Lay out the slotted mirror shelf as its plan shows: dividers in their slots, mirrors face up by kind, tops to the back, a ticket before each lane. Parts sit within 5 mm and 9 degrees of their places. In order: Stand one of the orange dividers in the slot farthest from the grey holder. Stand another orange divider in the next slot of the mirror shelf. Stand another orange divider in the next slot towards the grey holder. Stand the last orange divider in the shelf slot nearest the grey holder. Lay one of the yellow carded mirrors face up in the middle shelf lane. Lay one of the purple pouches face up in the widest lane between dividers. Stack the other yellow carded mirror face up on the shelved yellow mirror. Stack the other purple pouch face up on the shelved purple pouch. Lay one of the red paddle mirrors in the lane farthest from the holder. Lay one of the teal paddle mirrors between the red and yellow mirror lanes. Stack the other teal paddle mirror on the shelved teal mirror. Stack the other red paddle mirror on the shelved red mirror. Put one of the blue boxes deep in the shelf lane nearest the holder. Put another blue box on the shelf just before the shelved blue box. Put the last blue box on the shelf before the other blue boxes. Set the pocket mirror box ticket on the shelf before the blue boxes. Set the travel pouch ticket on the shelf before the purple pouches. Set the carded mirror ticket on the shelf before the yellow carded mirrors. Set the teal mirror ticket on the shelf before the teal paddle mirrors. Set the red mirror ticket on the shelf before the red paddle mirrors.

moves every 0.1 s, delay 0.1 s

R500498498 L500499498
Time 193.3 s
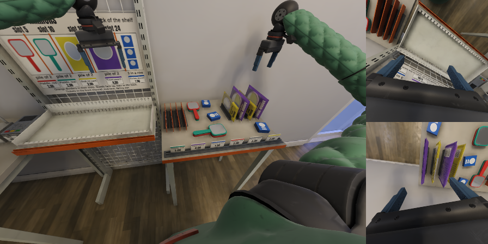C542 R606558419500600500412500452110e670557324 L424546378500600500412500452110e346511279 E472542

R500497498 L499498498
R499494498e498493503 L499495498e504499506
R499489499e498488503 L499490499e504494506
R499485498e498484503 L500485499e504489506
R500481498e498481503 L500482498e504486506
R500478498e498478504 L500478498e504483506
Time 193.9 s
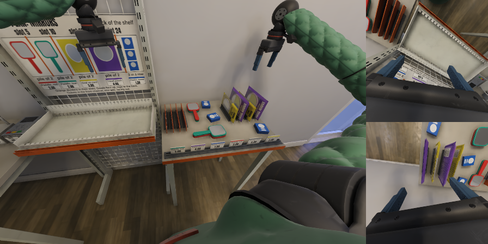C542 R606558419500600500412500452110e670557324 L424546378500600500412500452110e346511279 E472542

R499474499e497475505 L500475498e504481506
R499472499e497474505 L500472499e504479506
R500474498e498474504 L499474498e504480506
R500476498e498475503 L499477498e504481506
R499478498e498476503 L500478498e504482506
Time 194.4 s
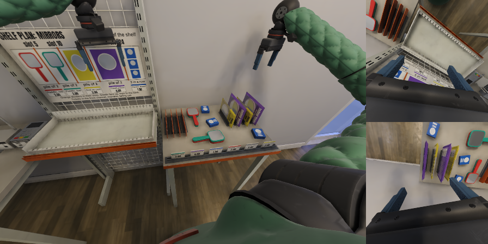C542 R607556419500600500412500452110e670557324 L424544378500600500412500452110e346510279 E472542

R499477498e498477504 L500478499e504482506
R499478498e498477503 L499479499e504483506
R500478499e498477503 L499479498e504483506
R500480498e498478504 L500480498e504484506
R500478498e498478504 L500479498e504483507
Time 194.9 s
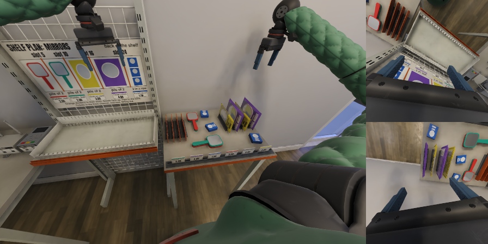C542 R606556419500600500412500452110e670556324 L424544377500600500412500452110e346510279 E472542

R499477498e498476504 L500477498e504482507
R499476499e498474504 L499476498e504481506
R499480498e498476503 L499480498e504483506
R499480498e498478504 L499481498e504484507
R499477498e498476504 L500478498e504482507
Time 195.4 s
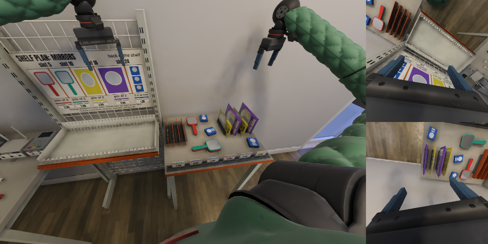C542 R606557419500600500412500452110e670555324 L424544377500600500412500452110e346509279 E472542

R500475498e498474504 L500476499e504480507
R500476498e498474503 L500476498e504480507
R500474498e498473504 L499476498e504479506
R499475498e498473504 L499475498e504479506
R499475498e498473504 L499475498e505480507
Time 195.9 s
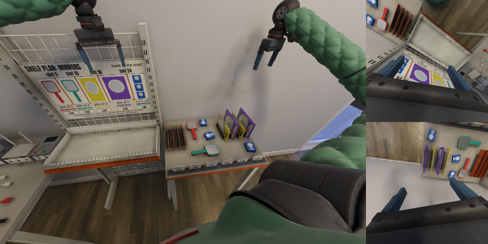C542 R607557419500600500412500452110e670557324 L424545377500600500412500452110e346510278 E472542

R499475498e498474504 L500476498e505481507
R499478498e498476504 L500479498e505482507
R500478499e498477504 L500479498e504483507
R500478498e498476504 L499478498e504482507
R499475498e498474504 L499475498e505480507
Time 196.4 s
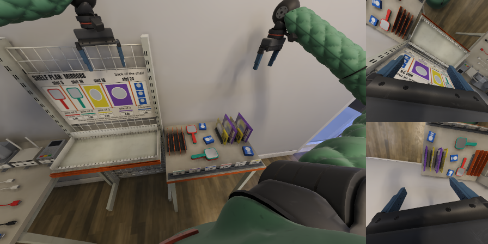C542 R606557419500600500412500452110e670557324 L424544377500600500412500452110e346510278 E472542

R499477498e498475504 L500477498e505481507
R499478498e498476504 L500479498e505483507
R500479498e498477504 L500479498e504483507
R500479498e498476504 L499479498e504483507
R500479498e498476504 L499481498e504483507
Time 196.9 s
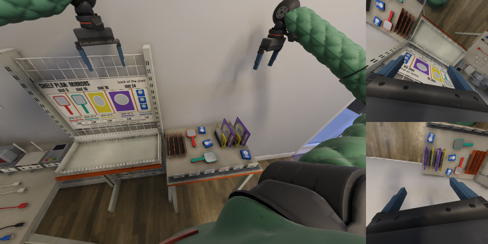C542 R606557418500600500412500452110e670557324 L424544377500600500412500452110e346510278 E472542

R499484498e498478503 L499485498e504485507
R499488498e498484504 L499489498e504490507
R499492498e498489504 L500493498
L500497498
hold
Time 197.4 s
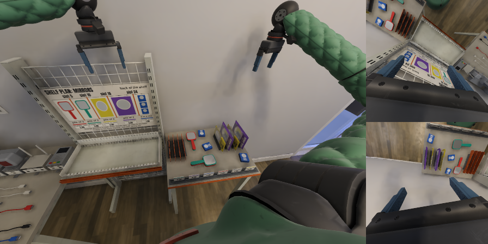C542 R607558418500600500412500452110e670557323 L424546377500600500412500452110e346511278 E472542

hold
hold
hold
B500500498
B499501489
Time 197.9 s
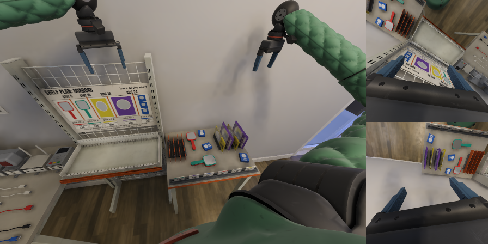C542 R606558418500600500412500452110e670557323 L424546377500600500412500452110e346511278 E472542

R500498498 B497502476
B495503463
B494504452
B493505441
B493506433
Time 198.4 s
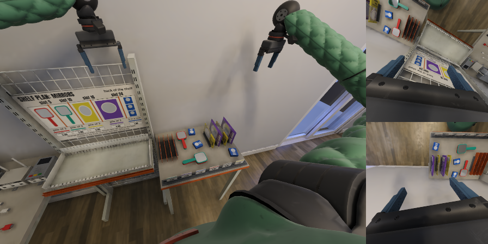C542 R607558418500600500412500452110e669558326 L425546377500600500412500452110e345510275 E472542

B492507426
B491507420
B491507421
B491507420
B491506425
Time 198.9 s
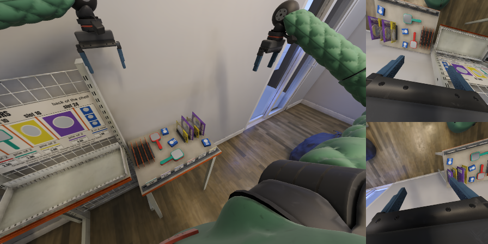C542 R607558418500600500412500452110e667557328 L424546377500600500412500452110e344511273 E472542

B492505431
B493505439
B494504449
B495503461
B497502474
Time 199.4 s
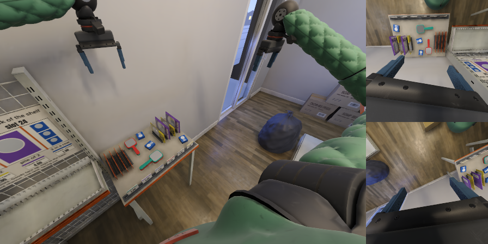C542 R606558418500600500412500452110e668557326 L423546377500600500412500452110e344511276 E472542

B499501487
hold
hold
hold
hold
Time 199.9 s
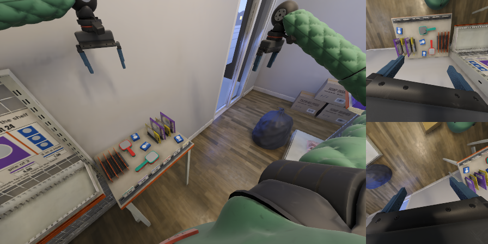C542 R606558419500600500412500452110e670557323 L424546377500600500412500452110e346511278 E472542

hold
hold
hold
hold
hold
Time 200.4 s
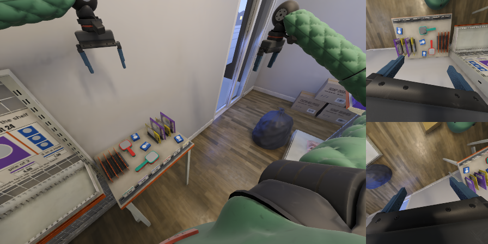C542 R607558418500600500412500452110e670557323 L424546377500600500412500452110e346511278 E472542

hold
E507502
E528507
E561514
E595522
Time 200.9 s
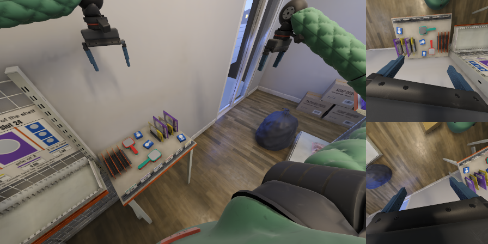C543 R617558413500600500410500457110e675557314 L432546381500600500410500457110e349510286 E475542

E618528
E626530
E615527
E590521
hold
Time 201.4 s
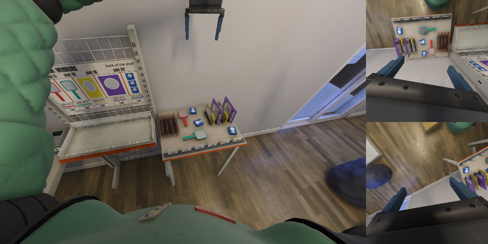C551 R704555311500600500402500518110e693554197 L536543394500600500402500518110e413507367 E511551

hold
hold
hold
hold
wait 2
L494497499500505500460
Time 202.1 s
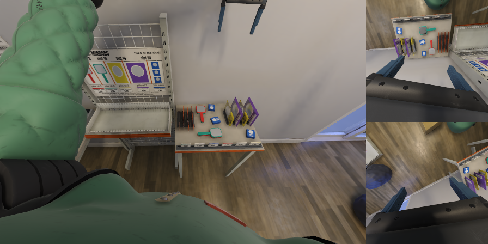C553 R711554293500600500404500527110e690553180 L551542391500600500404500527110e426507374 E516552

L489499499500513500460
L481518500500523500460
L474540501500531500460e483531507
L469556502500537500472e476539507
L469558501500539500500e477541506
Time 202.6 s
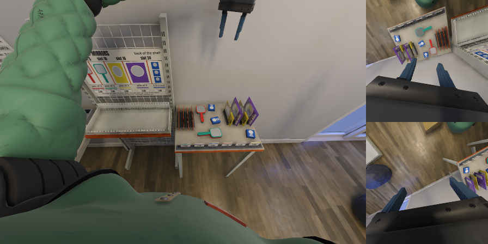C553 R710554293500600500404500527110e689553180 L544550391499600500416499554041e419514376 E516552

L470560500500539500500e478544505
L471558500500538500500e477539502
L470561500500540500500e476540500
L470560501500540500500e476537498
L470560501500539500500
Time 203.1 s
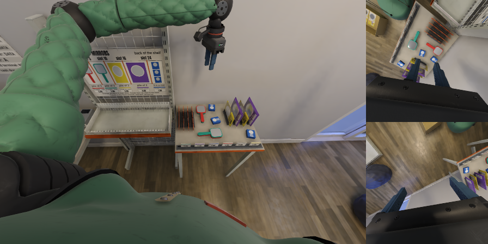C553 R711554293500600500404500527110e690553180 L530581392500600500470500595034e404533376 E516552

L470559501500539500500
L470559501500539500500e480534495
Re501495505 L470559502500539500500e481529493
L469560501500539500500e481528492
L470562500500539500500e483528492
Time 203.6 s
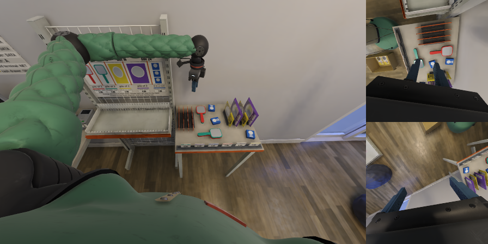C553 R711555293500600500404500527110e690554180 L515614393500600500539500592034e390551372 E516552

L471557502501539500500
L470560501501539500500
L470559501500539500500
L470558501500538500500e488520492
L474556501500534499500
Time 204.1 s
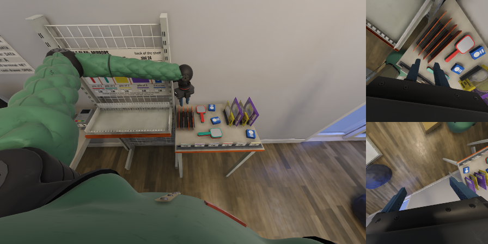C553 R711555293500600500404500527110e690554180 L500645393500600500590500545034e379564366 E516552

L478552501500528499500
L486540500500519500500
L493525500501509500500
L498512499501503500500
L499504499
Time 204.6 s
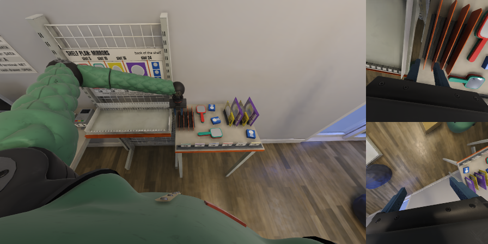C553 R711554293500600500404500527110e691553180 L491669394500600500600500504034e376572363 E516552

L499500499
hold
hold
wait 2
L498498499
hold
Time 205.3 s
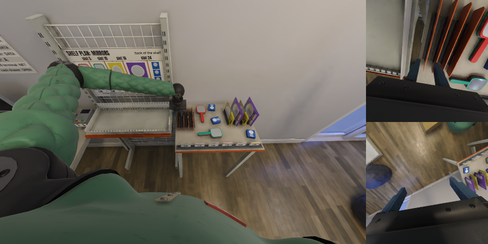C553 R711554293500600500404500527110e691553180 L491670394500600500600500503034e375572363 E516552

hold
L499498499
hold
L499500499500500500486
L499507500
L500515501e510508504
L501523502e513511505
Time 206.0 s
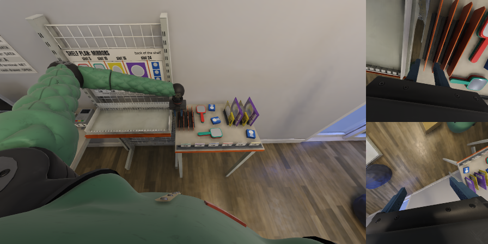C553 R711554293500600500404500527110e691553180 L491671394500600500600500503026e376573363 E516552

L501527503e514513505
L500528502500501500500e513515504
L499525501e511513503
L499522499
L499517499
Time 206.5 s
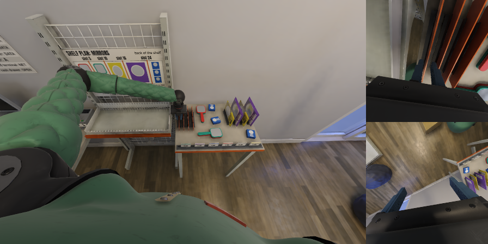C553 R711554293500600500404500527110e690553180 L492684395500600500600500503020e380578364 E516552

L499509499
hold
hold
hold
L499499500500500499480
hold
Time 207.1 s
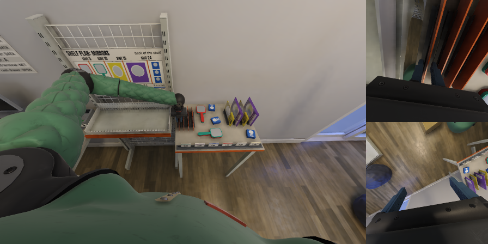C553 R711554293500600500404500527110e690553180 L492689395500600500600500503020e381581364 E516552

hold
hold
L499493496
L499483492
L499471487
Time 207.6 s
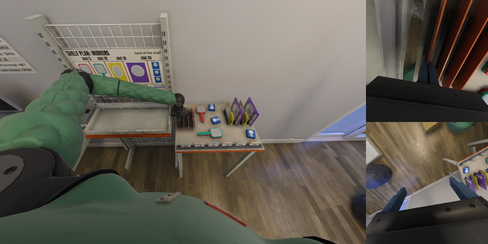C553 R711554293500600500404500527110e691553180 L492689395501600500600499503002e380581364 E516552

L499462482
L491459480
L477461481e477481490
R498498499 L458470485e466479482
L442482491
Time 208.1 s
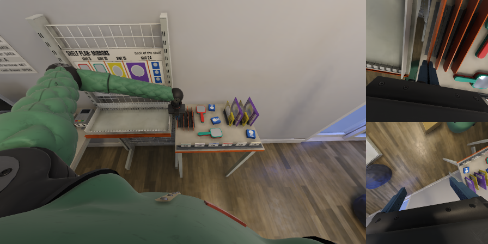C553 R711554293500600500404500527110e690554180 L488672387501600501600499502002e371573360 E516552

L432492495
L430495497
L430495497
L430495497e458487458
L432495497
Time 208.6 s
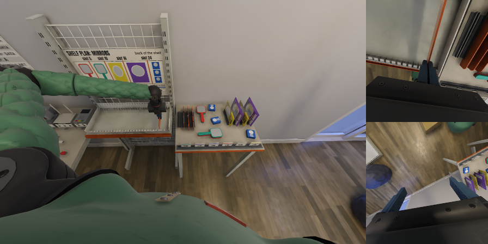C553 R712554293500600500404500527110e691553180 L456666384501600500600499503002e345566340 E516552

L431495497
L431495497
L430495497
L429495497
L430496497
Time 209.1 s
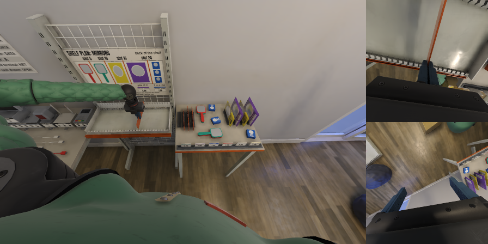C552 R712554293500600500404500527110e691553181 L421664382501600500600499502002e325560314 E516552

L431495497
L432495498
L430495497
L431495497
L430496497e491494466
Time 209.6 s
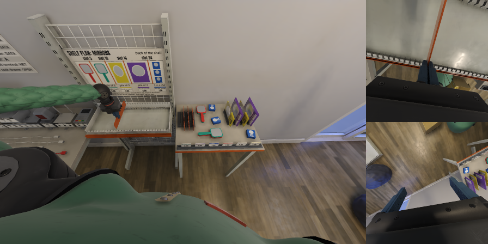C552 R712554294500600500404500527110e692553181 L382662381501600500600499502002e314554285 E516552

L434500499e494497473
L446510502e498500488
L463522508e503503507
L482528510
L494525507
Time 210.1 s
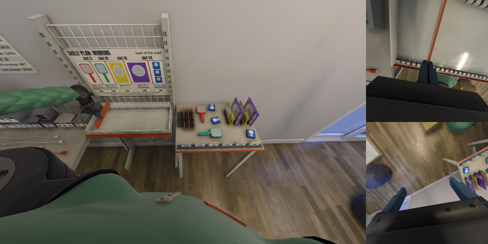C552 R712554294500600500404500527110e692553182 L356666382501600500600499503002e312553279 E516552

L500516501
L500507498
L500501498
hold
hold
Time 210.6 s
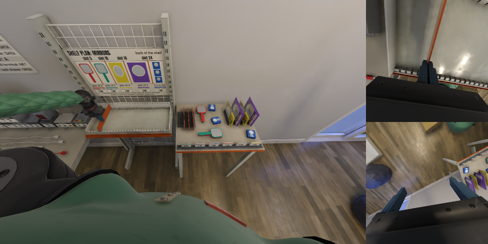C552 R712554293500600500404500527110e692553181 L354674383501600500600499503002e313554282 E516552

hold
hold
hold
hold
L501498498
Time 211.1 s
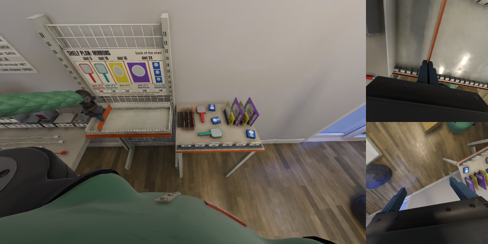C552 R712554294500600500404500527110e692553181 L355674384501600500600499503002e313554283 E516552

hold
L500499499
hold
hold
hold
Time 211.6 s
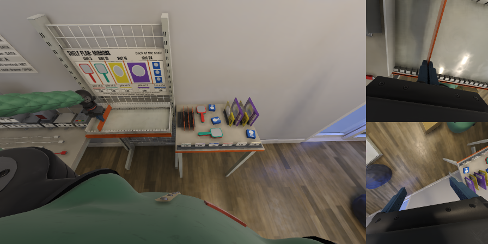C552 R712554294500600500404500527110e692553181 L355674384501600500600499503002e313554283 E516552

hold
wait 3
L500499503
L501500506500499501500
L501503505
L500505501
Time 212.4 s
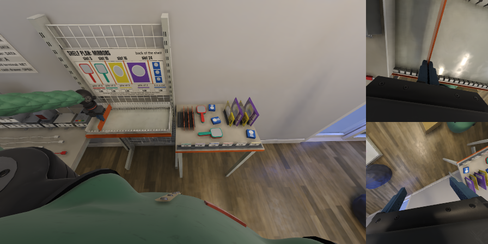C552 R712554294500600500404500527110e692553181 L355674385500600500600500503002e314554285 E516552

L499507499
L499509498
L500510497
L500510497
L500508497
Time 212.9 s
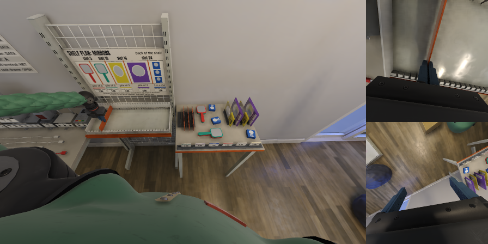C552 R712554294500600500404500527110e692553181 L355678386500600500600500503002e314555287 E516552

L500504497
hold
hold
L500500497500500499532
hold
L500500498500500500500
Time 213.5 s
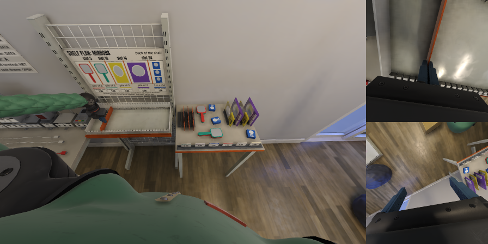C552 R712554293500600500404500527110e692553181 L355681385500600500600500503008e314555287 E516552

hold
L501497500
L501486500
L505475500
L521469500
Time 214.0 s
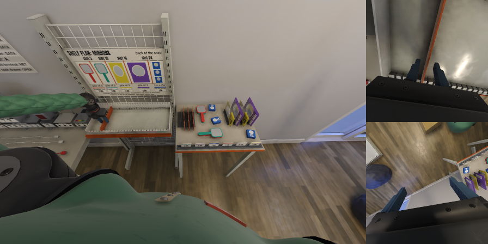C552 R712554294500600500404500527110e692553181 L355678385500600500600500503034e314555285 E516552

L541471501
L558482503
L568493504
L573500505
L573500505e519509547
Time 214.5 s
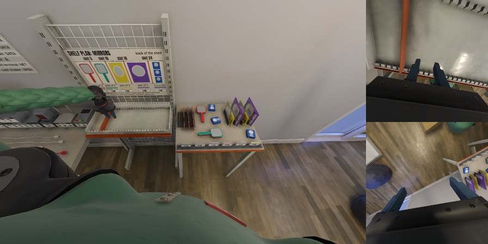C552 R712554294500600500404500527110e692553182 L377669387500600500600500503034e316556293 E516552

L572500504e523507550
L572498503
L570499503
L571500503
L571500504e538511554
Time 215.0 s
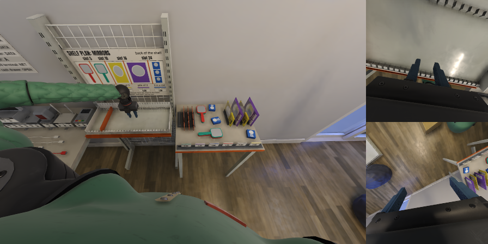C552 R712554293500600500404500527110e692553181 L415669389500600500600500503034e327560316 E516552

L572500504e542508555
L571499504
L572500504
L572499504
L571499504e555511547
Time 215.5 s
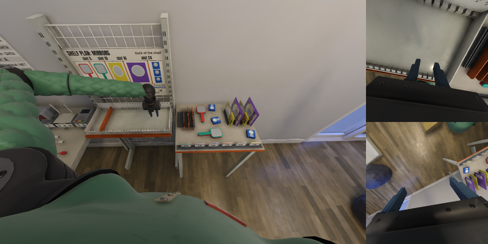C553 R712554293500600500404500527110e691553180 L452669392500600500600500503034e347565341 E516552

L570499503e558511544
L571500504e561510542
L569503504e563512538
L561506504
L541511502
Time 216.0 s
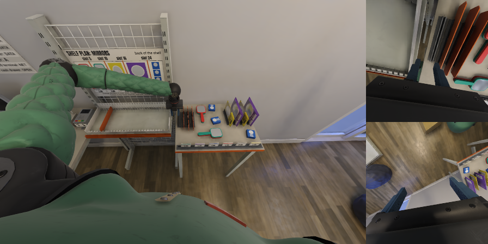C553 R712555293500600500404500527110e691553180 L489670395500600500600500503034e375570363 E516552

L521514500
L505511500
hold
L499500499
hold
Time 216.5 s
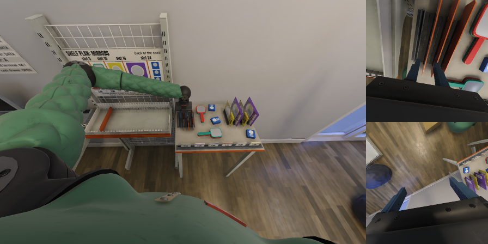C553 R711554293500600500404500527110e690554180 L501676395500600500600500503034e385575368 E516552

hold
L499499500
hold
hold
L497499499
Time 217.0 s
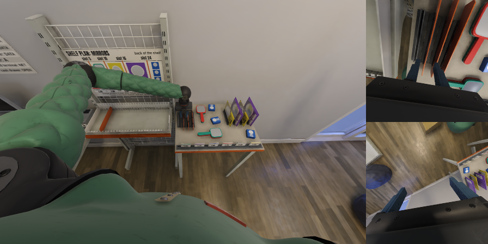C553 R711555293500600500404500527110e690553180 L501676395500600500600500503034e385575368 E516552

L496499499
hold
hold
hold
L498507500500500500486
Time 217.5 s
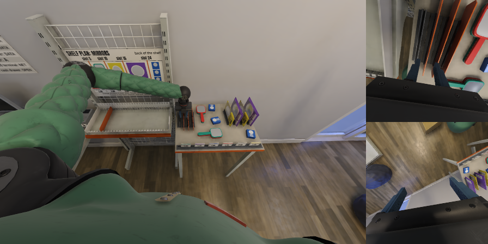C553 R711554293500600500404500527110e690554180 L500676395500600500600500503034e385575368 E516552

L497516500
L497523500
L498524500e510512502
L499522500e510511502
L499517499e510510502
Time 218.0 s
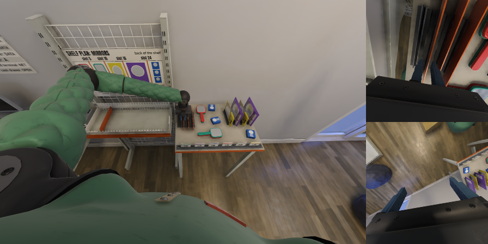C553 R711554293500600500404500527110e690553180 L500686396500600500600500503020e387579367 E516552

L498510499
hold
hold
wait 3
L500499500
hold
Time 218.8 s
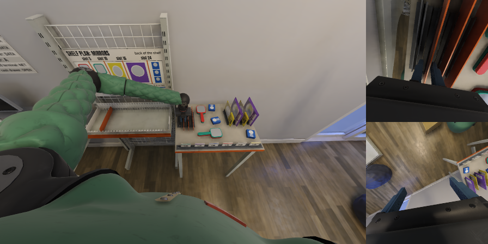C553 R711554293500600500404500527110e690554180 L500690396500600500600500503020e388581367 E516552

L500498499
hold
hold
L499499499500500500480
hold
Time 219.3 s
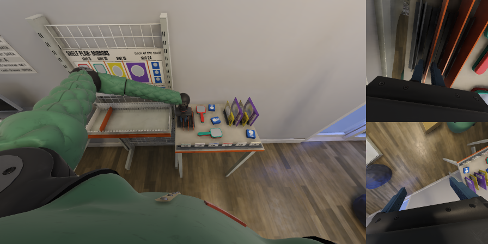C553 R711554293500600500404500527110e690554180 L500689396500600500600500503020e388581367 E516552

hold
hold
L497497499
L497489495
L497478489
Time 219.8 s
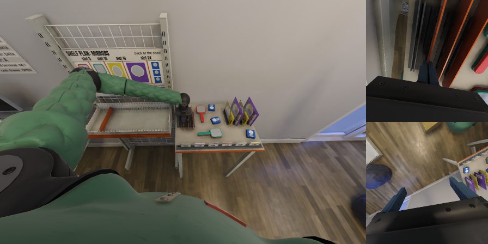C553 R711554293500600500404500527110e690553180 L500689395500600500600500503002e388581367 E516552

L497467484
L496461481
L486460481e483480496
L471463483e473479490
L452474488e459483480
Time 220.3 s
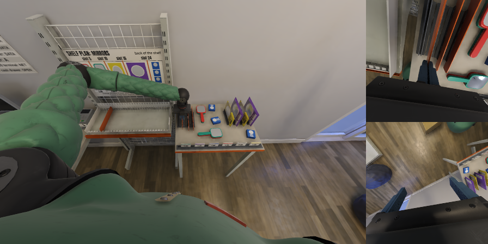C553 R711555293500600500404500527110e690554180 L495670387500600501600500503002e377572364 E516552

L438487493e452489472
L431494496e447489466
L429495497e449489463
L430494498e454489462
L432494498e455490459
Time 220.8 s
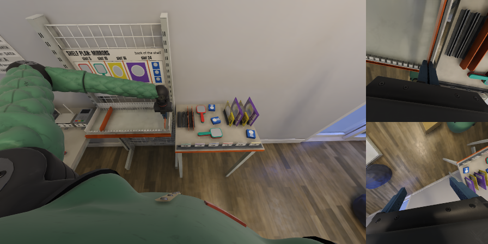C553 R711554293500600500404500527110e691553180 L465666384500600500600500503002e355566349 E516552

L432494498e456490456
L431495497e460491455
L432495497e464491455
L430495497e466491453
L429495498e469492452
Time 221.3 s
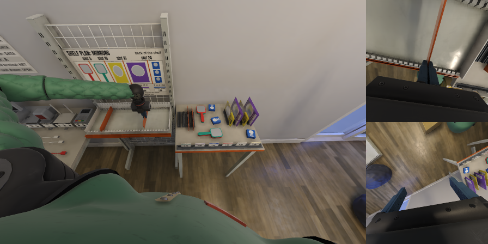C552 R712554293500600500404500527110e691553181 L431663383500600500600500503002e332561325 E516552

L431495498e472492453
L431495497e477492456
L431495498
L433498499
L439504501
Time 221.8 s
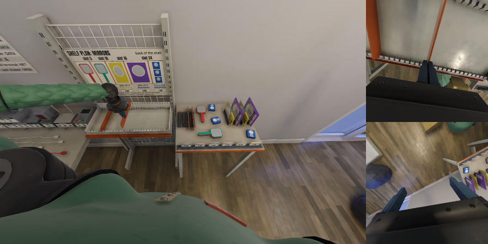C552 R712554294500600500404500527110e692553181 L392662382500600500600500503002e317556295 E516552

L457516506
L474526510
L490528508
L497521504
L500511500
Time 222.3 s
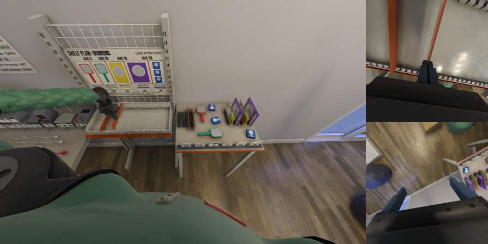C552 R712554294500600500404500527110e692553181 L380672386500600500600500503002e317556294 E516552

hold
L500499498
hold
hold
hold
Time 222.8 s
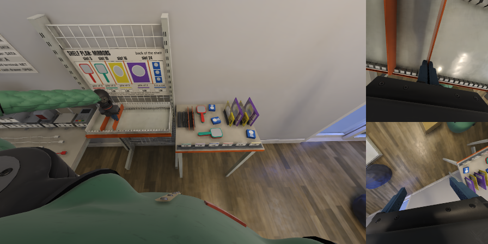C552 R712554293500600500404500527110e692553181 L380674386500600500600500503002e317557295 E516552

hold
hold
L499499501
L499500503
L499502503
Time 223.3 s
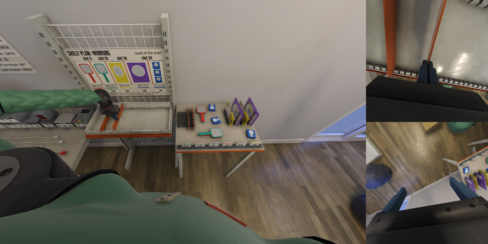C552 R712554294500600500404500527110e692553181 L380674386500600500600500503002e317557295 E516552

L499503501
L499506500
L499509499
L499510498
L500510498
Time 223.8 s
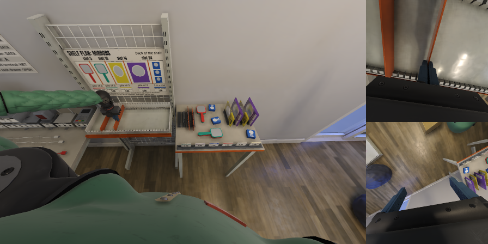C552 R712554294500600500404500527110e692553181 L379678387500600500600500503002e318558297 E516552

L500507498
L500503499
L499500499
hold
hold
hold
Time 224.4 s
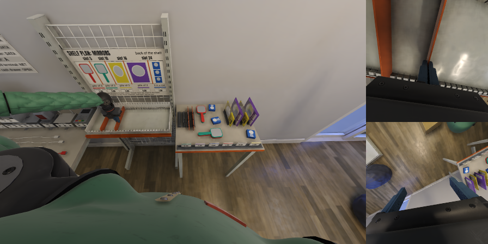C552 R712554293500600500404500527110e692553181 L379681387500600500600500503002e318558298 E516552

L500499499500500500532
hold
hold
hold
hold
hold
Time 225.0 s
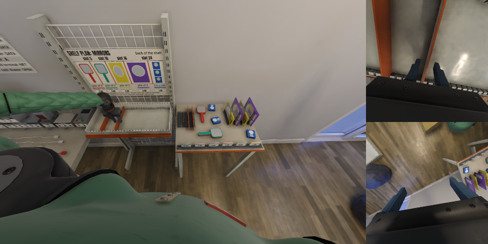C552 R712554294500600500404500527110e692553181 L380681386500600500600500503034e318558298 E516552

L499497499
L500487499
L504475500
L521469501
L541471502
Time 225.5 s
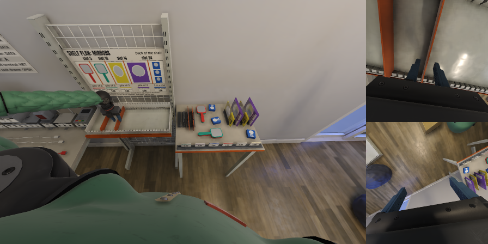C552 R712554293500600500404500527110e692553181 L380676386500600500600500503034e318557296 E516552

L558483503e514503534
L568493504e522506546
L572499505e527507552
L571501504e530509552
L570500504e533509552
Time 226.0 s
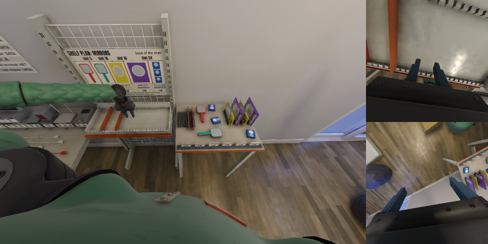C552 R712554294500600500404500527110e692553181 L410668389500600500600500503034e325559313 E516552

L571500503e537509553
L572499503e542509554
L572499503e546510553
L572500504e549511551
L570501504e552512548
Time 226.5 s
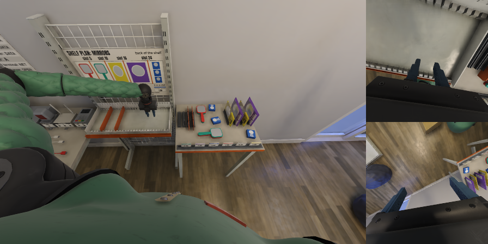C552 R712554293500600500404500527110e691553181 L450669391499600500600501503034e348564343 E516552

L570500504e554511545
L569500504e556511542
L569499504e561511540
L569500504e563511537
L568502503e564512533
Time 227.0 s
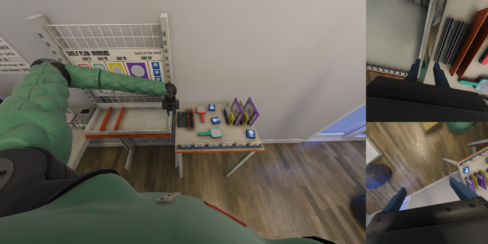C553 R712555293500600500404500527110e691554180 L487670394499600500600501503034e376570364 E516552

L561506503e560513527
L542511502
L520514501
L505512500
L500505499
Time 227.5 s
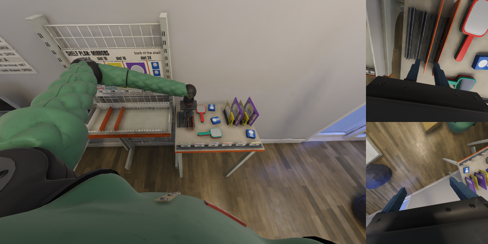C553 R711555293500600500404500527110e690553180 L509674395499600500600501503034e392574371 E516552

hold
hold
hold
hold
L499507500500500499486
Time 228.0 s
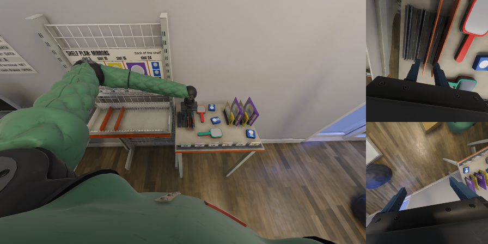C553 R711554293500600500404500527110e690554180 L510676396500600500600500503034e394575371 E516552

L499516500
L498524500
L499525500
L499522499
L499517499
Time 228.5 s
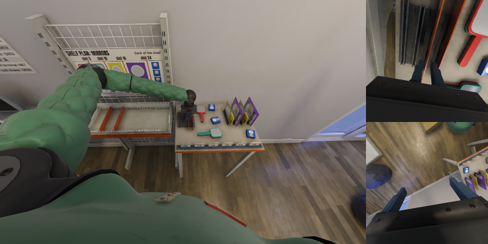C553 R711554293500600500404500527110e690553180 L510684396500600500600500503020e395580371 E516552

L499509499
L499503499501500500500
hold
hold
L498498500500500500480
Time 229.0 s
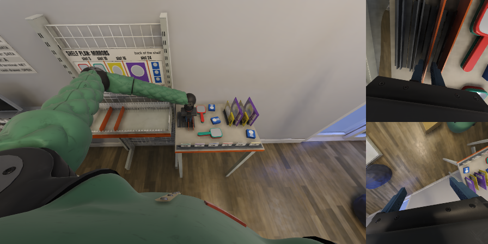C553 R711554293500600500404500527110e690554180 L510690396500600500600500503020e396583371 E516552

hold
hold
hold
L499497498
L499488494e504494503
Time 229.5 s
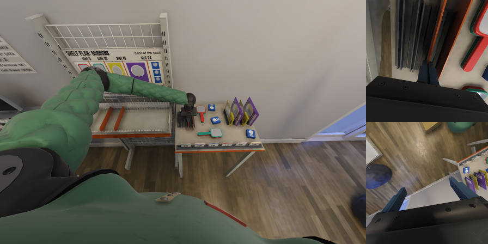C553 R711554293500600500404500527110e690553180 L510689396500600500600500503002e396583371 E516552

L499477489e501488503
L499465483
L495459480
L481459481
L463465483
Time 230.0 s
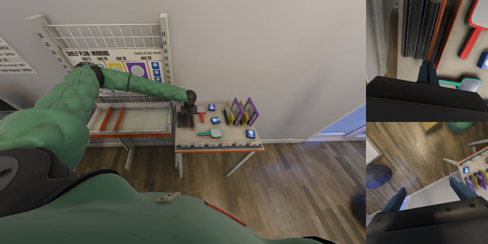C553 R711555293500600500404500527110e690554180 L509677390500600501600500503002e392576370 E516552

L445476489e455482481
L433487495
L428493498
L427494498
L429493497e449489462
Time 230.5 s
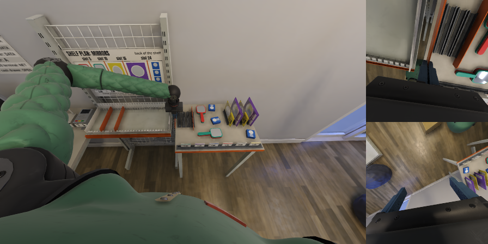C553 R711554293500600500404500527110e691554180 L482666385501600501600499503002e366568357 E516552

L429493497e452487460
L427493498e453487456
L427494497
L428494497
L426494498
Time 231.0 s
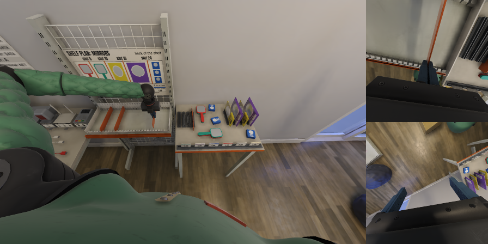C553 R712555293500600500404500527110e691554180 L446663384500600500600499503002e339561334 E516552

L428495499
L433500500
L451514505
L471527510
L486530509
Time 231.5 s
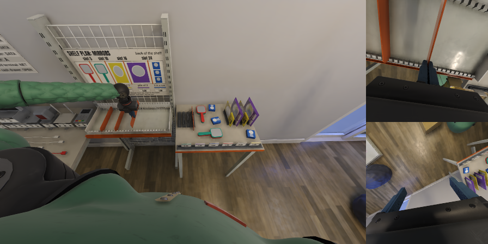C552 R712554293500600500404500527110e692553181 L413664384501600500600499503002e324559310 E516552

L495523505
L499512501e505502509
L499504499e504500507
Le503498506
hold
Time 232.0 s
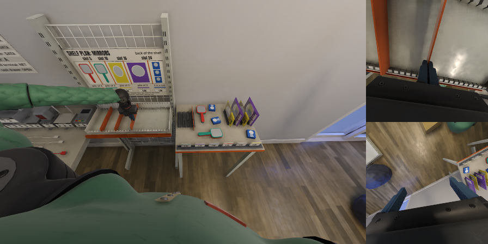C553 R712555293500600500404500527110e691553180 L409674387500600500600500503002e325560312 E516552

hold
hold
hold
hold
hold
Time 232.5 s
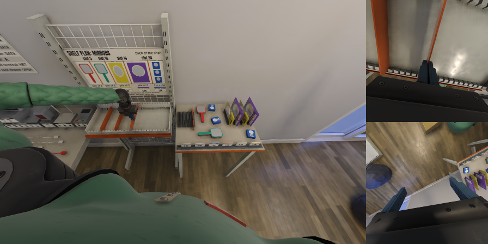C552 R712554293500600500404500527110e691553181 L409674387500600500600500503002e325560313 E516552

L499499498
hold
L499500499
hold
hold
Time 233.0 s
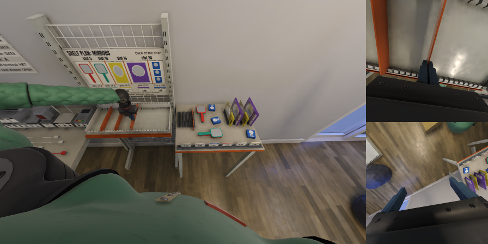C552 R712554293500600500404500527110e691553181 L409674387500600500600500503002e325560313 E516552

hold
hold
hold
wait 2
L499499501
L498500502
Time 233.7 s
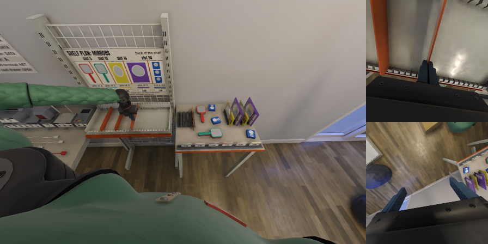C552 R712554293500600500404500527110e691553181 L409674387500600500600500503002e325560313 E516552

L498502502
L498504500
L499506499
L499508499
L500510499
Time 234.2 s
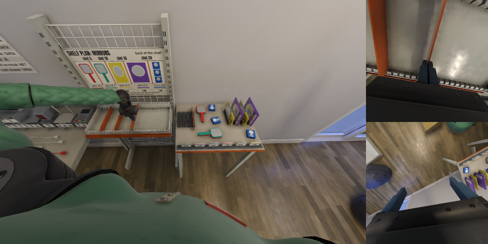C552 R712554293500600500404500527110e691553181 L409677387500600500600500503002e326560314 E516552

L499510498
L499508498
L499504499
hold
hold
L499500499500500500532
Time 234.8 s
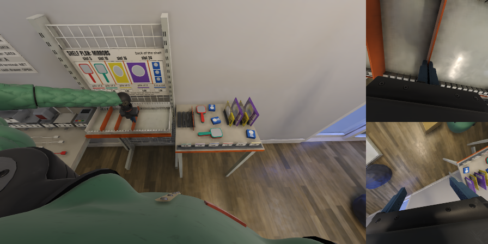C552 R712554293500600500404500527110e691553181 L409681387500600500600500503002e327561315 E516552

hold
hold
hold
hold
hold
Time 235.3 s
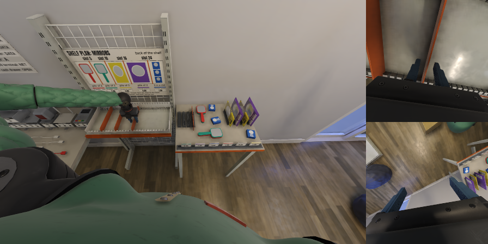C552 R712554293500600500404500527110e691553181 L409681387500600500600500503034e327561315 E516552

L499493499
L500482500
L510473500
L527469501
L547475503
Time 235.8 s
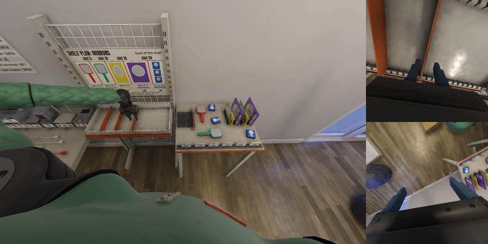C552 R712554293500600500404500527110e692553181 L412673387500600500600500503034e326560314 E516552

L560487505e530504545
L568497505e538506553
L568500505
L568500504
L567500503
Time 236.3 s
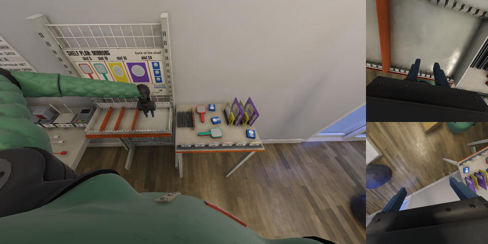C553 R712555293500600500404500527110e691553181 L444669390500600500600500503034e339562333 E516552

L569500503e551509548
L568500504e554507546
L569499505e558508544
L568500505
L567500505
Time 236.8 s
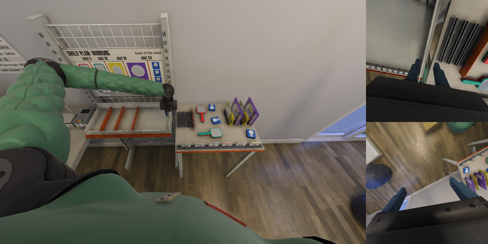C553 R712554293500600500404500527110e691553180 L483669393500600500600500503034e370568360 E516552

L568500504
L565501504e564510529
L562504504e563510525
L548508503e552510518
L529514501e535513510
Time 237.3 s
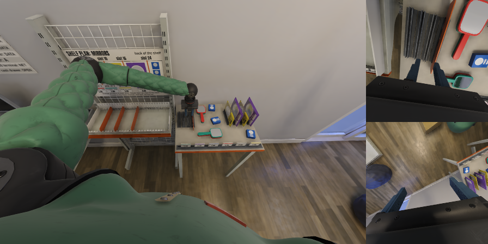C553 R711555293500600500404500527110e690554180 L516672395500600500600500503034e398573373 E516552

L510512501e519511504
L501508500e509509501
hold
hold
hold
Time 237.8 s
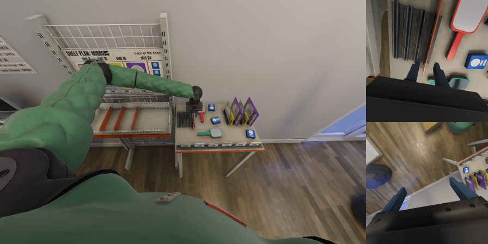C553 R711554293500600500404500527110e690554180 L518676396500600500600500503034e402576374 E516552

hold
hold
L499507500500500500486
L499516500
L499523499
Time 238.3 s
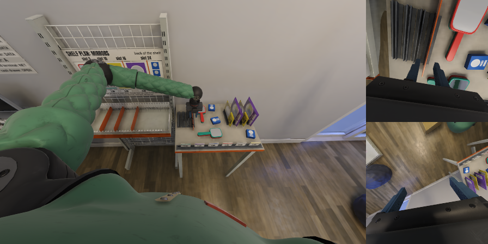C553 R711555293500600500404500527110e690554180 L518678396500600500600500503034e402576374 E516552

L499525499
L499523500
L499518499
L498509499
hold
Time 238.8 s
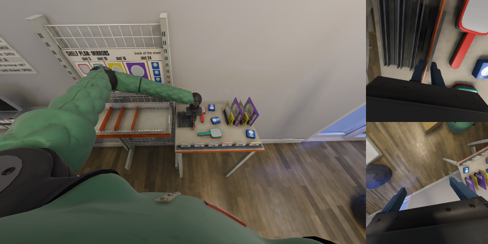C553 R711554293500600500404500527110e690554180 L519690396500600500600500503020e404583373 E516552

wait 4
L499498500
hold
L499498499
hold
hold
L498498499500500500480
hold
L499499500
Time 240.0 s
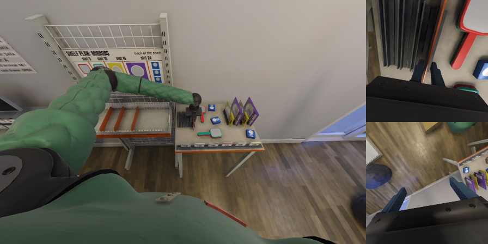C553 R711554293500600500404500527110e690554180 L519690396500600500600500503020e404583373 E516552

hold
L499497498
L499488494e502495502
L499477489e500488503
L499465484
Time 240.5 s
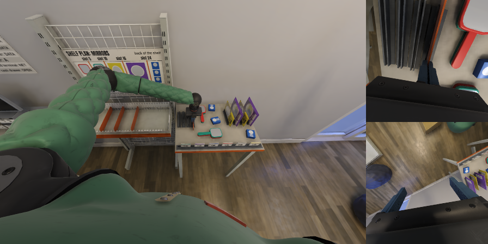C553 R711554293500600500404500527110e690553180 L519688395500600500600500503002e404582373 E516552

L496459480
L482458480
L465463483
L447474489e455482485
L435485494e446485478
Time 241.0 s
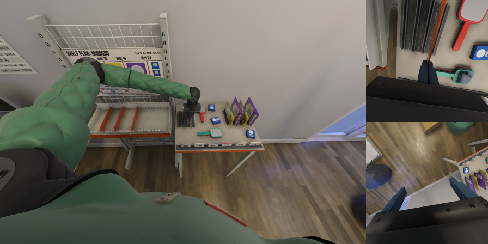C553 R711555293500600500404500527110e690554180 L512669387500600501600500503002e392572371 E516552

L427490498e442487472
L427491498e442488468
L428491497e445489465
L430491497e447490462
L432493498e452491461
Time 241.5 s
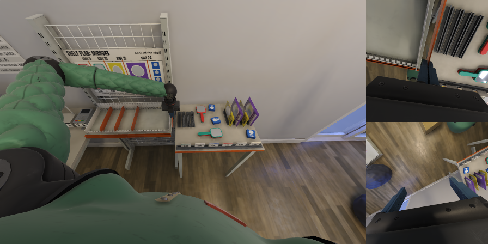C553 R711554293500600500404500527110e691554180 L477663385500600500600500503002e362565355 E516552

L435498500e458494462
L451512505e476501476
L468526510e492507491
L486529509e503508503
L496522505
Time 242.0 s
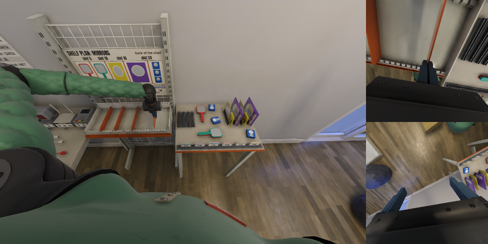C552 R712554293500600500404500527110e692553181 L450667387500600500600500503002e344563339 E516552

L499513501
hold
L498499498
hold
hold
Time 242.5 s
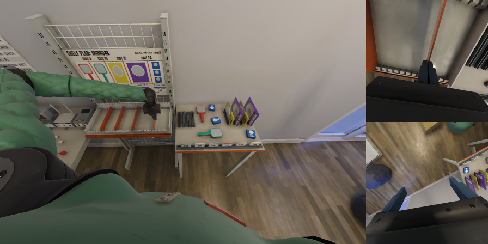C553 R712554293500600500404500527110e691554180 L449674387500600500600500503002e344565339 E516552

hold
hold
hold
L499499501
L499500502
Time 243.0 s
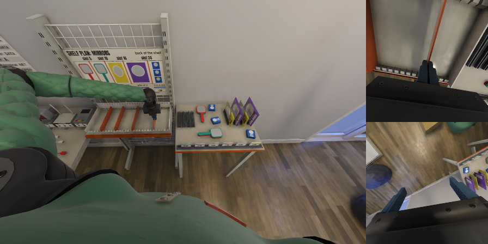C553 R712554293500600500404500527110e691553180 L449674388500600500600500503002e345565339 E516552

L499502502
L499504501
L499507500
L499509500
L499511499
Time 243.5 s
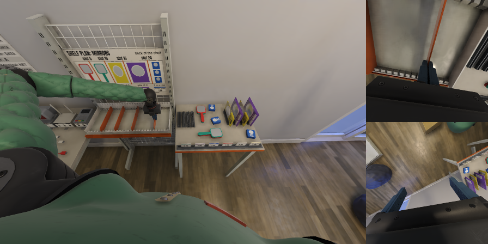C552 R712554293500600500404500527110e691553181 L449676389500600500600500503002e345566340 E516552

L499510499
L499507499
L499503499
hold
hold
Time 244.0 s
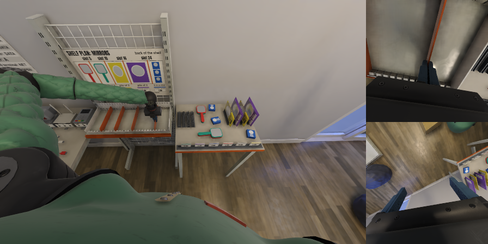C553 R712554293500600500404500527110e691553180 L449680388500600500600500503002e346568341 E516552

hold
hold
L499499499500500500534
hold
hold
hold
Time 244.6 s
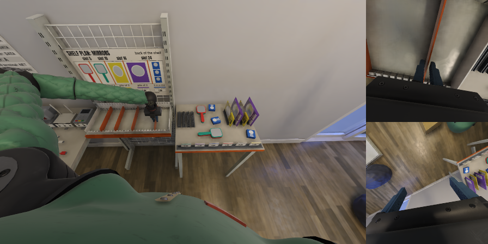C553 R712554293500600500404500527110e691553180 L449680388500600500600500503035e346568341 E516552

hold
hold
L499493499
L499482499
L509474499503500499500
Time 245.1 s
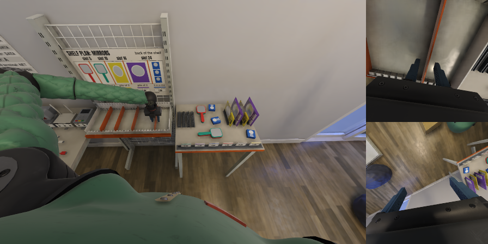C553 R712554293500600500404500527110e691553180 L449679388500600500600500503036e346567341 E516552

L527470498507500500500e511492513
L545477496510500500500e527498526
L559489496513500500500e540507535
L565500495514500500500e550516539
L567503495515500500500e556518540
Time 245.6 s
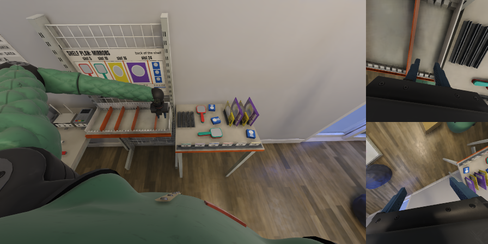C552 R712554293500600500404500527110e691553181 L466669388500599513600500503036e354566348 E516552

L567502495515500500500
L565502494515500500500
L567502493516500500500
L567501494516500500500
L566501494515500500500e575520526
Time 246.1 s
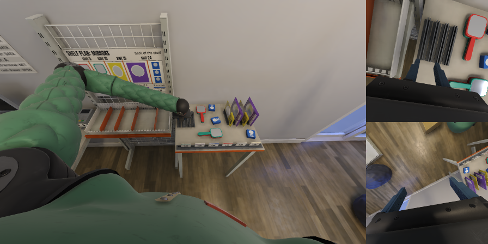C553 R711554293500600500404500527110e691553180 L501671385499592539600500503036e383576366 E516552

L567501494515500500500e579520522
L568500494515500500500e581520517
L567500494515500500500e580519512
L565500494516500500500e580517507
L565500494516501500500
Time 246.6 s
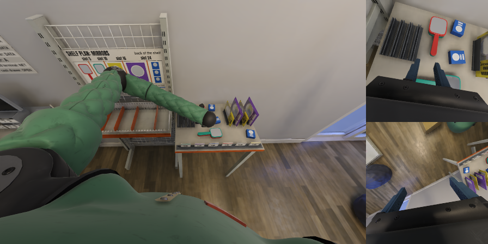C553 R711555293500600500404500527110e690553180 L536672383498579562600500503036e421586376 E516552

L566500493515501500500
L567500493515500500500
L565501493515500500500
L560504494514500500500e574511484
L545509495511500500500
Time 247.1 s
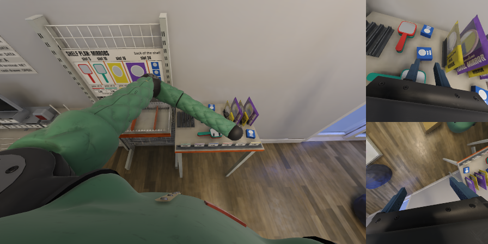C553 R710554293500600500404500527110e690553180 L570673380497559581600500503036e460594375 E516552

L525513497506500500500
L509513499503501500500
L501507500
hold
hold
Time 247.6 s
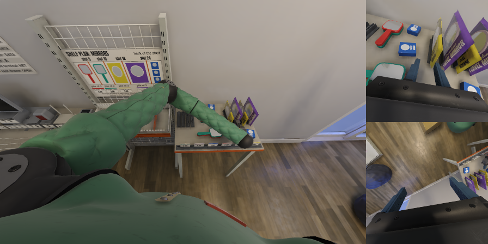C553 R710554293500600500404500527110e689553181 L583678379498549587600500503036e476598370 E516552

hold
hold
hold
L507503505
L514507511
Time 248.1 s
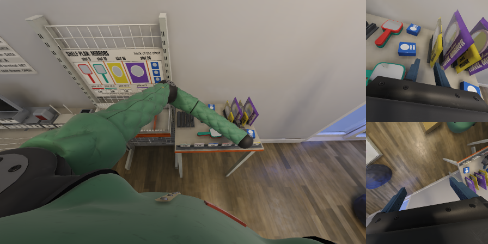C552 R710555293500600500404500527110e689553181 L584678379498550587600500503036e476598370 E516552

L515511517
L510512521
L505512521
L500509518
L498504510
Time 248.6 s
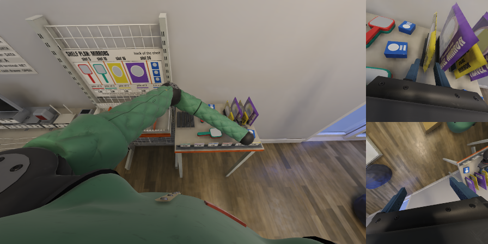C553 R710555293500600500404500527110e689553181 L590684388498550587600500503036e480601367 E516552

L498500503
hold
hold
hold
hold
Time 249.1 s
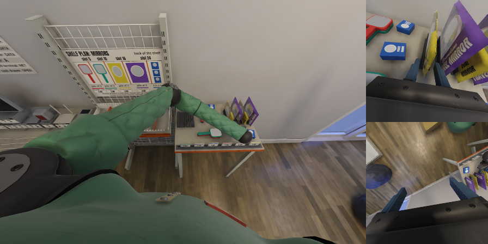C553 R710554293500600500404500527110e689553180 L590686391498550587600500503036e480601367 E516552

L499498500500499500473
hold
L499498499500500500500
hold
hold
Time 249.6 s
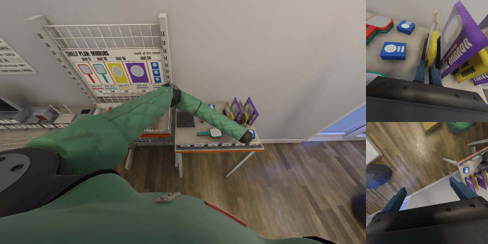C553 R710554293500600500404500527110e689553180 L590686391497550587600500503011e480601367 E516552

hold
L499492499500500500497
L499480499
L499466500e502483506
L498456499e500476509
L496450499e498473510
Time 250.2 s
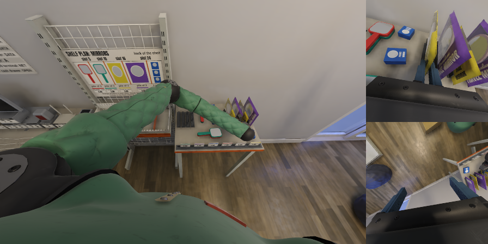C553 R710554293500600500404500527110e689553180 L590677391497550587600500503011e479597369 E516552

L492449499500500501500
L477456498499501505500
L456465497499502510500
L437478496498502513500
L428486496497503515500e457476513
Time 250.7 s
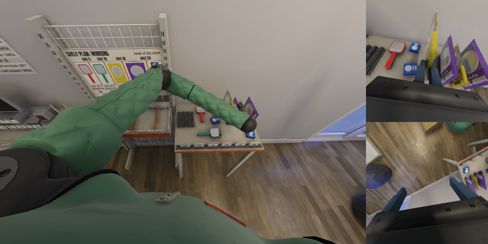C553 R710555293500600500404500527110e689553180 L577656390495551586600509501011e469582376 E516552

L423490495496503517500e455476511
L425491495497503517500e457477508
L424492494497503517500e456477506
L423491495497503517500e455475504
L423492495496502517500
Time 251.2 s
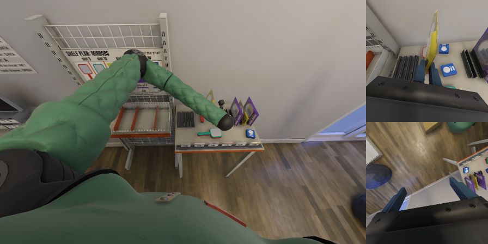C553 R710554293500600500404500527110e690553180 L540651387485553583593537493011e444569382 E516552

L423491495496502517500
L424492495497502517500
L424493495497503517500
L422495495497503518500
Re501496504 L424495495497503517500e457475491
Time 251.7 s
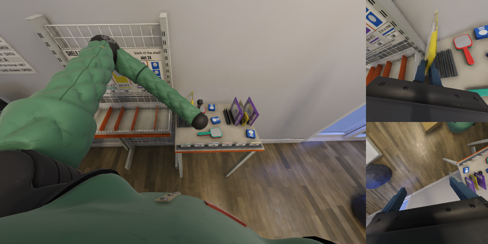C553 R711554293500600500404500527110e690553180 L502647384474553581578561485011e418556380 E516552

L423496495496502517500e455473489
L424496495496502517500
L423498495497503517500
L424499495497503517500
L427499495497502516500
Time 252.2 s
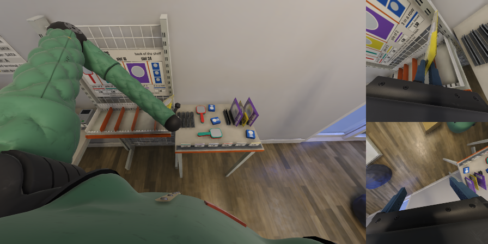C553 R711555293500600500404500527110e690554180 L464646382463548580555580477011e393544373 E516552

L432499496497502515500e445499472
L436499496497502514500e430516461
L437500495497502514500e425525452
L437499496498502514500e429521448
L437499496498503514500e435521442
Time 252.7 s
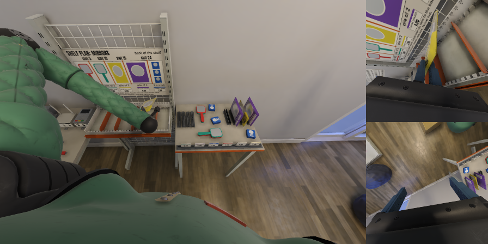C553 R711554293500600500404500527110e691553181 L430645379455542578531590469011e360543354 E516552

L437498496498503513500e438516436
L438501495498503513500e444516432
L438506497497503514500e451517432
L443514499497502513500e463518442
L460527503499501509500e485519474
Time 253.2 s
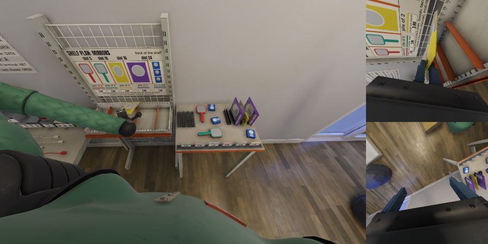C552 R712554293500600500404500527110e691554181 L399647378449535579507593463011e329553320 E516552

L480537506500501504500e503520503
L494539508e512520518
L499536507e512521517
L500528503500500500500e509519512
L499518499e506514507
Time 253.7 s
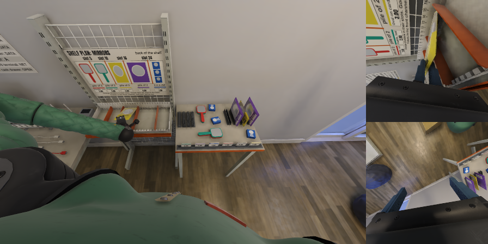C552 R712555294500600500404500527110e691553181 L392665381448532579501593463011e327563316 E516552

L498508497
hold
hold
hold
hold
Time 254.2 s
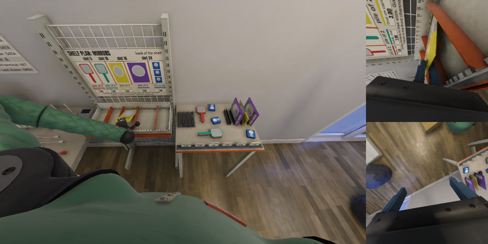C552 R712554294500600500404500527110e692554181 L392669381448532579501593463011e328567318 E516552

hold
L499499500
hold
hold
hold
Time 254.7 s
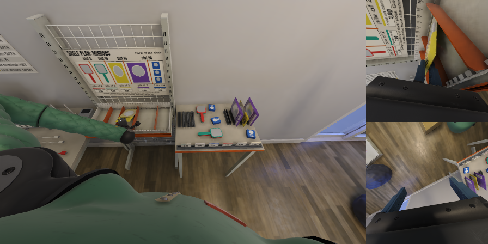C552 R712555293500600500404500527110e691553181 L392669381448532579501593463011e328567317 E516552

L499500500
L499500500500500500540
L499500499500500500540
L499499499500500500540
L499499499500500500523
hold
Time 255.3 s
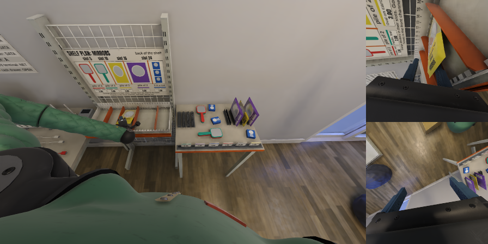C552 R712555294500600500404500527110e691553181 L392669381448533579501593462051e328567318 E516552

hold
hold
L499506499495500499500e500503499
L499513498489500499500e498504496
L499516495486500500500e498503497
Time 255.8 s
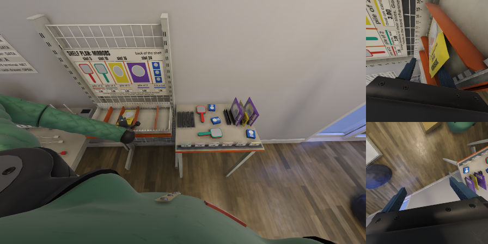C552 R712555294500600500404500527110e691553181 L392670381448535578501592460055e328567317 E516552

L499515493487500500500e499500500
L499509492491500499500
L499503492
L499498492499500500500
L499497492
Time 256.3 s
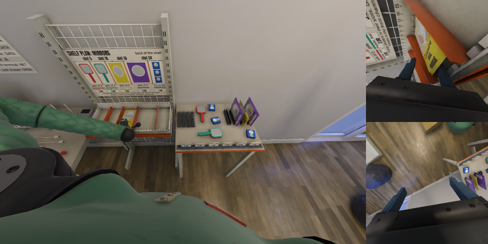C552 R712554294500600500404500527110e691553181 L392676379448548571502583444055e327568315 E516552

L499495491
L499495490
L499496492
L499497495
hold
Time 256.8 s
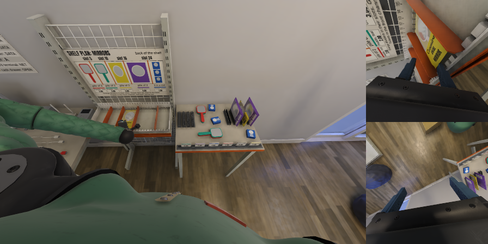C552 R712554294500600500404500527110e691553181 L392674374448548571502583444055e326567313 E516552

hold
hold
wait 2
L498499498
hold
hold
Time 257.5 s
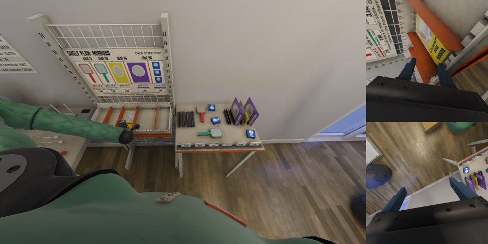C552 R712554294500600500404500527110e691553181 L392674374448548571502583444055e326567313 E516552

hold
L501489495500500499481
L507479492501500498500
L525476491502498495500
L546481493503497491500
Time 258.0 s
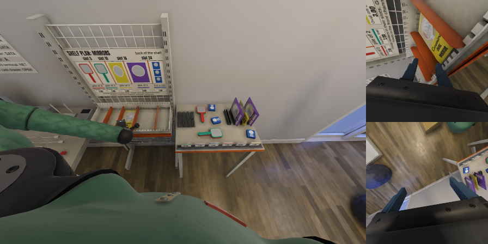C552 R712554294500600500404500527110e692553181 L394668372449549571504583445036e324566310 E516552

L561490498504496487500e530514546
L567498502505496485500e540519554
L572501503505495485500
L569502502505495485500
L570501501505495485500
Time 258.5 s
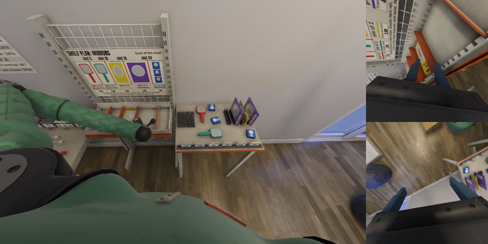C552 R712555294500600500404500527110e691553181 L427665372456555571527584453036e338573331 E516552

L569501501505496485500
L569501502505496485500e553527539
L571501502505496484500
L570500503505496485500
L569501502505496485500
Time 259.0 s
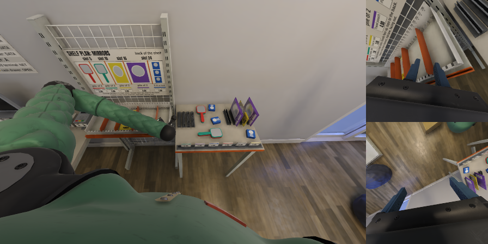C552 R712555293500600500404500527110e691553181 L464666373465559573553577464036e364588352 E516552

L570501503505496485500
L570501502505495485500
L569500502505495485500
L569500502505496484500
L570500503505496484500e560524510
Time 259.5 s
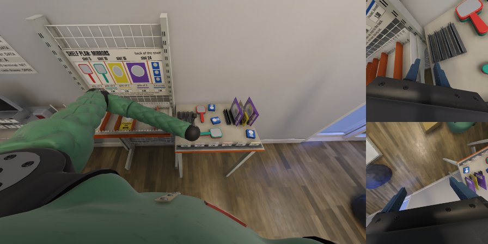C553 R711555293500600500404500527110e690553180 L500667375474560576574563476036e392604362 E516552

L571500502505496484500
L570500503506496485500
L569500503506496485500
L570500502505496485500
L569499502505496485500
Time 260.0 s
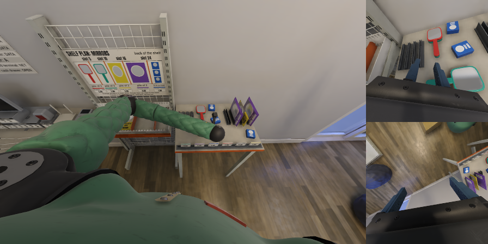C553 R711555293500600500404500527110e690553180 L541668377485558580591539489036e428619364 E516552

L569499503505496485500
L570500503505496485500
L569499503506496485500
L569499502506497484500
L566502502505497485500
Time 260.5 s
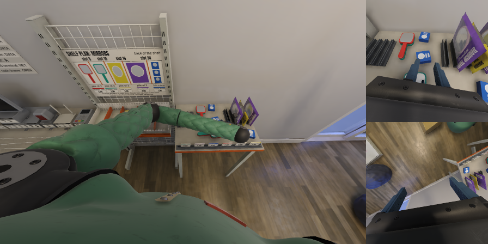C552 R710554293500600500404500527110e690553181 L574668379492554584599517498036e452626360 E516552

L558506502504497487500
L540511502503498491500
L518514501502499495500
L505511501
hold
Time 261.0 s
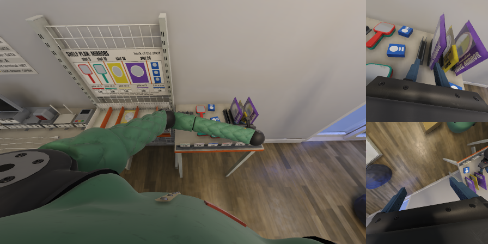C552 R710555293500600500404500527110e689553181 L596674380497550586600500504036e472631353 E516552

hold
L499499499
hold
hold
L506502505
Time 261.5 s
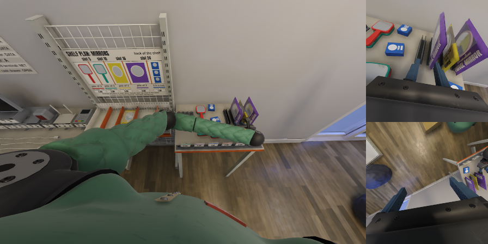C552 R710554293500600500404500527110e689553181 L596674380497550587600500503036e473631352 E516552

L514507511
L515510517
L512512520
L504511521
L500509518
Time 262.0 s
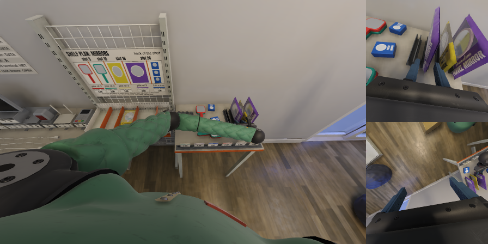C552 R710555293500600500404500527110e689553181 L602680388497550587600501503036e478631351 E516552

L498504510
hold
hold
hold
hold
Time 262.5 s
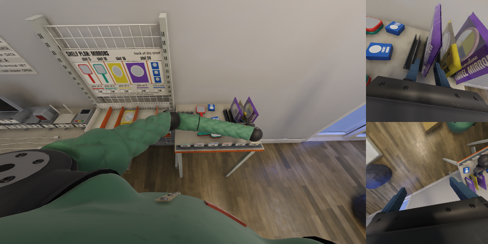C552 R710554293500600500404500527110e689553181 L602682392497550587600500503036e479631351 E516552

hold
L499498499500500500476
hold
hold
hold
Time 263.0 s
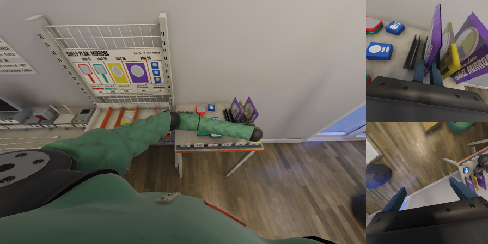C552 R710554293500600500404500527110e689553181 L602682392497550586600501503015e479631350 E516552

L499492500e507495501
L499480500501500499496e505491505
L493467499500500501500
L482458497499501504500
L464461498499501508500
L444474496498502513500
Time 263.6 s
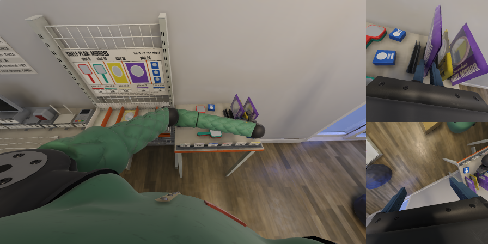C553 R710554293500600500404500527110e689553181 L599671391497551586600503502015e475626355 E516552

L429487495497503517500
L425492495496503519500
L424493495496503519500
L426493495497503519500
L425493495497503519500
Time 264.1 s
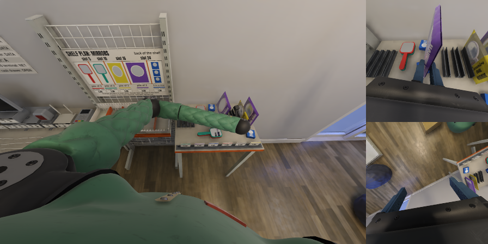C553 R710554293500600500404500527110e690553180 L567663389487554583595530496015e450619364 E516552

L425493495496503519500e451478511
L423492495496503519500
L424493494496503519500
L425492495496503518500
L428493495496503518500e459461508
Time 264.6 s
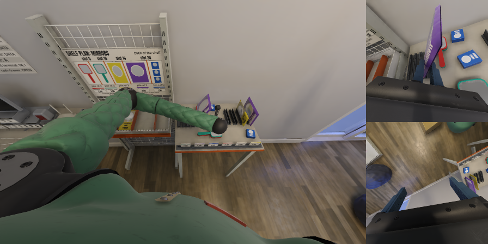C553 R710554293500600500404500527110e690553180 L530659386475553581580558487015e422608369 E516552

L430493495497502517500e468445513
L428492496497502518500e469440512
L427492495496502518500e466448505
L425492495496503519500e462455499
L425492495496503518500e460463493
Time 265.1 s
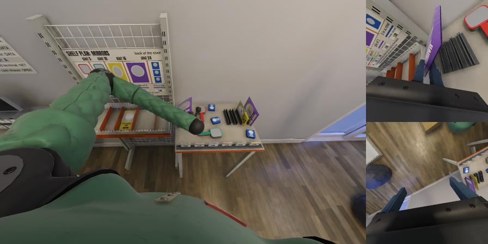C553 R711555293500600500404500527110e690554180 L494656383464549579557579478015e401583372 E516552

L424492495496503519500e457467489
L424491495496503519500e456471484
L425491495497503518500e455471481
L424492495496503518500
L428493495496503518500
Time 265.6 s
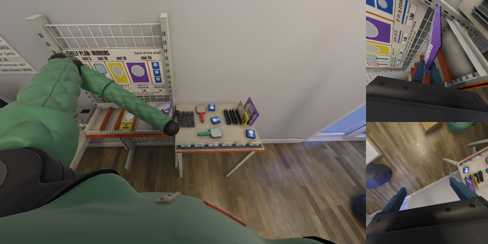C553 R711554293500600500404500527110e691553180 L456652381454541579527591469015e376565365 E516552

L432498497497502517500e456485472
L449513501498502513500e465511472
L465527505499501509500e472530475
L482534507e486538483
L493535507e495538489
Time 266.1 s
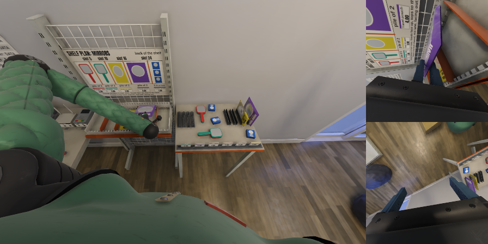C552 R712554293500600500404500527110e691553181 L427656381448533579502593463015e355564350 E516552

L500527504500501500500e500529494
L500518500
L499508499
hold
L499499499
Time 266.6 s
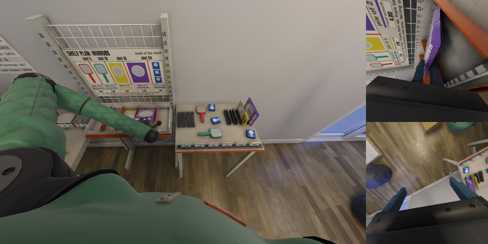C553 R712555293500600500404500527110e691554180 L426669382448532579501593463015e354576346 E516552

hold
L499499499500500500540
hold
hold
hold
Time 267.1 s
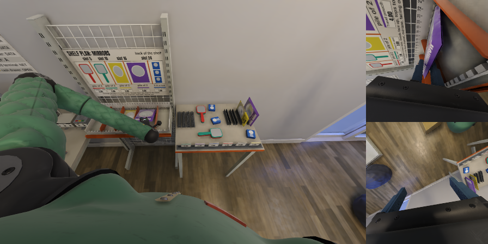C552 R712555293500600500404500527110e691553181 L426669383448532579501593463029e354576346 E516552

hold
hold
L499502499498500500500
L499510499492500499500
L499516497486500499500
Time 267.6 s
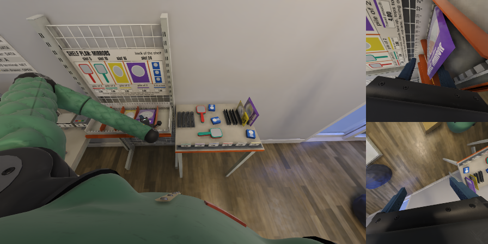C552 R712555293500600500404500527110e691554181 L426670382448534578501592460055e354576346 E516552

L499517494486500500500
L499513492489500500500
L499506492494500500500
L499500492
L499497492
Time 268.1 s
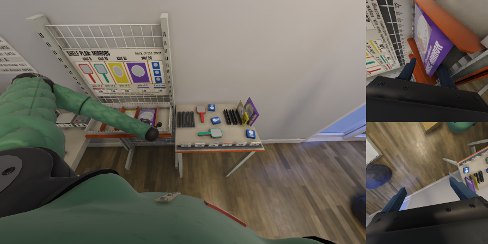C552 R712555293500600500404500527110e691553181 L426676379448548571501583445055e353576346 E516552

L499496491
L499494490
L499494491
L498496494
hold
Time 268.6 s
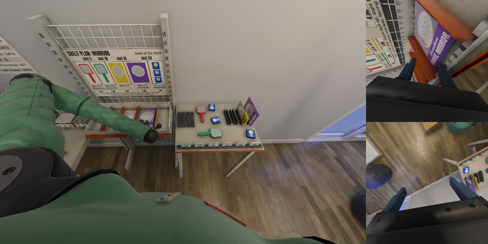C552 R712555293500600500404500527110e691554181 L426674375448548571501583444055e352576345 E516552

L499499499
hold
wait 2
L499489496499498498475
L498480494499495495500
L497478500496487487500
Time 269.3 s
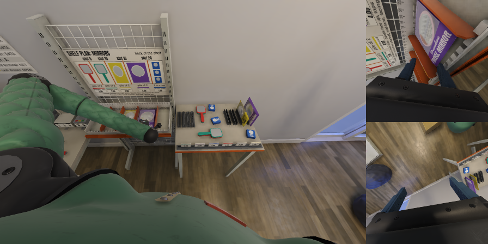C553 R712555293500600500404500527110e691553180 L426671374447549569504583444051e351575344 E516552

L497485508494478479500
L498494517492471473500
L499502521491469471500
L501505524491468470500e488491490
L501505523491469470500e490492490
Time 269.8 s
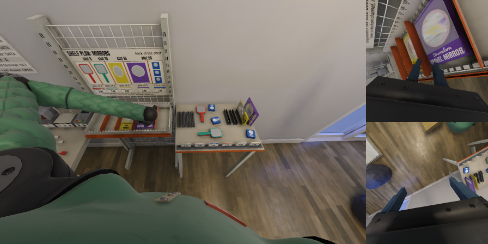C552 R712555293500600500404500527110e691553181 L426668381450578538559563449030e343570337 E516552

L503503523491469470500e489493489
L503503523491469470500e489496488
L504505523491470471500e491498490
L503509520493474474500
L502512515495481481500
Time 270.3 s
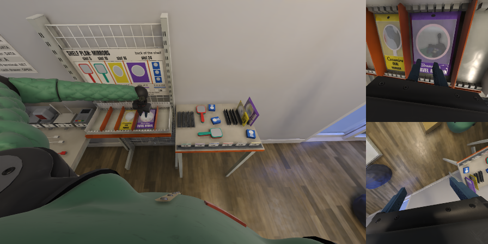C552 R712554293500600500404500527110e691553181 L428670394486599505598514489030e337567330 E516552

L501514508497490490500
L500512503499496496500
L500505501500499498500
L499501499
L499499498500500500500
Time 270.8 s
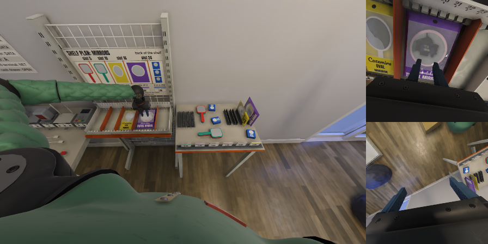C553 R712554293500600500404500527110e691553180 L429675397500600500600500503030e336568328 E516552

hold
hold
L498508500
L498515500
L499517499
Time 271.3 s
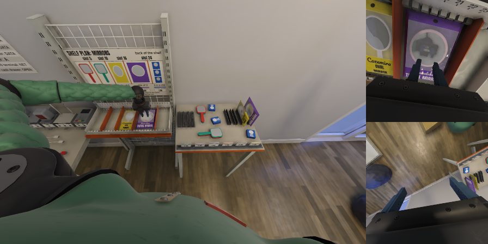C552 R712554293500600500404500527110e691553181 L429677397500600500600500503030e336569328 E516552

L499513499
L499509499
L499506499
hold
hold
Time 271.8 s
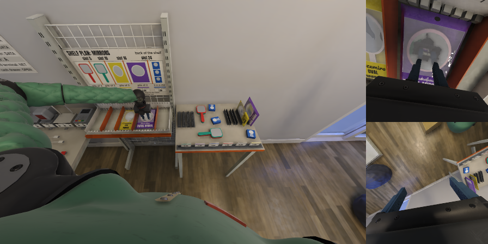C553 R712554293500600500404500527110e691554181 L429683397500600500600500503030e337571330 E516552

L499501498
L499501496500501500500
L499501494
L499501493500501500500
hold
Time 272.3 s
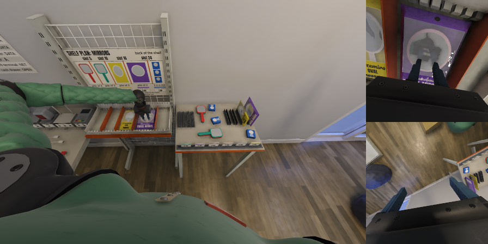C552 R712554293500600500404500527110e691553181 L429683396500600500600500502030e337571329 E516552

L499499498
L499493499
L499486499
L499482499
L499483499
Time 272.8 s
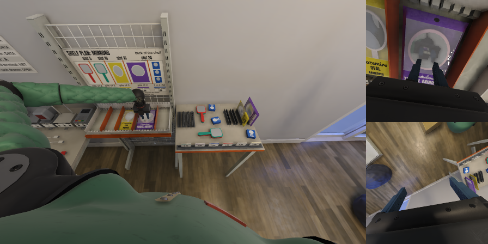C553 R712554293500600500404500527110e691553180 L429680395500600500600500501030e336570328 E516552

L498489499
L498494500
hold
hold
hold
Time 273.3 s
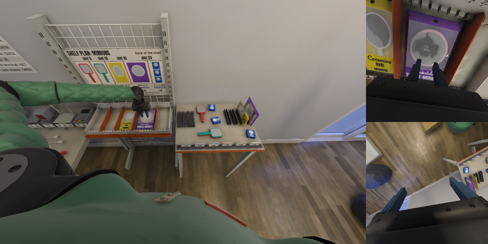C552 R712554293500600500404500527110e691553181 L429676395500600500600500502030e335569327 E516552

hold
L501487498500500500506e501494503
L506476498501500500500
L523473497504500500500
L542479495507500500500
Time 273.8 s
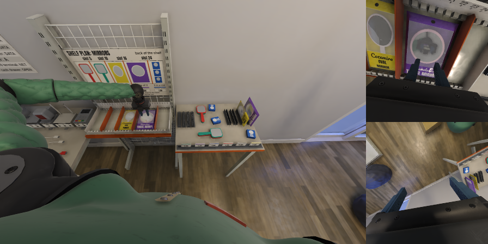C552 R712554293500600500404500527110e691554181 L433669395500600503600500502036e335567328 E516552

L558488495510500500500
L563498495510500500500e534512537
L567503494511500500500
L568503493512500500500
L567503492511500500500
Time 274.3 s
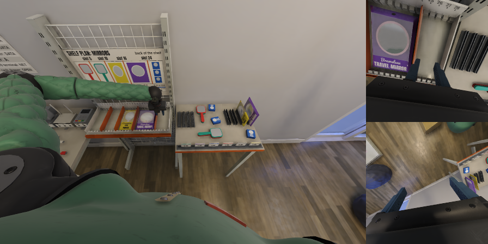C553 R712555293500600500404500527110e691553181 L462667393499598519600501502036e347571341 E516552

L568502492511500499500
L568502493512500499500e559522538
L566503493512500500500
L569502493512500500500
L568502493511500500500
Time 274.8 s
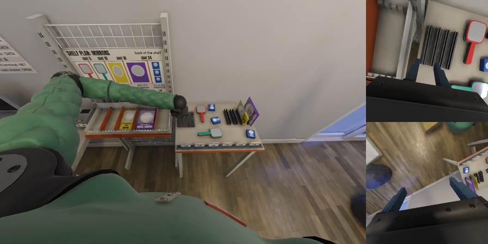C553 R712554293500600500404500527110e691553181 L498669389499592539600501502036e373582359 E516552

L566501494511500500500
L567501493512500500500e574519522
L566501493512500500500e575518518
L566501493512500499500e575517513
L566502492511500499500
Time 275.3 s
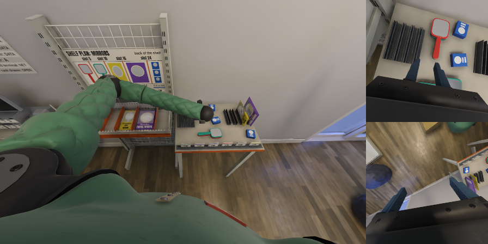C553 R711554293500600500404500527110e690553180 L536670386498581558600500503036e415595373 E516552

L567500492511500500500
L567500493511500500500
L566500493512500500500
L566501492512500500500
L568501491512500500500e580508487
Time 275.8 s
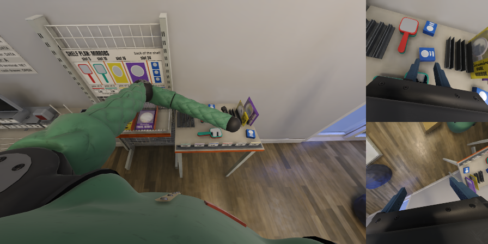C553 R710554293500600500404500527110e690553180 L571672383497568573600501503036e453602373 E516552

L568500492511500500500e579506483
L565500493511500500500e575505479
L561504492511501499500
L556507493510501499500
L538511496507500500500
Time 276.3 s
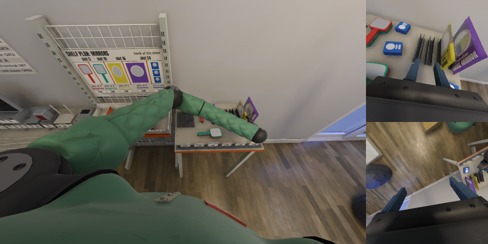C553 R710554293500600500404500527110e689553181 L601673380497554584600500503036e482604365 E516552

L518514498
L504511500
hold
L499500500
hold
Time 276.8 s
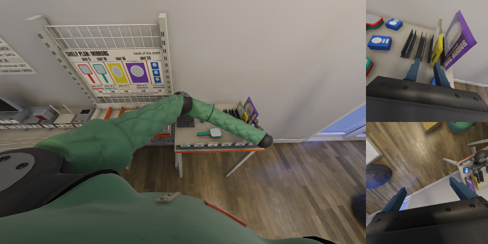C553 R709554293500600500404500527110e689553181 L609678380497550586600500503036e494607359 E516552

hold
L499498499
hold
hold
hold
L498497499
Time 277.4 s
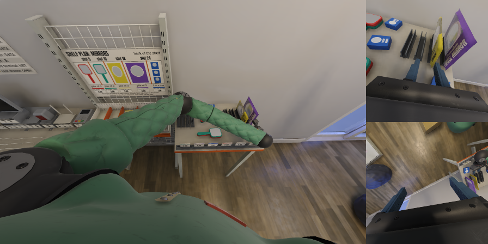C552 R710554293500600500404500527110e689553181 L609679380497550586600500503036e494607359 E516552

L498497499
hold
hold
L506502505
L513507512
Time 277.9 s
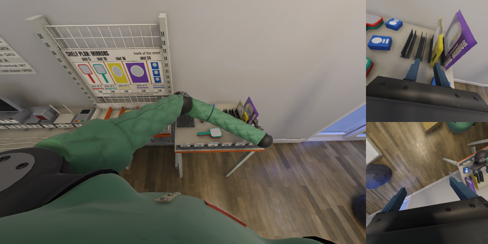C552 R710554293500600500404500527110e689553181 L609678380497550586600500503036e494607359 E516552

L515511518
L511512522
L505511521
L500509519
L497505511
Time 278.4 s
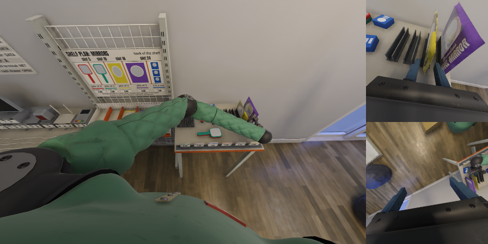C552 R710555293500600500404500527110e689553181 L615685390497550586600500503036e499609355 E516552

hold
hold
hold
hold
hold
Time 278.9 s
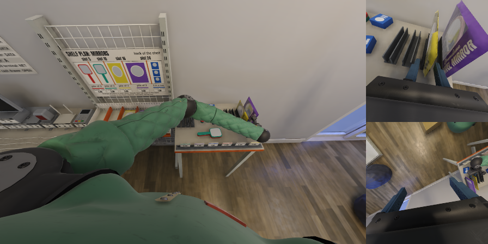C552 R710554293500600500404500527110e689553181 L615686392497550586600500503036e499609355 E516552

L499499499
L500499499
hold
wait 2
L498498499501500500473
hold
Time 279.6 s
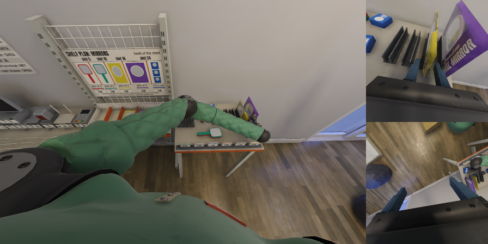C552 R710554293500600500404500527110e689553181 L615686392497550586600500503036e499610355 E516552

L499498499
hold
hold
hold
L499491499500500500497e506496498
L499480499500500500506e505490502
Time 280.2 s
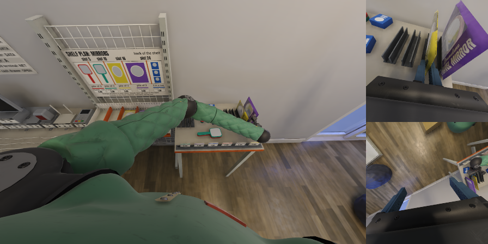C552 R710554293500600500404500527110e689553181 L615686392497550587600500503011e500610355 E516552

L499467500e503484506
L498458500e501482508
L497451499500500500500e499479510
L494449498e498477511
L480456498500501503500
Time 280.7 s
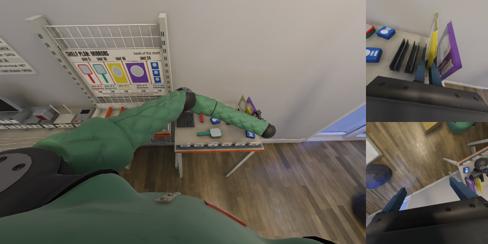C553 R710554293500600500404500527110e689553181 L615670392497550587600500503011e497601361 E516552

L460466498499501508500
L442478497498502511500
L431485496497502513500
L427491496497502514500
L427493495497502515500e458484516
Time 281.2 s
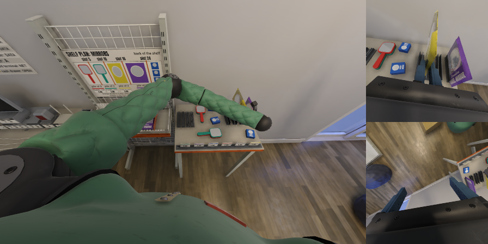C553 R710554293500600500404500527110e689553180 L590654390492552585599516499011e473588374 E516552

L427492495497502515500e456481515
L427492495497502515500e455480513
L427493495497502515500
L425493495497502515500
L425492495497502514500
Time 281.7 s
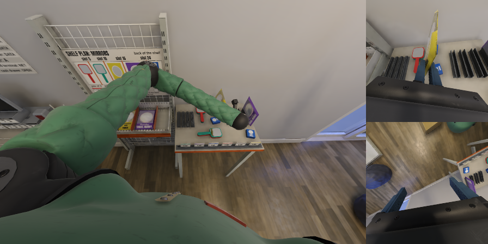C553 R710554293500600500404500527110e689553180 L558650387484554583592538493011e453579379 E516552

L425493495497502514500
L426493495497502515500
L426494495497502515500
L425494496497502515500
L425496495497502515500
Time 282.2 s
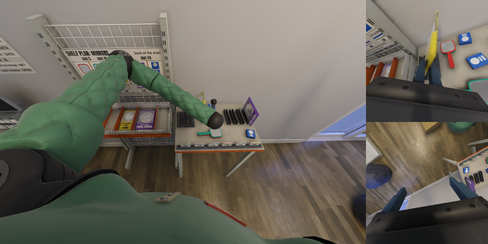C553 R711554293500600500404500527110e690553180 L521647385474553581579559486011e426568381 E516552

L425496495497502515500
L425497495497502515500e454478490
L427497496497502514500e454477488
L426498495497502514500e452478485
L426499495497502514500e452481482
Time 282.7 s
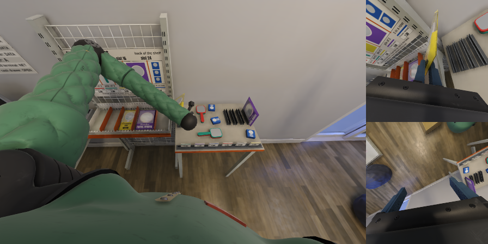C553 R711554293500600500404500527110e690554180 L484645382465550579561577479011e399557376 E516552

L427499495497502514500e453479480
L427500495497502514500
L428498496497502514500
L429499496498502514500
L436499496498502513500e450497466
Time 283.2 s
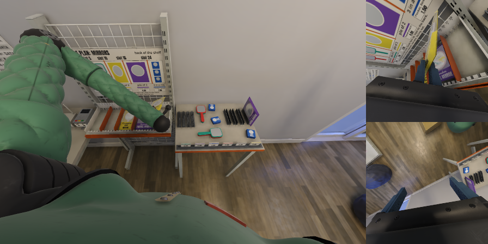C553 R711554293500600500404500527110e691553180 L443645380456544578537588471011e367544360 E516552

L438499495498502513500e439511454
L437499495497502512500e432518441
L436500495498503512500e434519434
L436500496498503512500e442515431
L435503496498502513500e447516428
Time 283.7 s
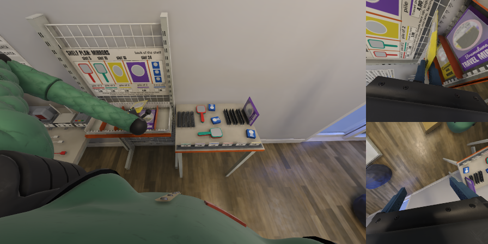C553 R712554293500600500404500527110e691553181 L415645378450538578517592466011e340550335 E516552

L447512500498502510500e467513449
L464526504499501507500e489510483
L481534508500501504500e507512510
L493537509e512518518
L498531506e510517515
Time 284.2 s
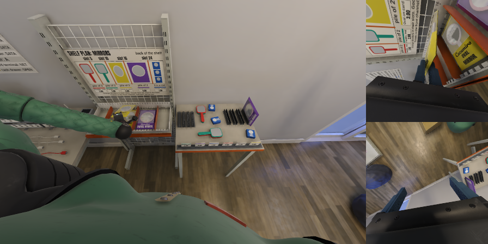C552 R712554294500600500404500527110e692553182 L392655380447532579501593463011e327557316 E516552

L499524501e507517509
L499513498e504513504
L499504497e503505504
L498499498500500500500e502499504
Le502499504
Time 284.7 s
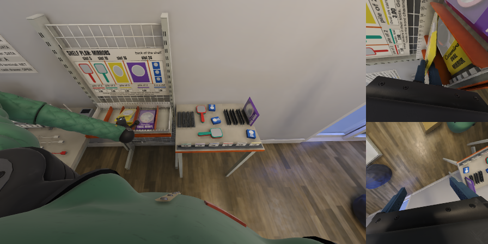C552 R712554293500600500404500527110e691553181 L391666380447532579501593463011e329564318 E516552

hold
L500500501
L500500500500500500540
L499499499500500500540
L498499499500500500540
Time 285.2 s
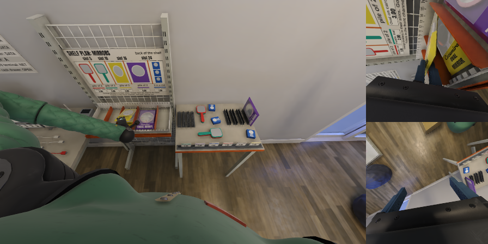C552 R712555294500600500404500527110e691553181 L391666381447532579501593463011e329563319 E516552

L498499499500500500540
L499499499500500500519
hold
hold
L499506499496500499500e500504499
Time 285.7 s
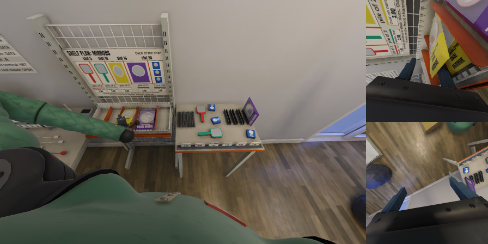C552 R712554294500600500404500527110e691553181 L391666381447532578501593462055e329563319 E516552

L499515498489500499500e498504497
L498520494486500499500e499507496
L499519492488500500500e499507498
L499513491492500500500e499508497
L499506493e498505497
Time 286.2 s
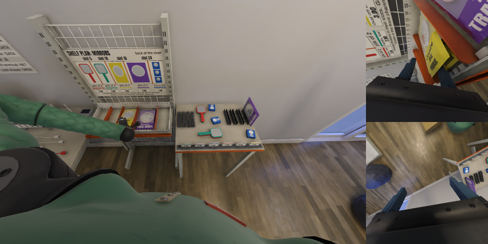C552 R712554293500600500404500527110e691553181 L391673379447545572502585448055e328566317 E516552

L499500492e498504496
L499498491e498503496
L499497491e497502495
L499496490
L499496492
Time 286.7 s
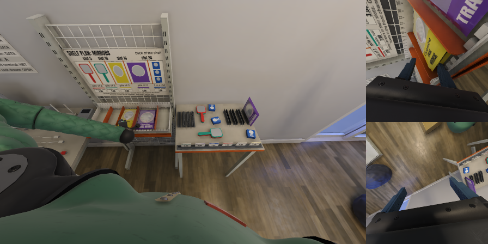C552 R712555293500600500404500527110e691553181 L392674375447547571502584445055e326568313 E516552

L499497495
hold
hold
hold
hold
L501489495500500499481
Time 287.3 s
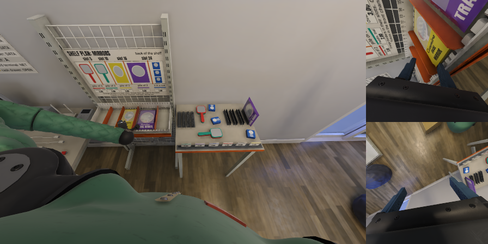C552 R712555294500600500404500527110e691553181 L392673373447547571501584445055e325568312 E516552

L506479491500500498500
L525475490501499495500
L545480493503497492500
L561489498504496489500e531516548
L567498502504496487500
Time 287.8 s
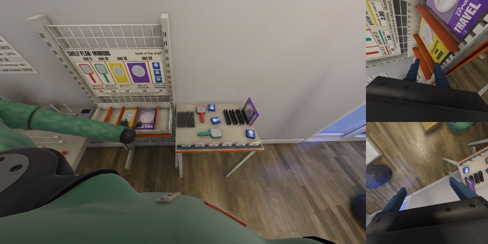C552 R712555294500600500404500527110e692553182 L402665370449549571508584447036e327568314 E516552

L570502504504496487500
L571502502505496487500
L570501501505496487500
L568500501505497486500e551527542
L569501502504497486500e554526540
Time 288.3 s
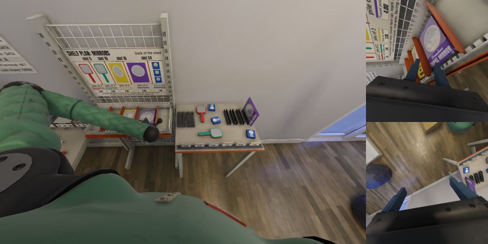C553 R712555293500600500404500527110e691553180 L438665371456555571531584455036e348581339 E516552

L568501502504496487500
L569501502504496487500
L570501503504496487500
L568501503504497487500
L570501502505497486500
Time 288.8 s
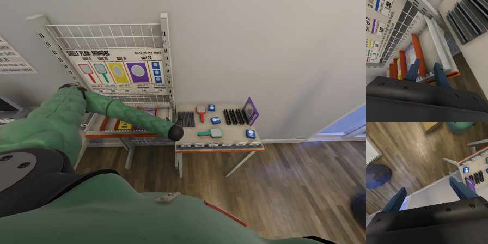C552 R712554293500600500404500527110e691553181 L474666373464558573553577464036e375596356 E516552

L570500502505496486500
L569500502505496487500
L569500502505497487500
L570501502505497486500
L569500503504497486500
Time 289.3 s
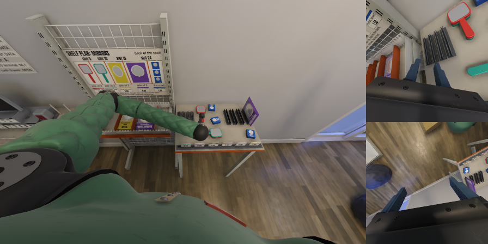C552 R711554293500600500404500527110e690553181 L514667375474560576574563476036e411612364 E516552

L569500503504497486500
L570500503505497486500
L569500502505496486500
L569499502505496487500
L570499502504497487500
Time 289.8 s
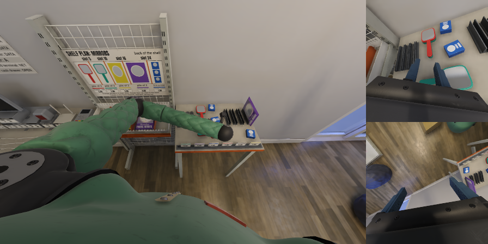C553 R711554293500600500404500527110e690553181 L547667377482559579587547485036e435620364 E516552

L570499503504497486500
L569499503505497486500
L569499503505497486500
L569499503505497486500
L569499503505497486500
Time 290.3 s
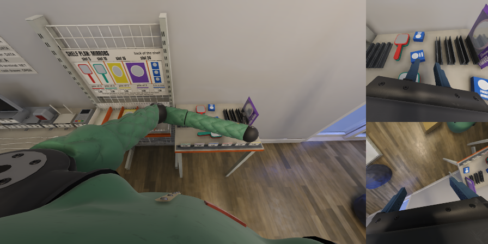C552 R710554293500600500404500527110e689553181 L583667379490556582596526494036e465626358 E516552

L568500503505497487500
L565502503504497488500
L559505503504497488500
L540510502503498491500
L517514501
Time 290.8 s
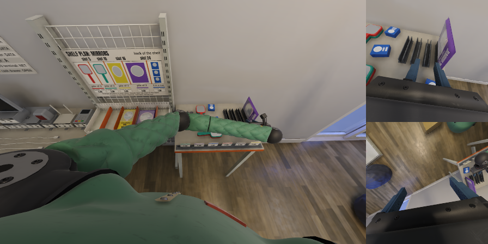C552 R710554293500600500404500527110e689553181 L618669381496551586600504503036e494628346 E516552

L504511501501501498500
L500504501
L499500500
hold
hold
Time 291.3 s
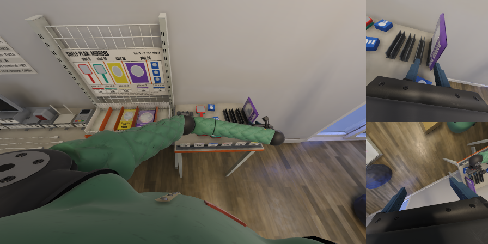C552 R709554293500600500404500527110e689553181 L623674381498550587600500503036e498629343 E516552

hold
L506502504
L513506510
L515510517
L511513521
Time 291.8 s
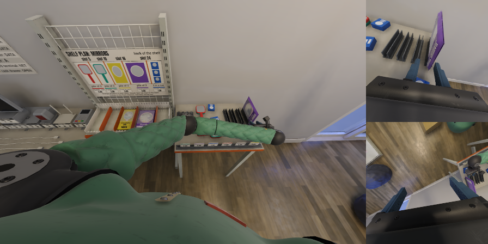C552 R710554293500600500404500527110e689553181 L627676384498550587600500503036e503628340 E516552

L505512520500500500500
L500509518
L498504510
hold
L499498499
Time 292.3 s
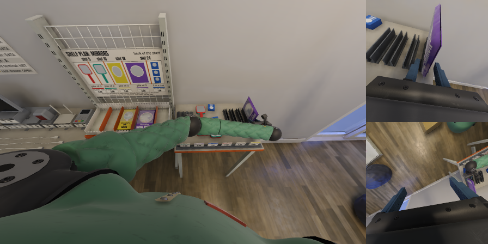C552 R709554293500600500404500527110e689553181 L629681392497550587600500503036e505627339 E516552

hold
hold
hold
L499498499500500500475
hold
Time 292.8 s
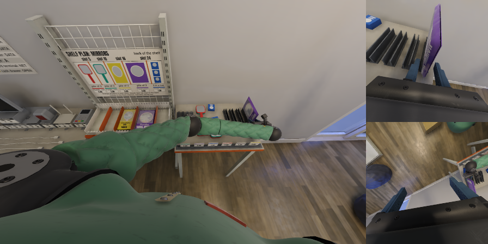C552 R710554293500600500404500527110e689553181 L629681393498550587600500503036e506627339 E516552

hold
hold
L499492499e509494498
L499481499e507490503
L494468499500500501500
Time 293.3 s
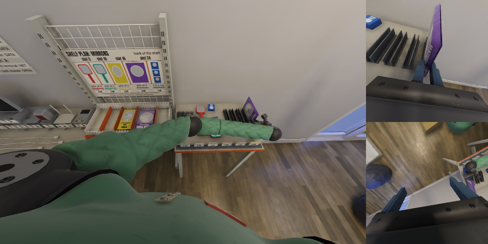C552 R709554293500600500404500527110e689553181 L629680392497550587600500503015e505625341 E516552

L484459499500500503500
L467461498499501506500
L448474496498502511500
L434486496498503514500
L429492496498503515500
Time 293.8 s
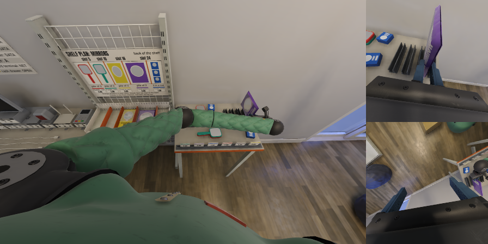C552 R709554293500600500404500527110e688553181 L617665391495552585600509501015e493622350 E516552

L426494496497502516500
L428494495497502516500
L428494495497502516500
L427494495497503516500
L426494495497502516500
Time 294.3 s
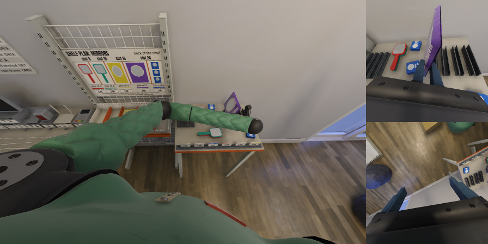C553 R710554293500600500404500527110e689553180 L582662388486554583594534494015e465620362 E516552

L427494495497502516500e453485513
L428494495497502516500e453483512
L432493496497502514500e455482510
L435494495498502514500e462467515
L437494496498502514500e470446522
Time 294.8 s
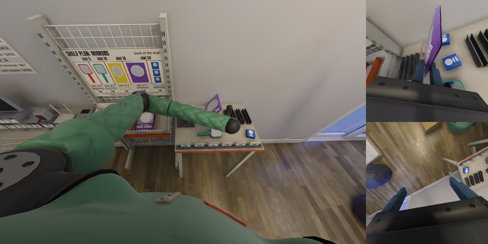C553 R710554293500600500404500527110e690553180 L547659386476553581581557487015e437612368 E516552

L437494496497502514500e474439522
L432494496497502515500e471442517
L429493495497502515500e467449511
L427492496497502515500e464454506
L427493495497502515500e463462501
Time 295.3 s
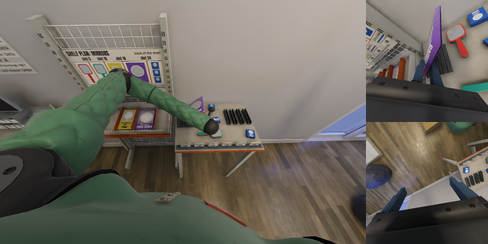C553 R711555293500600500404500527110e690553180 L514656384467550580563575480015e419585377 E516552

L427493495497502516500e461465498
L426493495497503516500e459468494
L429493495497503515500
L428493495497502516500
L428493495497502516500
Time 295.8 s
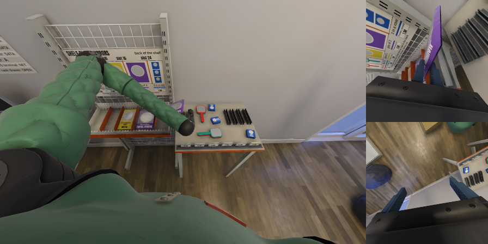C553 R711554293500600500404500527110e690553180 L478653381459544580540587472015e397566374 E516552

L429492496497502515500
L427492495497502515500
L430493495497502515500
Re501495505 L434501498497503514500e452493471
L445511502498502512500e448514465
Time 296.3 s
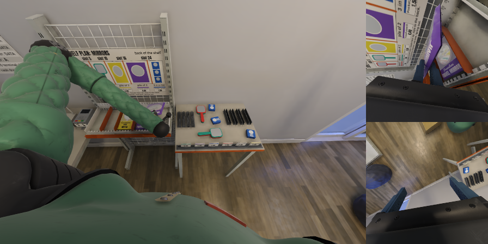C553 R711554293500600500404500527110e691553180 L442650379451537579513593465015e372553363 E516552

L463523505499501508500e463532471
L482529508e481536482
L495529507e493533491
L500522503e497528493
L500512500e499517496
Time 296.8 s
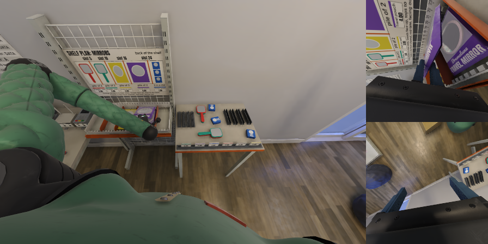C552 R712554293500600500404500527110e692553181 L426661382448533579501593462015e356566350 E516552

Le501507499
hold
hold
L499499499500500500540
hold
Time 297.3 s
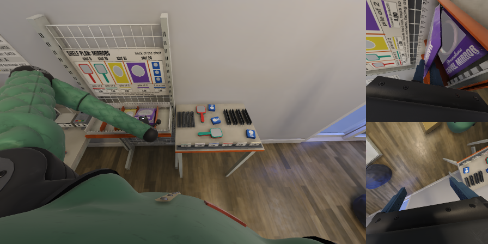C552 R712554293500600500404500527110e691553181 L426665382449533579501593463015e355570348 E516552

hold
hold
L499500499
L499506498494500500500e497506496
L499514497488500500500e492510491
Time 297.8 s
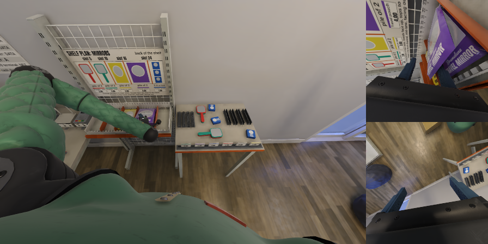C552 R712555293500600500404500527110e691553180 L426665382449533579501593462055e355570349 E516552

L498520495485500500500e493508493
L499520494486501499500
L499514493491500499500
L499505493496500500500
L499500492
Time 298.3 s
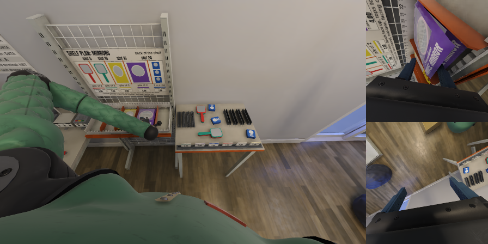C552 R712554293500600500404500527110e691553181 L426673380449549571502583444055e352573345 E516552

L499498491
L499496490
L499495490
L499496492
hold
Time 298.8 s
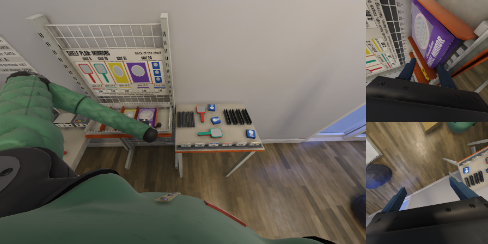C552 R712554293500600500404500527110e691553181 L426672375449550570501582443055e351573345 E516552

hold
L499499499
hold
hold
L498489496500499498475
L498480495499496496500
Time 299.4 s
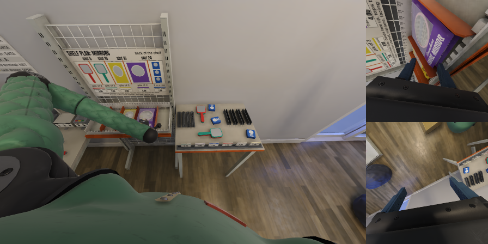C552 R712554293500600500404500527110e691553181 L426672374449550570502582443055e351573344 E516552

L498478500496486488500
L497482509494477479500
L498491517492471473500
L498499522491468471500
L499503523491468471500e489490490
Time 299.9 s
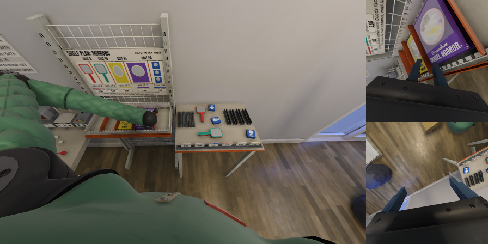C552 R712554293500600500404500527110e691553181 L426664378448572546546569444030e343569338 E516552

L501503524491468470500
L502501523491469470500
L503501524491468470500
L503503522492470472500
L503507521493473475500
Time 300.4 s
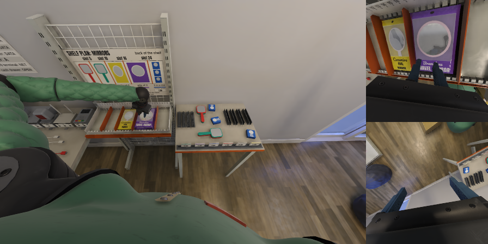C552 R712554293500600500404500527110e691553180 L427666391478597509595523480030e337565330 E516552

L502511515495482482500
L501514508497490490500
L500511503499496495500
L499505500500498498500
hold
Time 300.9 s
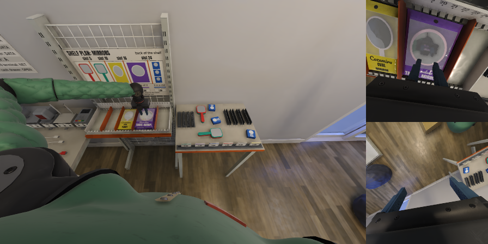C553 R712554293500600500404500527110e691553180 L429671397500600500600500503030e335566327 E516552

hold
L499499499
hold
hold
hold
L499500500
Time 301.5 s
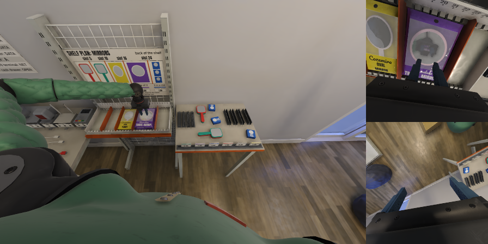C552 R712554293500600500404500527110e691553181 L429671397500600500600500503030e335567327 E516552

hold
hold
hold
L499507499
L499515499
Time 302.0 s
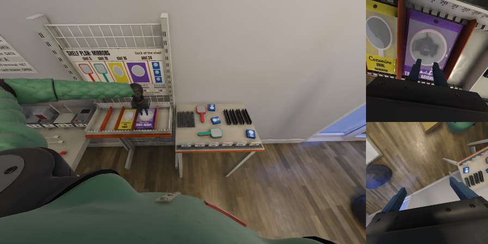C552 R712554293500600500404500527110e691553180 L429672397500600501600500503030e335567327 E516552

L499517499e508506509
L498513499e507503508
L498509499
L499505499
L499502499
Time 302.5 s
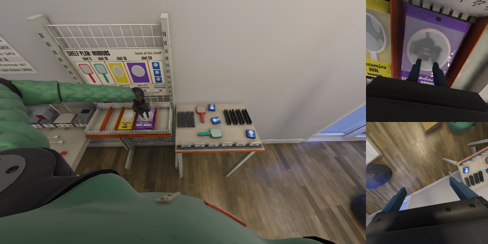C553 R712555293500600500404500527110e691553180 L428679396500600500600500503030e336569329 E516552

L499500499
L499500498
L500500497500499500500
L500500496500498500500
L500500496500498500500
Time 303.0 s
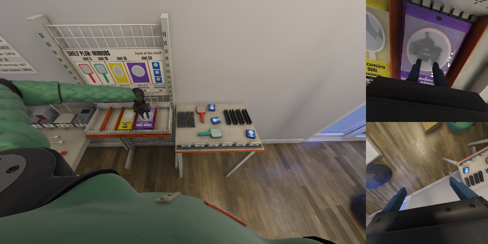C552 R712555293500600500404500527110e691553180 L429680396500600500600500504030e336569329 E516552

L499500496
L499499498
L499492499
L499485499
L498482499
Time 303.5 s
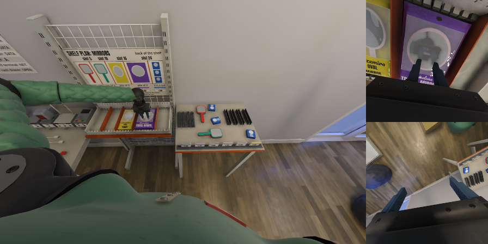C553 R712555293500600500404500527110e691553180 L429678395500600500600500505030e336569328 E516552

L498484499
L499489500
L500494500
hold
L499499499
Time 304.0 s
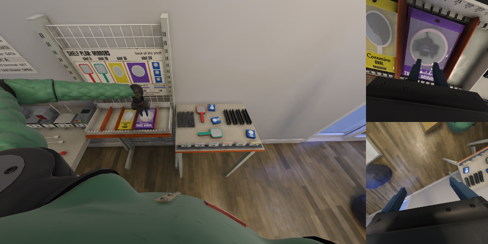C552 R712555293500600500404500527110e691553181 L429672395500600501600500505030e335567327 E516552

hold
hold
L499487499500500500515
L502474499
L514464501
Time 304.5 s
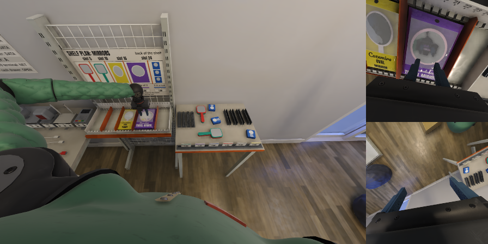C553 R712555293500600500404500527110e691553180 L429669395500600500600500505044e334566326 E516552

L529463502
L548475504e527500534
L562489506e540506546
L570496508e547509550
L570499509e552511549
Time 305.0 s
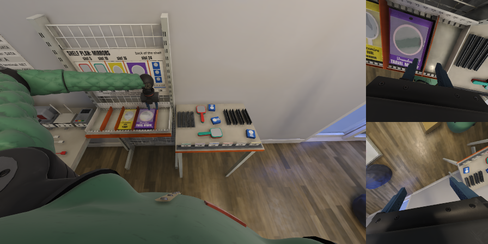C552 R712554293500600500404500527110e691553181 L455657398499600500600501505045e347566342 E516552

L568500509500501499500e553510545
L567501509e557511543
L569501510e563513542
L568503512e564513538
L568505514e567513535
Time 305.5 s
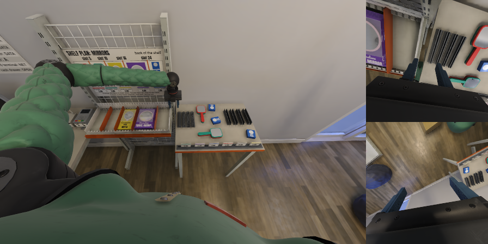C553 R712554293500600500404500527110e691553180 L487658403500600500600500504045e369570359 E516552

L568506516e568513531
L567507517e570513527
L567508517501501500500e571513523
L564511517e572514519
L558516516e567518513
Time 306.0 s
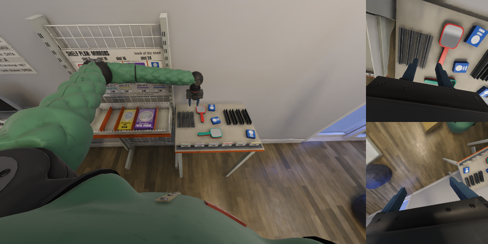C553 R711555293500600500404500527110e690553180 L522662412500600500600500504045e401575374 E516552

L542528511e555520507
L523539506
L506536503
L499527501
L498514500
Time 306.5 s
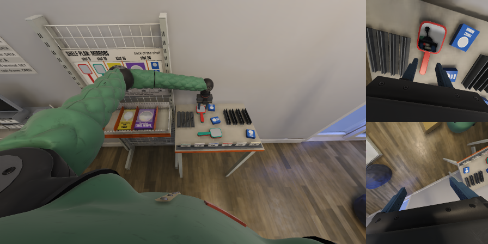C553 R710554293500600500404500527110e689553180 L537678416499600500600501504045e422584377 E516552

L499505499
L499500499
hold
hold
hold
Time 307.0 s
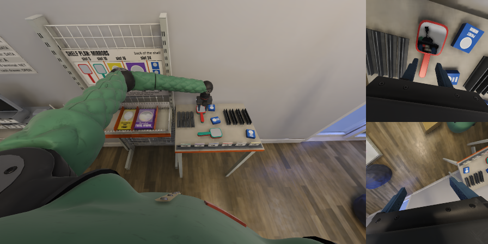C553 R711554293500600500404500527110e690553180 L538681416500600501600500504045e423587376 E516552

hold
hold
L498498499
hold
hold
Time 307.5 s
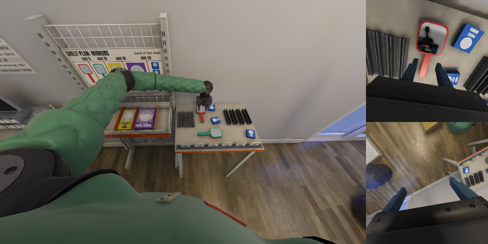C553 R711554293500600500404500527110e690553180 L538681416500600501600500504045e423587376 E516552

L499498499
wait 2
L498506498
L498514498
L499521498
L500521499
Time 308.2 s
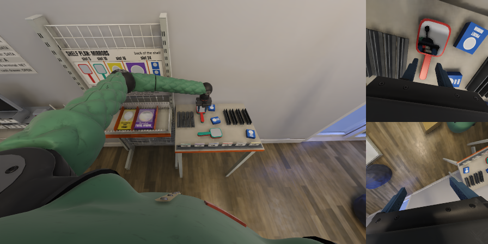C553 R711554293500600500404500527110e690553180 L538686416500600500600500504045e424590376 E516552

L499520498500501500500
L498514499
L498507499e510504500
L499503499
hold
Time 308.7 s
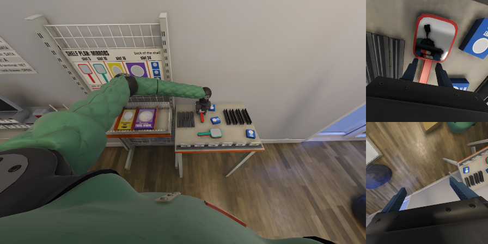C553 R711554293500600500404500527110e690553180 L537693416499600500600500503045e425593375 E516552

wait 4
L500498499
hold
hold
hold
L499499500500500499460
L499499500500500499460
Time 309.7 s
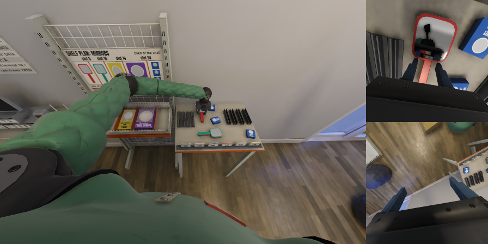C553 R711554293500600500404500527110e690553180 L538693416500600500600500503045e426593375 E516552

L498499499500500500460
L498498499500500500468
L499498499
hold
L499492499
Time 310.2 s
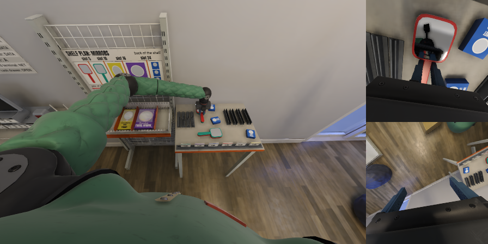C553 R711554293500600500404500527110e690553180 L538693416500600500600500503020e425593375 E516552

L499481499
L499468499
L498458499
L495452499e497477506
L490450497
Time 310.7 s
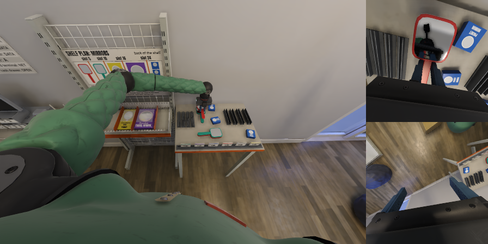C553 R711554293500600500404500527110e690553180 L537680416500600501600500503020e422588376 E516552

L476458491
L456469485
L441480481
L434486479e445488486
L432490478
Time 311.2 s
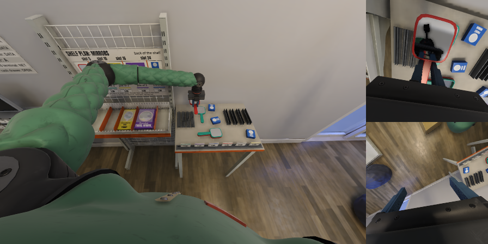C553 R710554293500600500404500527110e690553180 L519663409501600501600499503020e403577374 E516552

L431491479
L431493481
L432493484
L431495486e447490469
L429495488e450488467
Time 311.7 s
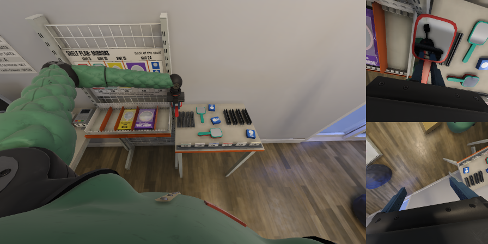C553 R711554293500600500404500527110e691553180 L485659400501600501600499503020e372572361 E516552

L428496490e452490464
L428497492e455491462
L428499494e457492460
L429500496e461491460
L429500497e465492460
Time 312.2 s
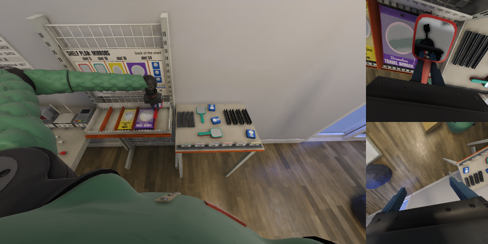C553 R712554293500600500404500527110e691553180 L449658396501600500600499503020e345566340 E516552

L429500498e468491460
L428500498e470492459
L428500498e473490460
L428500498
L429500498
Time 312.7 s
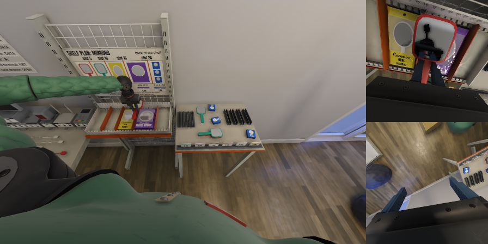C552 R712554293500600500404500527110e691553180 L413659395500600500600500503020e327560316 E516552

L430501497
L428500498
L430500499
L429500498
L430500497
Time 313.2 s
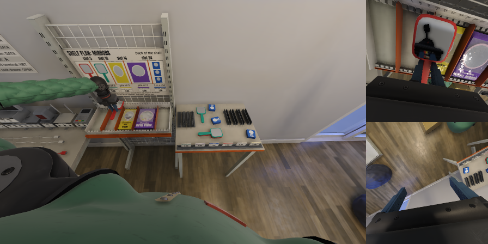C552 R712554293500600500404500527110e692553181 L377660394501600500600499503020e317556295 E516552

L430499498
L436506498
L444517498
L461528498
L482534499
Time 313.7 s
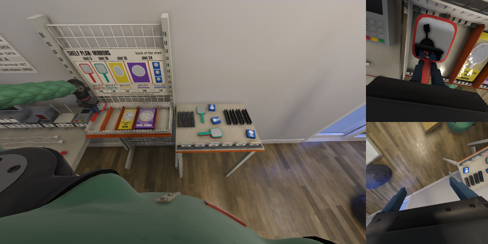C552 R712554294500600500404500527110e692553181 L345665393501600500600499503020e314553285 E516552

L495537500
L500537499
L501532499
L500522499
L500513498
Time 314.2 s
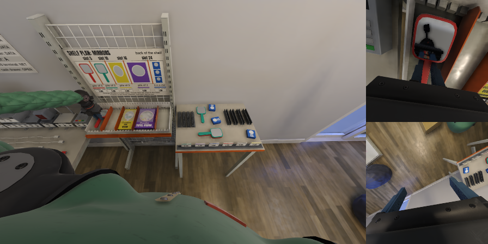C552 R712554294500600500404500527110e692553181 L342683393500600500600500503020e316556291 E516552

L500505498
L500501499
hold
hold
hold
hold
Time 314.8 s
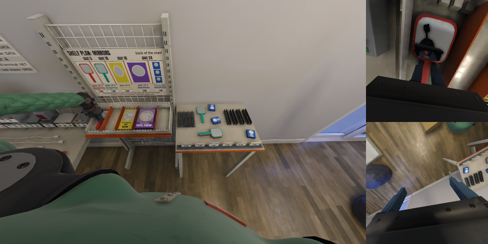C552 R712554294500600500404500527110e692553181 L342686393500600500600500503020e316557293 E516552

hold
L501498498
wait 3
L500499500500500500525
hold
hold
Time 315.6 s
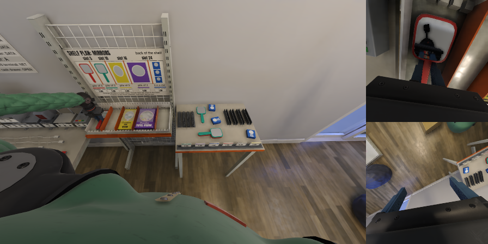C552 R712554294500600500404500527110e692553181 L342686393500600500600500503020e316557293 E516552

hold
hold
hold
L500492499
L500480499
L503466498500499500500
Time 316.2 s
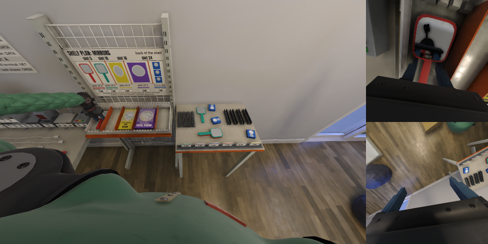C552 R712554294500600500404500527110e692553181 L342685393500600500600500503045e316557293 E516552

L508456498500498500500
L524459496500495500500
L546472494500490500500
L564486492500486500500
L571494492500484500500
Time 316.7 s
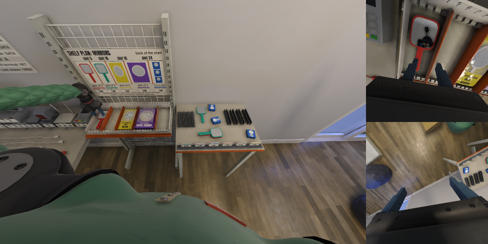C552 R712554294500600500404500527110e692553182 L356667392500600501599500513045e315554288 E516552

L572498491500483500500
L573498490500483500500
Re502498503 L571498490500483500500e513509533
L570497491500484499500e516508538
L572497491500484499500e519509541
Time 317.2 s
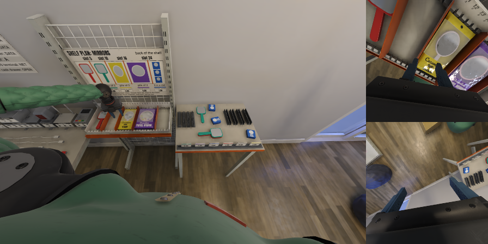C552 R712555294500600500404500527110e692553181 L389667388499600501592501539045e318558298 E516552

L572499490500484499500e522512543
L571499490499483499500
L570499491499483500500
L570499491500484500500
L570499491500484499500e537515549
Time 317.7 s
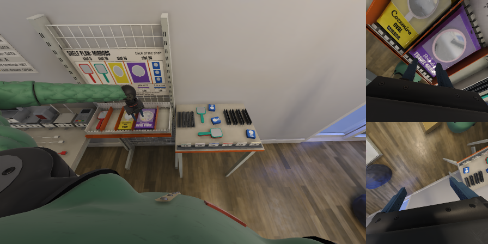C552 R712555293500600500404500527110e691554181 L430666383499600500575500566045e332565323 E516552

L571500490500483499500e541515550
L571500491500483500500e547517551
L571500491500484500500e550518549
L571501490500484499500e553519546
L569501490500483499500e555520542
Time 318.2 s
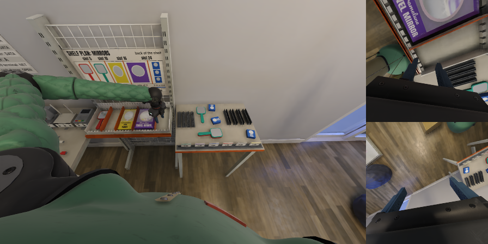C552 R712554293500600500404500527110e691554181 L464666380499600500555500584045e349571343 E516552

L571501491500483499500e560521541
L572501491500483500500e565522539
L571502491500484500500e565523534
L570501491500484500500e567521530
L569501491501484499500e568519526
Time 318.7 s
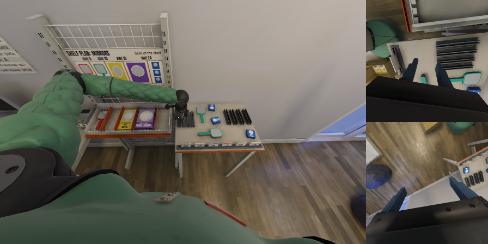C553 R711554293500600500404500527110e691554180 L501668375499600500527500596045e379582363 E516552

L570501491501483499500
L570502490500483499500
L565507491500485499500
L555518493500488500500e561521507
L538526494500491500500
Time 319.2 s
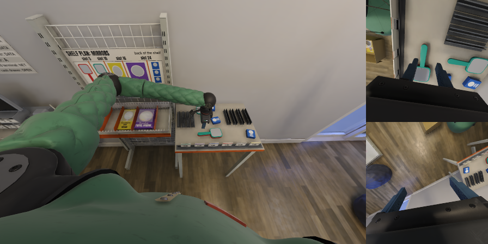C553 R711554293500600500404500527110e690554180 L536670371500600500499500600045e411592373 E516552

L517525497
L503519499
L498510500501500499500
L498503500
hold
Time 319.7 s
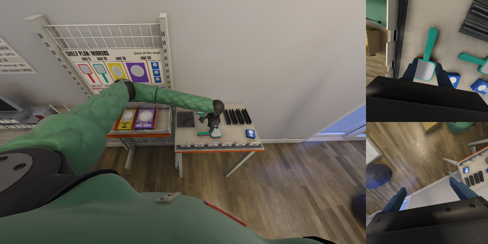C553 R710554293500600500404500527110e690554180 L547681370500600500490500600045e423599373 E516552

hold
L499498500
hold
hold
hold
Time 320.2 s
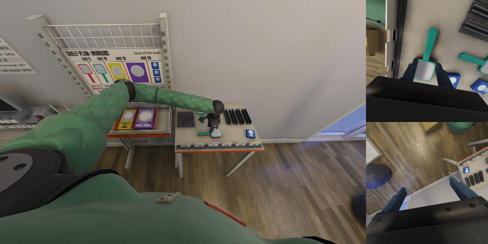C553 R711554293500600500404500527110e690554180 L547681370500600500490500600045e423599373 E516552

L497499500
L497499500
hold
hold
L498506498
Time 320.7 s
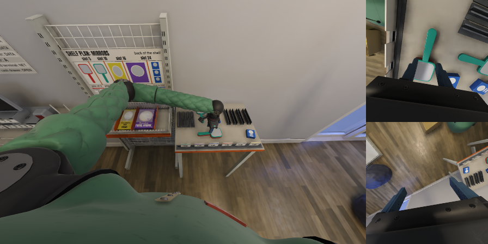C553 R711554293500600500404500527110e690554180 L546681370500600500490500600045e422599373 E516552

L496514498
L496521498
L497522498
L498519498
L499514499
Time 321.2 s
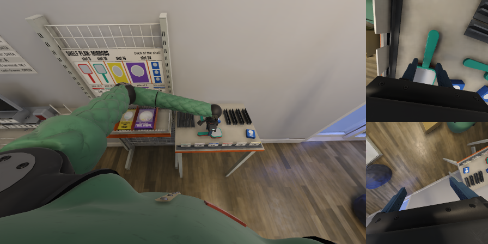C553 R711554293500600500404500527110e690554180 L545690369500600500490500600045e422603371 E516552

L499508500e508503500
hold
L499499499
hold
hold
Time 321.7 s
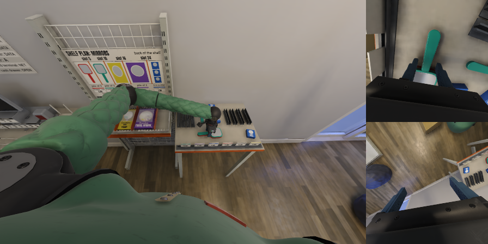C553 R711554293500600500404500527110e690554180 L545693370500600500490500600045e423604370 E516552

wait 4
L500499499
hold
hold
hold
L498499500500501500460
L498499500500501500460
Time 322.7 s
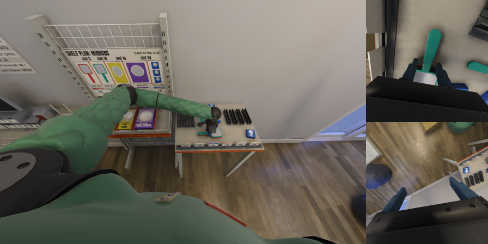C553 R711554293500600500404500527110e690554180 L546693370500600500491500600045e423604370 E516552

L499498500500500500460
L499498499500500500474
hold
hold
L499492499
L499481499
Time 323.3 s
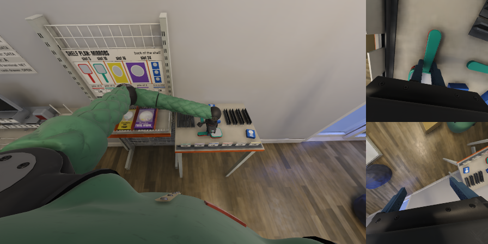C553 R711554293500600500404500527110e690554180 L546693370500600500491500600020e423604370 E516552

L494468500500498499500
L485460501500496499500
L468462502500493500500e471481502
L449475502500488500500e457484496
L435488503499485500500
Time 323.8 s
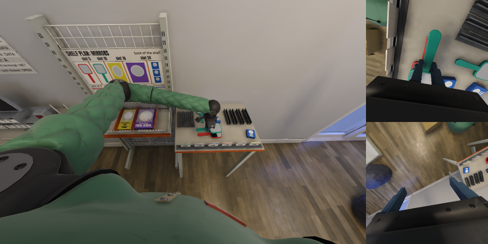C553 R710554293500600500404500527110e690554180 L539679370500600501486499599020e414597372 E516552

L428493503499484500500
L430495503500484500500
L430495504500483500500e441489477
L431495505500483500500e444486475
L431494506500484501500e445485472
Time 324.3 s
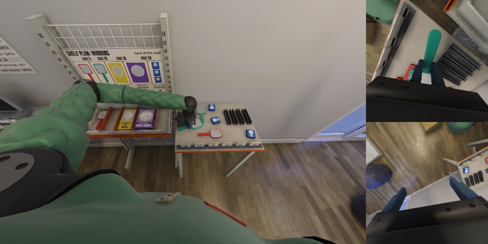C553 R711554293500600500404500527110e691554180 L505675372501600500458500591020e382592361 E516552

L430494506500484501500e446485468
L429495507500483500500e448482466
L429495509500483500500
L430495510500483500500
L432494510500484500500
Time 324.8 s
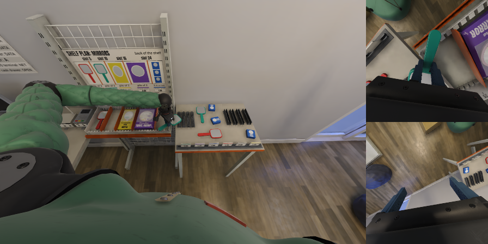C553 R711554293500600500404500527110e691554181 L470673376500600500433500574020e352583343 E516552

L430494510500484500500
L430494511500484500500e465477463
L432495512500484500500
L432495512500483500500
L430495512500483500500
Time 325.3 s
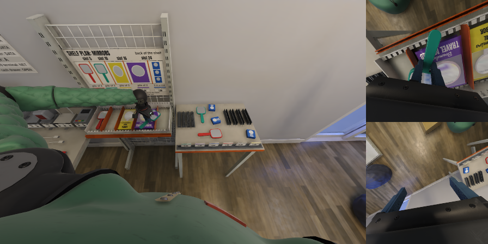C552 R712554293500600500404500527110e691554181 L435670381500600500415500552020e332571322 E516552

L431494512500484500500
L429495511500483500500
L429495512500483500500
L430494512500483501500
L433496511500484501500
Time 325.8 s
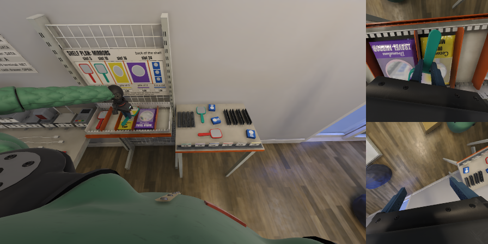C552 R712554293500600500404500527110e692554181 L399668388500600500403500524020e320562303 E516552

L433497511501484500500
L443506510501487500500
L459521507500490500500
L476534503500494501500
L491536501
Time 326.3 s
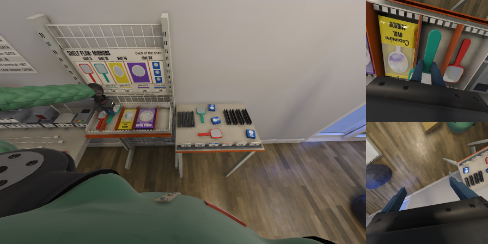C552 R712554294500600500404500527110e692554182 L369671393500600499400500499020e317557294 E516552

L498532500
L500522499
L500513498
L500506498
hold
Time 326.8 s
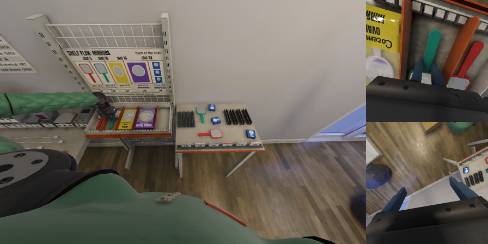C553 R712554293500600500404500527110e692554181 L367686393499600500400499497020e319562298 E516552

L500500499
hold
hold
L500498499500500499500
L500498499
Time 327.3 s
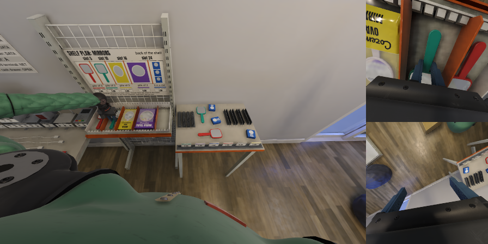C552 R712554294500600500404500527110e692554181 L367686393499600500400499497020e319562299 E516552

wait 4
L500499499
hold
hold
L500499499500500500525
hold
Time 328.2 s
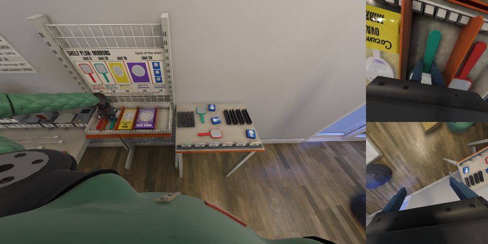C552 R712554294500600500404500527110e692554181 L367686393500600500400500497020e319562299 E516552

hold
hold
L500492499
L500480499
L502467500
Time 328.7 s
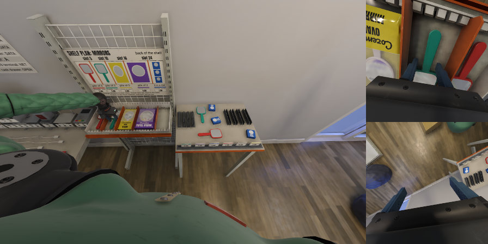C552 R712554293500600500404500527110e692554181 L367686393500600500400500497045e319562298 E516552

L507457500
L524459502
L545472505
L563486509e514513533
L570494510
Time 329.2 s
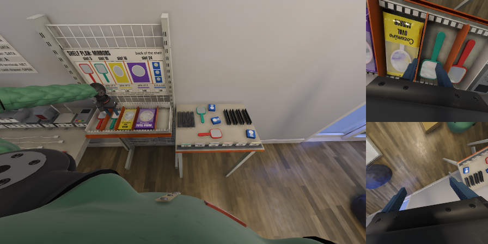C552 R712554294500600500404500527110e692554182 L377668395500600500400500497045e318559297 E516552

L574496510
L576498508
L571497508
L571497508e532519547
L570498508
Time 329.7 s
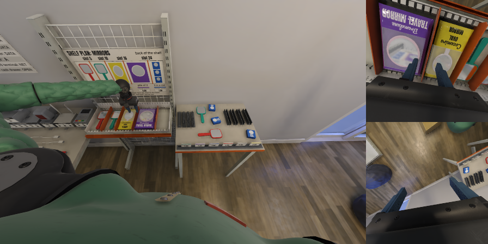C553 R712555293500600500404500527110e691554181 L413667399500600500400500497045e328568316 E516552

L572498508
L571500509
L571500509e547519547
L570501509e549516545
L571500509
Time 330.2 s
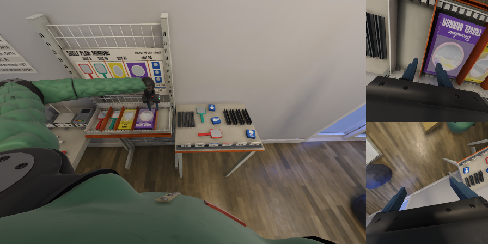C553 R712554293500600500404500527110e691554181 L450667404500600499400500497045e347577339 E516552

L570501508
L569502508
L570502508e562516536
L570502509501500500500e564513534
L570502509e565513530
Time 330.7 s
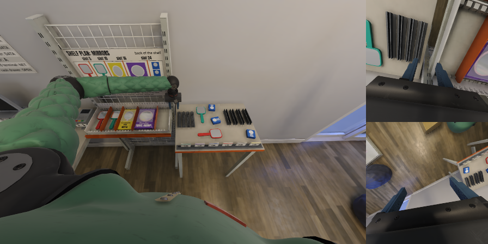C553 R712554293500600500404500527110e691554180 L486668409500600499400500497045e373586358 E516552

L568504508e567514526
L571502509e570512523
L570503508e572512520
L561510507e566513514
L549523506
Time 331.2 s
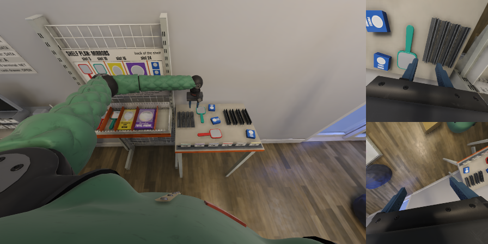C553 R711555293500600500404500527110e690554180 L523670415500600500400500497045e406591371 E516552

L531529504
L512527501
L501520500
L498510500
hold
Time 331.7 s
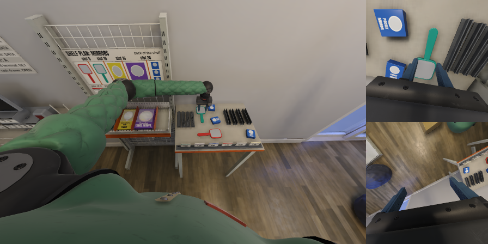C553 R710554293500600500404500527110e690554180 L538683417500600500400500497045e422599372 E516552

hold
L499499499
hold
hold
hold
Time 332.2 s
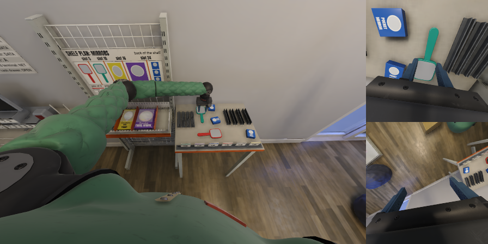C553 R711554293500600500404500527110e690554180 L538684417500600500400500497045e422599372 E516552

hold
L497498499
hold
hold
hold
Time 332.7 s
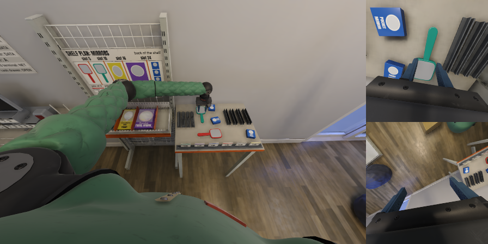C553 R711554293500600500404500527110e690554180 L537684417500600500400500497045e422599372 E516552

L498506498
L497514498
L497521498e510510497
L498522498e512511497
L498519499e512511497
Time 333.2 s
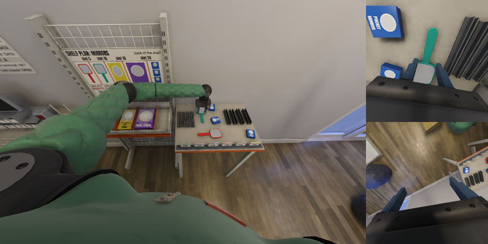C553 R711554293500600500404500527110e690554180 L537689416500600500400500497045e422601371 E516552

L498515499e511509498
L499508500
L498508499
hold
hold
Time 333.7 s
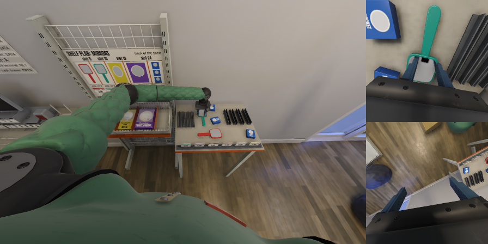C552 R711554293500600500404500527110e690554181 L537694417500600500400500497045e424603372 E516552

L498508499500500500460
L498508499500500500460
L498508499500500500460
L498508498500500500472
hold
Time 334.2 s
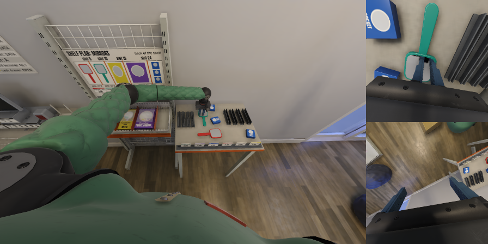C552 R711554294500600500404500527110e690554181 L538694417500600500400500497007e424603372 E516552

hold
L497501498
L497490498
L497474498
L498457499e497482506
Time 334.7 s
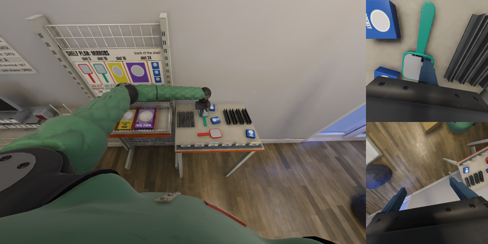C553 R711554293500600500404500527110e690554181 L537693416500600500400500497000e423603371 E516552

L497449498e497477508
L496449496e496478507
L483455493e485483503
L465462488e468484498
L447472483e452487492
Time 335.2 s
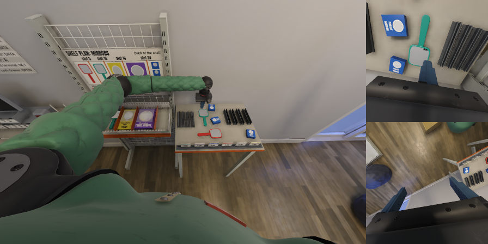C553 R711554293500600500404500527110e690554180 L534670415500600500400500497000e416592374 E516552

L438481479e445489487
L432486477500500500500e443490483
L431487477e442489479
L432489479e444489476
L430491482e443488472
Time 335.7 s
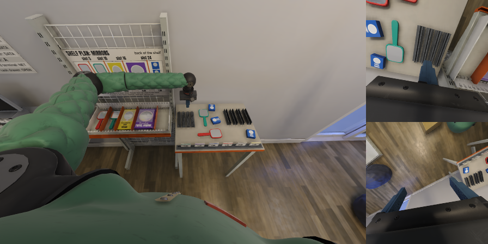C553 R711554293500600500404500527110e691554180 L505660405500600501400500497000e385585365 E516552

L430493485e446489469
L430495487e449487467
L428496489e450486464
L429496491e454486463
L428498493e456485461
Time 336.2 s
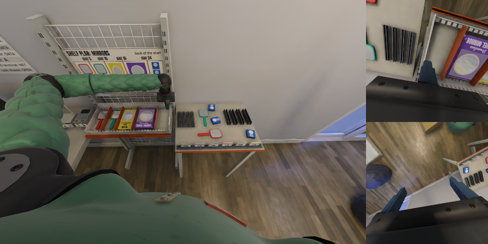C553 R711554293500600500404500527110e691554180 L469657397500600501400500497000e355577347 E516552

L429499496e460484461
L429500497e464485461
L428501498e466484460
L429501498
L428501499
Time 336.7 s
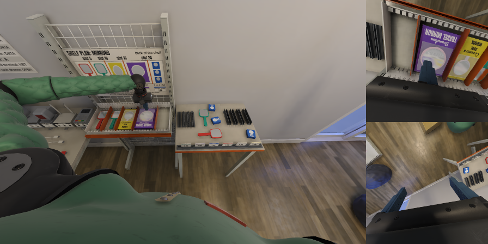C552 R712554293500600500404500527110e691554181 L433656395500600501400500497000e333568324 E516552

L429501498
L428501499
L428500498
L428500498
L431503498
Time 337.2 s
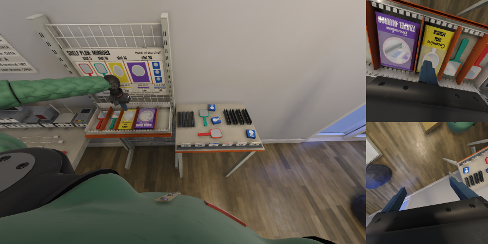C552 R712554293500600500404500527110e692554181 L393657394500600500400500497000e318558299 E516552

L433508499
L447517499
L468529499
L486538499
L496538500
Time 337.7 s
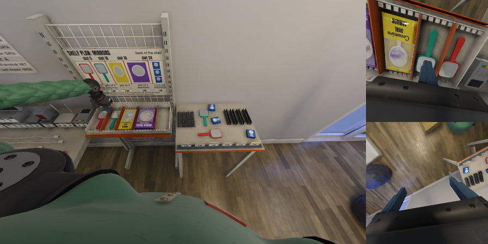C552 R712554294500600500404500527110e692554182 L368665394500600500400500497000e316555292 E516552

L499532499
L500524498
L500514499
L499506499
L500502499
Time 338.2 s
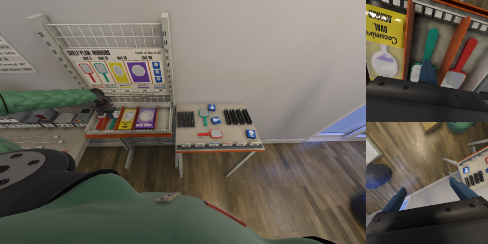C552 R712554293500600500404500527110e692554181 L366680394500600500400500497000e318560296 E516552

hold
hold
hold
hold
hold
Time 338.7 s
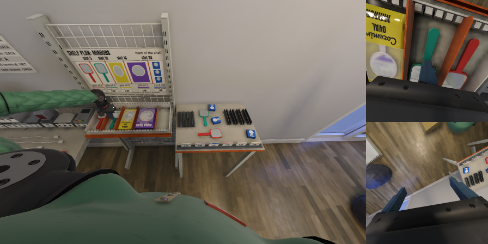C552 R712554294500600500404500527110e692554181 L367681394500600500400500497000e318560297 E516552

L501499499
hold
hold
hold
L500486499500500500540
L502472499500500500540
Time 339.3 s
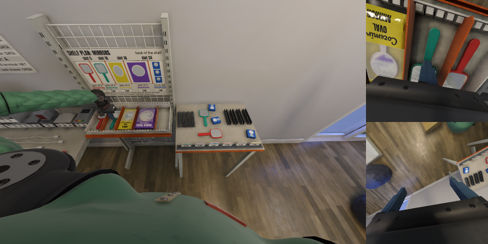C552 R712554294500600500404500527110e692554181 L367681394500600500400500497000e318560297 E516552

L511461500500500500540
L524460500500500500535
L546471503
L563486504e513512531
L572496505e519515541
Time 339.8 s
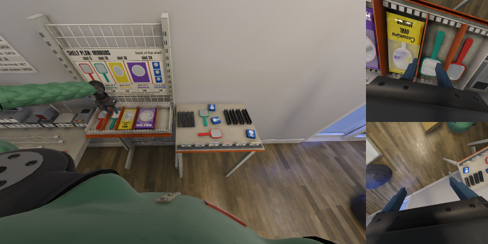C552 R712554294500600500404500527110e692554182 L377665395500600501400500497045e317558296 E516552

L572497507
L573498504
L570498503
L572497503
L571498505e535519548
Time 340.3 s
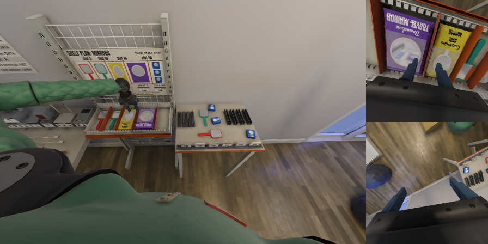C553 R712555293500600500404500527110e691554181 L414664398500600500400500497045e327566315 E516552

L574499505
L573500505
L573500505
L572501505e550518546
L572501505
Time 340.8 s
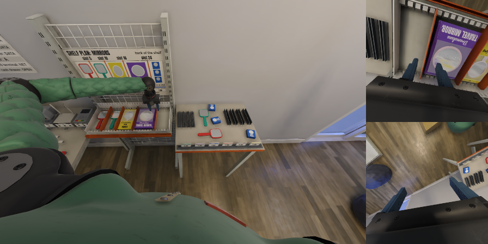C553 R712554293500600500404500527110e691554181 L455664401500600500400500497045e351577343 E516552

L571502505
L570503504
L570503504e562517536
L571504504e565514534
L570504505e566513530
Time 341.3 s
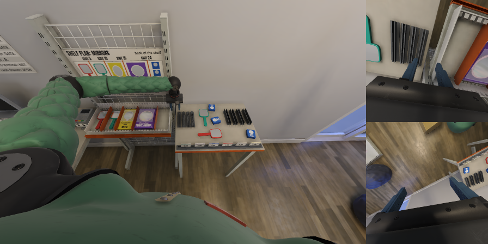C553 R712554293500600500404500527110e691554180 L489666404500600500400500497045e374585359 E516552

L571503505e569515527
L570503505e570514523
L570504504e571513519
L567507504e571512515
L555519503
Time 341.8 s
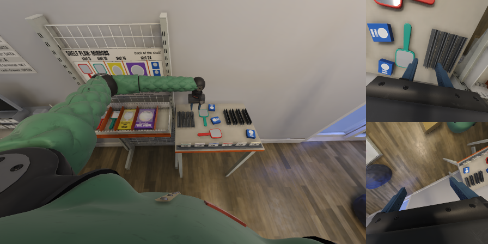C553 R711554293500600500404500527110e690554180 L526668407500600500400500497045e406591371 E516552

L537532502
L517534501
L503526501
L497515500
L498506499
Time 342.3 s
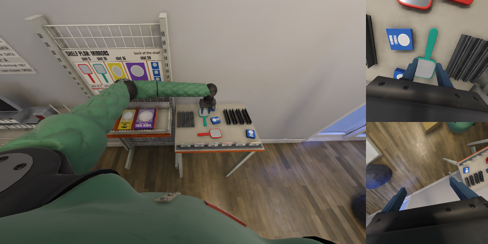C553 R710554293500600500404500527110e689554180 L543682408500600500400500497045e423599372 E516552

hold
hold
hold
hold
hold
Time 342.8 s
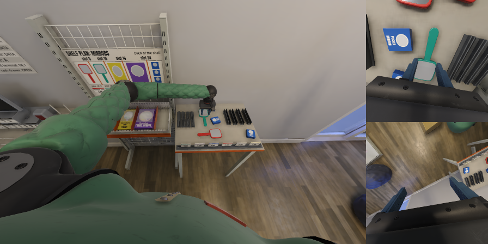C553 R711554293500600500404500527110e690554180 L543684408500600500400500497045e424600372 E516552

hold
L497499499
L497498499
hold
hold
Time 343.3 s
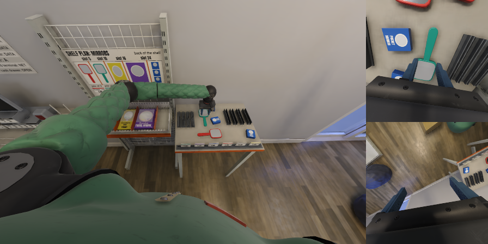C553 R711554293500600500404500527110e690554180 L543684408500600500400500497045e424600372 E516552

hold
L498507499e509503500
L498515498e510506499
L498521498
L499521499
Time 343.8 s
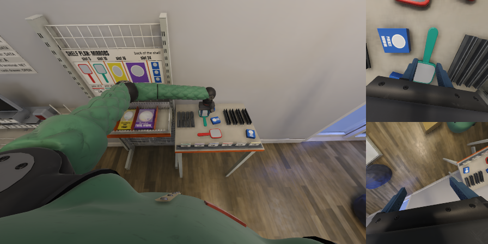C553 R711554293500600500404500527110e690554180 L542688408500600500400500497045e424601372 E516552

L499519499
L499514499
L499508499
hold
L499499499
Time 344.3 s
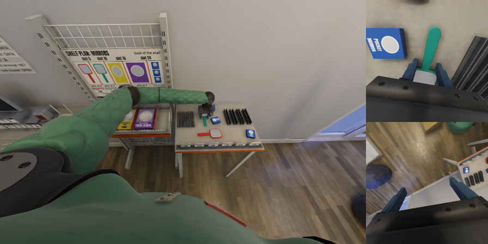C553 R711554293500600500404500527110e690554180 L542696408500600500400500497045e426605370 E516552

hold
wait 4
L500498500
hold
hold
hold
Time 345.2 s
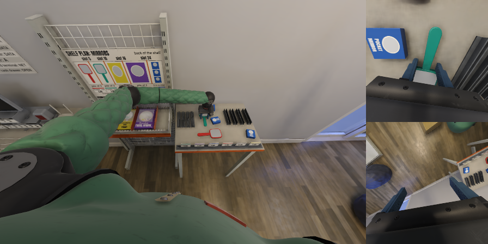C553 R711554293500600500404500527110e690554180 L543696408500600500400500497045e426605370 E516552

L498499499500500500460
L498499499500500500460
L499499499500500500460
L499498499500500500463
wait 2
L499492500
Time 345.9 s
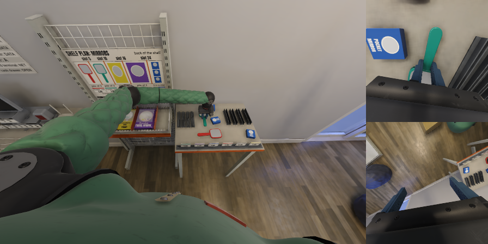C553 R711554293500600500404500527110e690554180 L543696408500600500400500497020e426605370 E516552

L499481500
L499468499e502486506
L499459499e500482507
L496452499e497480507
L490451498e491480506
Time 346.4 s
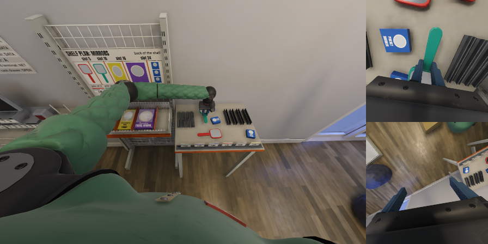C553 R711554293500600500404500527110e690554180 L543683408500600500400500497020e424600372 E516552

L474458495e477481503
L454469492e460485497
L438480491e447488491
L432486489e443490486
L431489489e444491483
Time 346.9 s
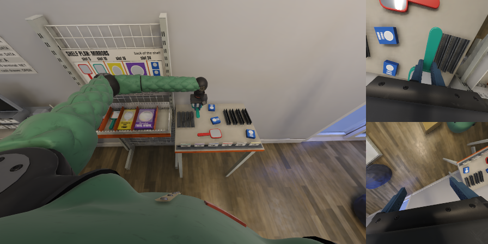C553 R710554293500600500404500527110e690554180 L522667405500600501400500497020e404590371 E516552

L431490489e444489480
L431492490e444488477
L431493491e446488474
L429494492e446487471
L428494493e448487468
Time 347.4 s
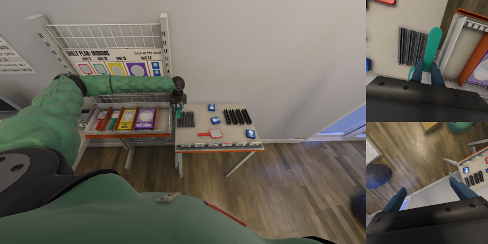C553 R711554293500600500404500527110e690554180 L484662399500600500400500497020e367582355 E516552

L429495493e451487466
L430496494e456485466
L429498495e456484463
L429499496e459484462
L430500497e463485462
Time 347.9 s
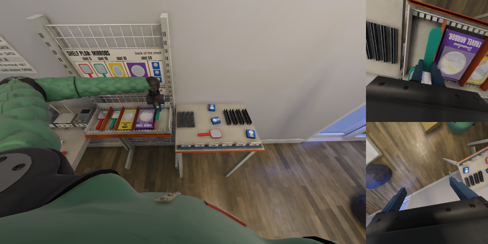C553 R712554293500600500404500527110e691554180 L452661397500600500400500497020e347575339 E516552

L430500497e466484462
L430500498
L428500498
L429500497
L429500497
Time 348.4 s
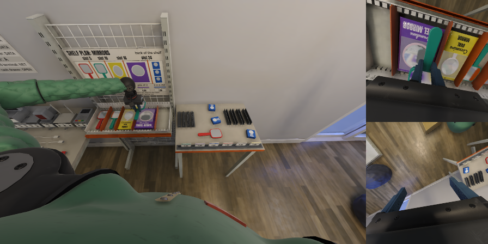C552 R712554293500600500404500527110e691554181 L416661395500600500400500497020e328566317 E516552

L430500497
L430500497
L432501497
L432504497
L443512498
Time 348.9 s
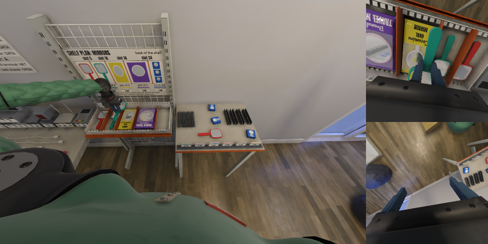C552 R712554294500600500404500527110e692554181 L378663394500600500400500497020e317557295 E516552

L461526498
L480535499
L493537499
L498532499
L500523499
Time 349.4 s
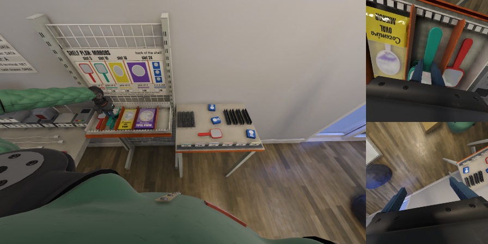C552 R712554294500600500404500527110e692553181 L367679394500600500400500497020e318559296 E516552

L500512499
L500506498
hold
hold
L501499500
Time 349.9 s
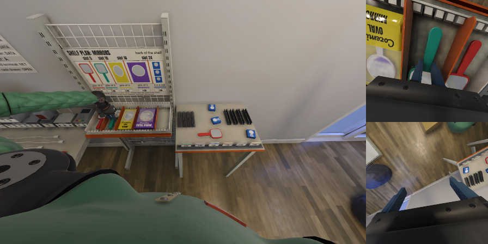C552 R712554293500600500404500527110e692554181 L367683393500600500400500497020e318561298 E516552

hold
L500499500
hold
L499498499501500500525
hold
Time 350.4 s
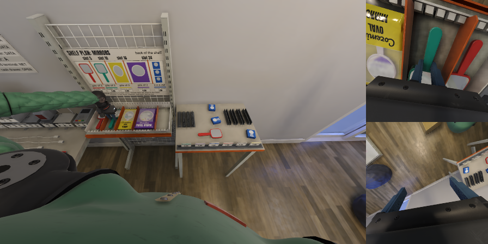C552 R712554293500600500404500527110e692554181 L367683394500600500400500497020e318561298 E516552

L500499499500500500500
L500499499
L500497499
L499487499
L500474499
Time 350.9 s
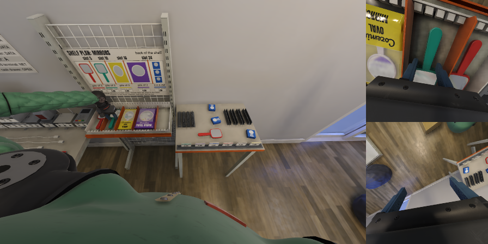C552 R712554294500600500404500527110e692554181 L367682394500600500400500497045e318561298 E516552

L504461499500501500500
L513456497500503500500
L533465494500508500500
L552479492500512500500
L566490491500515500500e509510525
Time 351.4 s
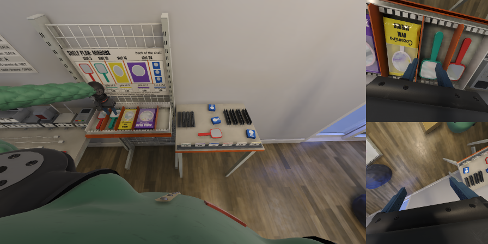C552 R712554294500600500404500527110e692554182 L376665393500600501400500505045e316556294 E516552

L568496491500516500500e514512531
L572497491500518499500
L573499488499518499500
L569499488500517500500
L569498489500516500500e526517543
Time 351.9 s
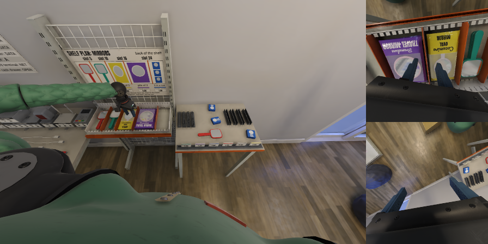C552 R712555293500600500404500527110e692554181 L412664388500600500406500533045e322563307 E516552

L571498490500517500500e530519546
L570498491500517500500e533520546
L570500490500517499500e538523546
L570500490500517499500e541521546
L568501490500517500500e546520547
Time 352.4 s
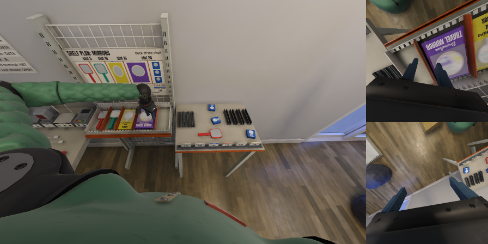C552 R712554293500600500404500527110e691554181 L448664383500600501420500560045e337572328 E516552

L568501489500516500500e549519546
L569501489500516500500
L568502490500516499500
L569503490500517499500
L569504490500517500500e562517538
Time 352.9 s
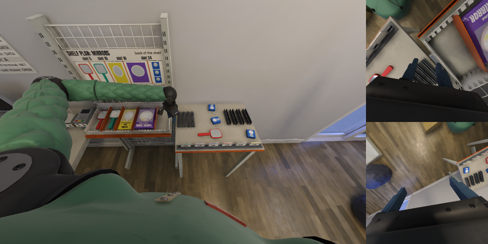C553 R712554293500600500404500527110e691554181 L487665378500600500444500583045e366584354 E516552

L570504489500517500500e567513537
L569504490500517500500e568511533
L569503490500517499500
L568503490500516499500
L567505489500516500500
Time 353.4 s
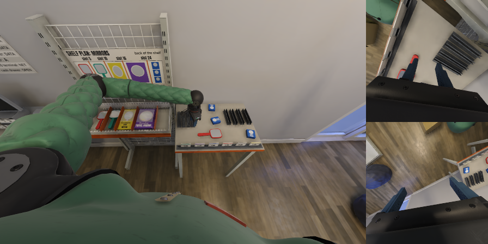C553 R711555293500600500404500527110e690554180 L520667374500600500468500595045e392589367 E516552

L563508490500516500500e570509516
L549520493500512499500
L532531496501508499500
L514534497
L504526499
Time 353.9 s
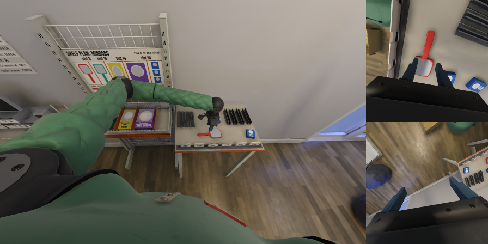C553 R710554293500600500404500527110e689554180 L546678370499600500490500599045e420596373 E516552

L498514499500500499500
L498505499
hold
hold
hold
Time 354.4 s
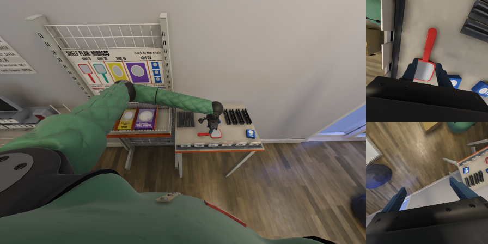C553 R711554293500600500404500527110e690554180 L547684370500600500490500599045e423600372 E516552

hold
L498506499
L498514498500501500500
L498521497
L499522498
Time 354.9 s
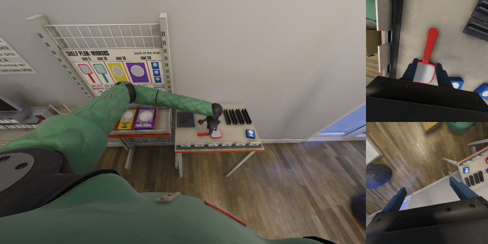C553 R711554293500600500404500527110e690554180 L547688370500600500491500600045e423601372 E516552

L499520499e510509497
L499514499
L499507499
L499503499
hold
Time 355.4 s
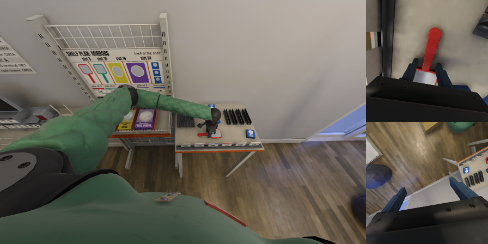C553 R711555293500600500404500527110e690554180 L546696370500600500491500600045e424606370 E516552

L499499499
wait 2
L499499499500500500460
L499499499500500500460
L499499499500500500460
L499498499500500500463
hold
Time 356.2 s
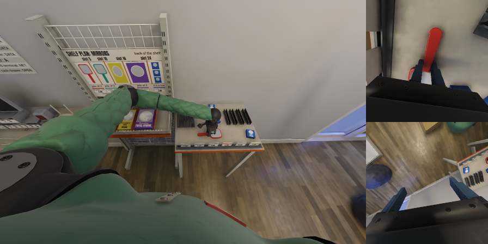C553 R711555293500600500404500527110e690554180 L546697370500600500491500600020e425606370 E516552

hold
L499492500
L499481500
L499468500
L499459499
L495453500500499500500e497477509
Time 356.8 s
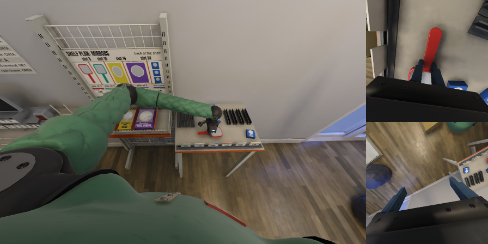C553 R711555293500600500404500527110e690554180 L547690370500600500491500600020e424603371 E516552

L488451501500498500500
L473459503500495500500
L453472504500491500500
L438484506500487500500
L430490508500485500500e439490485
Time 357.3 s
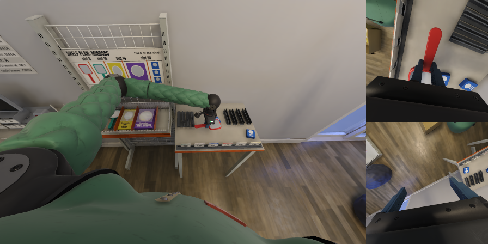C553 R710554293500600500404500527110e689554180 L536669371500600500484499599020e411592373 E516552

L429493508499485500500e440488482
L431493508499486500500e442489478
L432493507500486500500e443490474
L432494507500486500500e445487472
L432494507500486500500e447485470
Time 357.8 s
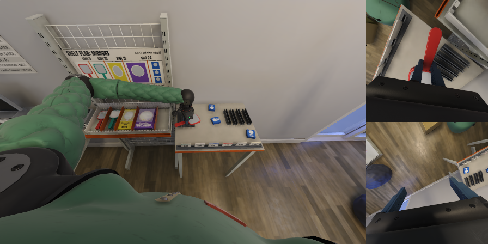C553 R711554293500600500404500527110e691554180 L501665375500600500458500591020e377586361 E516552

L430493508500485500500e447484466
L430493508500485500500e450484464
L429494508500486500500e453483462
L431495507500486501500e457483462
L430495507500485501500e459482460
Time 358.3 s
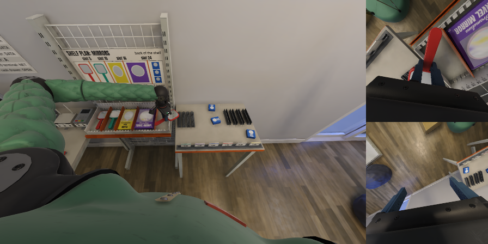C553 R711554293500600500404500527110e691554181 L466663379501600500437500577020e349577341 E516552

L430496507500485500500e462481459
L430497508500486500500
L430497508500486500500
L431498508500486500500
L430499508500485500500
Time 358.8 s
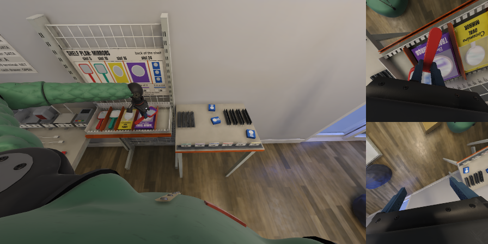C552 R712554293500600500404500527110e691554181 L431661383500600500419500558020e329567318 E516552

L429500508500485500500
L430500508500486500500
L431500507500486500500
L429500507500485501500
L430500508501485501500
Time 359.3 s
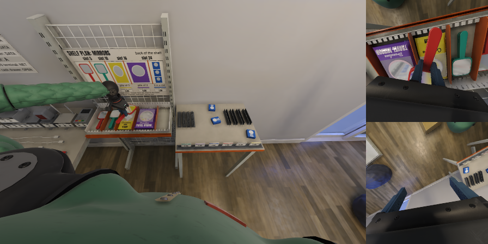C552 R712554293500600500404500527110e692554181 L395662387501600499406501535020e318558299 E516552

L431500508501486500500
L431500508500486500500
L430501507500485500500
L433503507500486501500
L445512505501489501500
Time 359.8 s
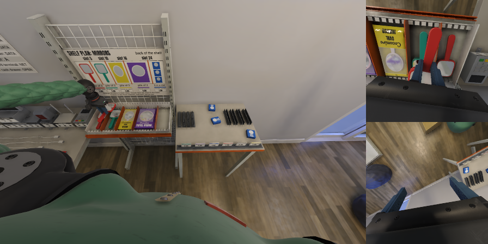C552 R712554294500600500404500527110e692554181 L359662391501600499400501509020e314552287 E516552

L461526504500492501500
L481536501500496500500
L493537501
L499531499
L501522499
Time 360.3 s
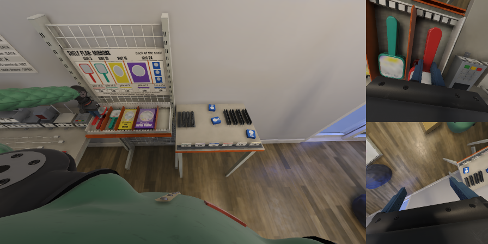C552 R712554294500600500404500527110e692554182 L342676393500600499400500497020e315554289 E516552

L501513498
L500506499
L500501499
hold
hold
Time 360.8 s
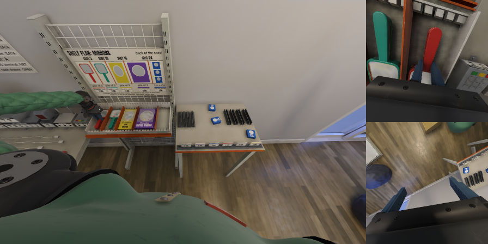C552 R712554293500600500404500527110e692554181 L342683393500600500400500497020e316557292 E516552

hold
hold
hold
L501498499
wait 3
L500499499500499500525
hold
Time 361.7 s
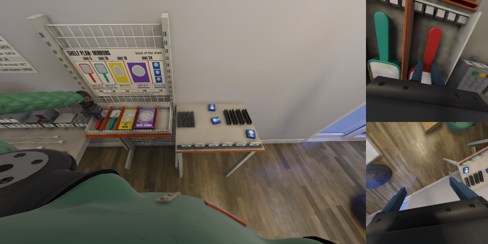C552 R712554294500600500404500527110e692554181 L342683393500600500400500497020e316557292 E516552

hold
hold
hold
hold
L500492499
L500481499
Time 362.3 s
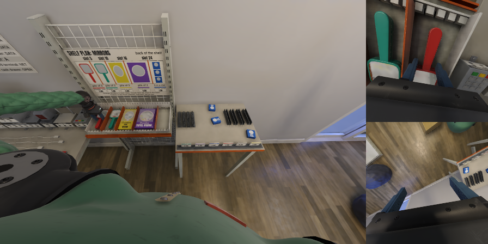C552 R712554294500600500404500527110e692554181 L342683393500600499400500496045e316557292 E516552

L506469499
L519462497500501500500
L537467495
L555483494500502500500
L566496494
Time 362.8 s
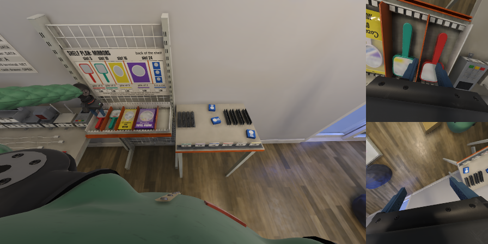C552 R712554294500600500404500527110e692554182 L353669392500600500400500497045e315553288 E516552

L570501494500502500500
L570501493
L572501493500502499500
L569501493
L570501493500502500500e517520535
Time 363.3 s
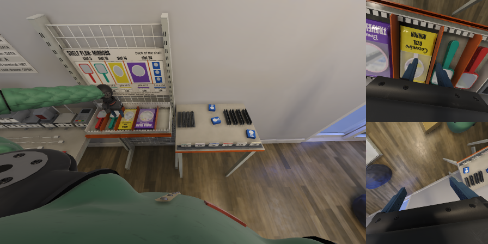C552 R712554294500600500404500527110e692554181 L389669389500600500400500501045e318559297 E516552

L570501493
L570500493500502500500
L570501492500502499500
L570501493
L569501493500501499500e533526542
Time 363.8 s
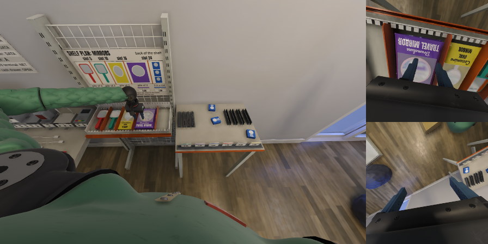C552 R712555293500600500404500527110e691554181 L425670386500600500400500504045e327571315 E516552

L569501493500502500500e537525544
L568501494500502500500e541525544
L570502493e545527543
L570501493500502499500e549527542
L568500494e551524540
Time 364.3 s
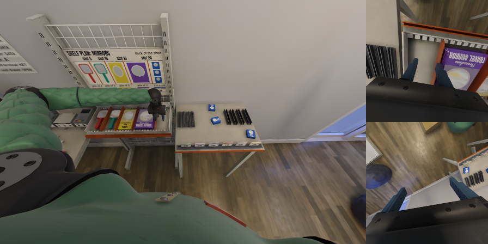C552 R712555293500600500404500527110e691554181 L462672383500600500400500506045e346584336 E516552

L569500494500502499500
L569500493
L570502492500502500500
L569501493e564521532
L570500493501502500500e566517530
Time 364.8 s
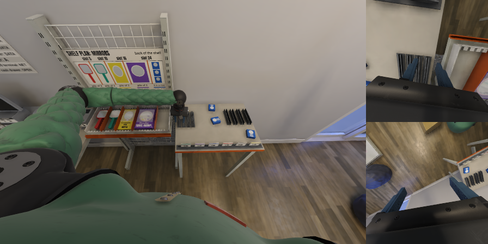C553 R711554293500600500404500527110e691554180 L497672380500600500400500509045e372596354 E516552

L569500493e567516526
L569501493500502499500e569516522
L569501493500502499500e570515518
L570500493e573513515
L569500493500501500500e573511512
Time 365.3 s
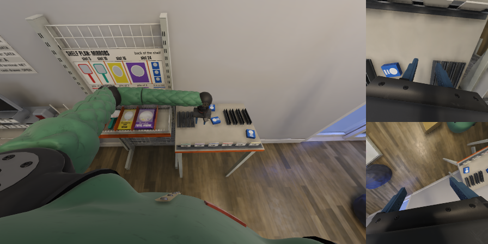C553 R711554293500600500404500527110e690554180 L534673378500600500401500512045e405603366 E516552

L568500493500502500500e573510508
L568500493e572508504
L568500493501502499500e573506501
L569500493e575505497
L569500494501502499500e575504493
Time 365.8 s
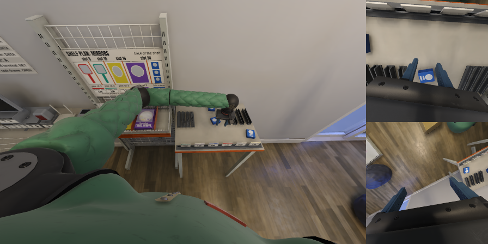C553 R710554293500600500404500527110e690554180 L570674375499600500401499515045e440607370 E516552

L568499494e575501490
L570500493500502499500e577499486
L568500493e577498482
L568501493501502499500e577497477
L562505494e572498473
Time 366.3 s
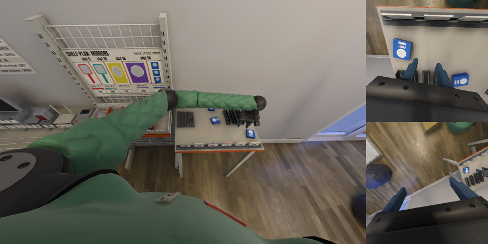C553 R710554293500600500404500527110e689554180 L606675372499600499402500518045e476607366 E516552

L549508495501501499500e561499474
L527513498
L510513500
L501508500
L499502500
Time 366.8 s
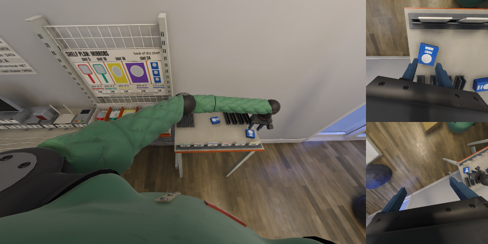C552 R709554293500600500404500527110e688554181 L623681371500600500402500519045e497607357 E516552

hold
L500498499
hold
hold
hold
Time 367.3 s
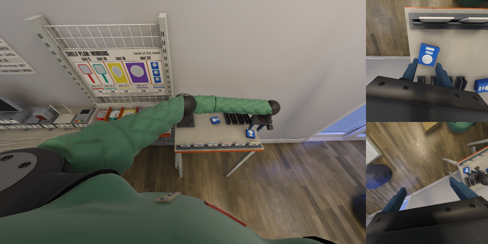C553 R710554293500600500404500527110e689554181 L624682371500600500402500519045e498608357 E516552

hold
L496498500
hold
hold
hold
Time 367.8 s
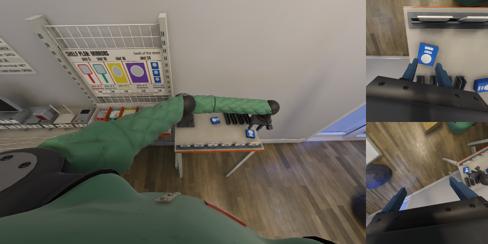C553 R710554293500600500404500527110e689554181 L623682371500600500402500519045e497608357 E516552

hold
L499498499500500500529
hold
hold
hold
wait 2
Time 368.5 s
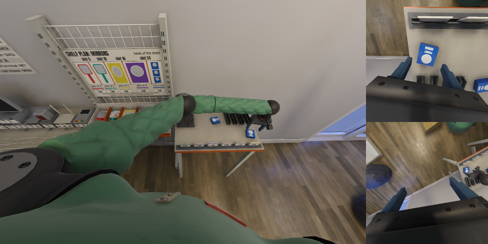C553 R710554293500600500404500527110e689554181 L623682371500600500402500519074e497608357 E516552

L498502498
L497509497
L497516496500501500500
L498520497
L498521497
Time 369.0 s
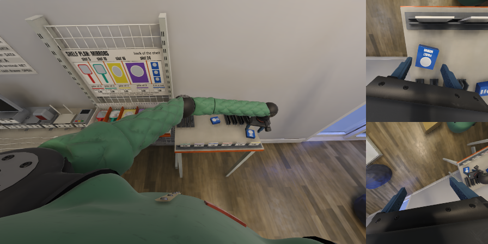C553 R710554293500600500404500527110e689554181 L623686370500600500402500520074e497610356 E516552

L498518498
L498511499e512503491
L499505500e512500493
L499501500
hold
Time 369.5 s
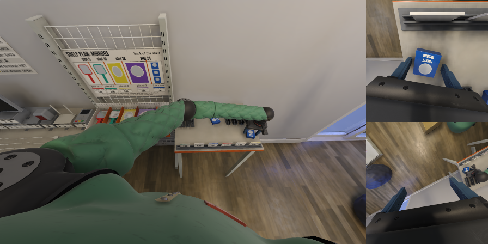C553 R710555293500600500404500527110e689554181 L623694370500600500402500520074e499613353 E516552

hold
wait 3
L499498498
hold
hold
hold
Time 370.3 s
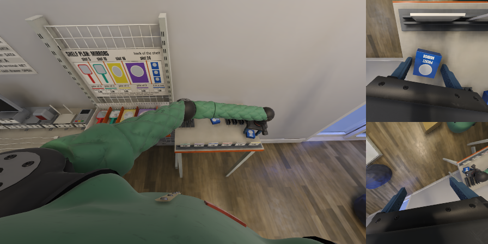C553 R710554293500600500404500527110e689554181 L623694369500600500402500520074e499613353 E516552

L499498500500500500479
hold
L499498499
hold
L498493499
L498481499
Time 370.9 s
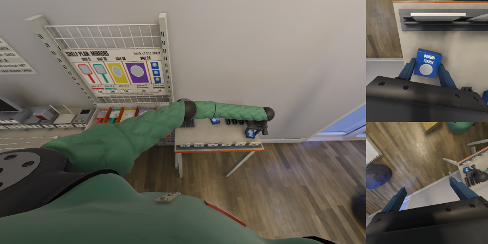C553 R710554293500600500404500527110e689554181 L623694369500600500402500520055e498613353 E516552

L494469501
L486459503500499500500e492484513
L470460507e477486519
L451473513500498500500e459493521
L436485518500497500500e446500520
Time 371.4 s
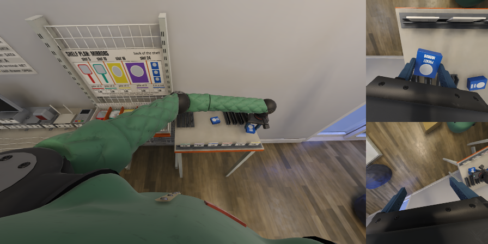C552 R709554293500600500404500527110e689554181 L615678371500600501402500519055e490608360 E516552

L431491519499497500500e442501518
L429493519499497500500e440499516
L429494518500497500500
L430493518500497501500
L432494517499497501500
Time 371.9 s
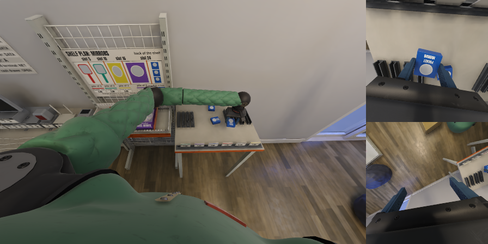C553 R710554293500600500404500527110e690554180 L581674381501600501401501514055e457607370 E516552

L431493519e442494504
L431493519500498500500e442491502
L431492519500497500500e443491499
L430494518500497500500e444492495
L432493518500497500500e446491493
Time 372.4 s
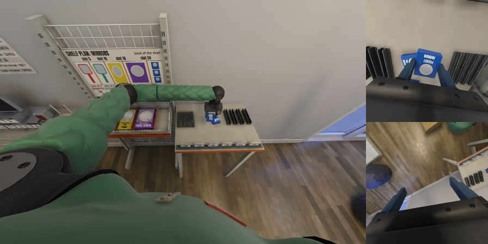C553 R710554293500600500404500527110e690554180 L546671390501600501400501509055e423603371 E516552

L431493518500497501500e447489491
L431493518499497501500e448489489
L432492518500497500500e450488487
L431492519500497500500e450487484
L431492519e451486482
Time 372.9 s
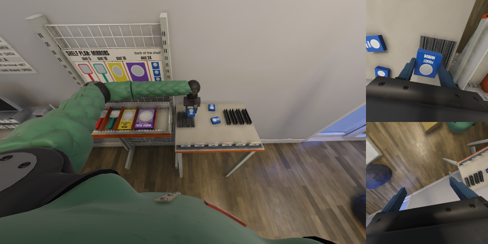C553 R711554293500600500404500527110e690554180 L507667401500600501400500503055e387595363 E516552

L431493519500498500500e455486481
L431494519500497500500e457486480
L432493518500497500500e460484480
L431494518500497501500
L441503516500498500500
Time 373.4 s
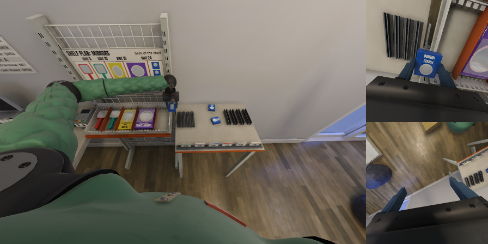C553 R711554293500600500404500527110e691554180 L476665410500600500400500499055e367589353 E516552

L456518514500498500500
L474531510
L489537506
L496533503
L499525501e511510505
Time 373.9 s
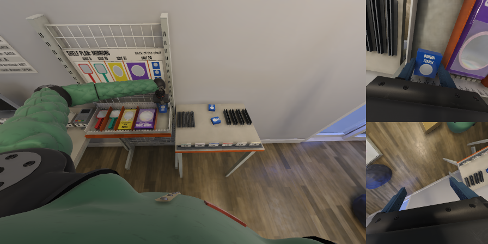C553 R712554293500600500404500527110e691554181 L461678415500600500400500497055e359589346 E516552

L499514500
L499506499
L499502498
hold
hold
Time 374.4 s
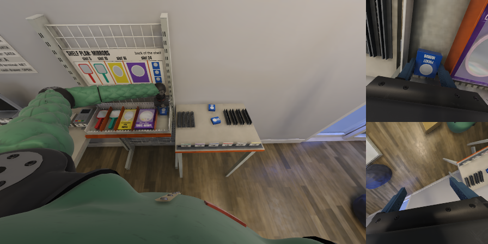C553 R712554293500600500404500527110e691554180 L460684416500600500400500497055e360592346 E516552

hold
hold
hold
L499499500
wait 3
L499499499500500500507
hold
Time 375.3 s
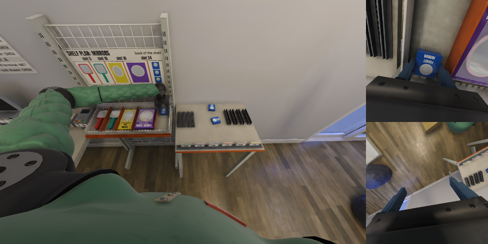C553 R712554293500600500404500527110e691554180 L460684416500600500400500497055e360592346 E516552

hold
hold
L498494499
L498483499
L504471499500502500500
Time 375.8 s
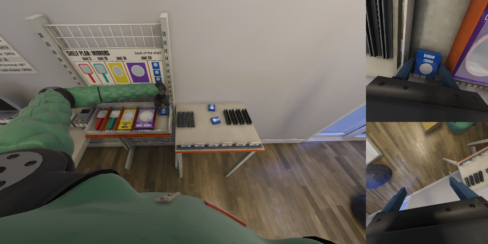C553 R712554293500600500404500527110e691554180 L460682416500600500400500497062e360592346 E516552

L516463497500506500500
L532468495500512500500
L550483492500518500500e534502525
L563496490500523500500e546508530
L567503490500525500500e552511530
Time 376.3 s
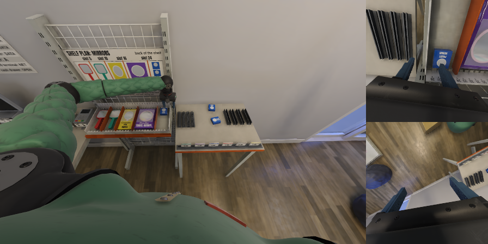C552 R712554293500600500404500527110e691554181 L480670413500600500402500521062e370590355 E516552

L568504490500525500500e555512528
L565503490500524500500e556511525
L565503489500525499500e558510523
L567502488500526499500e562509522
L568502489500525500500e565509520
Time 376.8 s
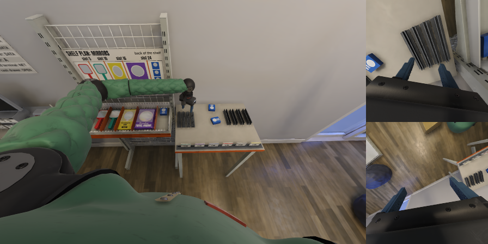C553 R711555293500600500404500527110e690554180 L511672409500600500419500559062e390594365 E516552

L567503489500524500500e566508517
L567503490500525500500e567506514
L567503490501525499500e567505511
L563504490501524499500e567504508
L560507490500522500500e566505504
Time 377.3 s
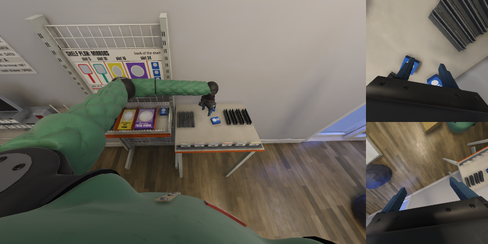C553 R711555293500600500404500527110e690554180 L546675404500600500453500588062e422596373 E516552

L548510492500518500500
L528515495500511499500
L511513498501505499500
L502508499
L500502499
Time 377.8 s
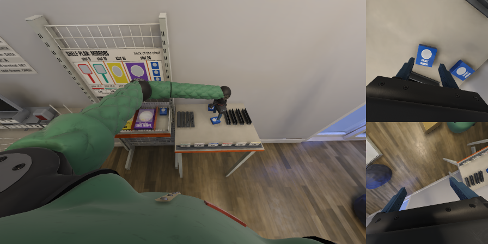C553 R710554293500600500404500527110e689554180 L564681401500600500474500597062e441599374 E516552

hold
L499499499500500500500
hold
hold
L499506498500500500512
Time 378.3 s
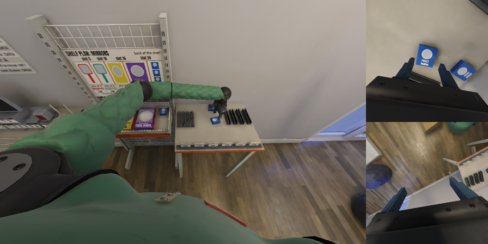C553 R710554293500600500404500527110e690554180 L564682401500600500474500597062e443600374 E516552

L498513497
L498520497
L498521498
L498520498
L498514499e510506497
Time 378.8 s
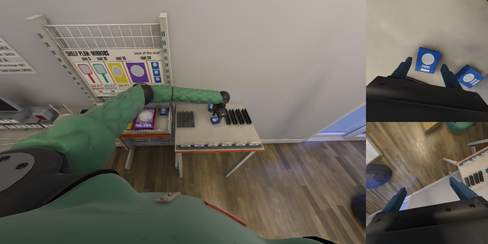C553 R710554293500600500404500527110e690554180 L564691400500600500474500597074e444604372 E516552

L499507500
L499502499
L499499499
hold
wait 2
L499499500500500500479
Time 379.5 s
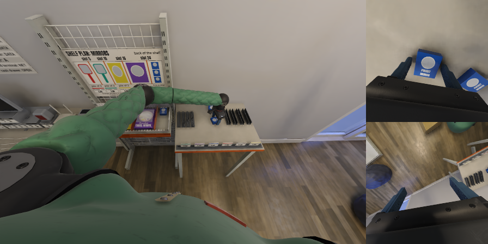C553 R710554293500600500404500527110e690554180 L564694401500600500474500597074e444605371 E516552

hold
hold
hold
hold
hold
L499496499
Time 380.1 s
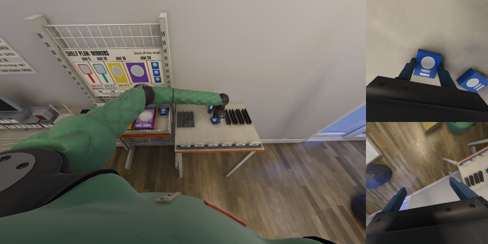C553 R710554293500600500404500527110e690554180 L564694401500600500474500597055e445605371 E516552

L499487499
L497475499500501499500
L491463499500504499500
L480459499500509500500
L462465498500518500500e469478507
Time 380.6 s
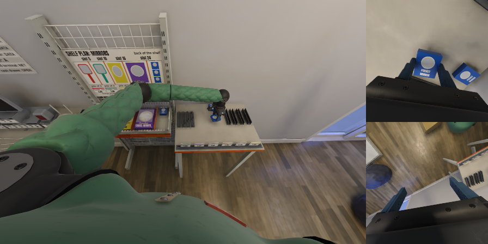C553 R710554293500600500404500527110e689554180 L560681400500600500480500598055e438599374 E516552

L445477499500526500500e456478505
L434485499500531500500
L431488498500533500500
L431490498500534501500
L432490498500534501500e447480492
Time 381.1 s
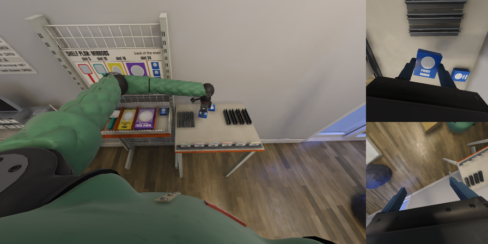C553 R710554293500600500404500527110e690554180 L533674400501600501527499596055e415591374 E516552

L431490498500534501500
L431489498499533500500
L433490498499533501500
L432489499500533501500e449480480
L433490498500533500500e452480478
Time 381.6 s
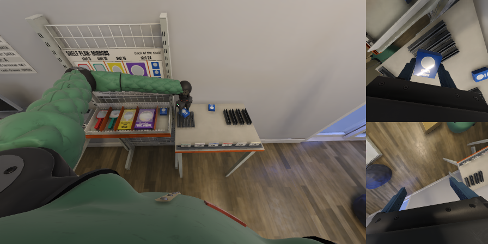C553 R711554293500600500404500527110e690554180 L499669399500600501577500563055e384580366 E516552

L433490498500533500500e453482475
L433492498500533500500e454484472
L436497498500531501500e459487472
L453511499500523501500e477497482
L469527499500515500500e491506491
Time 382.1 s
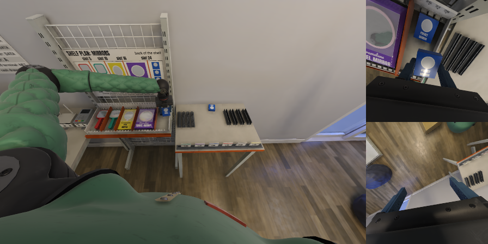C553 R712554293500600500404500527110e691554180 L466666398500600501599500512055e358571351 E516552

L487535499500507500500
L495534500
L499526500
L499519499
L498509499
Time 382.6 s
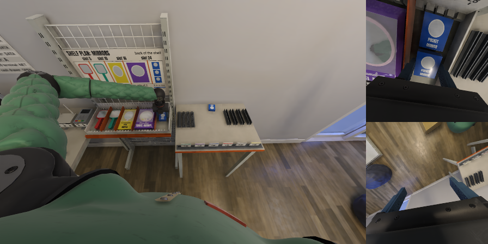C553 R712555293500600500404500527110e691554180 L461682398500600501600500503055e356575348 E516552

L499503499
hold
L499499499
hold
hold
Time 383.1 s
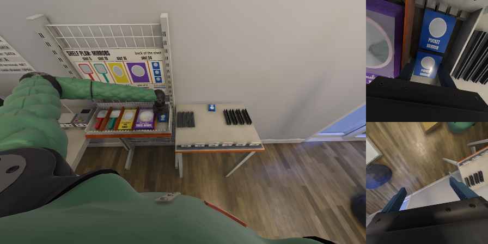C553 R712554293500600500404500527110e691554180 L461684398500600501600500503055e356576348 E516552

L499499499500500500507
L499499499
hold
hold
L499492499
L499480500
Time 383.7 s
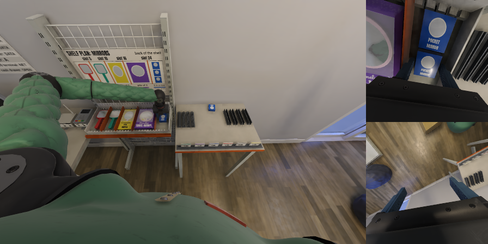C553 R712554293500600500404500527110e691554180 L461684398500600501600500503062e356576348 E516552

L506469502500494500500
L518463506500484500500
L533469512500472499500e527497522
L546485518500460499500e541505530
L554498521500454500500
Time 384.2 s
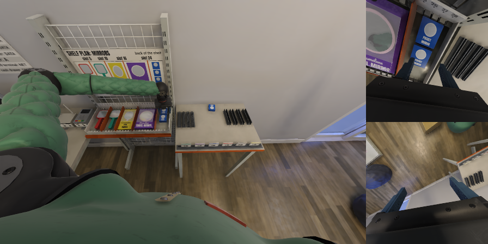C552 R712554293500600500404500527110e691554181 L468670401500600501597500524062e359573352 E516552

L556503520499452500500
L556503521500451499500
L554502520501452499500e554518524
L554502520501452500500e558517523
L555501520500451500500e561517521
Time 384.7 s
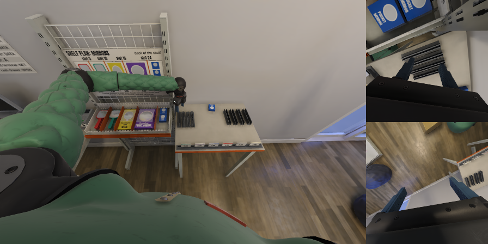C553 R711555293500600500404500527110e690554180 L496671412500600500546500589062e383581365 E516552

L555502520500452499500e560518517
L556503521501451499500e563518515
L555503521501452500500e564517512
L556503521501451500500e567517509
L556502521501451499500e568517506
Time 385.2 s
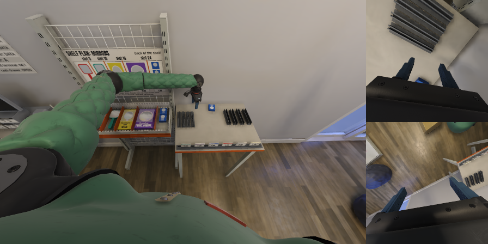C553 R711555293500600500404500527110e690554180 L525673423500600500462500593062e412589374 E516552

L555502521501451499500e570513504
L553504520500452499500
L552506519500454499500
L540511514501464500500
L526515509501477500500
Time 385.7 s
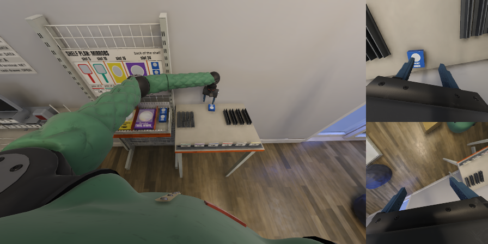C553 R711554293500600500404500527110e690554180 L553676434500600499405500532062e443595375 E516552

L510514505501489500500
L501507502501496499500
L498501500
hold
L499499499500500500500
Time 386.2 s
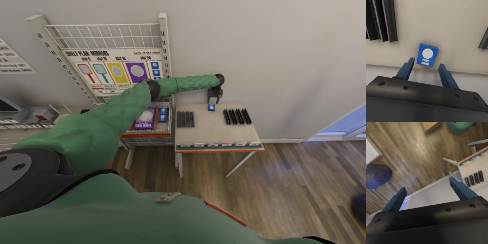C553 R710554292500600500404500527110e690554180 L561681437500600500401500510062e453599373 E516552

hold
hold
L499506498500500500512
L498514497500501500500e515506496
L498520497
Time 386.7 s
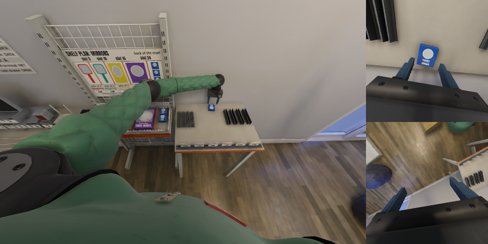C553 R710554293500600500404500527110e689554180 L561683437500600500400500510062e454600373 E516552

L499520498
L499519497
L499514498
L499508499
L499503499
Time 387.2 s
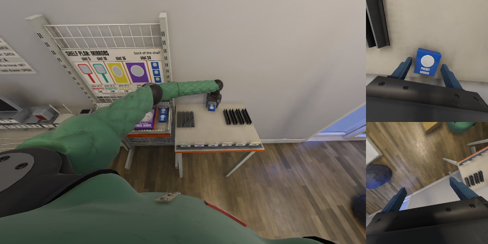C553 R710554293500600500404500527110e690554180 L561693436500600500401500511074e456604371 E516552

hold
hold
L498498500
hold
hold
hold
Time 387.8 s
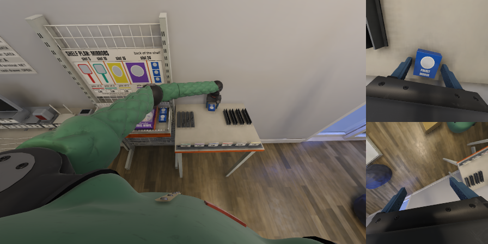C553 R710554293500600500404500527110e689554180 L561694436500600500401500511074e457604371 E516552

hold
hold
hold
L499498499500500500479
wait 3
L498492499
L498480499
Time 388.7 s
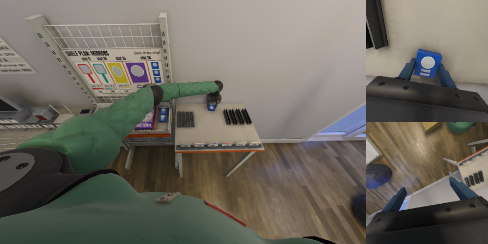C553 R710554293500600500404500527110e689554180 L561694436500600500401500511055e457604371 E516552

L494467497501504500500e496486506
L487458491500511500500e483481508
L473461485500522500500e468483508
L457472477500535500500e453486506
L446484471499544500500e445489503
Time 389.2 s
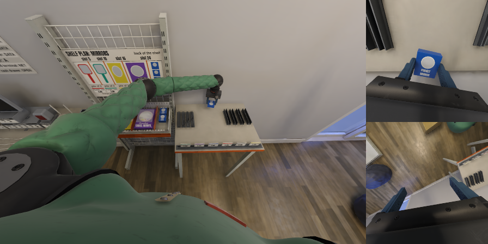C553 R710554292500600500404500527110e689554180 L556679433500600501403500526055e445597374 E516552

L442489469499548500500e443489500
L443491469499548500500e445489497
L443491469499548500500e446488494
L443491468499548501500e449487492
L443491468500548501500e447485489
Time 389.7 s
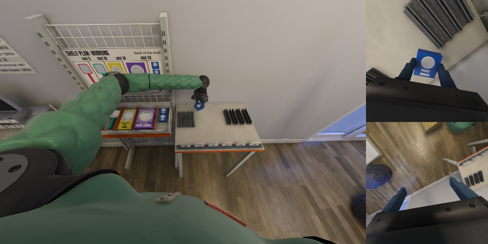C553 R711554293500600500404500527110e690554180 L529673418500600501453500588055e412589373 E516552

L443491468500548500500e449485487
L443491469499548500500e451485485
L442492469499548501500e452484483
L443492470499548501500e453483481
L444492470500547500500e453482478
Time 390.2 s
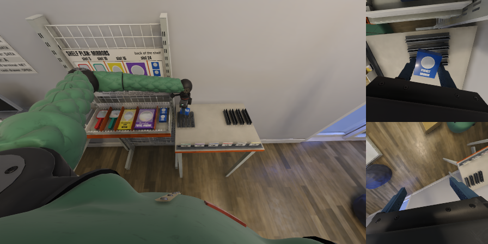C553 R711554293500600500404500527110e690554180 L500669402500600501536499593055e383580365 E516552

L444491469500548500500
L444491469500547501500
L443493469499547501500
L450503473499541500500
L463519480499531500500e480499482
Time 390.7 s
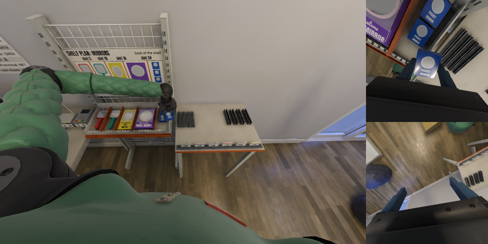C553 R711554293500600500404500527110e691554180 L472665386500600501594500534055e356571350 E516552

L477532488500520500500e493507492
L490536495e505511502
L496533498500502500500
L499524500
L499515499
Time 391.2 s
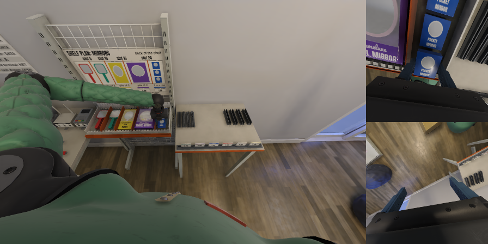C552 R712555293500600500404500527110e691554181 L462679381500600500600500503055e351573344 E516552

L499506499
hold
hold
hold
hold
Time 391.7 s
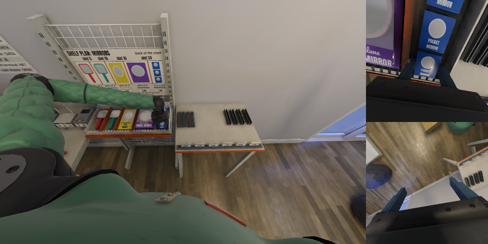C552 R712554293500600500404500527110e691554181 L462684381500600501600500503055e352575345 E516552

hold
hold
L499499499
L499500499
hold
hold
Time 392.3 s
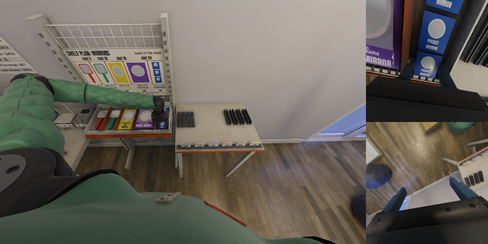C553 R712554293500600500404500527110e691554181 L462684381500600500600500503055e352576345 E516552

hold
L499499500500500500507
hold
hold
hold
L499492499
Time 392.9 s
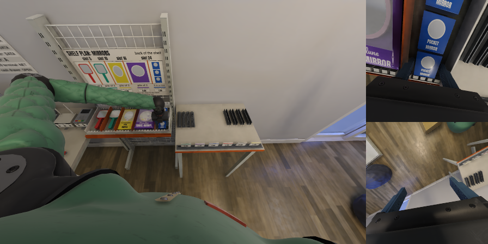C553 R712554293500600500404500527110e691554181 L462684381500600500600500503062e352576345 E516552

L499480499
L505468496500497500500
L517461492500491500500
L535468485500482500500
L552484478500474500500e538509530
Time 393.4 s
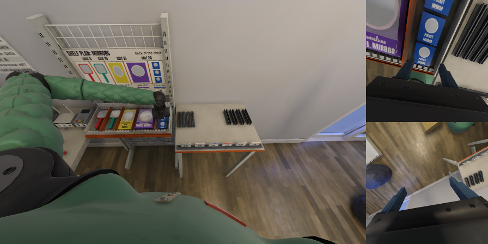C552 R712554293500600500404500527110e691554181 L469670378500600501599500516062e354573347 E516552

L564495473500469500500
L567499472500467500500
L565500473500466500500
L566500471500466499500e561528528
L565499471500466499500e564527525
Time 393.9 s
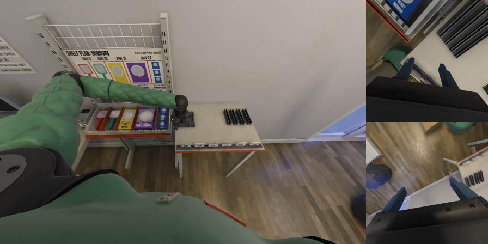C553 R711555293500600500404500527110e690554180 L499669366499600501577500563062e374582360 E516552

L565499471500466499500e567528521
L566500472500466499500e569530517
L566500472500466499500
L563501473500467500500
L560503474500469500500
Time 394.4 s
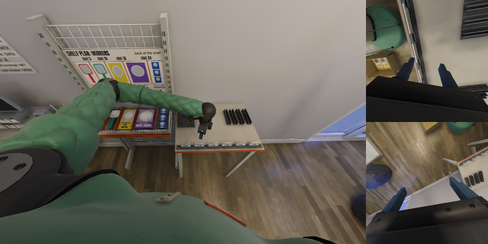C553 R711555293500600500404500527110e690554180 L534669352500600500528500596062e406596370 E516552

L548508479500475499500
L527514488500485499500
L510513495500493499500e516510497
L502508498
hold
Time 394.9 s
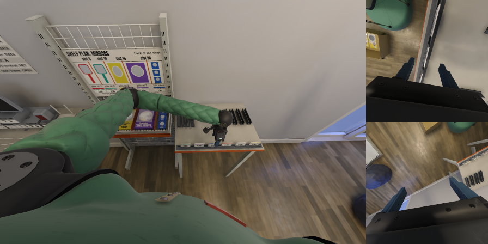C553 R710555293500600500404500527110e689554181 L551675345500600500497500600062e427608369 E516552

L499500499
hold
hold
hold
L499499499500500500460
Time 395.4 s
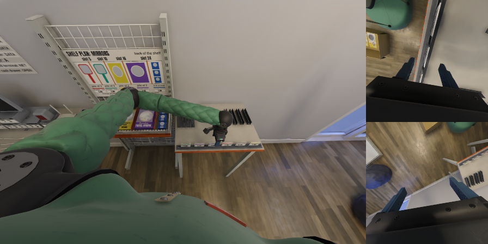C553 R711555293500600500404500527110e690554181 L551676345500600500497500600062e428608369 E516552

L498499499500500500460
L498499499500500500460
L498499499500500500472
hold
hold
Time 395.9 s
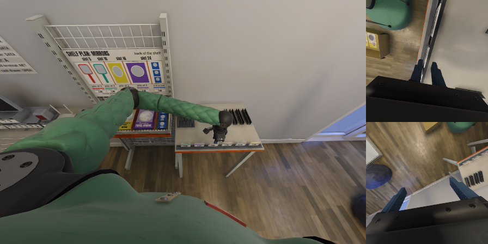C553 R711555293500600500404500527110e690554181 L551676345500600500497500600022e428608369 E516552

L499502499
L499510498
L498517498
L498521498500501500500
L498521499
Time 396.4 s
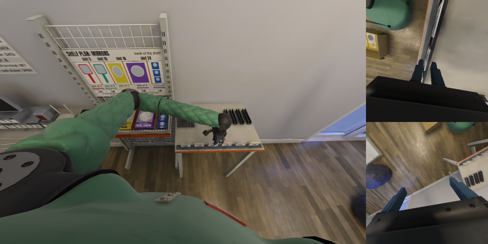C553 R711555293500600500404500527110e690554181 L551681344500600500497500600020e428610368 E516552

L499518499
L499512499
L499504499
L499500500
hold
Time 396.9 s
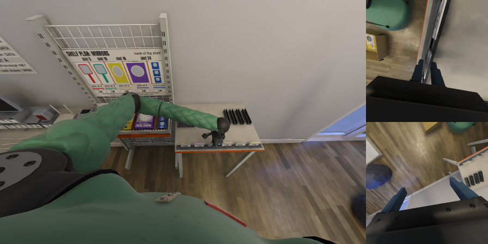C553 R711555293500600500404500527110e690554181 L551688344500600500497500600020e428614367 E516552

hold
L499498499500500500480
hold
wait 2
L499493499
L499481499
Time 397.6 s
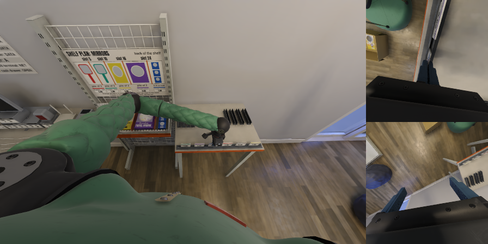C553 R711555293500600500404500527110e690554181 L551688344500600500497500600002e428614367 E516552

L494469501
L485459502e490479509
L468462506e473477507
L450474510e454479502
L436486513
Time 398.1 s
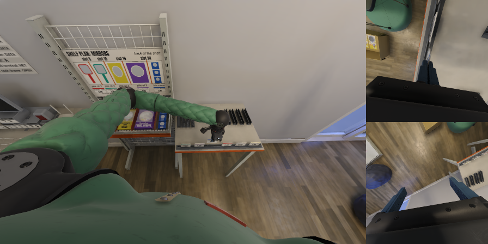C553 R710555293500600500404500527110e689554181 L545673345500600500498500600002e421606369 E516552

L431490515
L430491515
L432492514e437479482
L431493514e437477478
L431492514e438476474
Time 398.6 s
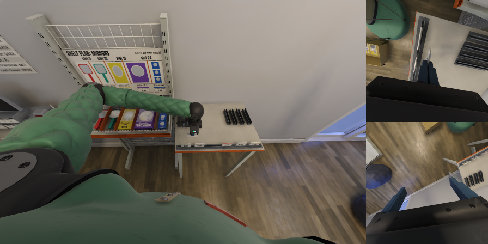C553 R711554293500600500404500527110e691554180 L512668353500600500498500600002e387596362 E516552

L432493514e440476471
L432492514
L432495514
L437499513
L448508511500499501500
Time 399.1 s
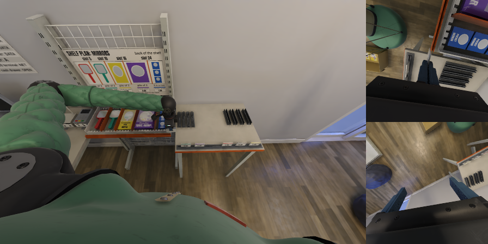C552 R711554293500600500404500527110e691554181 L477665360500600500498500600002e355583345 E516552

L467520507
L484526503e497504496
L495524501e504506503
L499516500
L499508498
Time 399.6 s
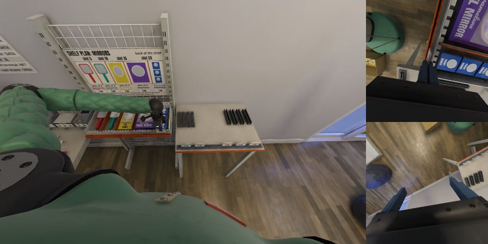C552 R712554293500600500404500527110e691554181 L462674364499600500497500600002e345581336 E516552

L498501499
hold
hold
hold
hold
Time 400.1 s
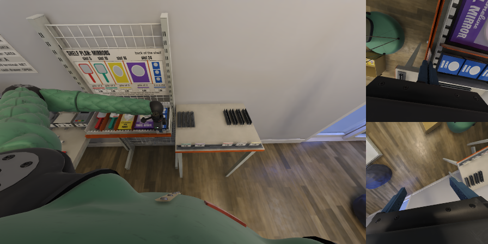C552 R712554293500600500404500527110e691554181 L462676363499600500497500600002e345582336 E516552

L499500499
L499501498
L499503498
L499504498
L498506499
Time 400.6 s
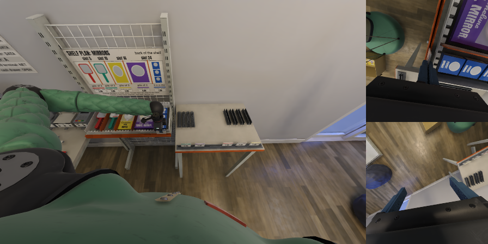C552 R712554293500600500404500527110e691554181 L462677363499600500497500600002e345582336 E516552

L498507500
L499507500
L499509500
L499511500
L499512500
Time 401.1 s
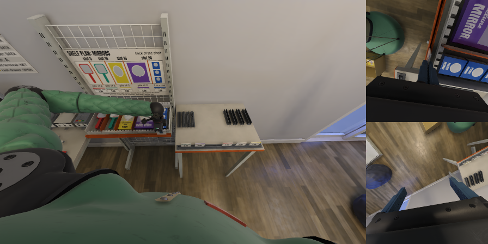C552 R712554294500600500404500527110e691554182 L462679364499600500497500600002e346583337 E516552

hold
hold
hold
hold
L499500497501500499532
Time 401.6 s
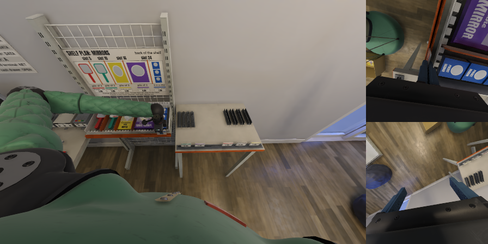C553 R712554293500600500404500527110e691554181 L462681363499600500497500600002e346584336 E516552

hold
hold
hold
L499497500
L499486499
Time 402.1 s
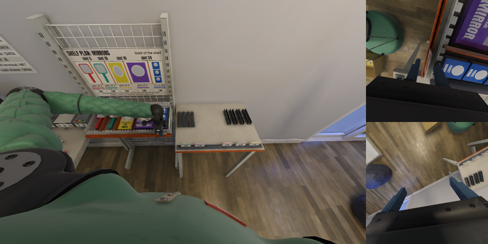C552 R712554293500600500404500527110e691554181 L462682363500600500497500600034e346584336 E516552

L502475498
L517468494
L534468489
L552480484e542511536
L563493482
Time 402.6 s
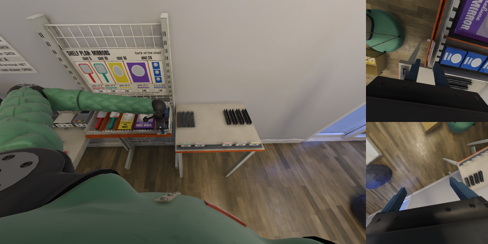C552 R712554293500600500404500527110e691554181 L469670361500600501497499600034e349583340 E516552

L567499481
L567501479
L567500478e569525534
L565500479e570522530
L563502480e570522524
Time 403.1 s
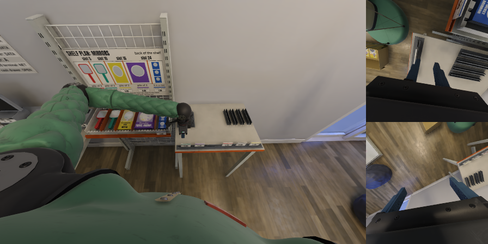C553 R711555293500600500404500527110e690554180 L503669351499600500497500600034e378595358 E516552

L557506482e563522517
L540512487
L520515493
L505511498
L500505499
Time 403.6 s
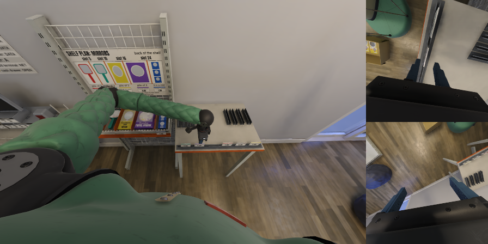C553 R711555293500600500404500527110e690554181 L527674344499600500497500600034e403604366 E516552

hold
hold
hold
hold
L498506499500500500486
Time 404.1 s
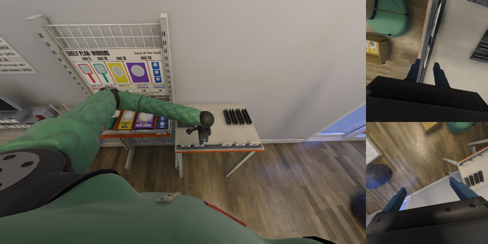C552 R711554293500600500404500527110e690554181 L528675344500600500497500600034e405605366 E516552

L497514498
L497521498
L498523498500501499500
L498520499
L498516499500500500500
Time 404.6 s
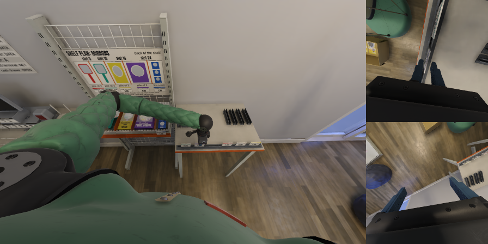C553 R711554293500600500404500527110e690554181 L528683344500600500497500600020e404609364 E516552

L499508499
hold
L499499500
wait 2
L499499499
L499499499500500500480
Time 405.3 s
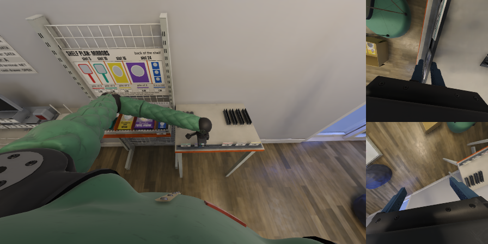C552 R711554293500600500404500527110e690554181 L528688344500600500497500600020e404611363 E516552

hold
hold
hold
L499493499
L499482499e503491505
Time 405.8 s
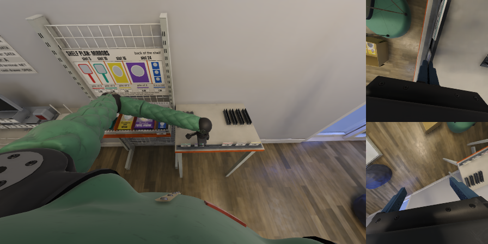C553 R711554293500600500404500527110e690554181 L528688344500600500497500600002e404611363 E516552

L495470500e499484507
L487460502e491479507
L472463504e475478502
L454474508e456479493
L439484511e442477485
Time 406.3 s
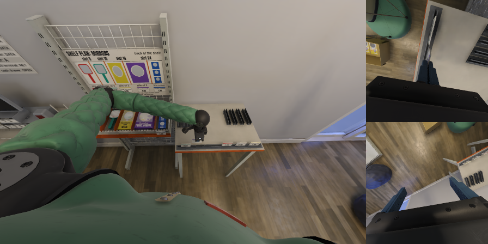C553 R711555293500600500404500527110e690554181 L520672345500600500497500600002e398603365 E516552

L433491512e438477479
L433492512e439476475
L434493512e442476471
L435493512e444475468
L433493513e444472464
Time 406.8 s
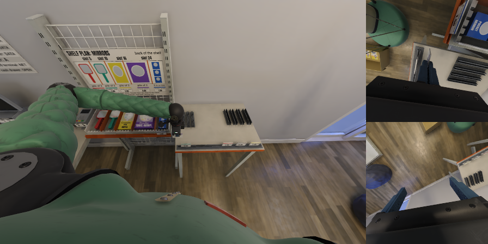C552 R711554293500600500404500527110e691554181 L484668352500600500497500600002e360588348 E516552

L435494513
L433493513
L433493512
L434493512
L436496512
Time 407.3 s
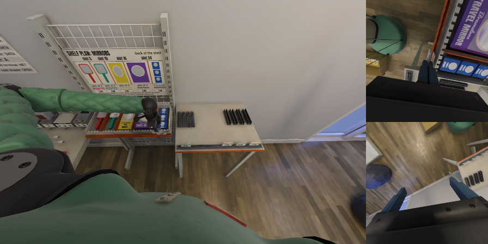C552 R712554293500600500404500527110e691554181 L453665358500600500497500600002e338576329 E516552

L440501511
L454511509
L472522506
L487525502
L496522501e505505508
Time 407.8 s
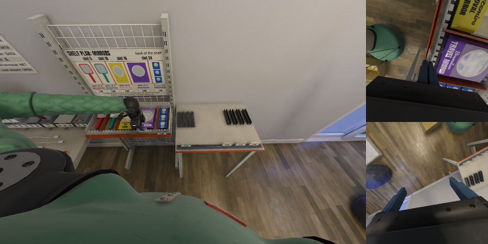C552 R712554294500600500404500527110e692554182 L431671363500600500497500600002e325568312 E516552

L498515500
L499507499
L498502498
hold
hold
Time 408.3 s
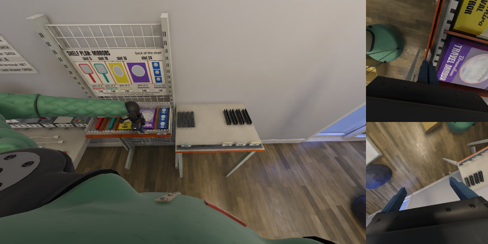C552 R712554293500600500404500527110e691554181 L430676362500600500497500600002e326569313 E516552

hold
hold
hold
hold
L499500499
L498503499
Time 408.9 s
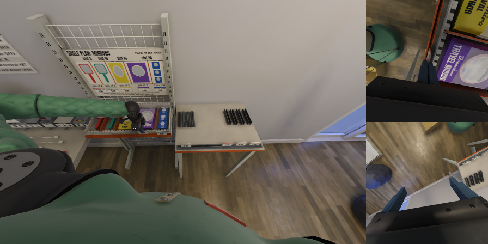C552 R712555293500600500404500527110e691554181 L430676363500600500497500600002e326569313 E516552

L498505499
L499507499
L499507499
L499507499
L499506499
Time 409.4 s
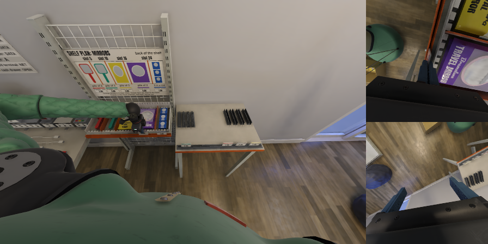C552 R712554293500600500404500527110e691554181 L430679363500600500497500600002e327570314 E516552

L499505500
L499503500
hold
hold
L499500499500500500532
hold
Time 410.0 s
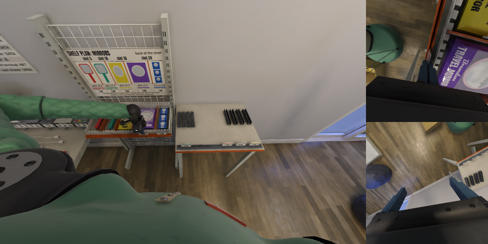C552 R712554293500600500404500527110e691554181 L430682363500600500497500600002e327571314 E516552

hold
hold
hold
hold
L499497499
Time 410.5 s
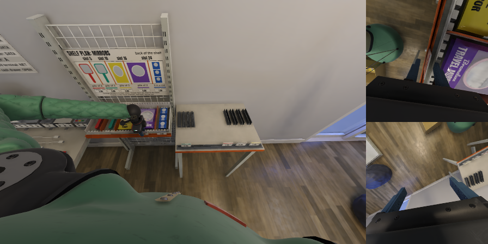C552 R712554293500600500404500527110e691554181 L430682363500600500497500600034e327571314 E516552

L499487499
L502476499
L515469498
L532469496
L550479496
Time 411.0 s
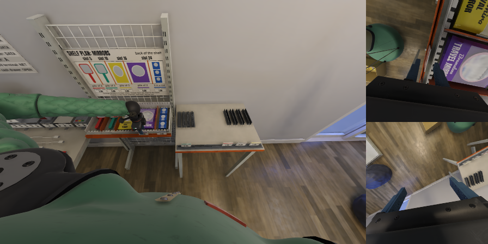C552 R712554293500600500404500527110e692554181 L432674362500600500497500600034e327569314 E516552

L562491495e537522548
L567500494e545525553
L567500494e550525552
L566500493
L566498492
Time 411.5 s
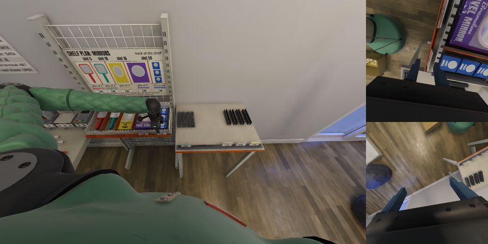C552 R712555294500600500404500527110e691554181 L463669360499600500497500600034e344580336 E516552

L568499491
L566499492e563523540
L567499494e567521538
L566499495e567519533
L568500493e571519530
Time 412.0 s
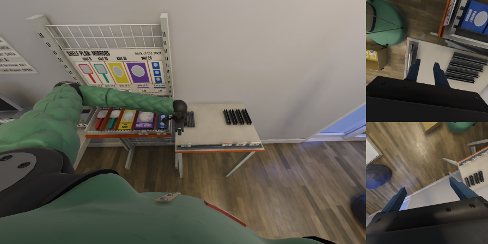C552 R712555293500600500404500527110e691554181 L498669357499600500497500600034e374592357 E516552

L566499493
L567499493
L567498493
L566499493
L567499493e572510510
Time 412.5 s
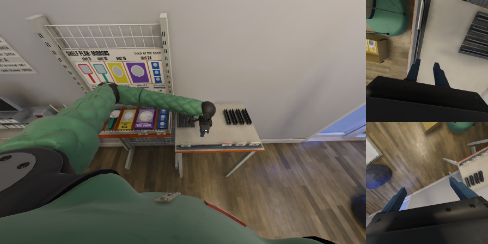C553 R711555293500600500404500527110e690554180 L537669354499600500497500600034e416602370 E516552

L566499493e572507507
L566498494e572506503
L567499494e573507498
L568498494e572505495
L568498493e572504491
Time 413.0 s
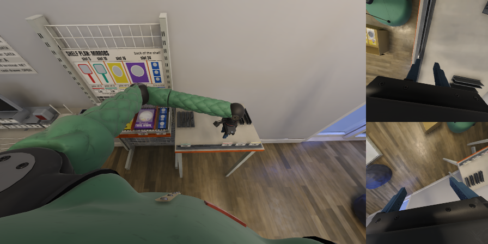C553 R711554293500600500404500527110e690554180 L568669351499600500497500600034e444604372 E516552

L566498493e570502488
L567498493e571500485
L566499494e569500481
L562502495e566500478
L555506495e559501476
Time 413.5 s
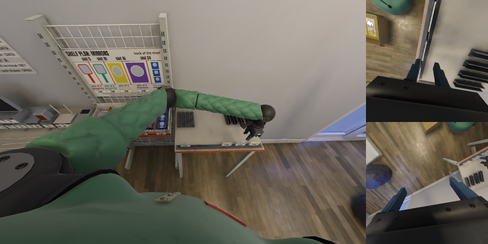C553 R710554293500600500404500527110e689554181 L607669348499600500497500600034e484605364 E516552

L537511496e542503480
L517513498
L504510501
L500504500
hold
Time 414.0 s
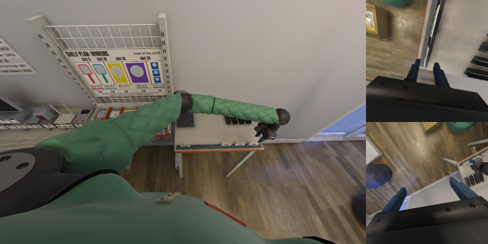C552 R709554293500600500404500527110e689554181 L620675347499600500497500600034e494606359 E516552

L499499499
hold
hold
L499506498500500499486
L498514497
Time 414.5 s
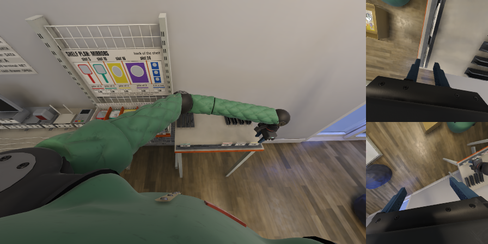C552 R710554293500600500404500527110e689554181 L621675347500600500497500600034e495606359 E516552

L497521497
L498522498
L498520499
L498515499
L499508499
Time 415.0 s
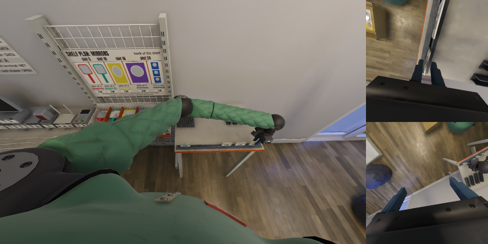C552 R710554293500600500404500527110e689554181 L620686346500600500497500600020e495611356 E516552

hold
hold
hold
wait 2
L498497499
hold
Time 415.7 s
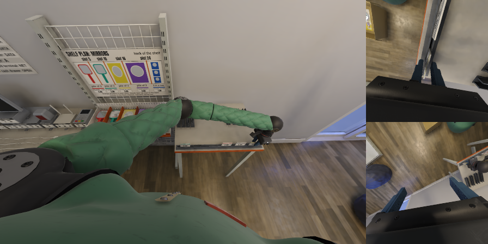C552 R710554293500600500404500527110e689554181 L620688346500600500497500600020e495613356 E516552

hold
hold
L499498499500500500480
hold
hold
hold
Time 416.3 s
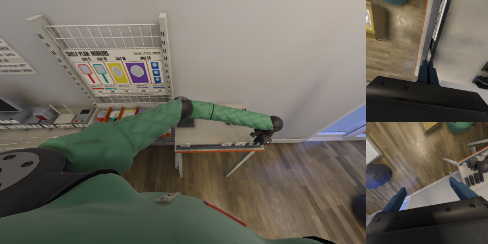C552 R710554293500600500404500527110e689554181 L620688346500600500497500600002e494613356 E516552

L499492500
L499480500
L493468500e502485507
L482460500
L465463502
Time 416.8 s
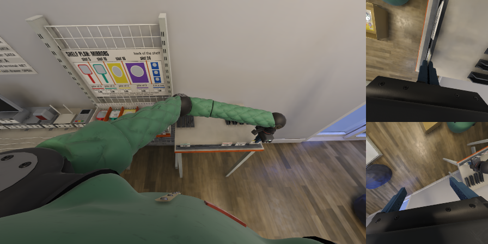C552 R710555293500600500404500527110e689554181 L619679347500600500497500600002e493610358 E516552

L445477503
L431489504e445499520
L426495505
L427496505
L428497504
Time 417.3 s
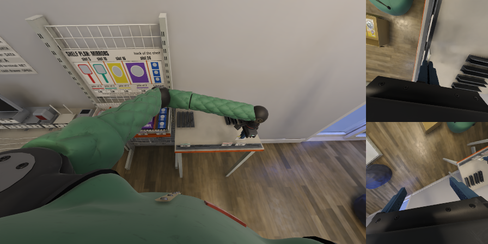C553 R710554293500600500404500527110e689554181 L589670348501600500497500600002e467606369 E516552

L428497504e438496508
L427497505
L426496505
L426497505
L426497505
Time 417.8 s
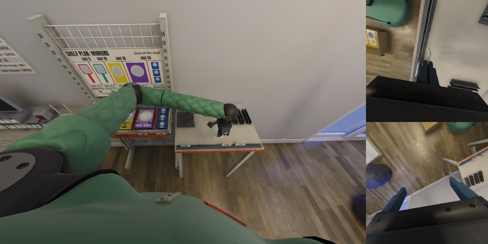C553 R710554293500600500404500527110e690554181 L553668351501600500497500600002e432604372 E516552

L427497505500500501500e435487492
L428497504e435484489
L427496504e433484484
L427496505e432484479
L429496505e435482476
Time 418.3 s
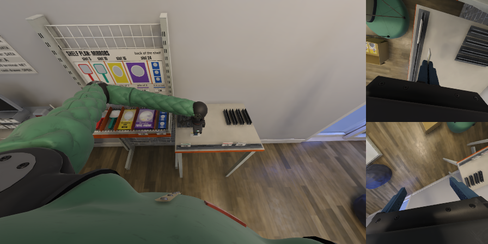C553 R711554293500600500404500527110e690554180 L513667353500600500497500600002e388595363 E516552

L427496505e434480471
L429497504e437479468
L427496505
L428496504
L428496504
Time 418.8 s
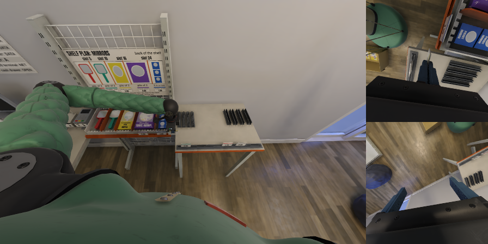C553 R711554293500600500404500527110e691554181 L480666356500600500497500600002e360586349 E516552

L428497504
L428497505e452471452
L428496505e455469450
L428496505e459470448
L428497505
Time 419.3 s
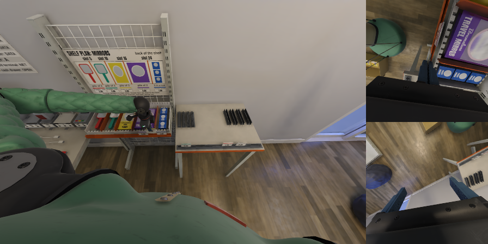C552 R712554293500600500404500527110e691554181 L444664358500600500497500600002e332571322 E516552

L428496505
L429496505
L431499505
L432502504
L447511503
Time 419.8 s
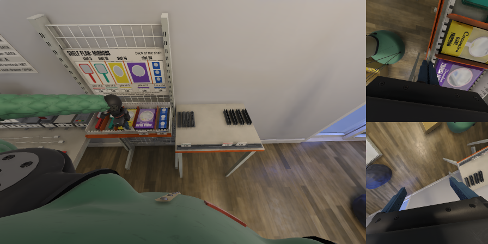C552 R712554294500600500404500527110e692554182 L407663361500600500497500600002e316557294 E516552

L466522502
L483527501
L493525501
L498517500
L500508499
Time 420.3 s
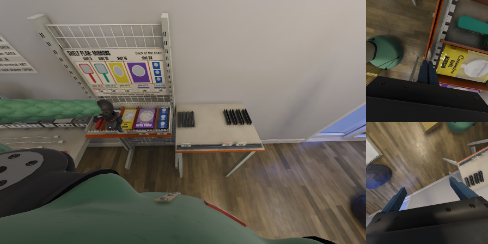C552 R712554294500600500404500527110e692553182 L395675362500600500497500600002e314554288 E516552

L500501498
hold
hold
hold
hold
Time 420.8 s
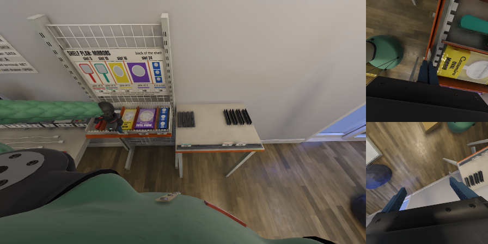C552 R712554294500600500404500527110e692554182 L395676362500600500497500600002e315555289 E516552

hold
hold
L499500499
hold
hold
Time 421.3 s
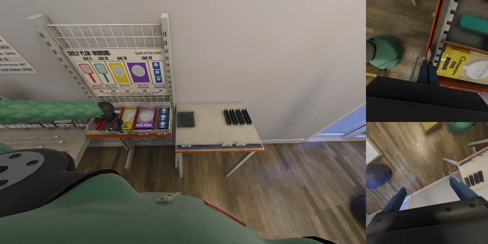C552 R712554294500600500404500527110e692554181 L395676362500600500497500600002e315555289 E516552

L500499500
hold
hold
L499500499
hold
L499503499
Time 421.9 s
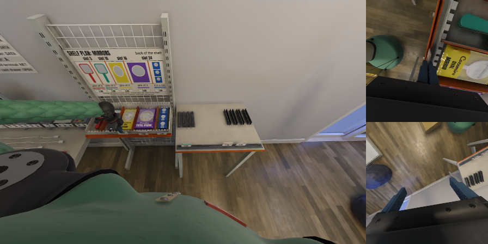C552 R712554294500600500404500527110e692554182 L395676362500600500497500600002e315555289 E516552

L499505499
L499507499
L499507499
L499507499
L499506499
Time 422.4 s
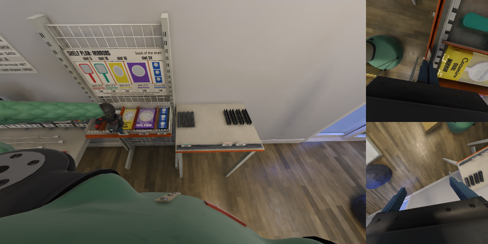C552 R712554294500600500404500527110e692554182 L395679362500600500497500600002e315556291 E516552

L499505499
L500503499
hold
hold
L499500499500500500532
hold
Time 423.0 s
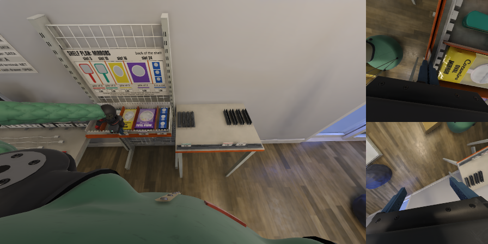C552 R712554294500600500404500527110e692554182 L395681362500600500497500600002e316557292 E516552

hold
hold
hold
hold
L500493499
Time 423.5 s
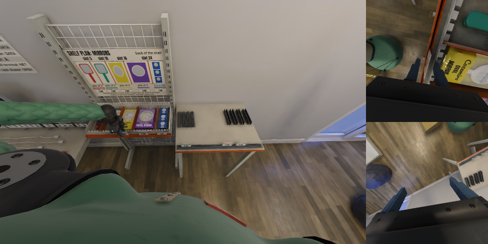C552 R712554294500600500404500527110e692554181 L395681362500600500497500600034e316557292 E516552

L500481499
L509471498
L525467495
L544475491
L559487490
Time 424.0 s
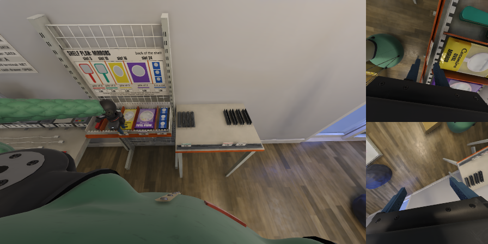C552 R712554294500600500404500527110e692554182 L402670361500600500497500600034e315555290 E516552

L568497489e520525547
L569500489e526527552
L568499489e530526554
L567501486
L568500486
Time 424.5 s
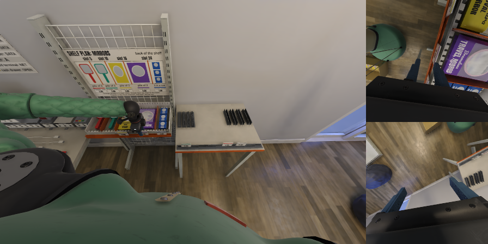C552 R712555294500600500404500527110e691553181 L436669355499600500497500600034e325567311 E516552

L570500486
L568500487e549531554
L569500487e556530554
L568500488
L568500488
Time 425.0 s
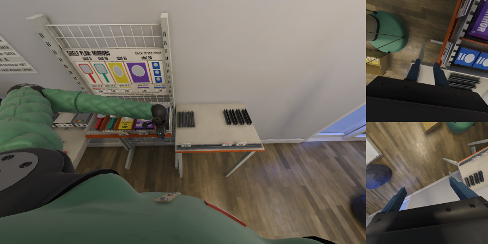C552 R712555293500600500404500527110e691554181 L472669349500600500497500600034e347582338 E516552

L567501488
L562504488e565527535
L548509490e553521525
L528514494e534516513
L511513497
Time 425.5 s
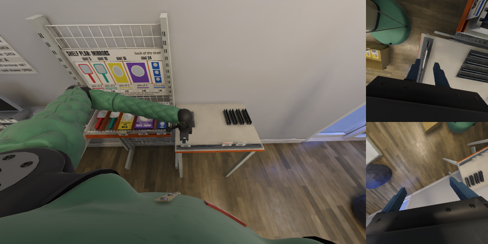C553 R711555293500600500404500527110e690554180 L503673343499600500497500600034e379598358 E516552

L502508499
hold
hold
hold
hold
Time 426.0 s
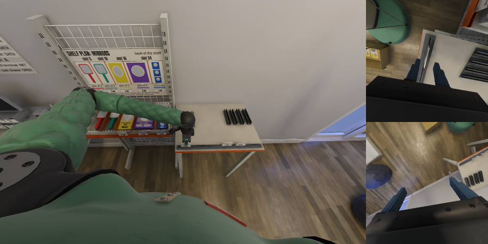C552 R711554293500600500404500527110e691554181 L505676344500600500497500600034e381600358 E516552

hold
L498507499500500500486
L498515498
L498522498
L498523499
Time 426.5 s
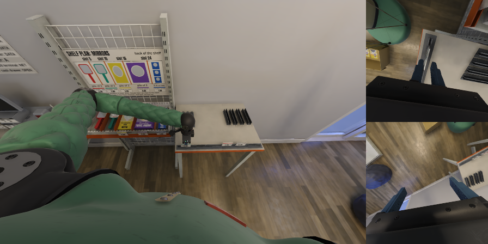C552 R711555293500600500404500527110e690554181 L505681343500600500497500600020e381602357 E516552

L498519499
L499515499
L499508499
hold
hold
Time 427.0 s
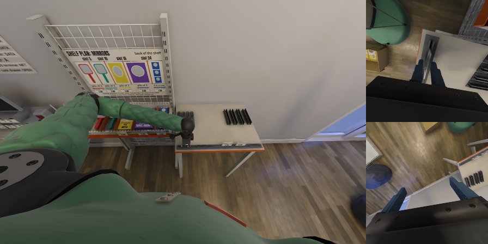C552 R711555293500600500404500527110e690554181 L504688343500600500497500600020e382606356 E516552

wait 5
L498499499500500500480
hold
hold
hold
L499492500
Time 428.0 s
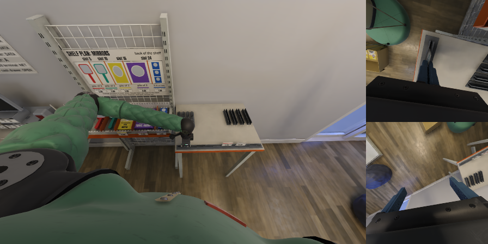C552 R711555293500600500404500527110e690554181 L504688343500600500497500600002e382606356 E516552

L499480500
L494468500e496483506
L484460501e485476503
L466463503e468473493
L446477506e450473479
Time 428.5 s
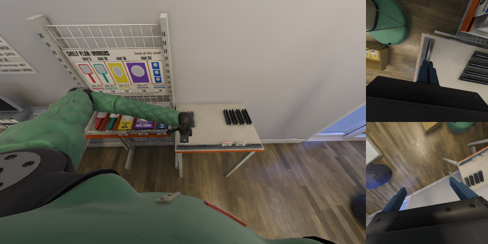C553 R711555293500600500404500527110e690554181 L500675344500600500497500600002e378599356 E516552

L433488508e440472468
L429493508e439470462
L430495508e444470459
L429495509e445469454
L430495509e450468452
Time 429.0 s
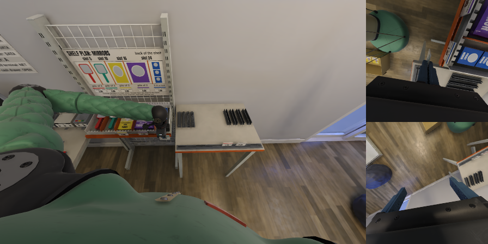C552 R711554293500600500404500527110e691554181 L467669348500600500497500600002e348583339 E516552

L430495509
L430495509
L429494509
L429494509
L429495508
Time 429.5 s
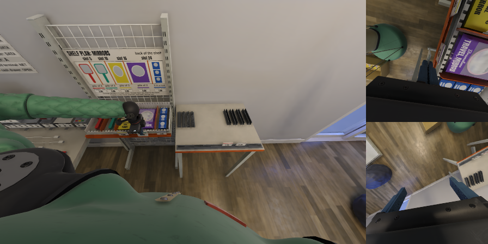C552 R712554293500600500404500527110e691554181 L431667353500600500497500600002e324566310 E516552

L428495509
L429494509
L428495510
L428495509e488481461
L430497509e491485464
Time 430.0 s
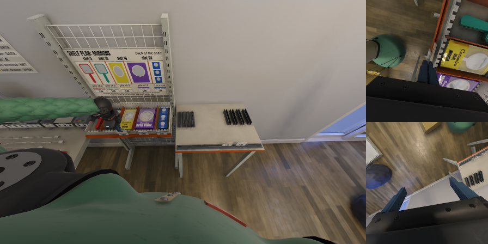C552 R712554294500600500404500527110e692554182 L394665358500600500497500600002e313552284 E516552

L435500508
L447510506
L467521504
L483527502
L494524501
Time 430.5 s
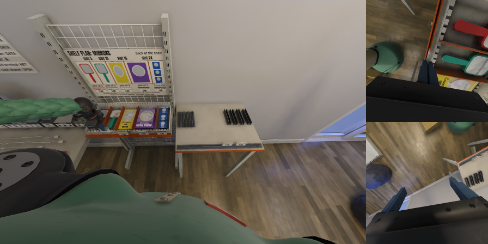C552 R712554294500600500404500527110e692553182 L368670361500600500497500600002e311546272 E516552

L499516499
L500508498
L500501498
hold
L500499499
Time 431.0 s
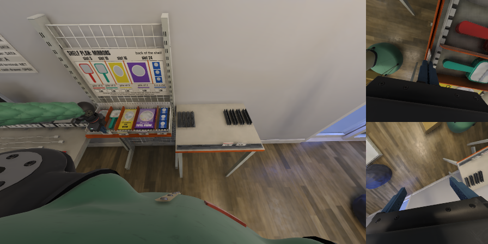C552 R712554294500600500404500527110e692554182 L368676361500600500497500600002e311547275 E516552

hold
hold
hold
hold
L500499499
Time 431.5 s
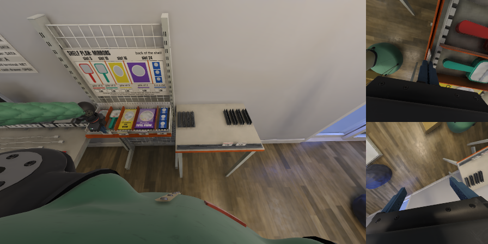C552 R712554294500600500404500527110e692553182 L368676361500600500497500600002e311548275 E516552

hold
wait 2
L499500499
hold
L499503499
L499505499
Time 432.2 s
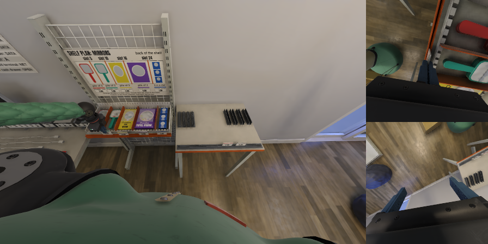C552 R712554294500600500404500527110e692553182 L368676361500600500497500600002e311548276 E516552

L499506499
L500506499
L500507499
L500507499
L500505499
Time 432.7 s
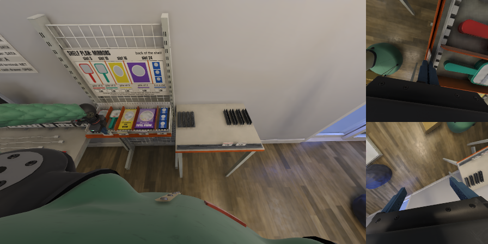C552 R712554294500600500404500527110e692553182 L368680361500600500497500600002e312549277 E516552

L499502499
L499500499
hold
hold
L500500499500500500532
hold
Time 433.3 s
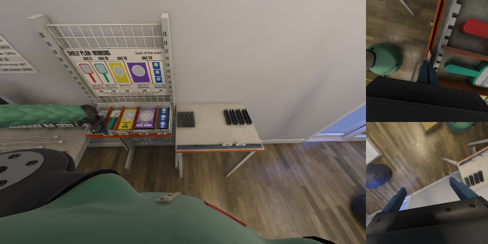C552 R712554294500600500404500527110e692554182 L368681361500600500497500600002e312549278 E516552

hold
hold
hold
hold
L499492499
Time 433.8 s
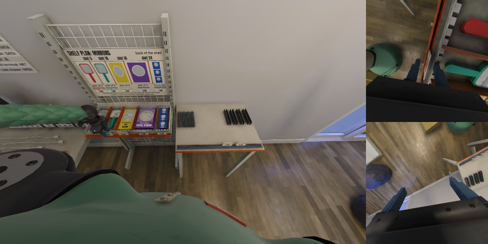C552 R712554294500600500404500527110e692553182 L368682361500600500497500600034e312549278 E516552

L500481499
L509472498
L525467498
L542473496
L557485495
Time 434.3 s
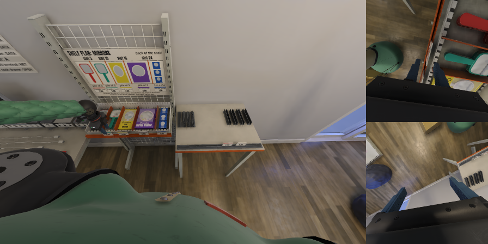C552 R712554294500600500404500527110e692554182 L374670361500600500497500600034e311547275 E516552

L565496494
L569500494
L568500494
L569500494
L568499493e522526552
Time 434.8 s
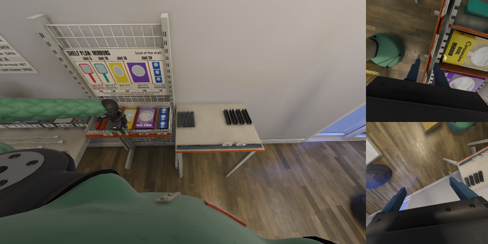C552 R712554294500600500404500527110e692553182 L408669358499600500497500600034e315556291 E516552

L568499493
L572498494
L571500493
L568501493
L566500494
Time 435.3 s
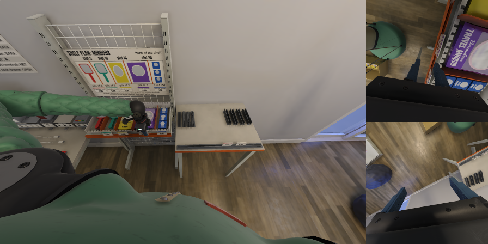C552 R712554294500600500404500527110e691553181 L444669355499600500497500600034e329570318 E516552

L567499494e550528554
L567499493e556527553
L566499494e557527548
L569499493e563529546
L568499494e565525543
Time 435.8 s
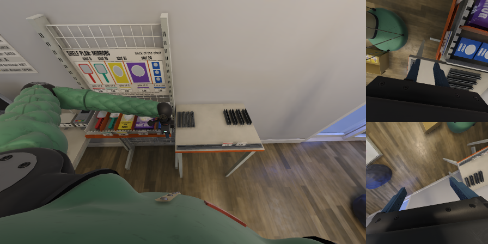C552 R712555293500600500404500527110e691554181 L479669352499600500497500600034e353584344 E516552

L568499494e568523539
L567499494e569522534
L567499494e570520530
L567499494e572519526
L566499494e572517521
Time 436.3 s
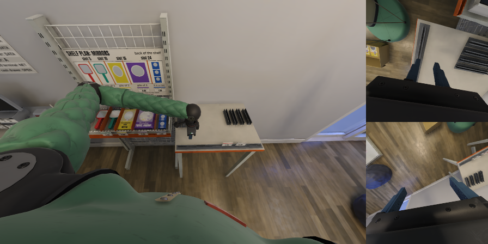C553 R711555293500600500404500527110e690554181 L514669350499600500497500600034e387596363 E516552

L568499493e574516517
L567499494e573513513
L566499494e572511509
L568499494e573510506
L566500494e571509502
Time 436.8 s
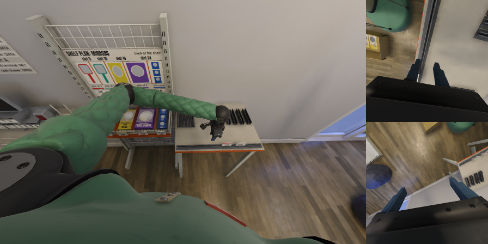C553 R711555293500600500404500527110e690554180 L550669347499600500497500600034e423603371 E516552

L562504494e566509498
L547508495e552508495
L526513497
L510513499
L502508500
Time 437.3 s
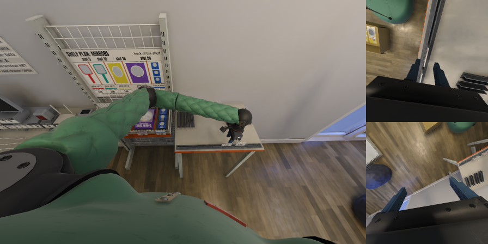C553 R710555293500600500404500527110e689554181 L573674345499600500497500600034e449607371 E516552

hold
hold
hold
hold
hold
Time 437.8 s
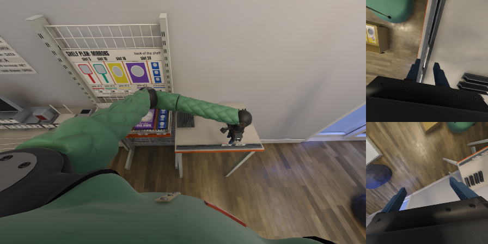C553 R710555293500600500404500527110e690554181 L574676346500600500497500600034e451608370 E516552

L498498499
L497498499
hold
hold
hold
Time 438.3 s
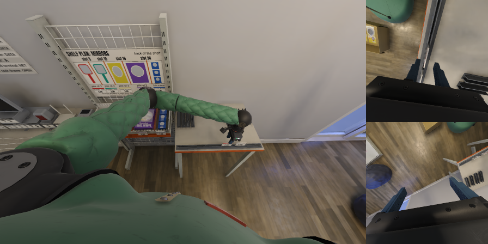C553 R710555293500600500404500527110e690554181 L574675346500600500497500600034e450608370 E516552

hold
L498506498500500499486
L497514498
L497521498500500500500
L498522499
L498521498
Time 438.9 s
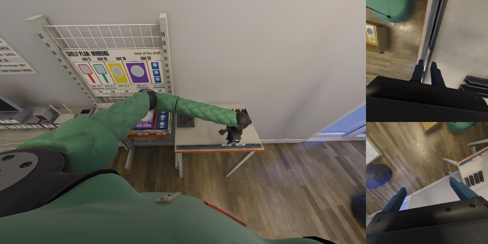C553 R710555293500600500404500527110e690554181 L574681345500600500497500600020e450611369 E516552

L499516499
L499508499
hold
hold
hold
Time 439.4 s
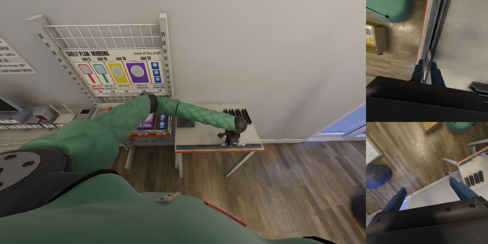C553 R710555293500600500404500527110e689554181 L573688345500600500497500600020e450615367 E516552

L499499500500500500480
hold
hold
L499498499
hold
hold
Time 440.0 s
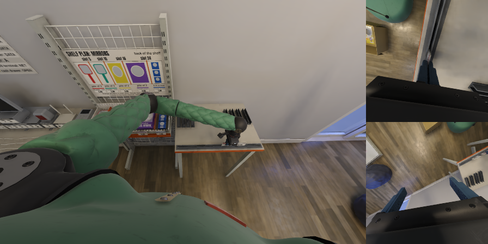C553 R710555293500600500404500527110e690554181 L573688345500600500497500600002e450615367 E516552

L499492499
L499480499e505490505
L492468500
L481459501
L463463502
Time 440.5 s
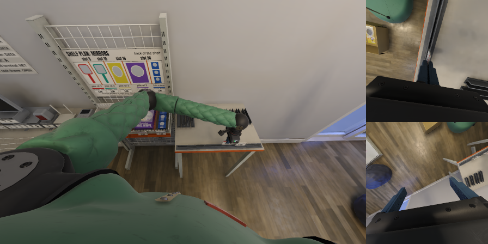C553 R710555293500600500404500527110e689554181 L570677345500600500497500600002e446609370 E516552

L444478503
L431491504e439489502
L426496504
L427496504
L427497504
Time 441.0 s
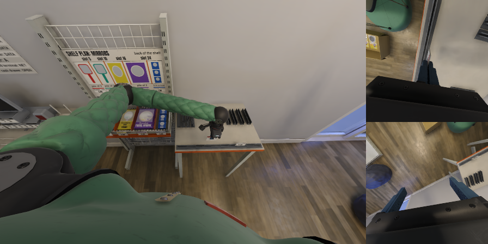C553 R710554293500600500404500527110e690554181 L542670347500600500497500600002e421603371 E516552

L427497504e432485486
L426497504e431482482
L426496505e431480477
L426496505e432480472
L427496504e434477469
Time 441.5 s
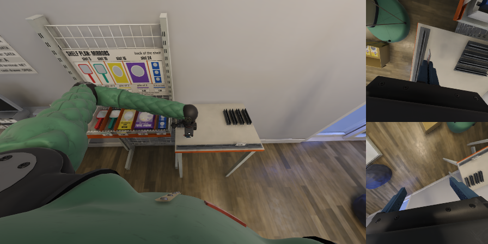C553 R711555293500600500404500527110e690554181 L504669349500600500497500600002e383595361 E516552

L426497504
L427496505
L427497505
L427496505
L427496505e448470450
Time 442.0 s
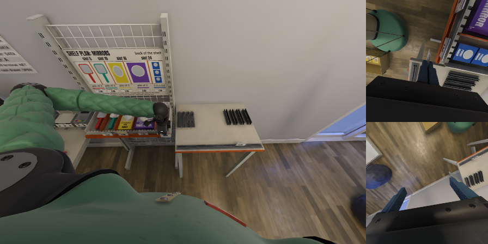C552 R712554293500600500404500527110e691554181 L467668352500600500497500600002e349583340 E516552

L428496505e453468449
L428496504e459468448
L427496504
L428497505
L426497505
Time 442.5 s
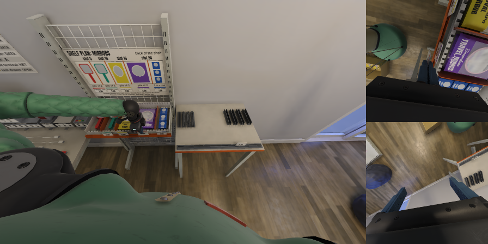C552 R712554293500600500404500527110e691554181 L430666354500600500497500600002e324566311 E516552

L428496504
L427496505
L427497505
L427497504
L426496504e491483460
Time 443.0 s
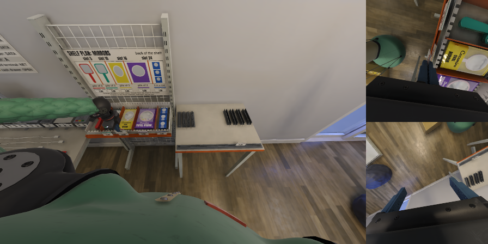C552 R712554294500600500404500527110e692554182 L393665357500600500497500600002e313551283 E516552

L426496505e493487463
L428496505
L427498504
L433502504
L445510504
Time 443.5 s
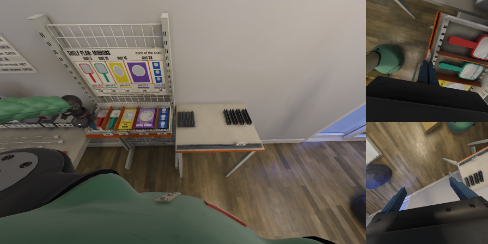C552 R712554294500600500404500527110e692553182 L356663360500600500497500600002e310542264 E516552

L463521502
L483527501501500501500e501509513
L494525500e501512513
L499516499e501508510
L500508498500500500500
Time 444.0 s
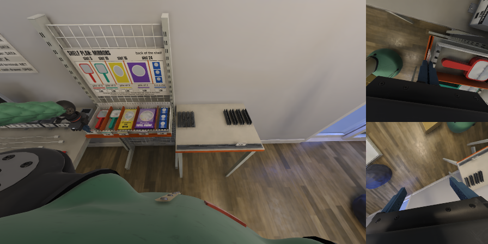C552 R712554294500600500404500527110e692553182 L342674360500600500497500600002e310543264 E516552

L500502498
hold
hold
hold
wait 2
L500499499
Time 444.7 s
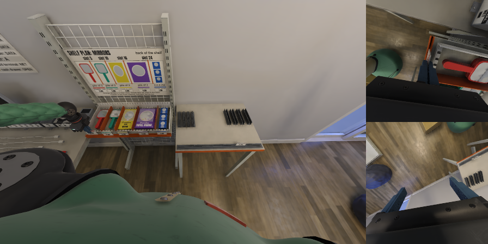C552 R712554294500600500404500527110e692553182 L342676360500600500497500600002e310543266 E516552

L501499499
hold
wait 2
L500500499
L499501499
L499503499
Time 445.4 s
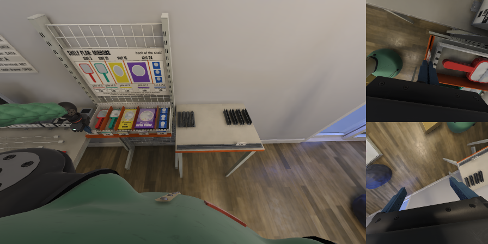C552 R712554294500600500404500527110e692553182 L343676360500600500497500600002e310544266 E516552

L499505499
L500506499
L500506499
L500506499
L500506499
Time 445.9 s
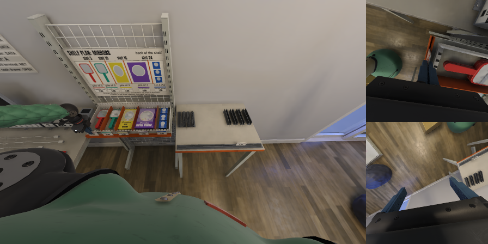C552 R712554294500600500404500527110e692553182 L343679360500600500497500600002e310544268 E516552

L500505499
L500503499
hold
hold
L500499499500500500532
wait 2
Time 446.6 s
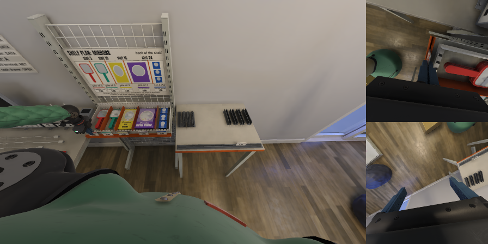C552 R712554294500600500404500527110e692553182 L343681360500600500497500600002e310545269 E516552

hold
hold
hold
L499498499
L499489499
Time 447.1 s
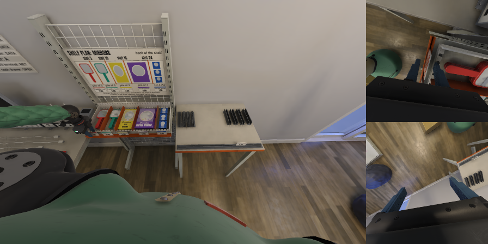C552 R712554294500600500404500527110e692553182 L343681360500600500497500600034e310545269 E516552

L500478498
L500466493
L498458485
L496455473e498482460
L495455462e499479449
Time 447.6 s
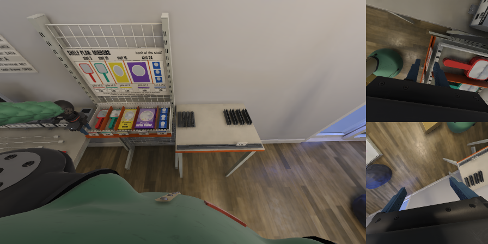C552 R712554294500600500404500527110e692553182 L342669358500600500497500600034e310540260 E516552

L494457454e502477445
L495461453e505476447
L495464454e508476449
L495471459e509479455
L496487471
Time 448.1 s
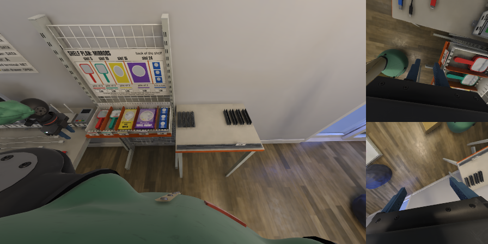C552 R712554294500600500404500527110e692553183 L340648337499600501497499600034e312528233 E516552

L497503483
L498508493
L498504498
hold
hold
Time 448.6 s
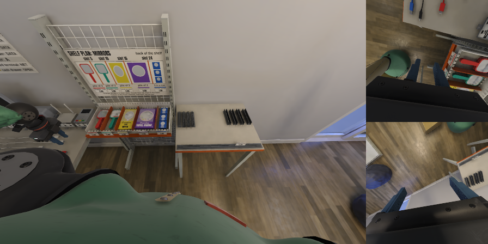C552 R712555295500600500404500527110e692553183 L339647328499600500497500600034e313524225 E516552

hold
hold
hold
hold
hold
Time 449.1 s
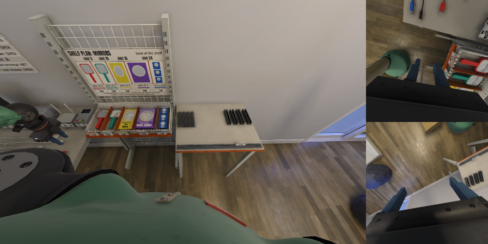C552 R712554294500600500404500527110e692553183 L339647328500600500497500600034e313524225 E516552

hold
hold
hold
hold
hold
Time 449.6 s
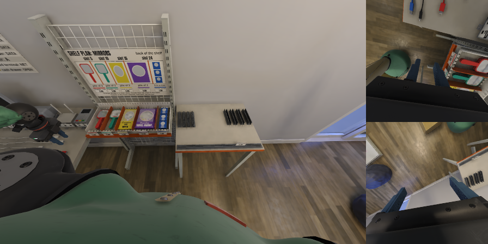C552 R712554294500600500404500527110e692553183 L339647328500600500497500600034e313524225 E516552

hold
hold
hold
hold
hold
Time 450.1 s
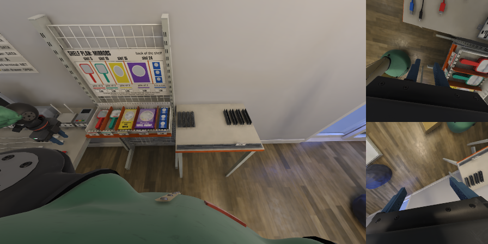C552 R712554294500600500404500527110e692553183 L339647328500600500497500600034e313524225 E516552

done
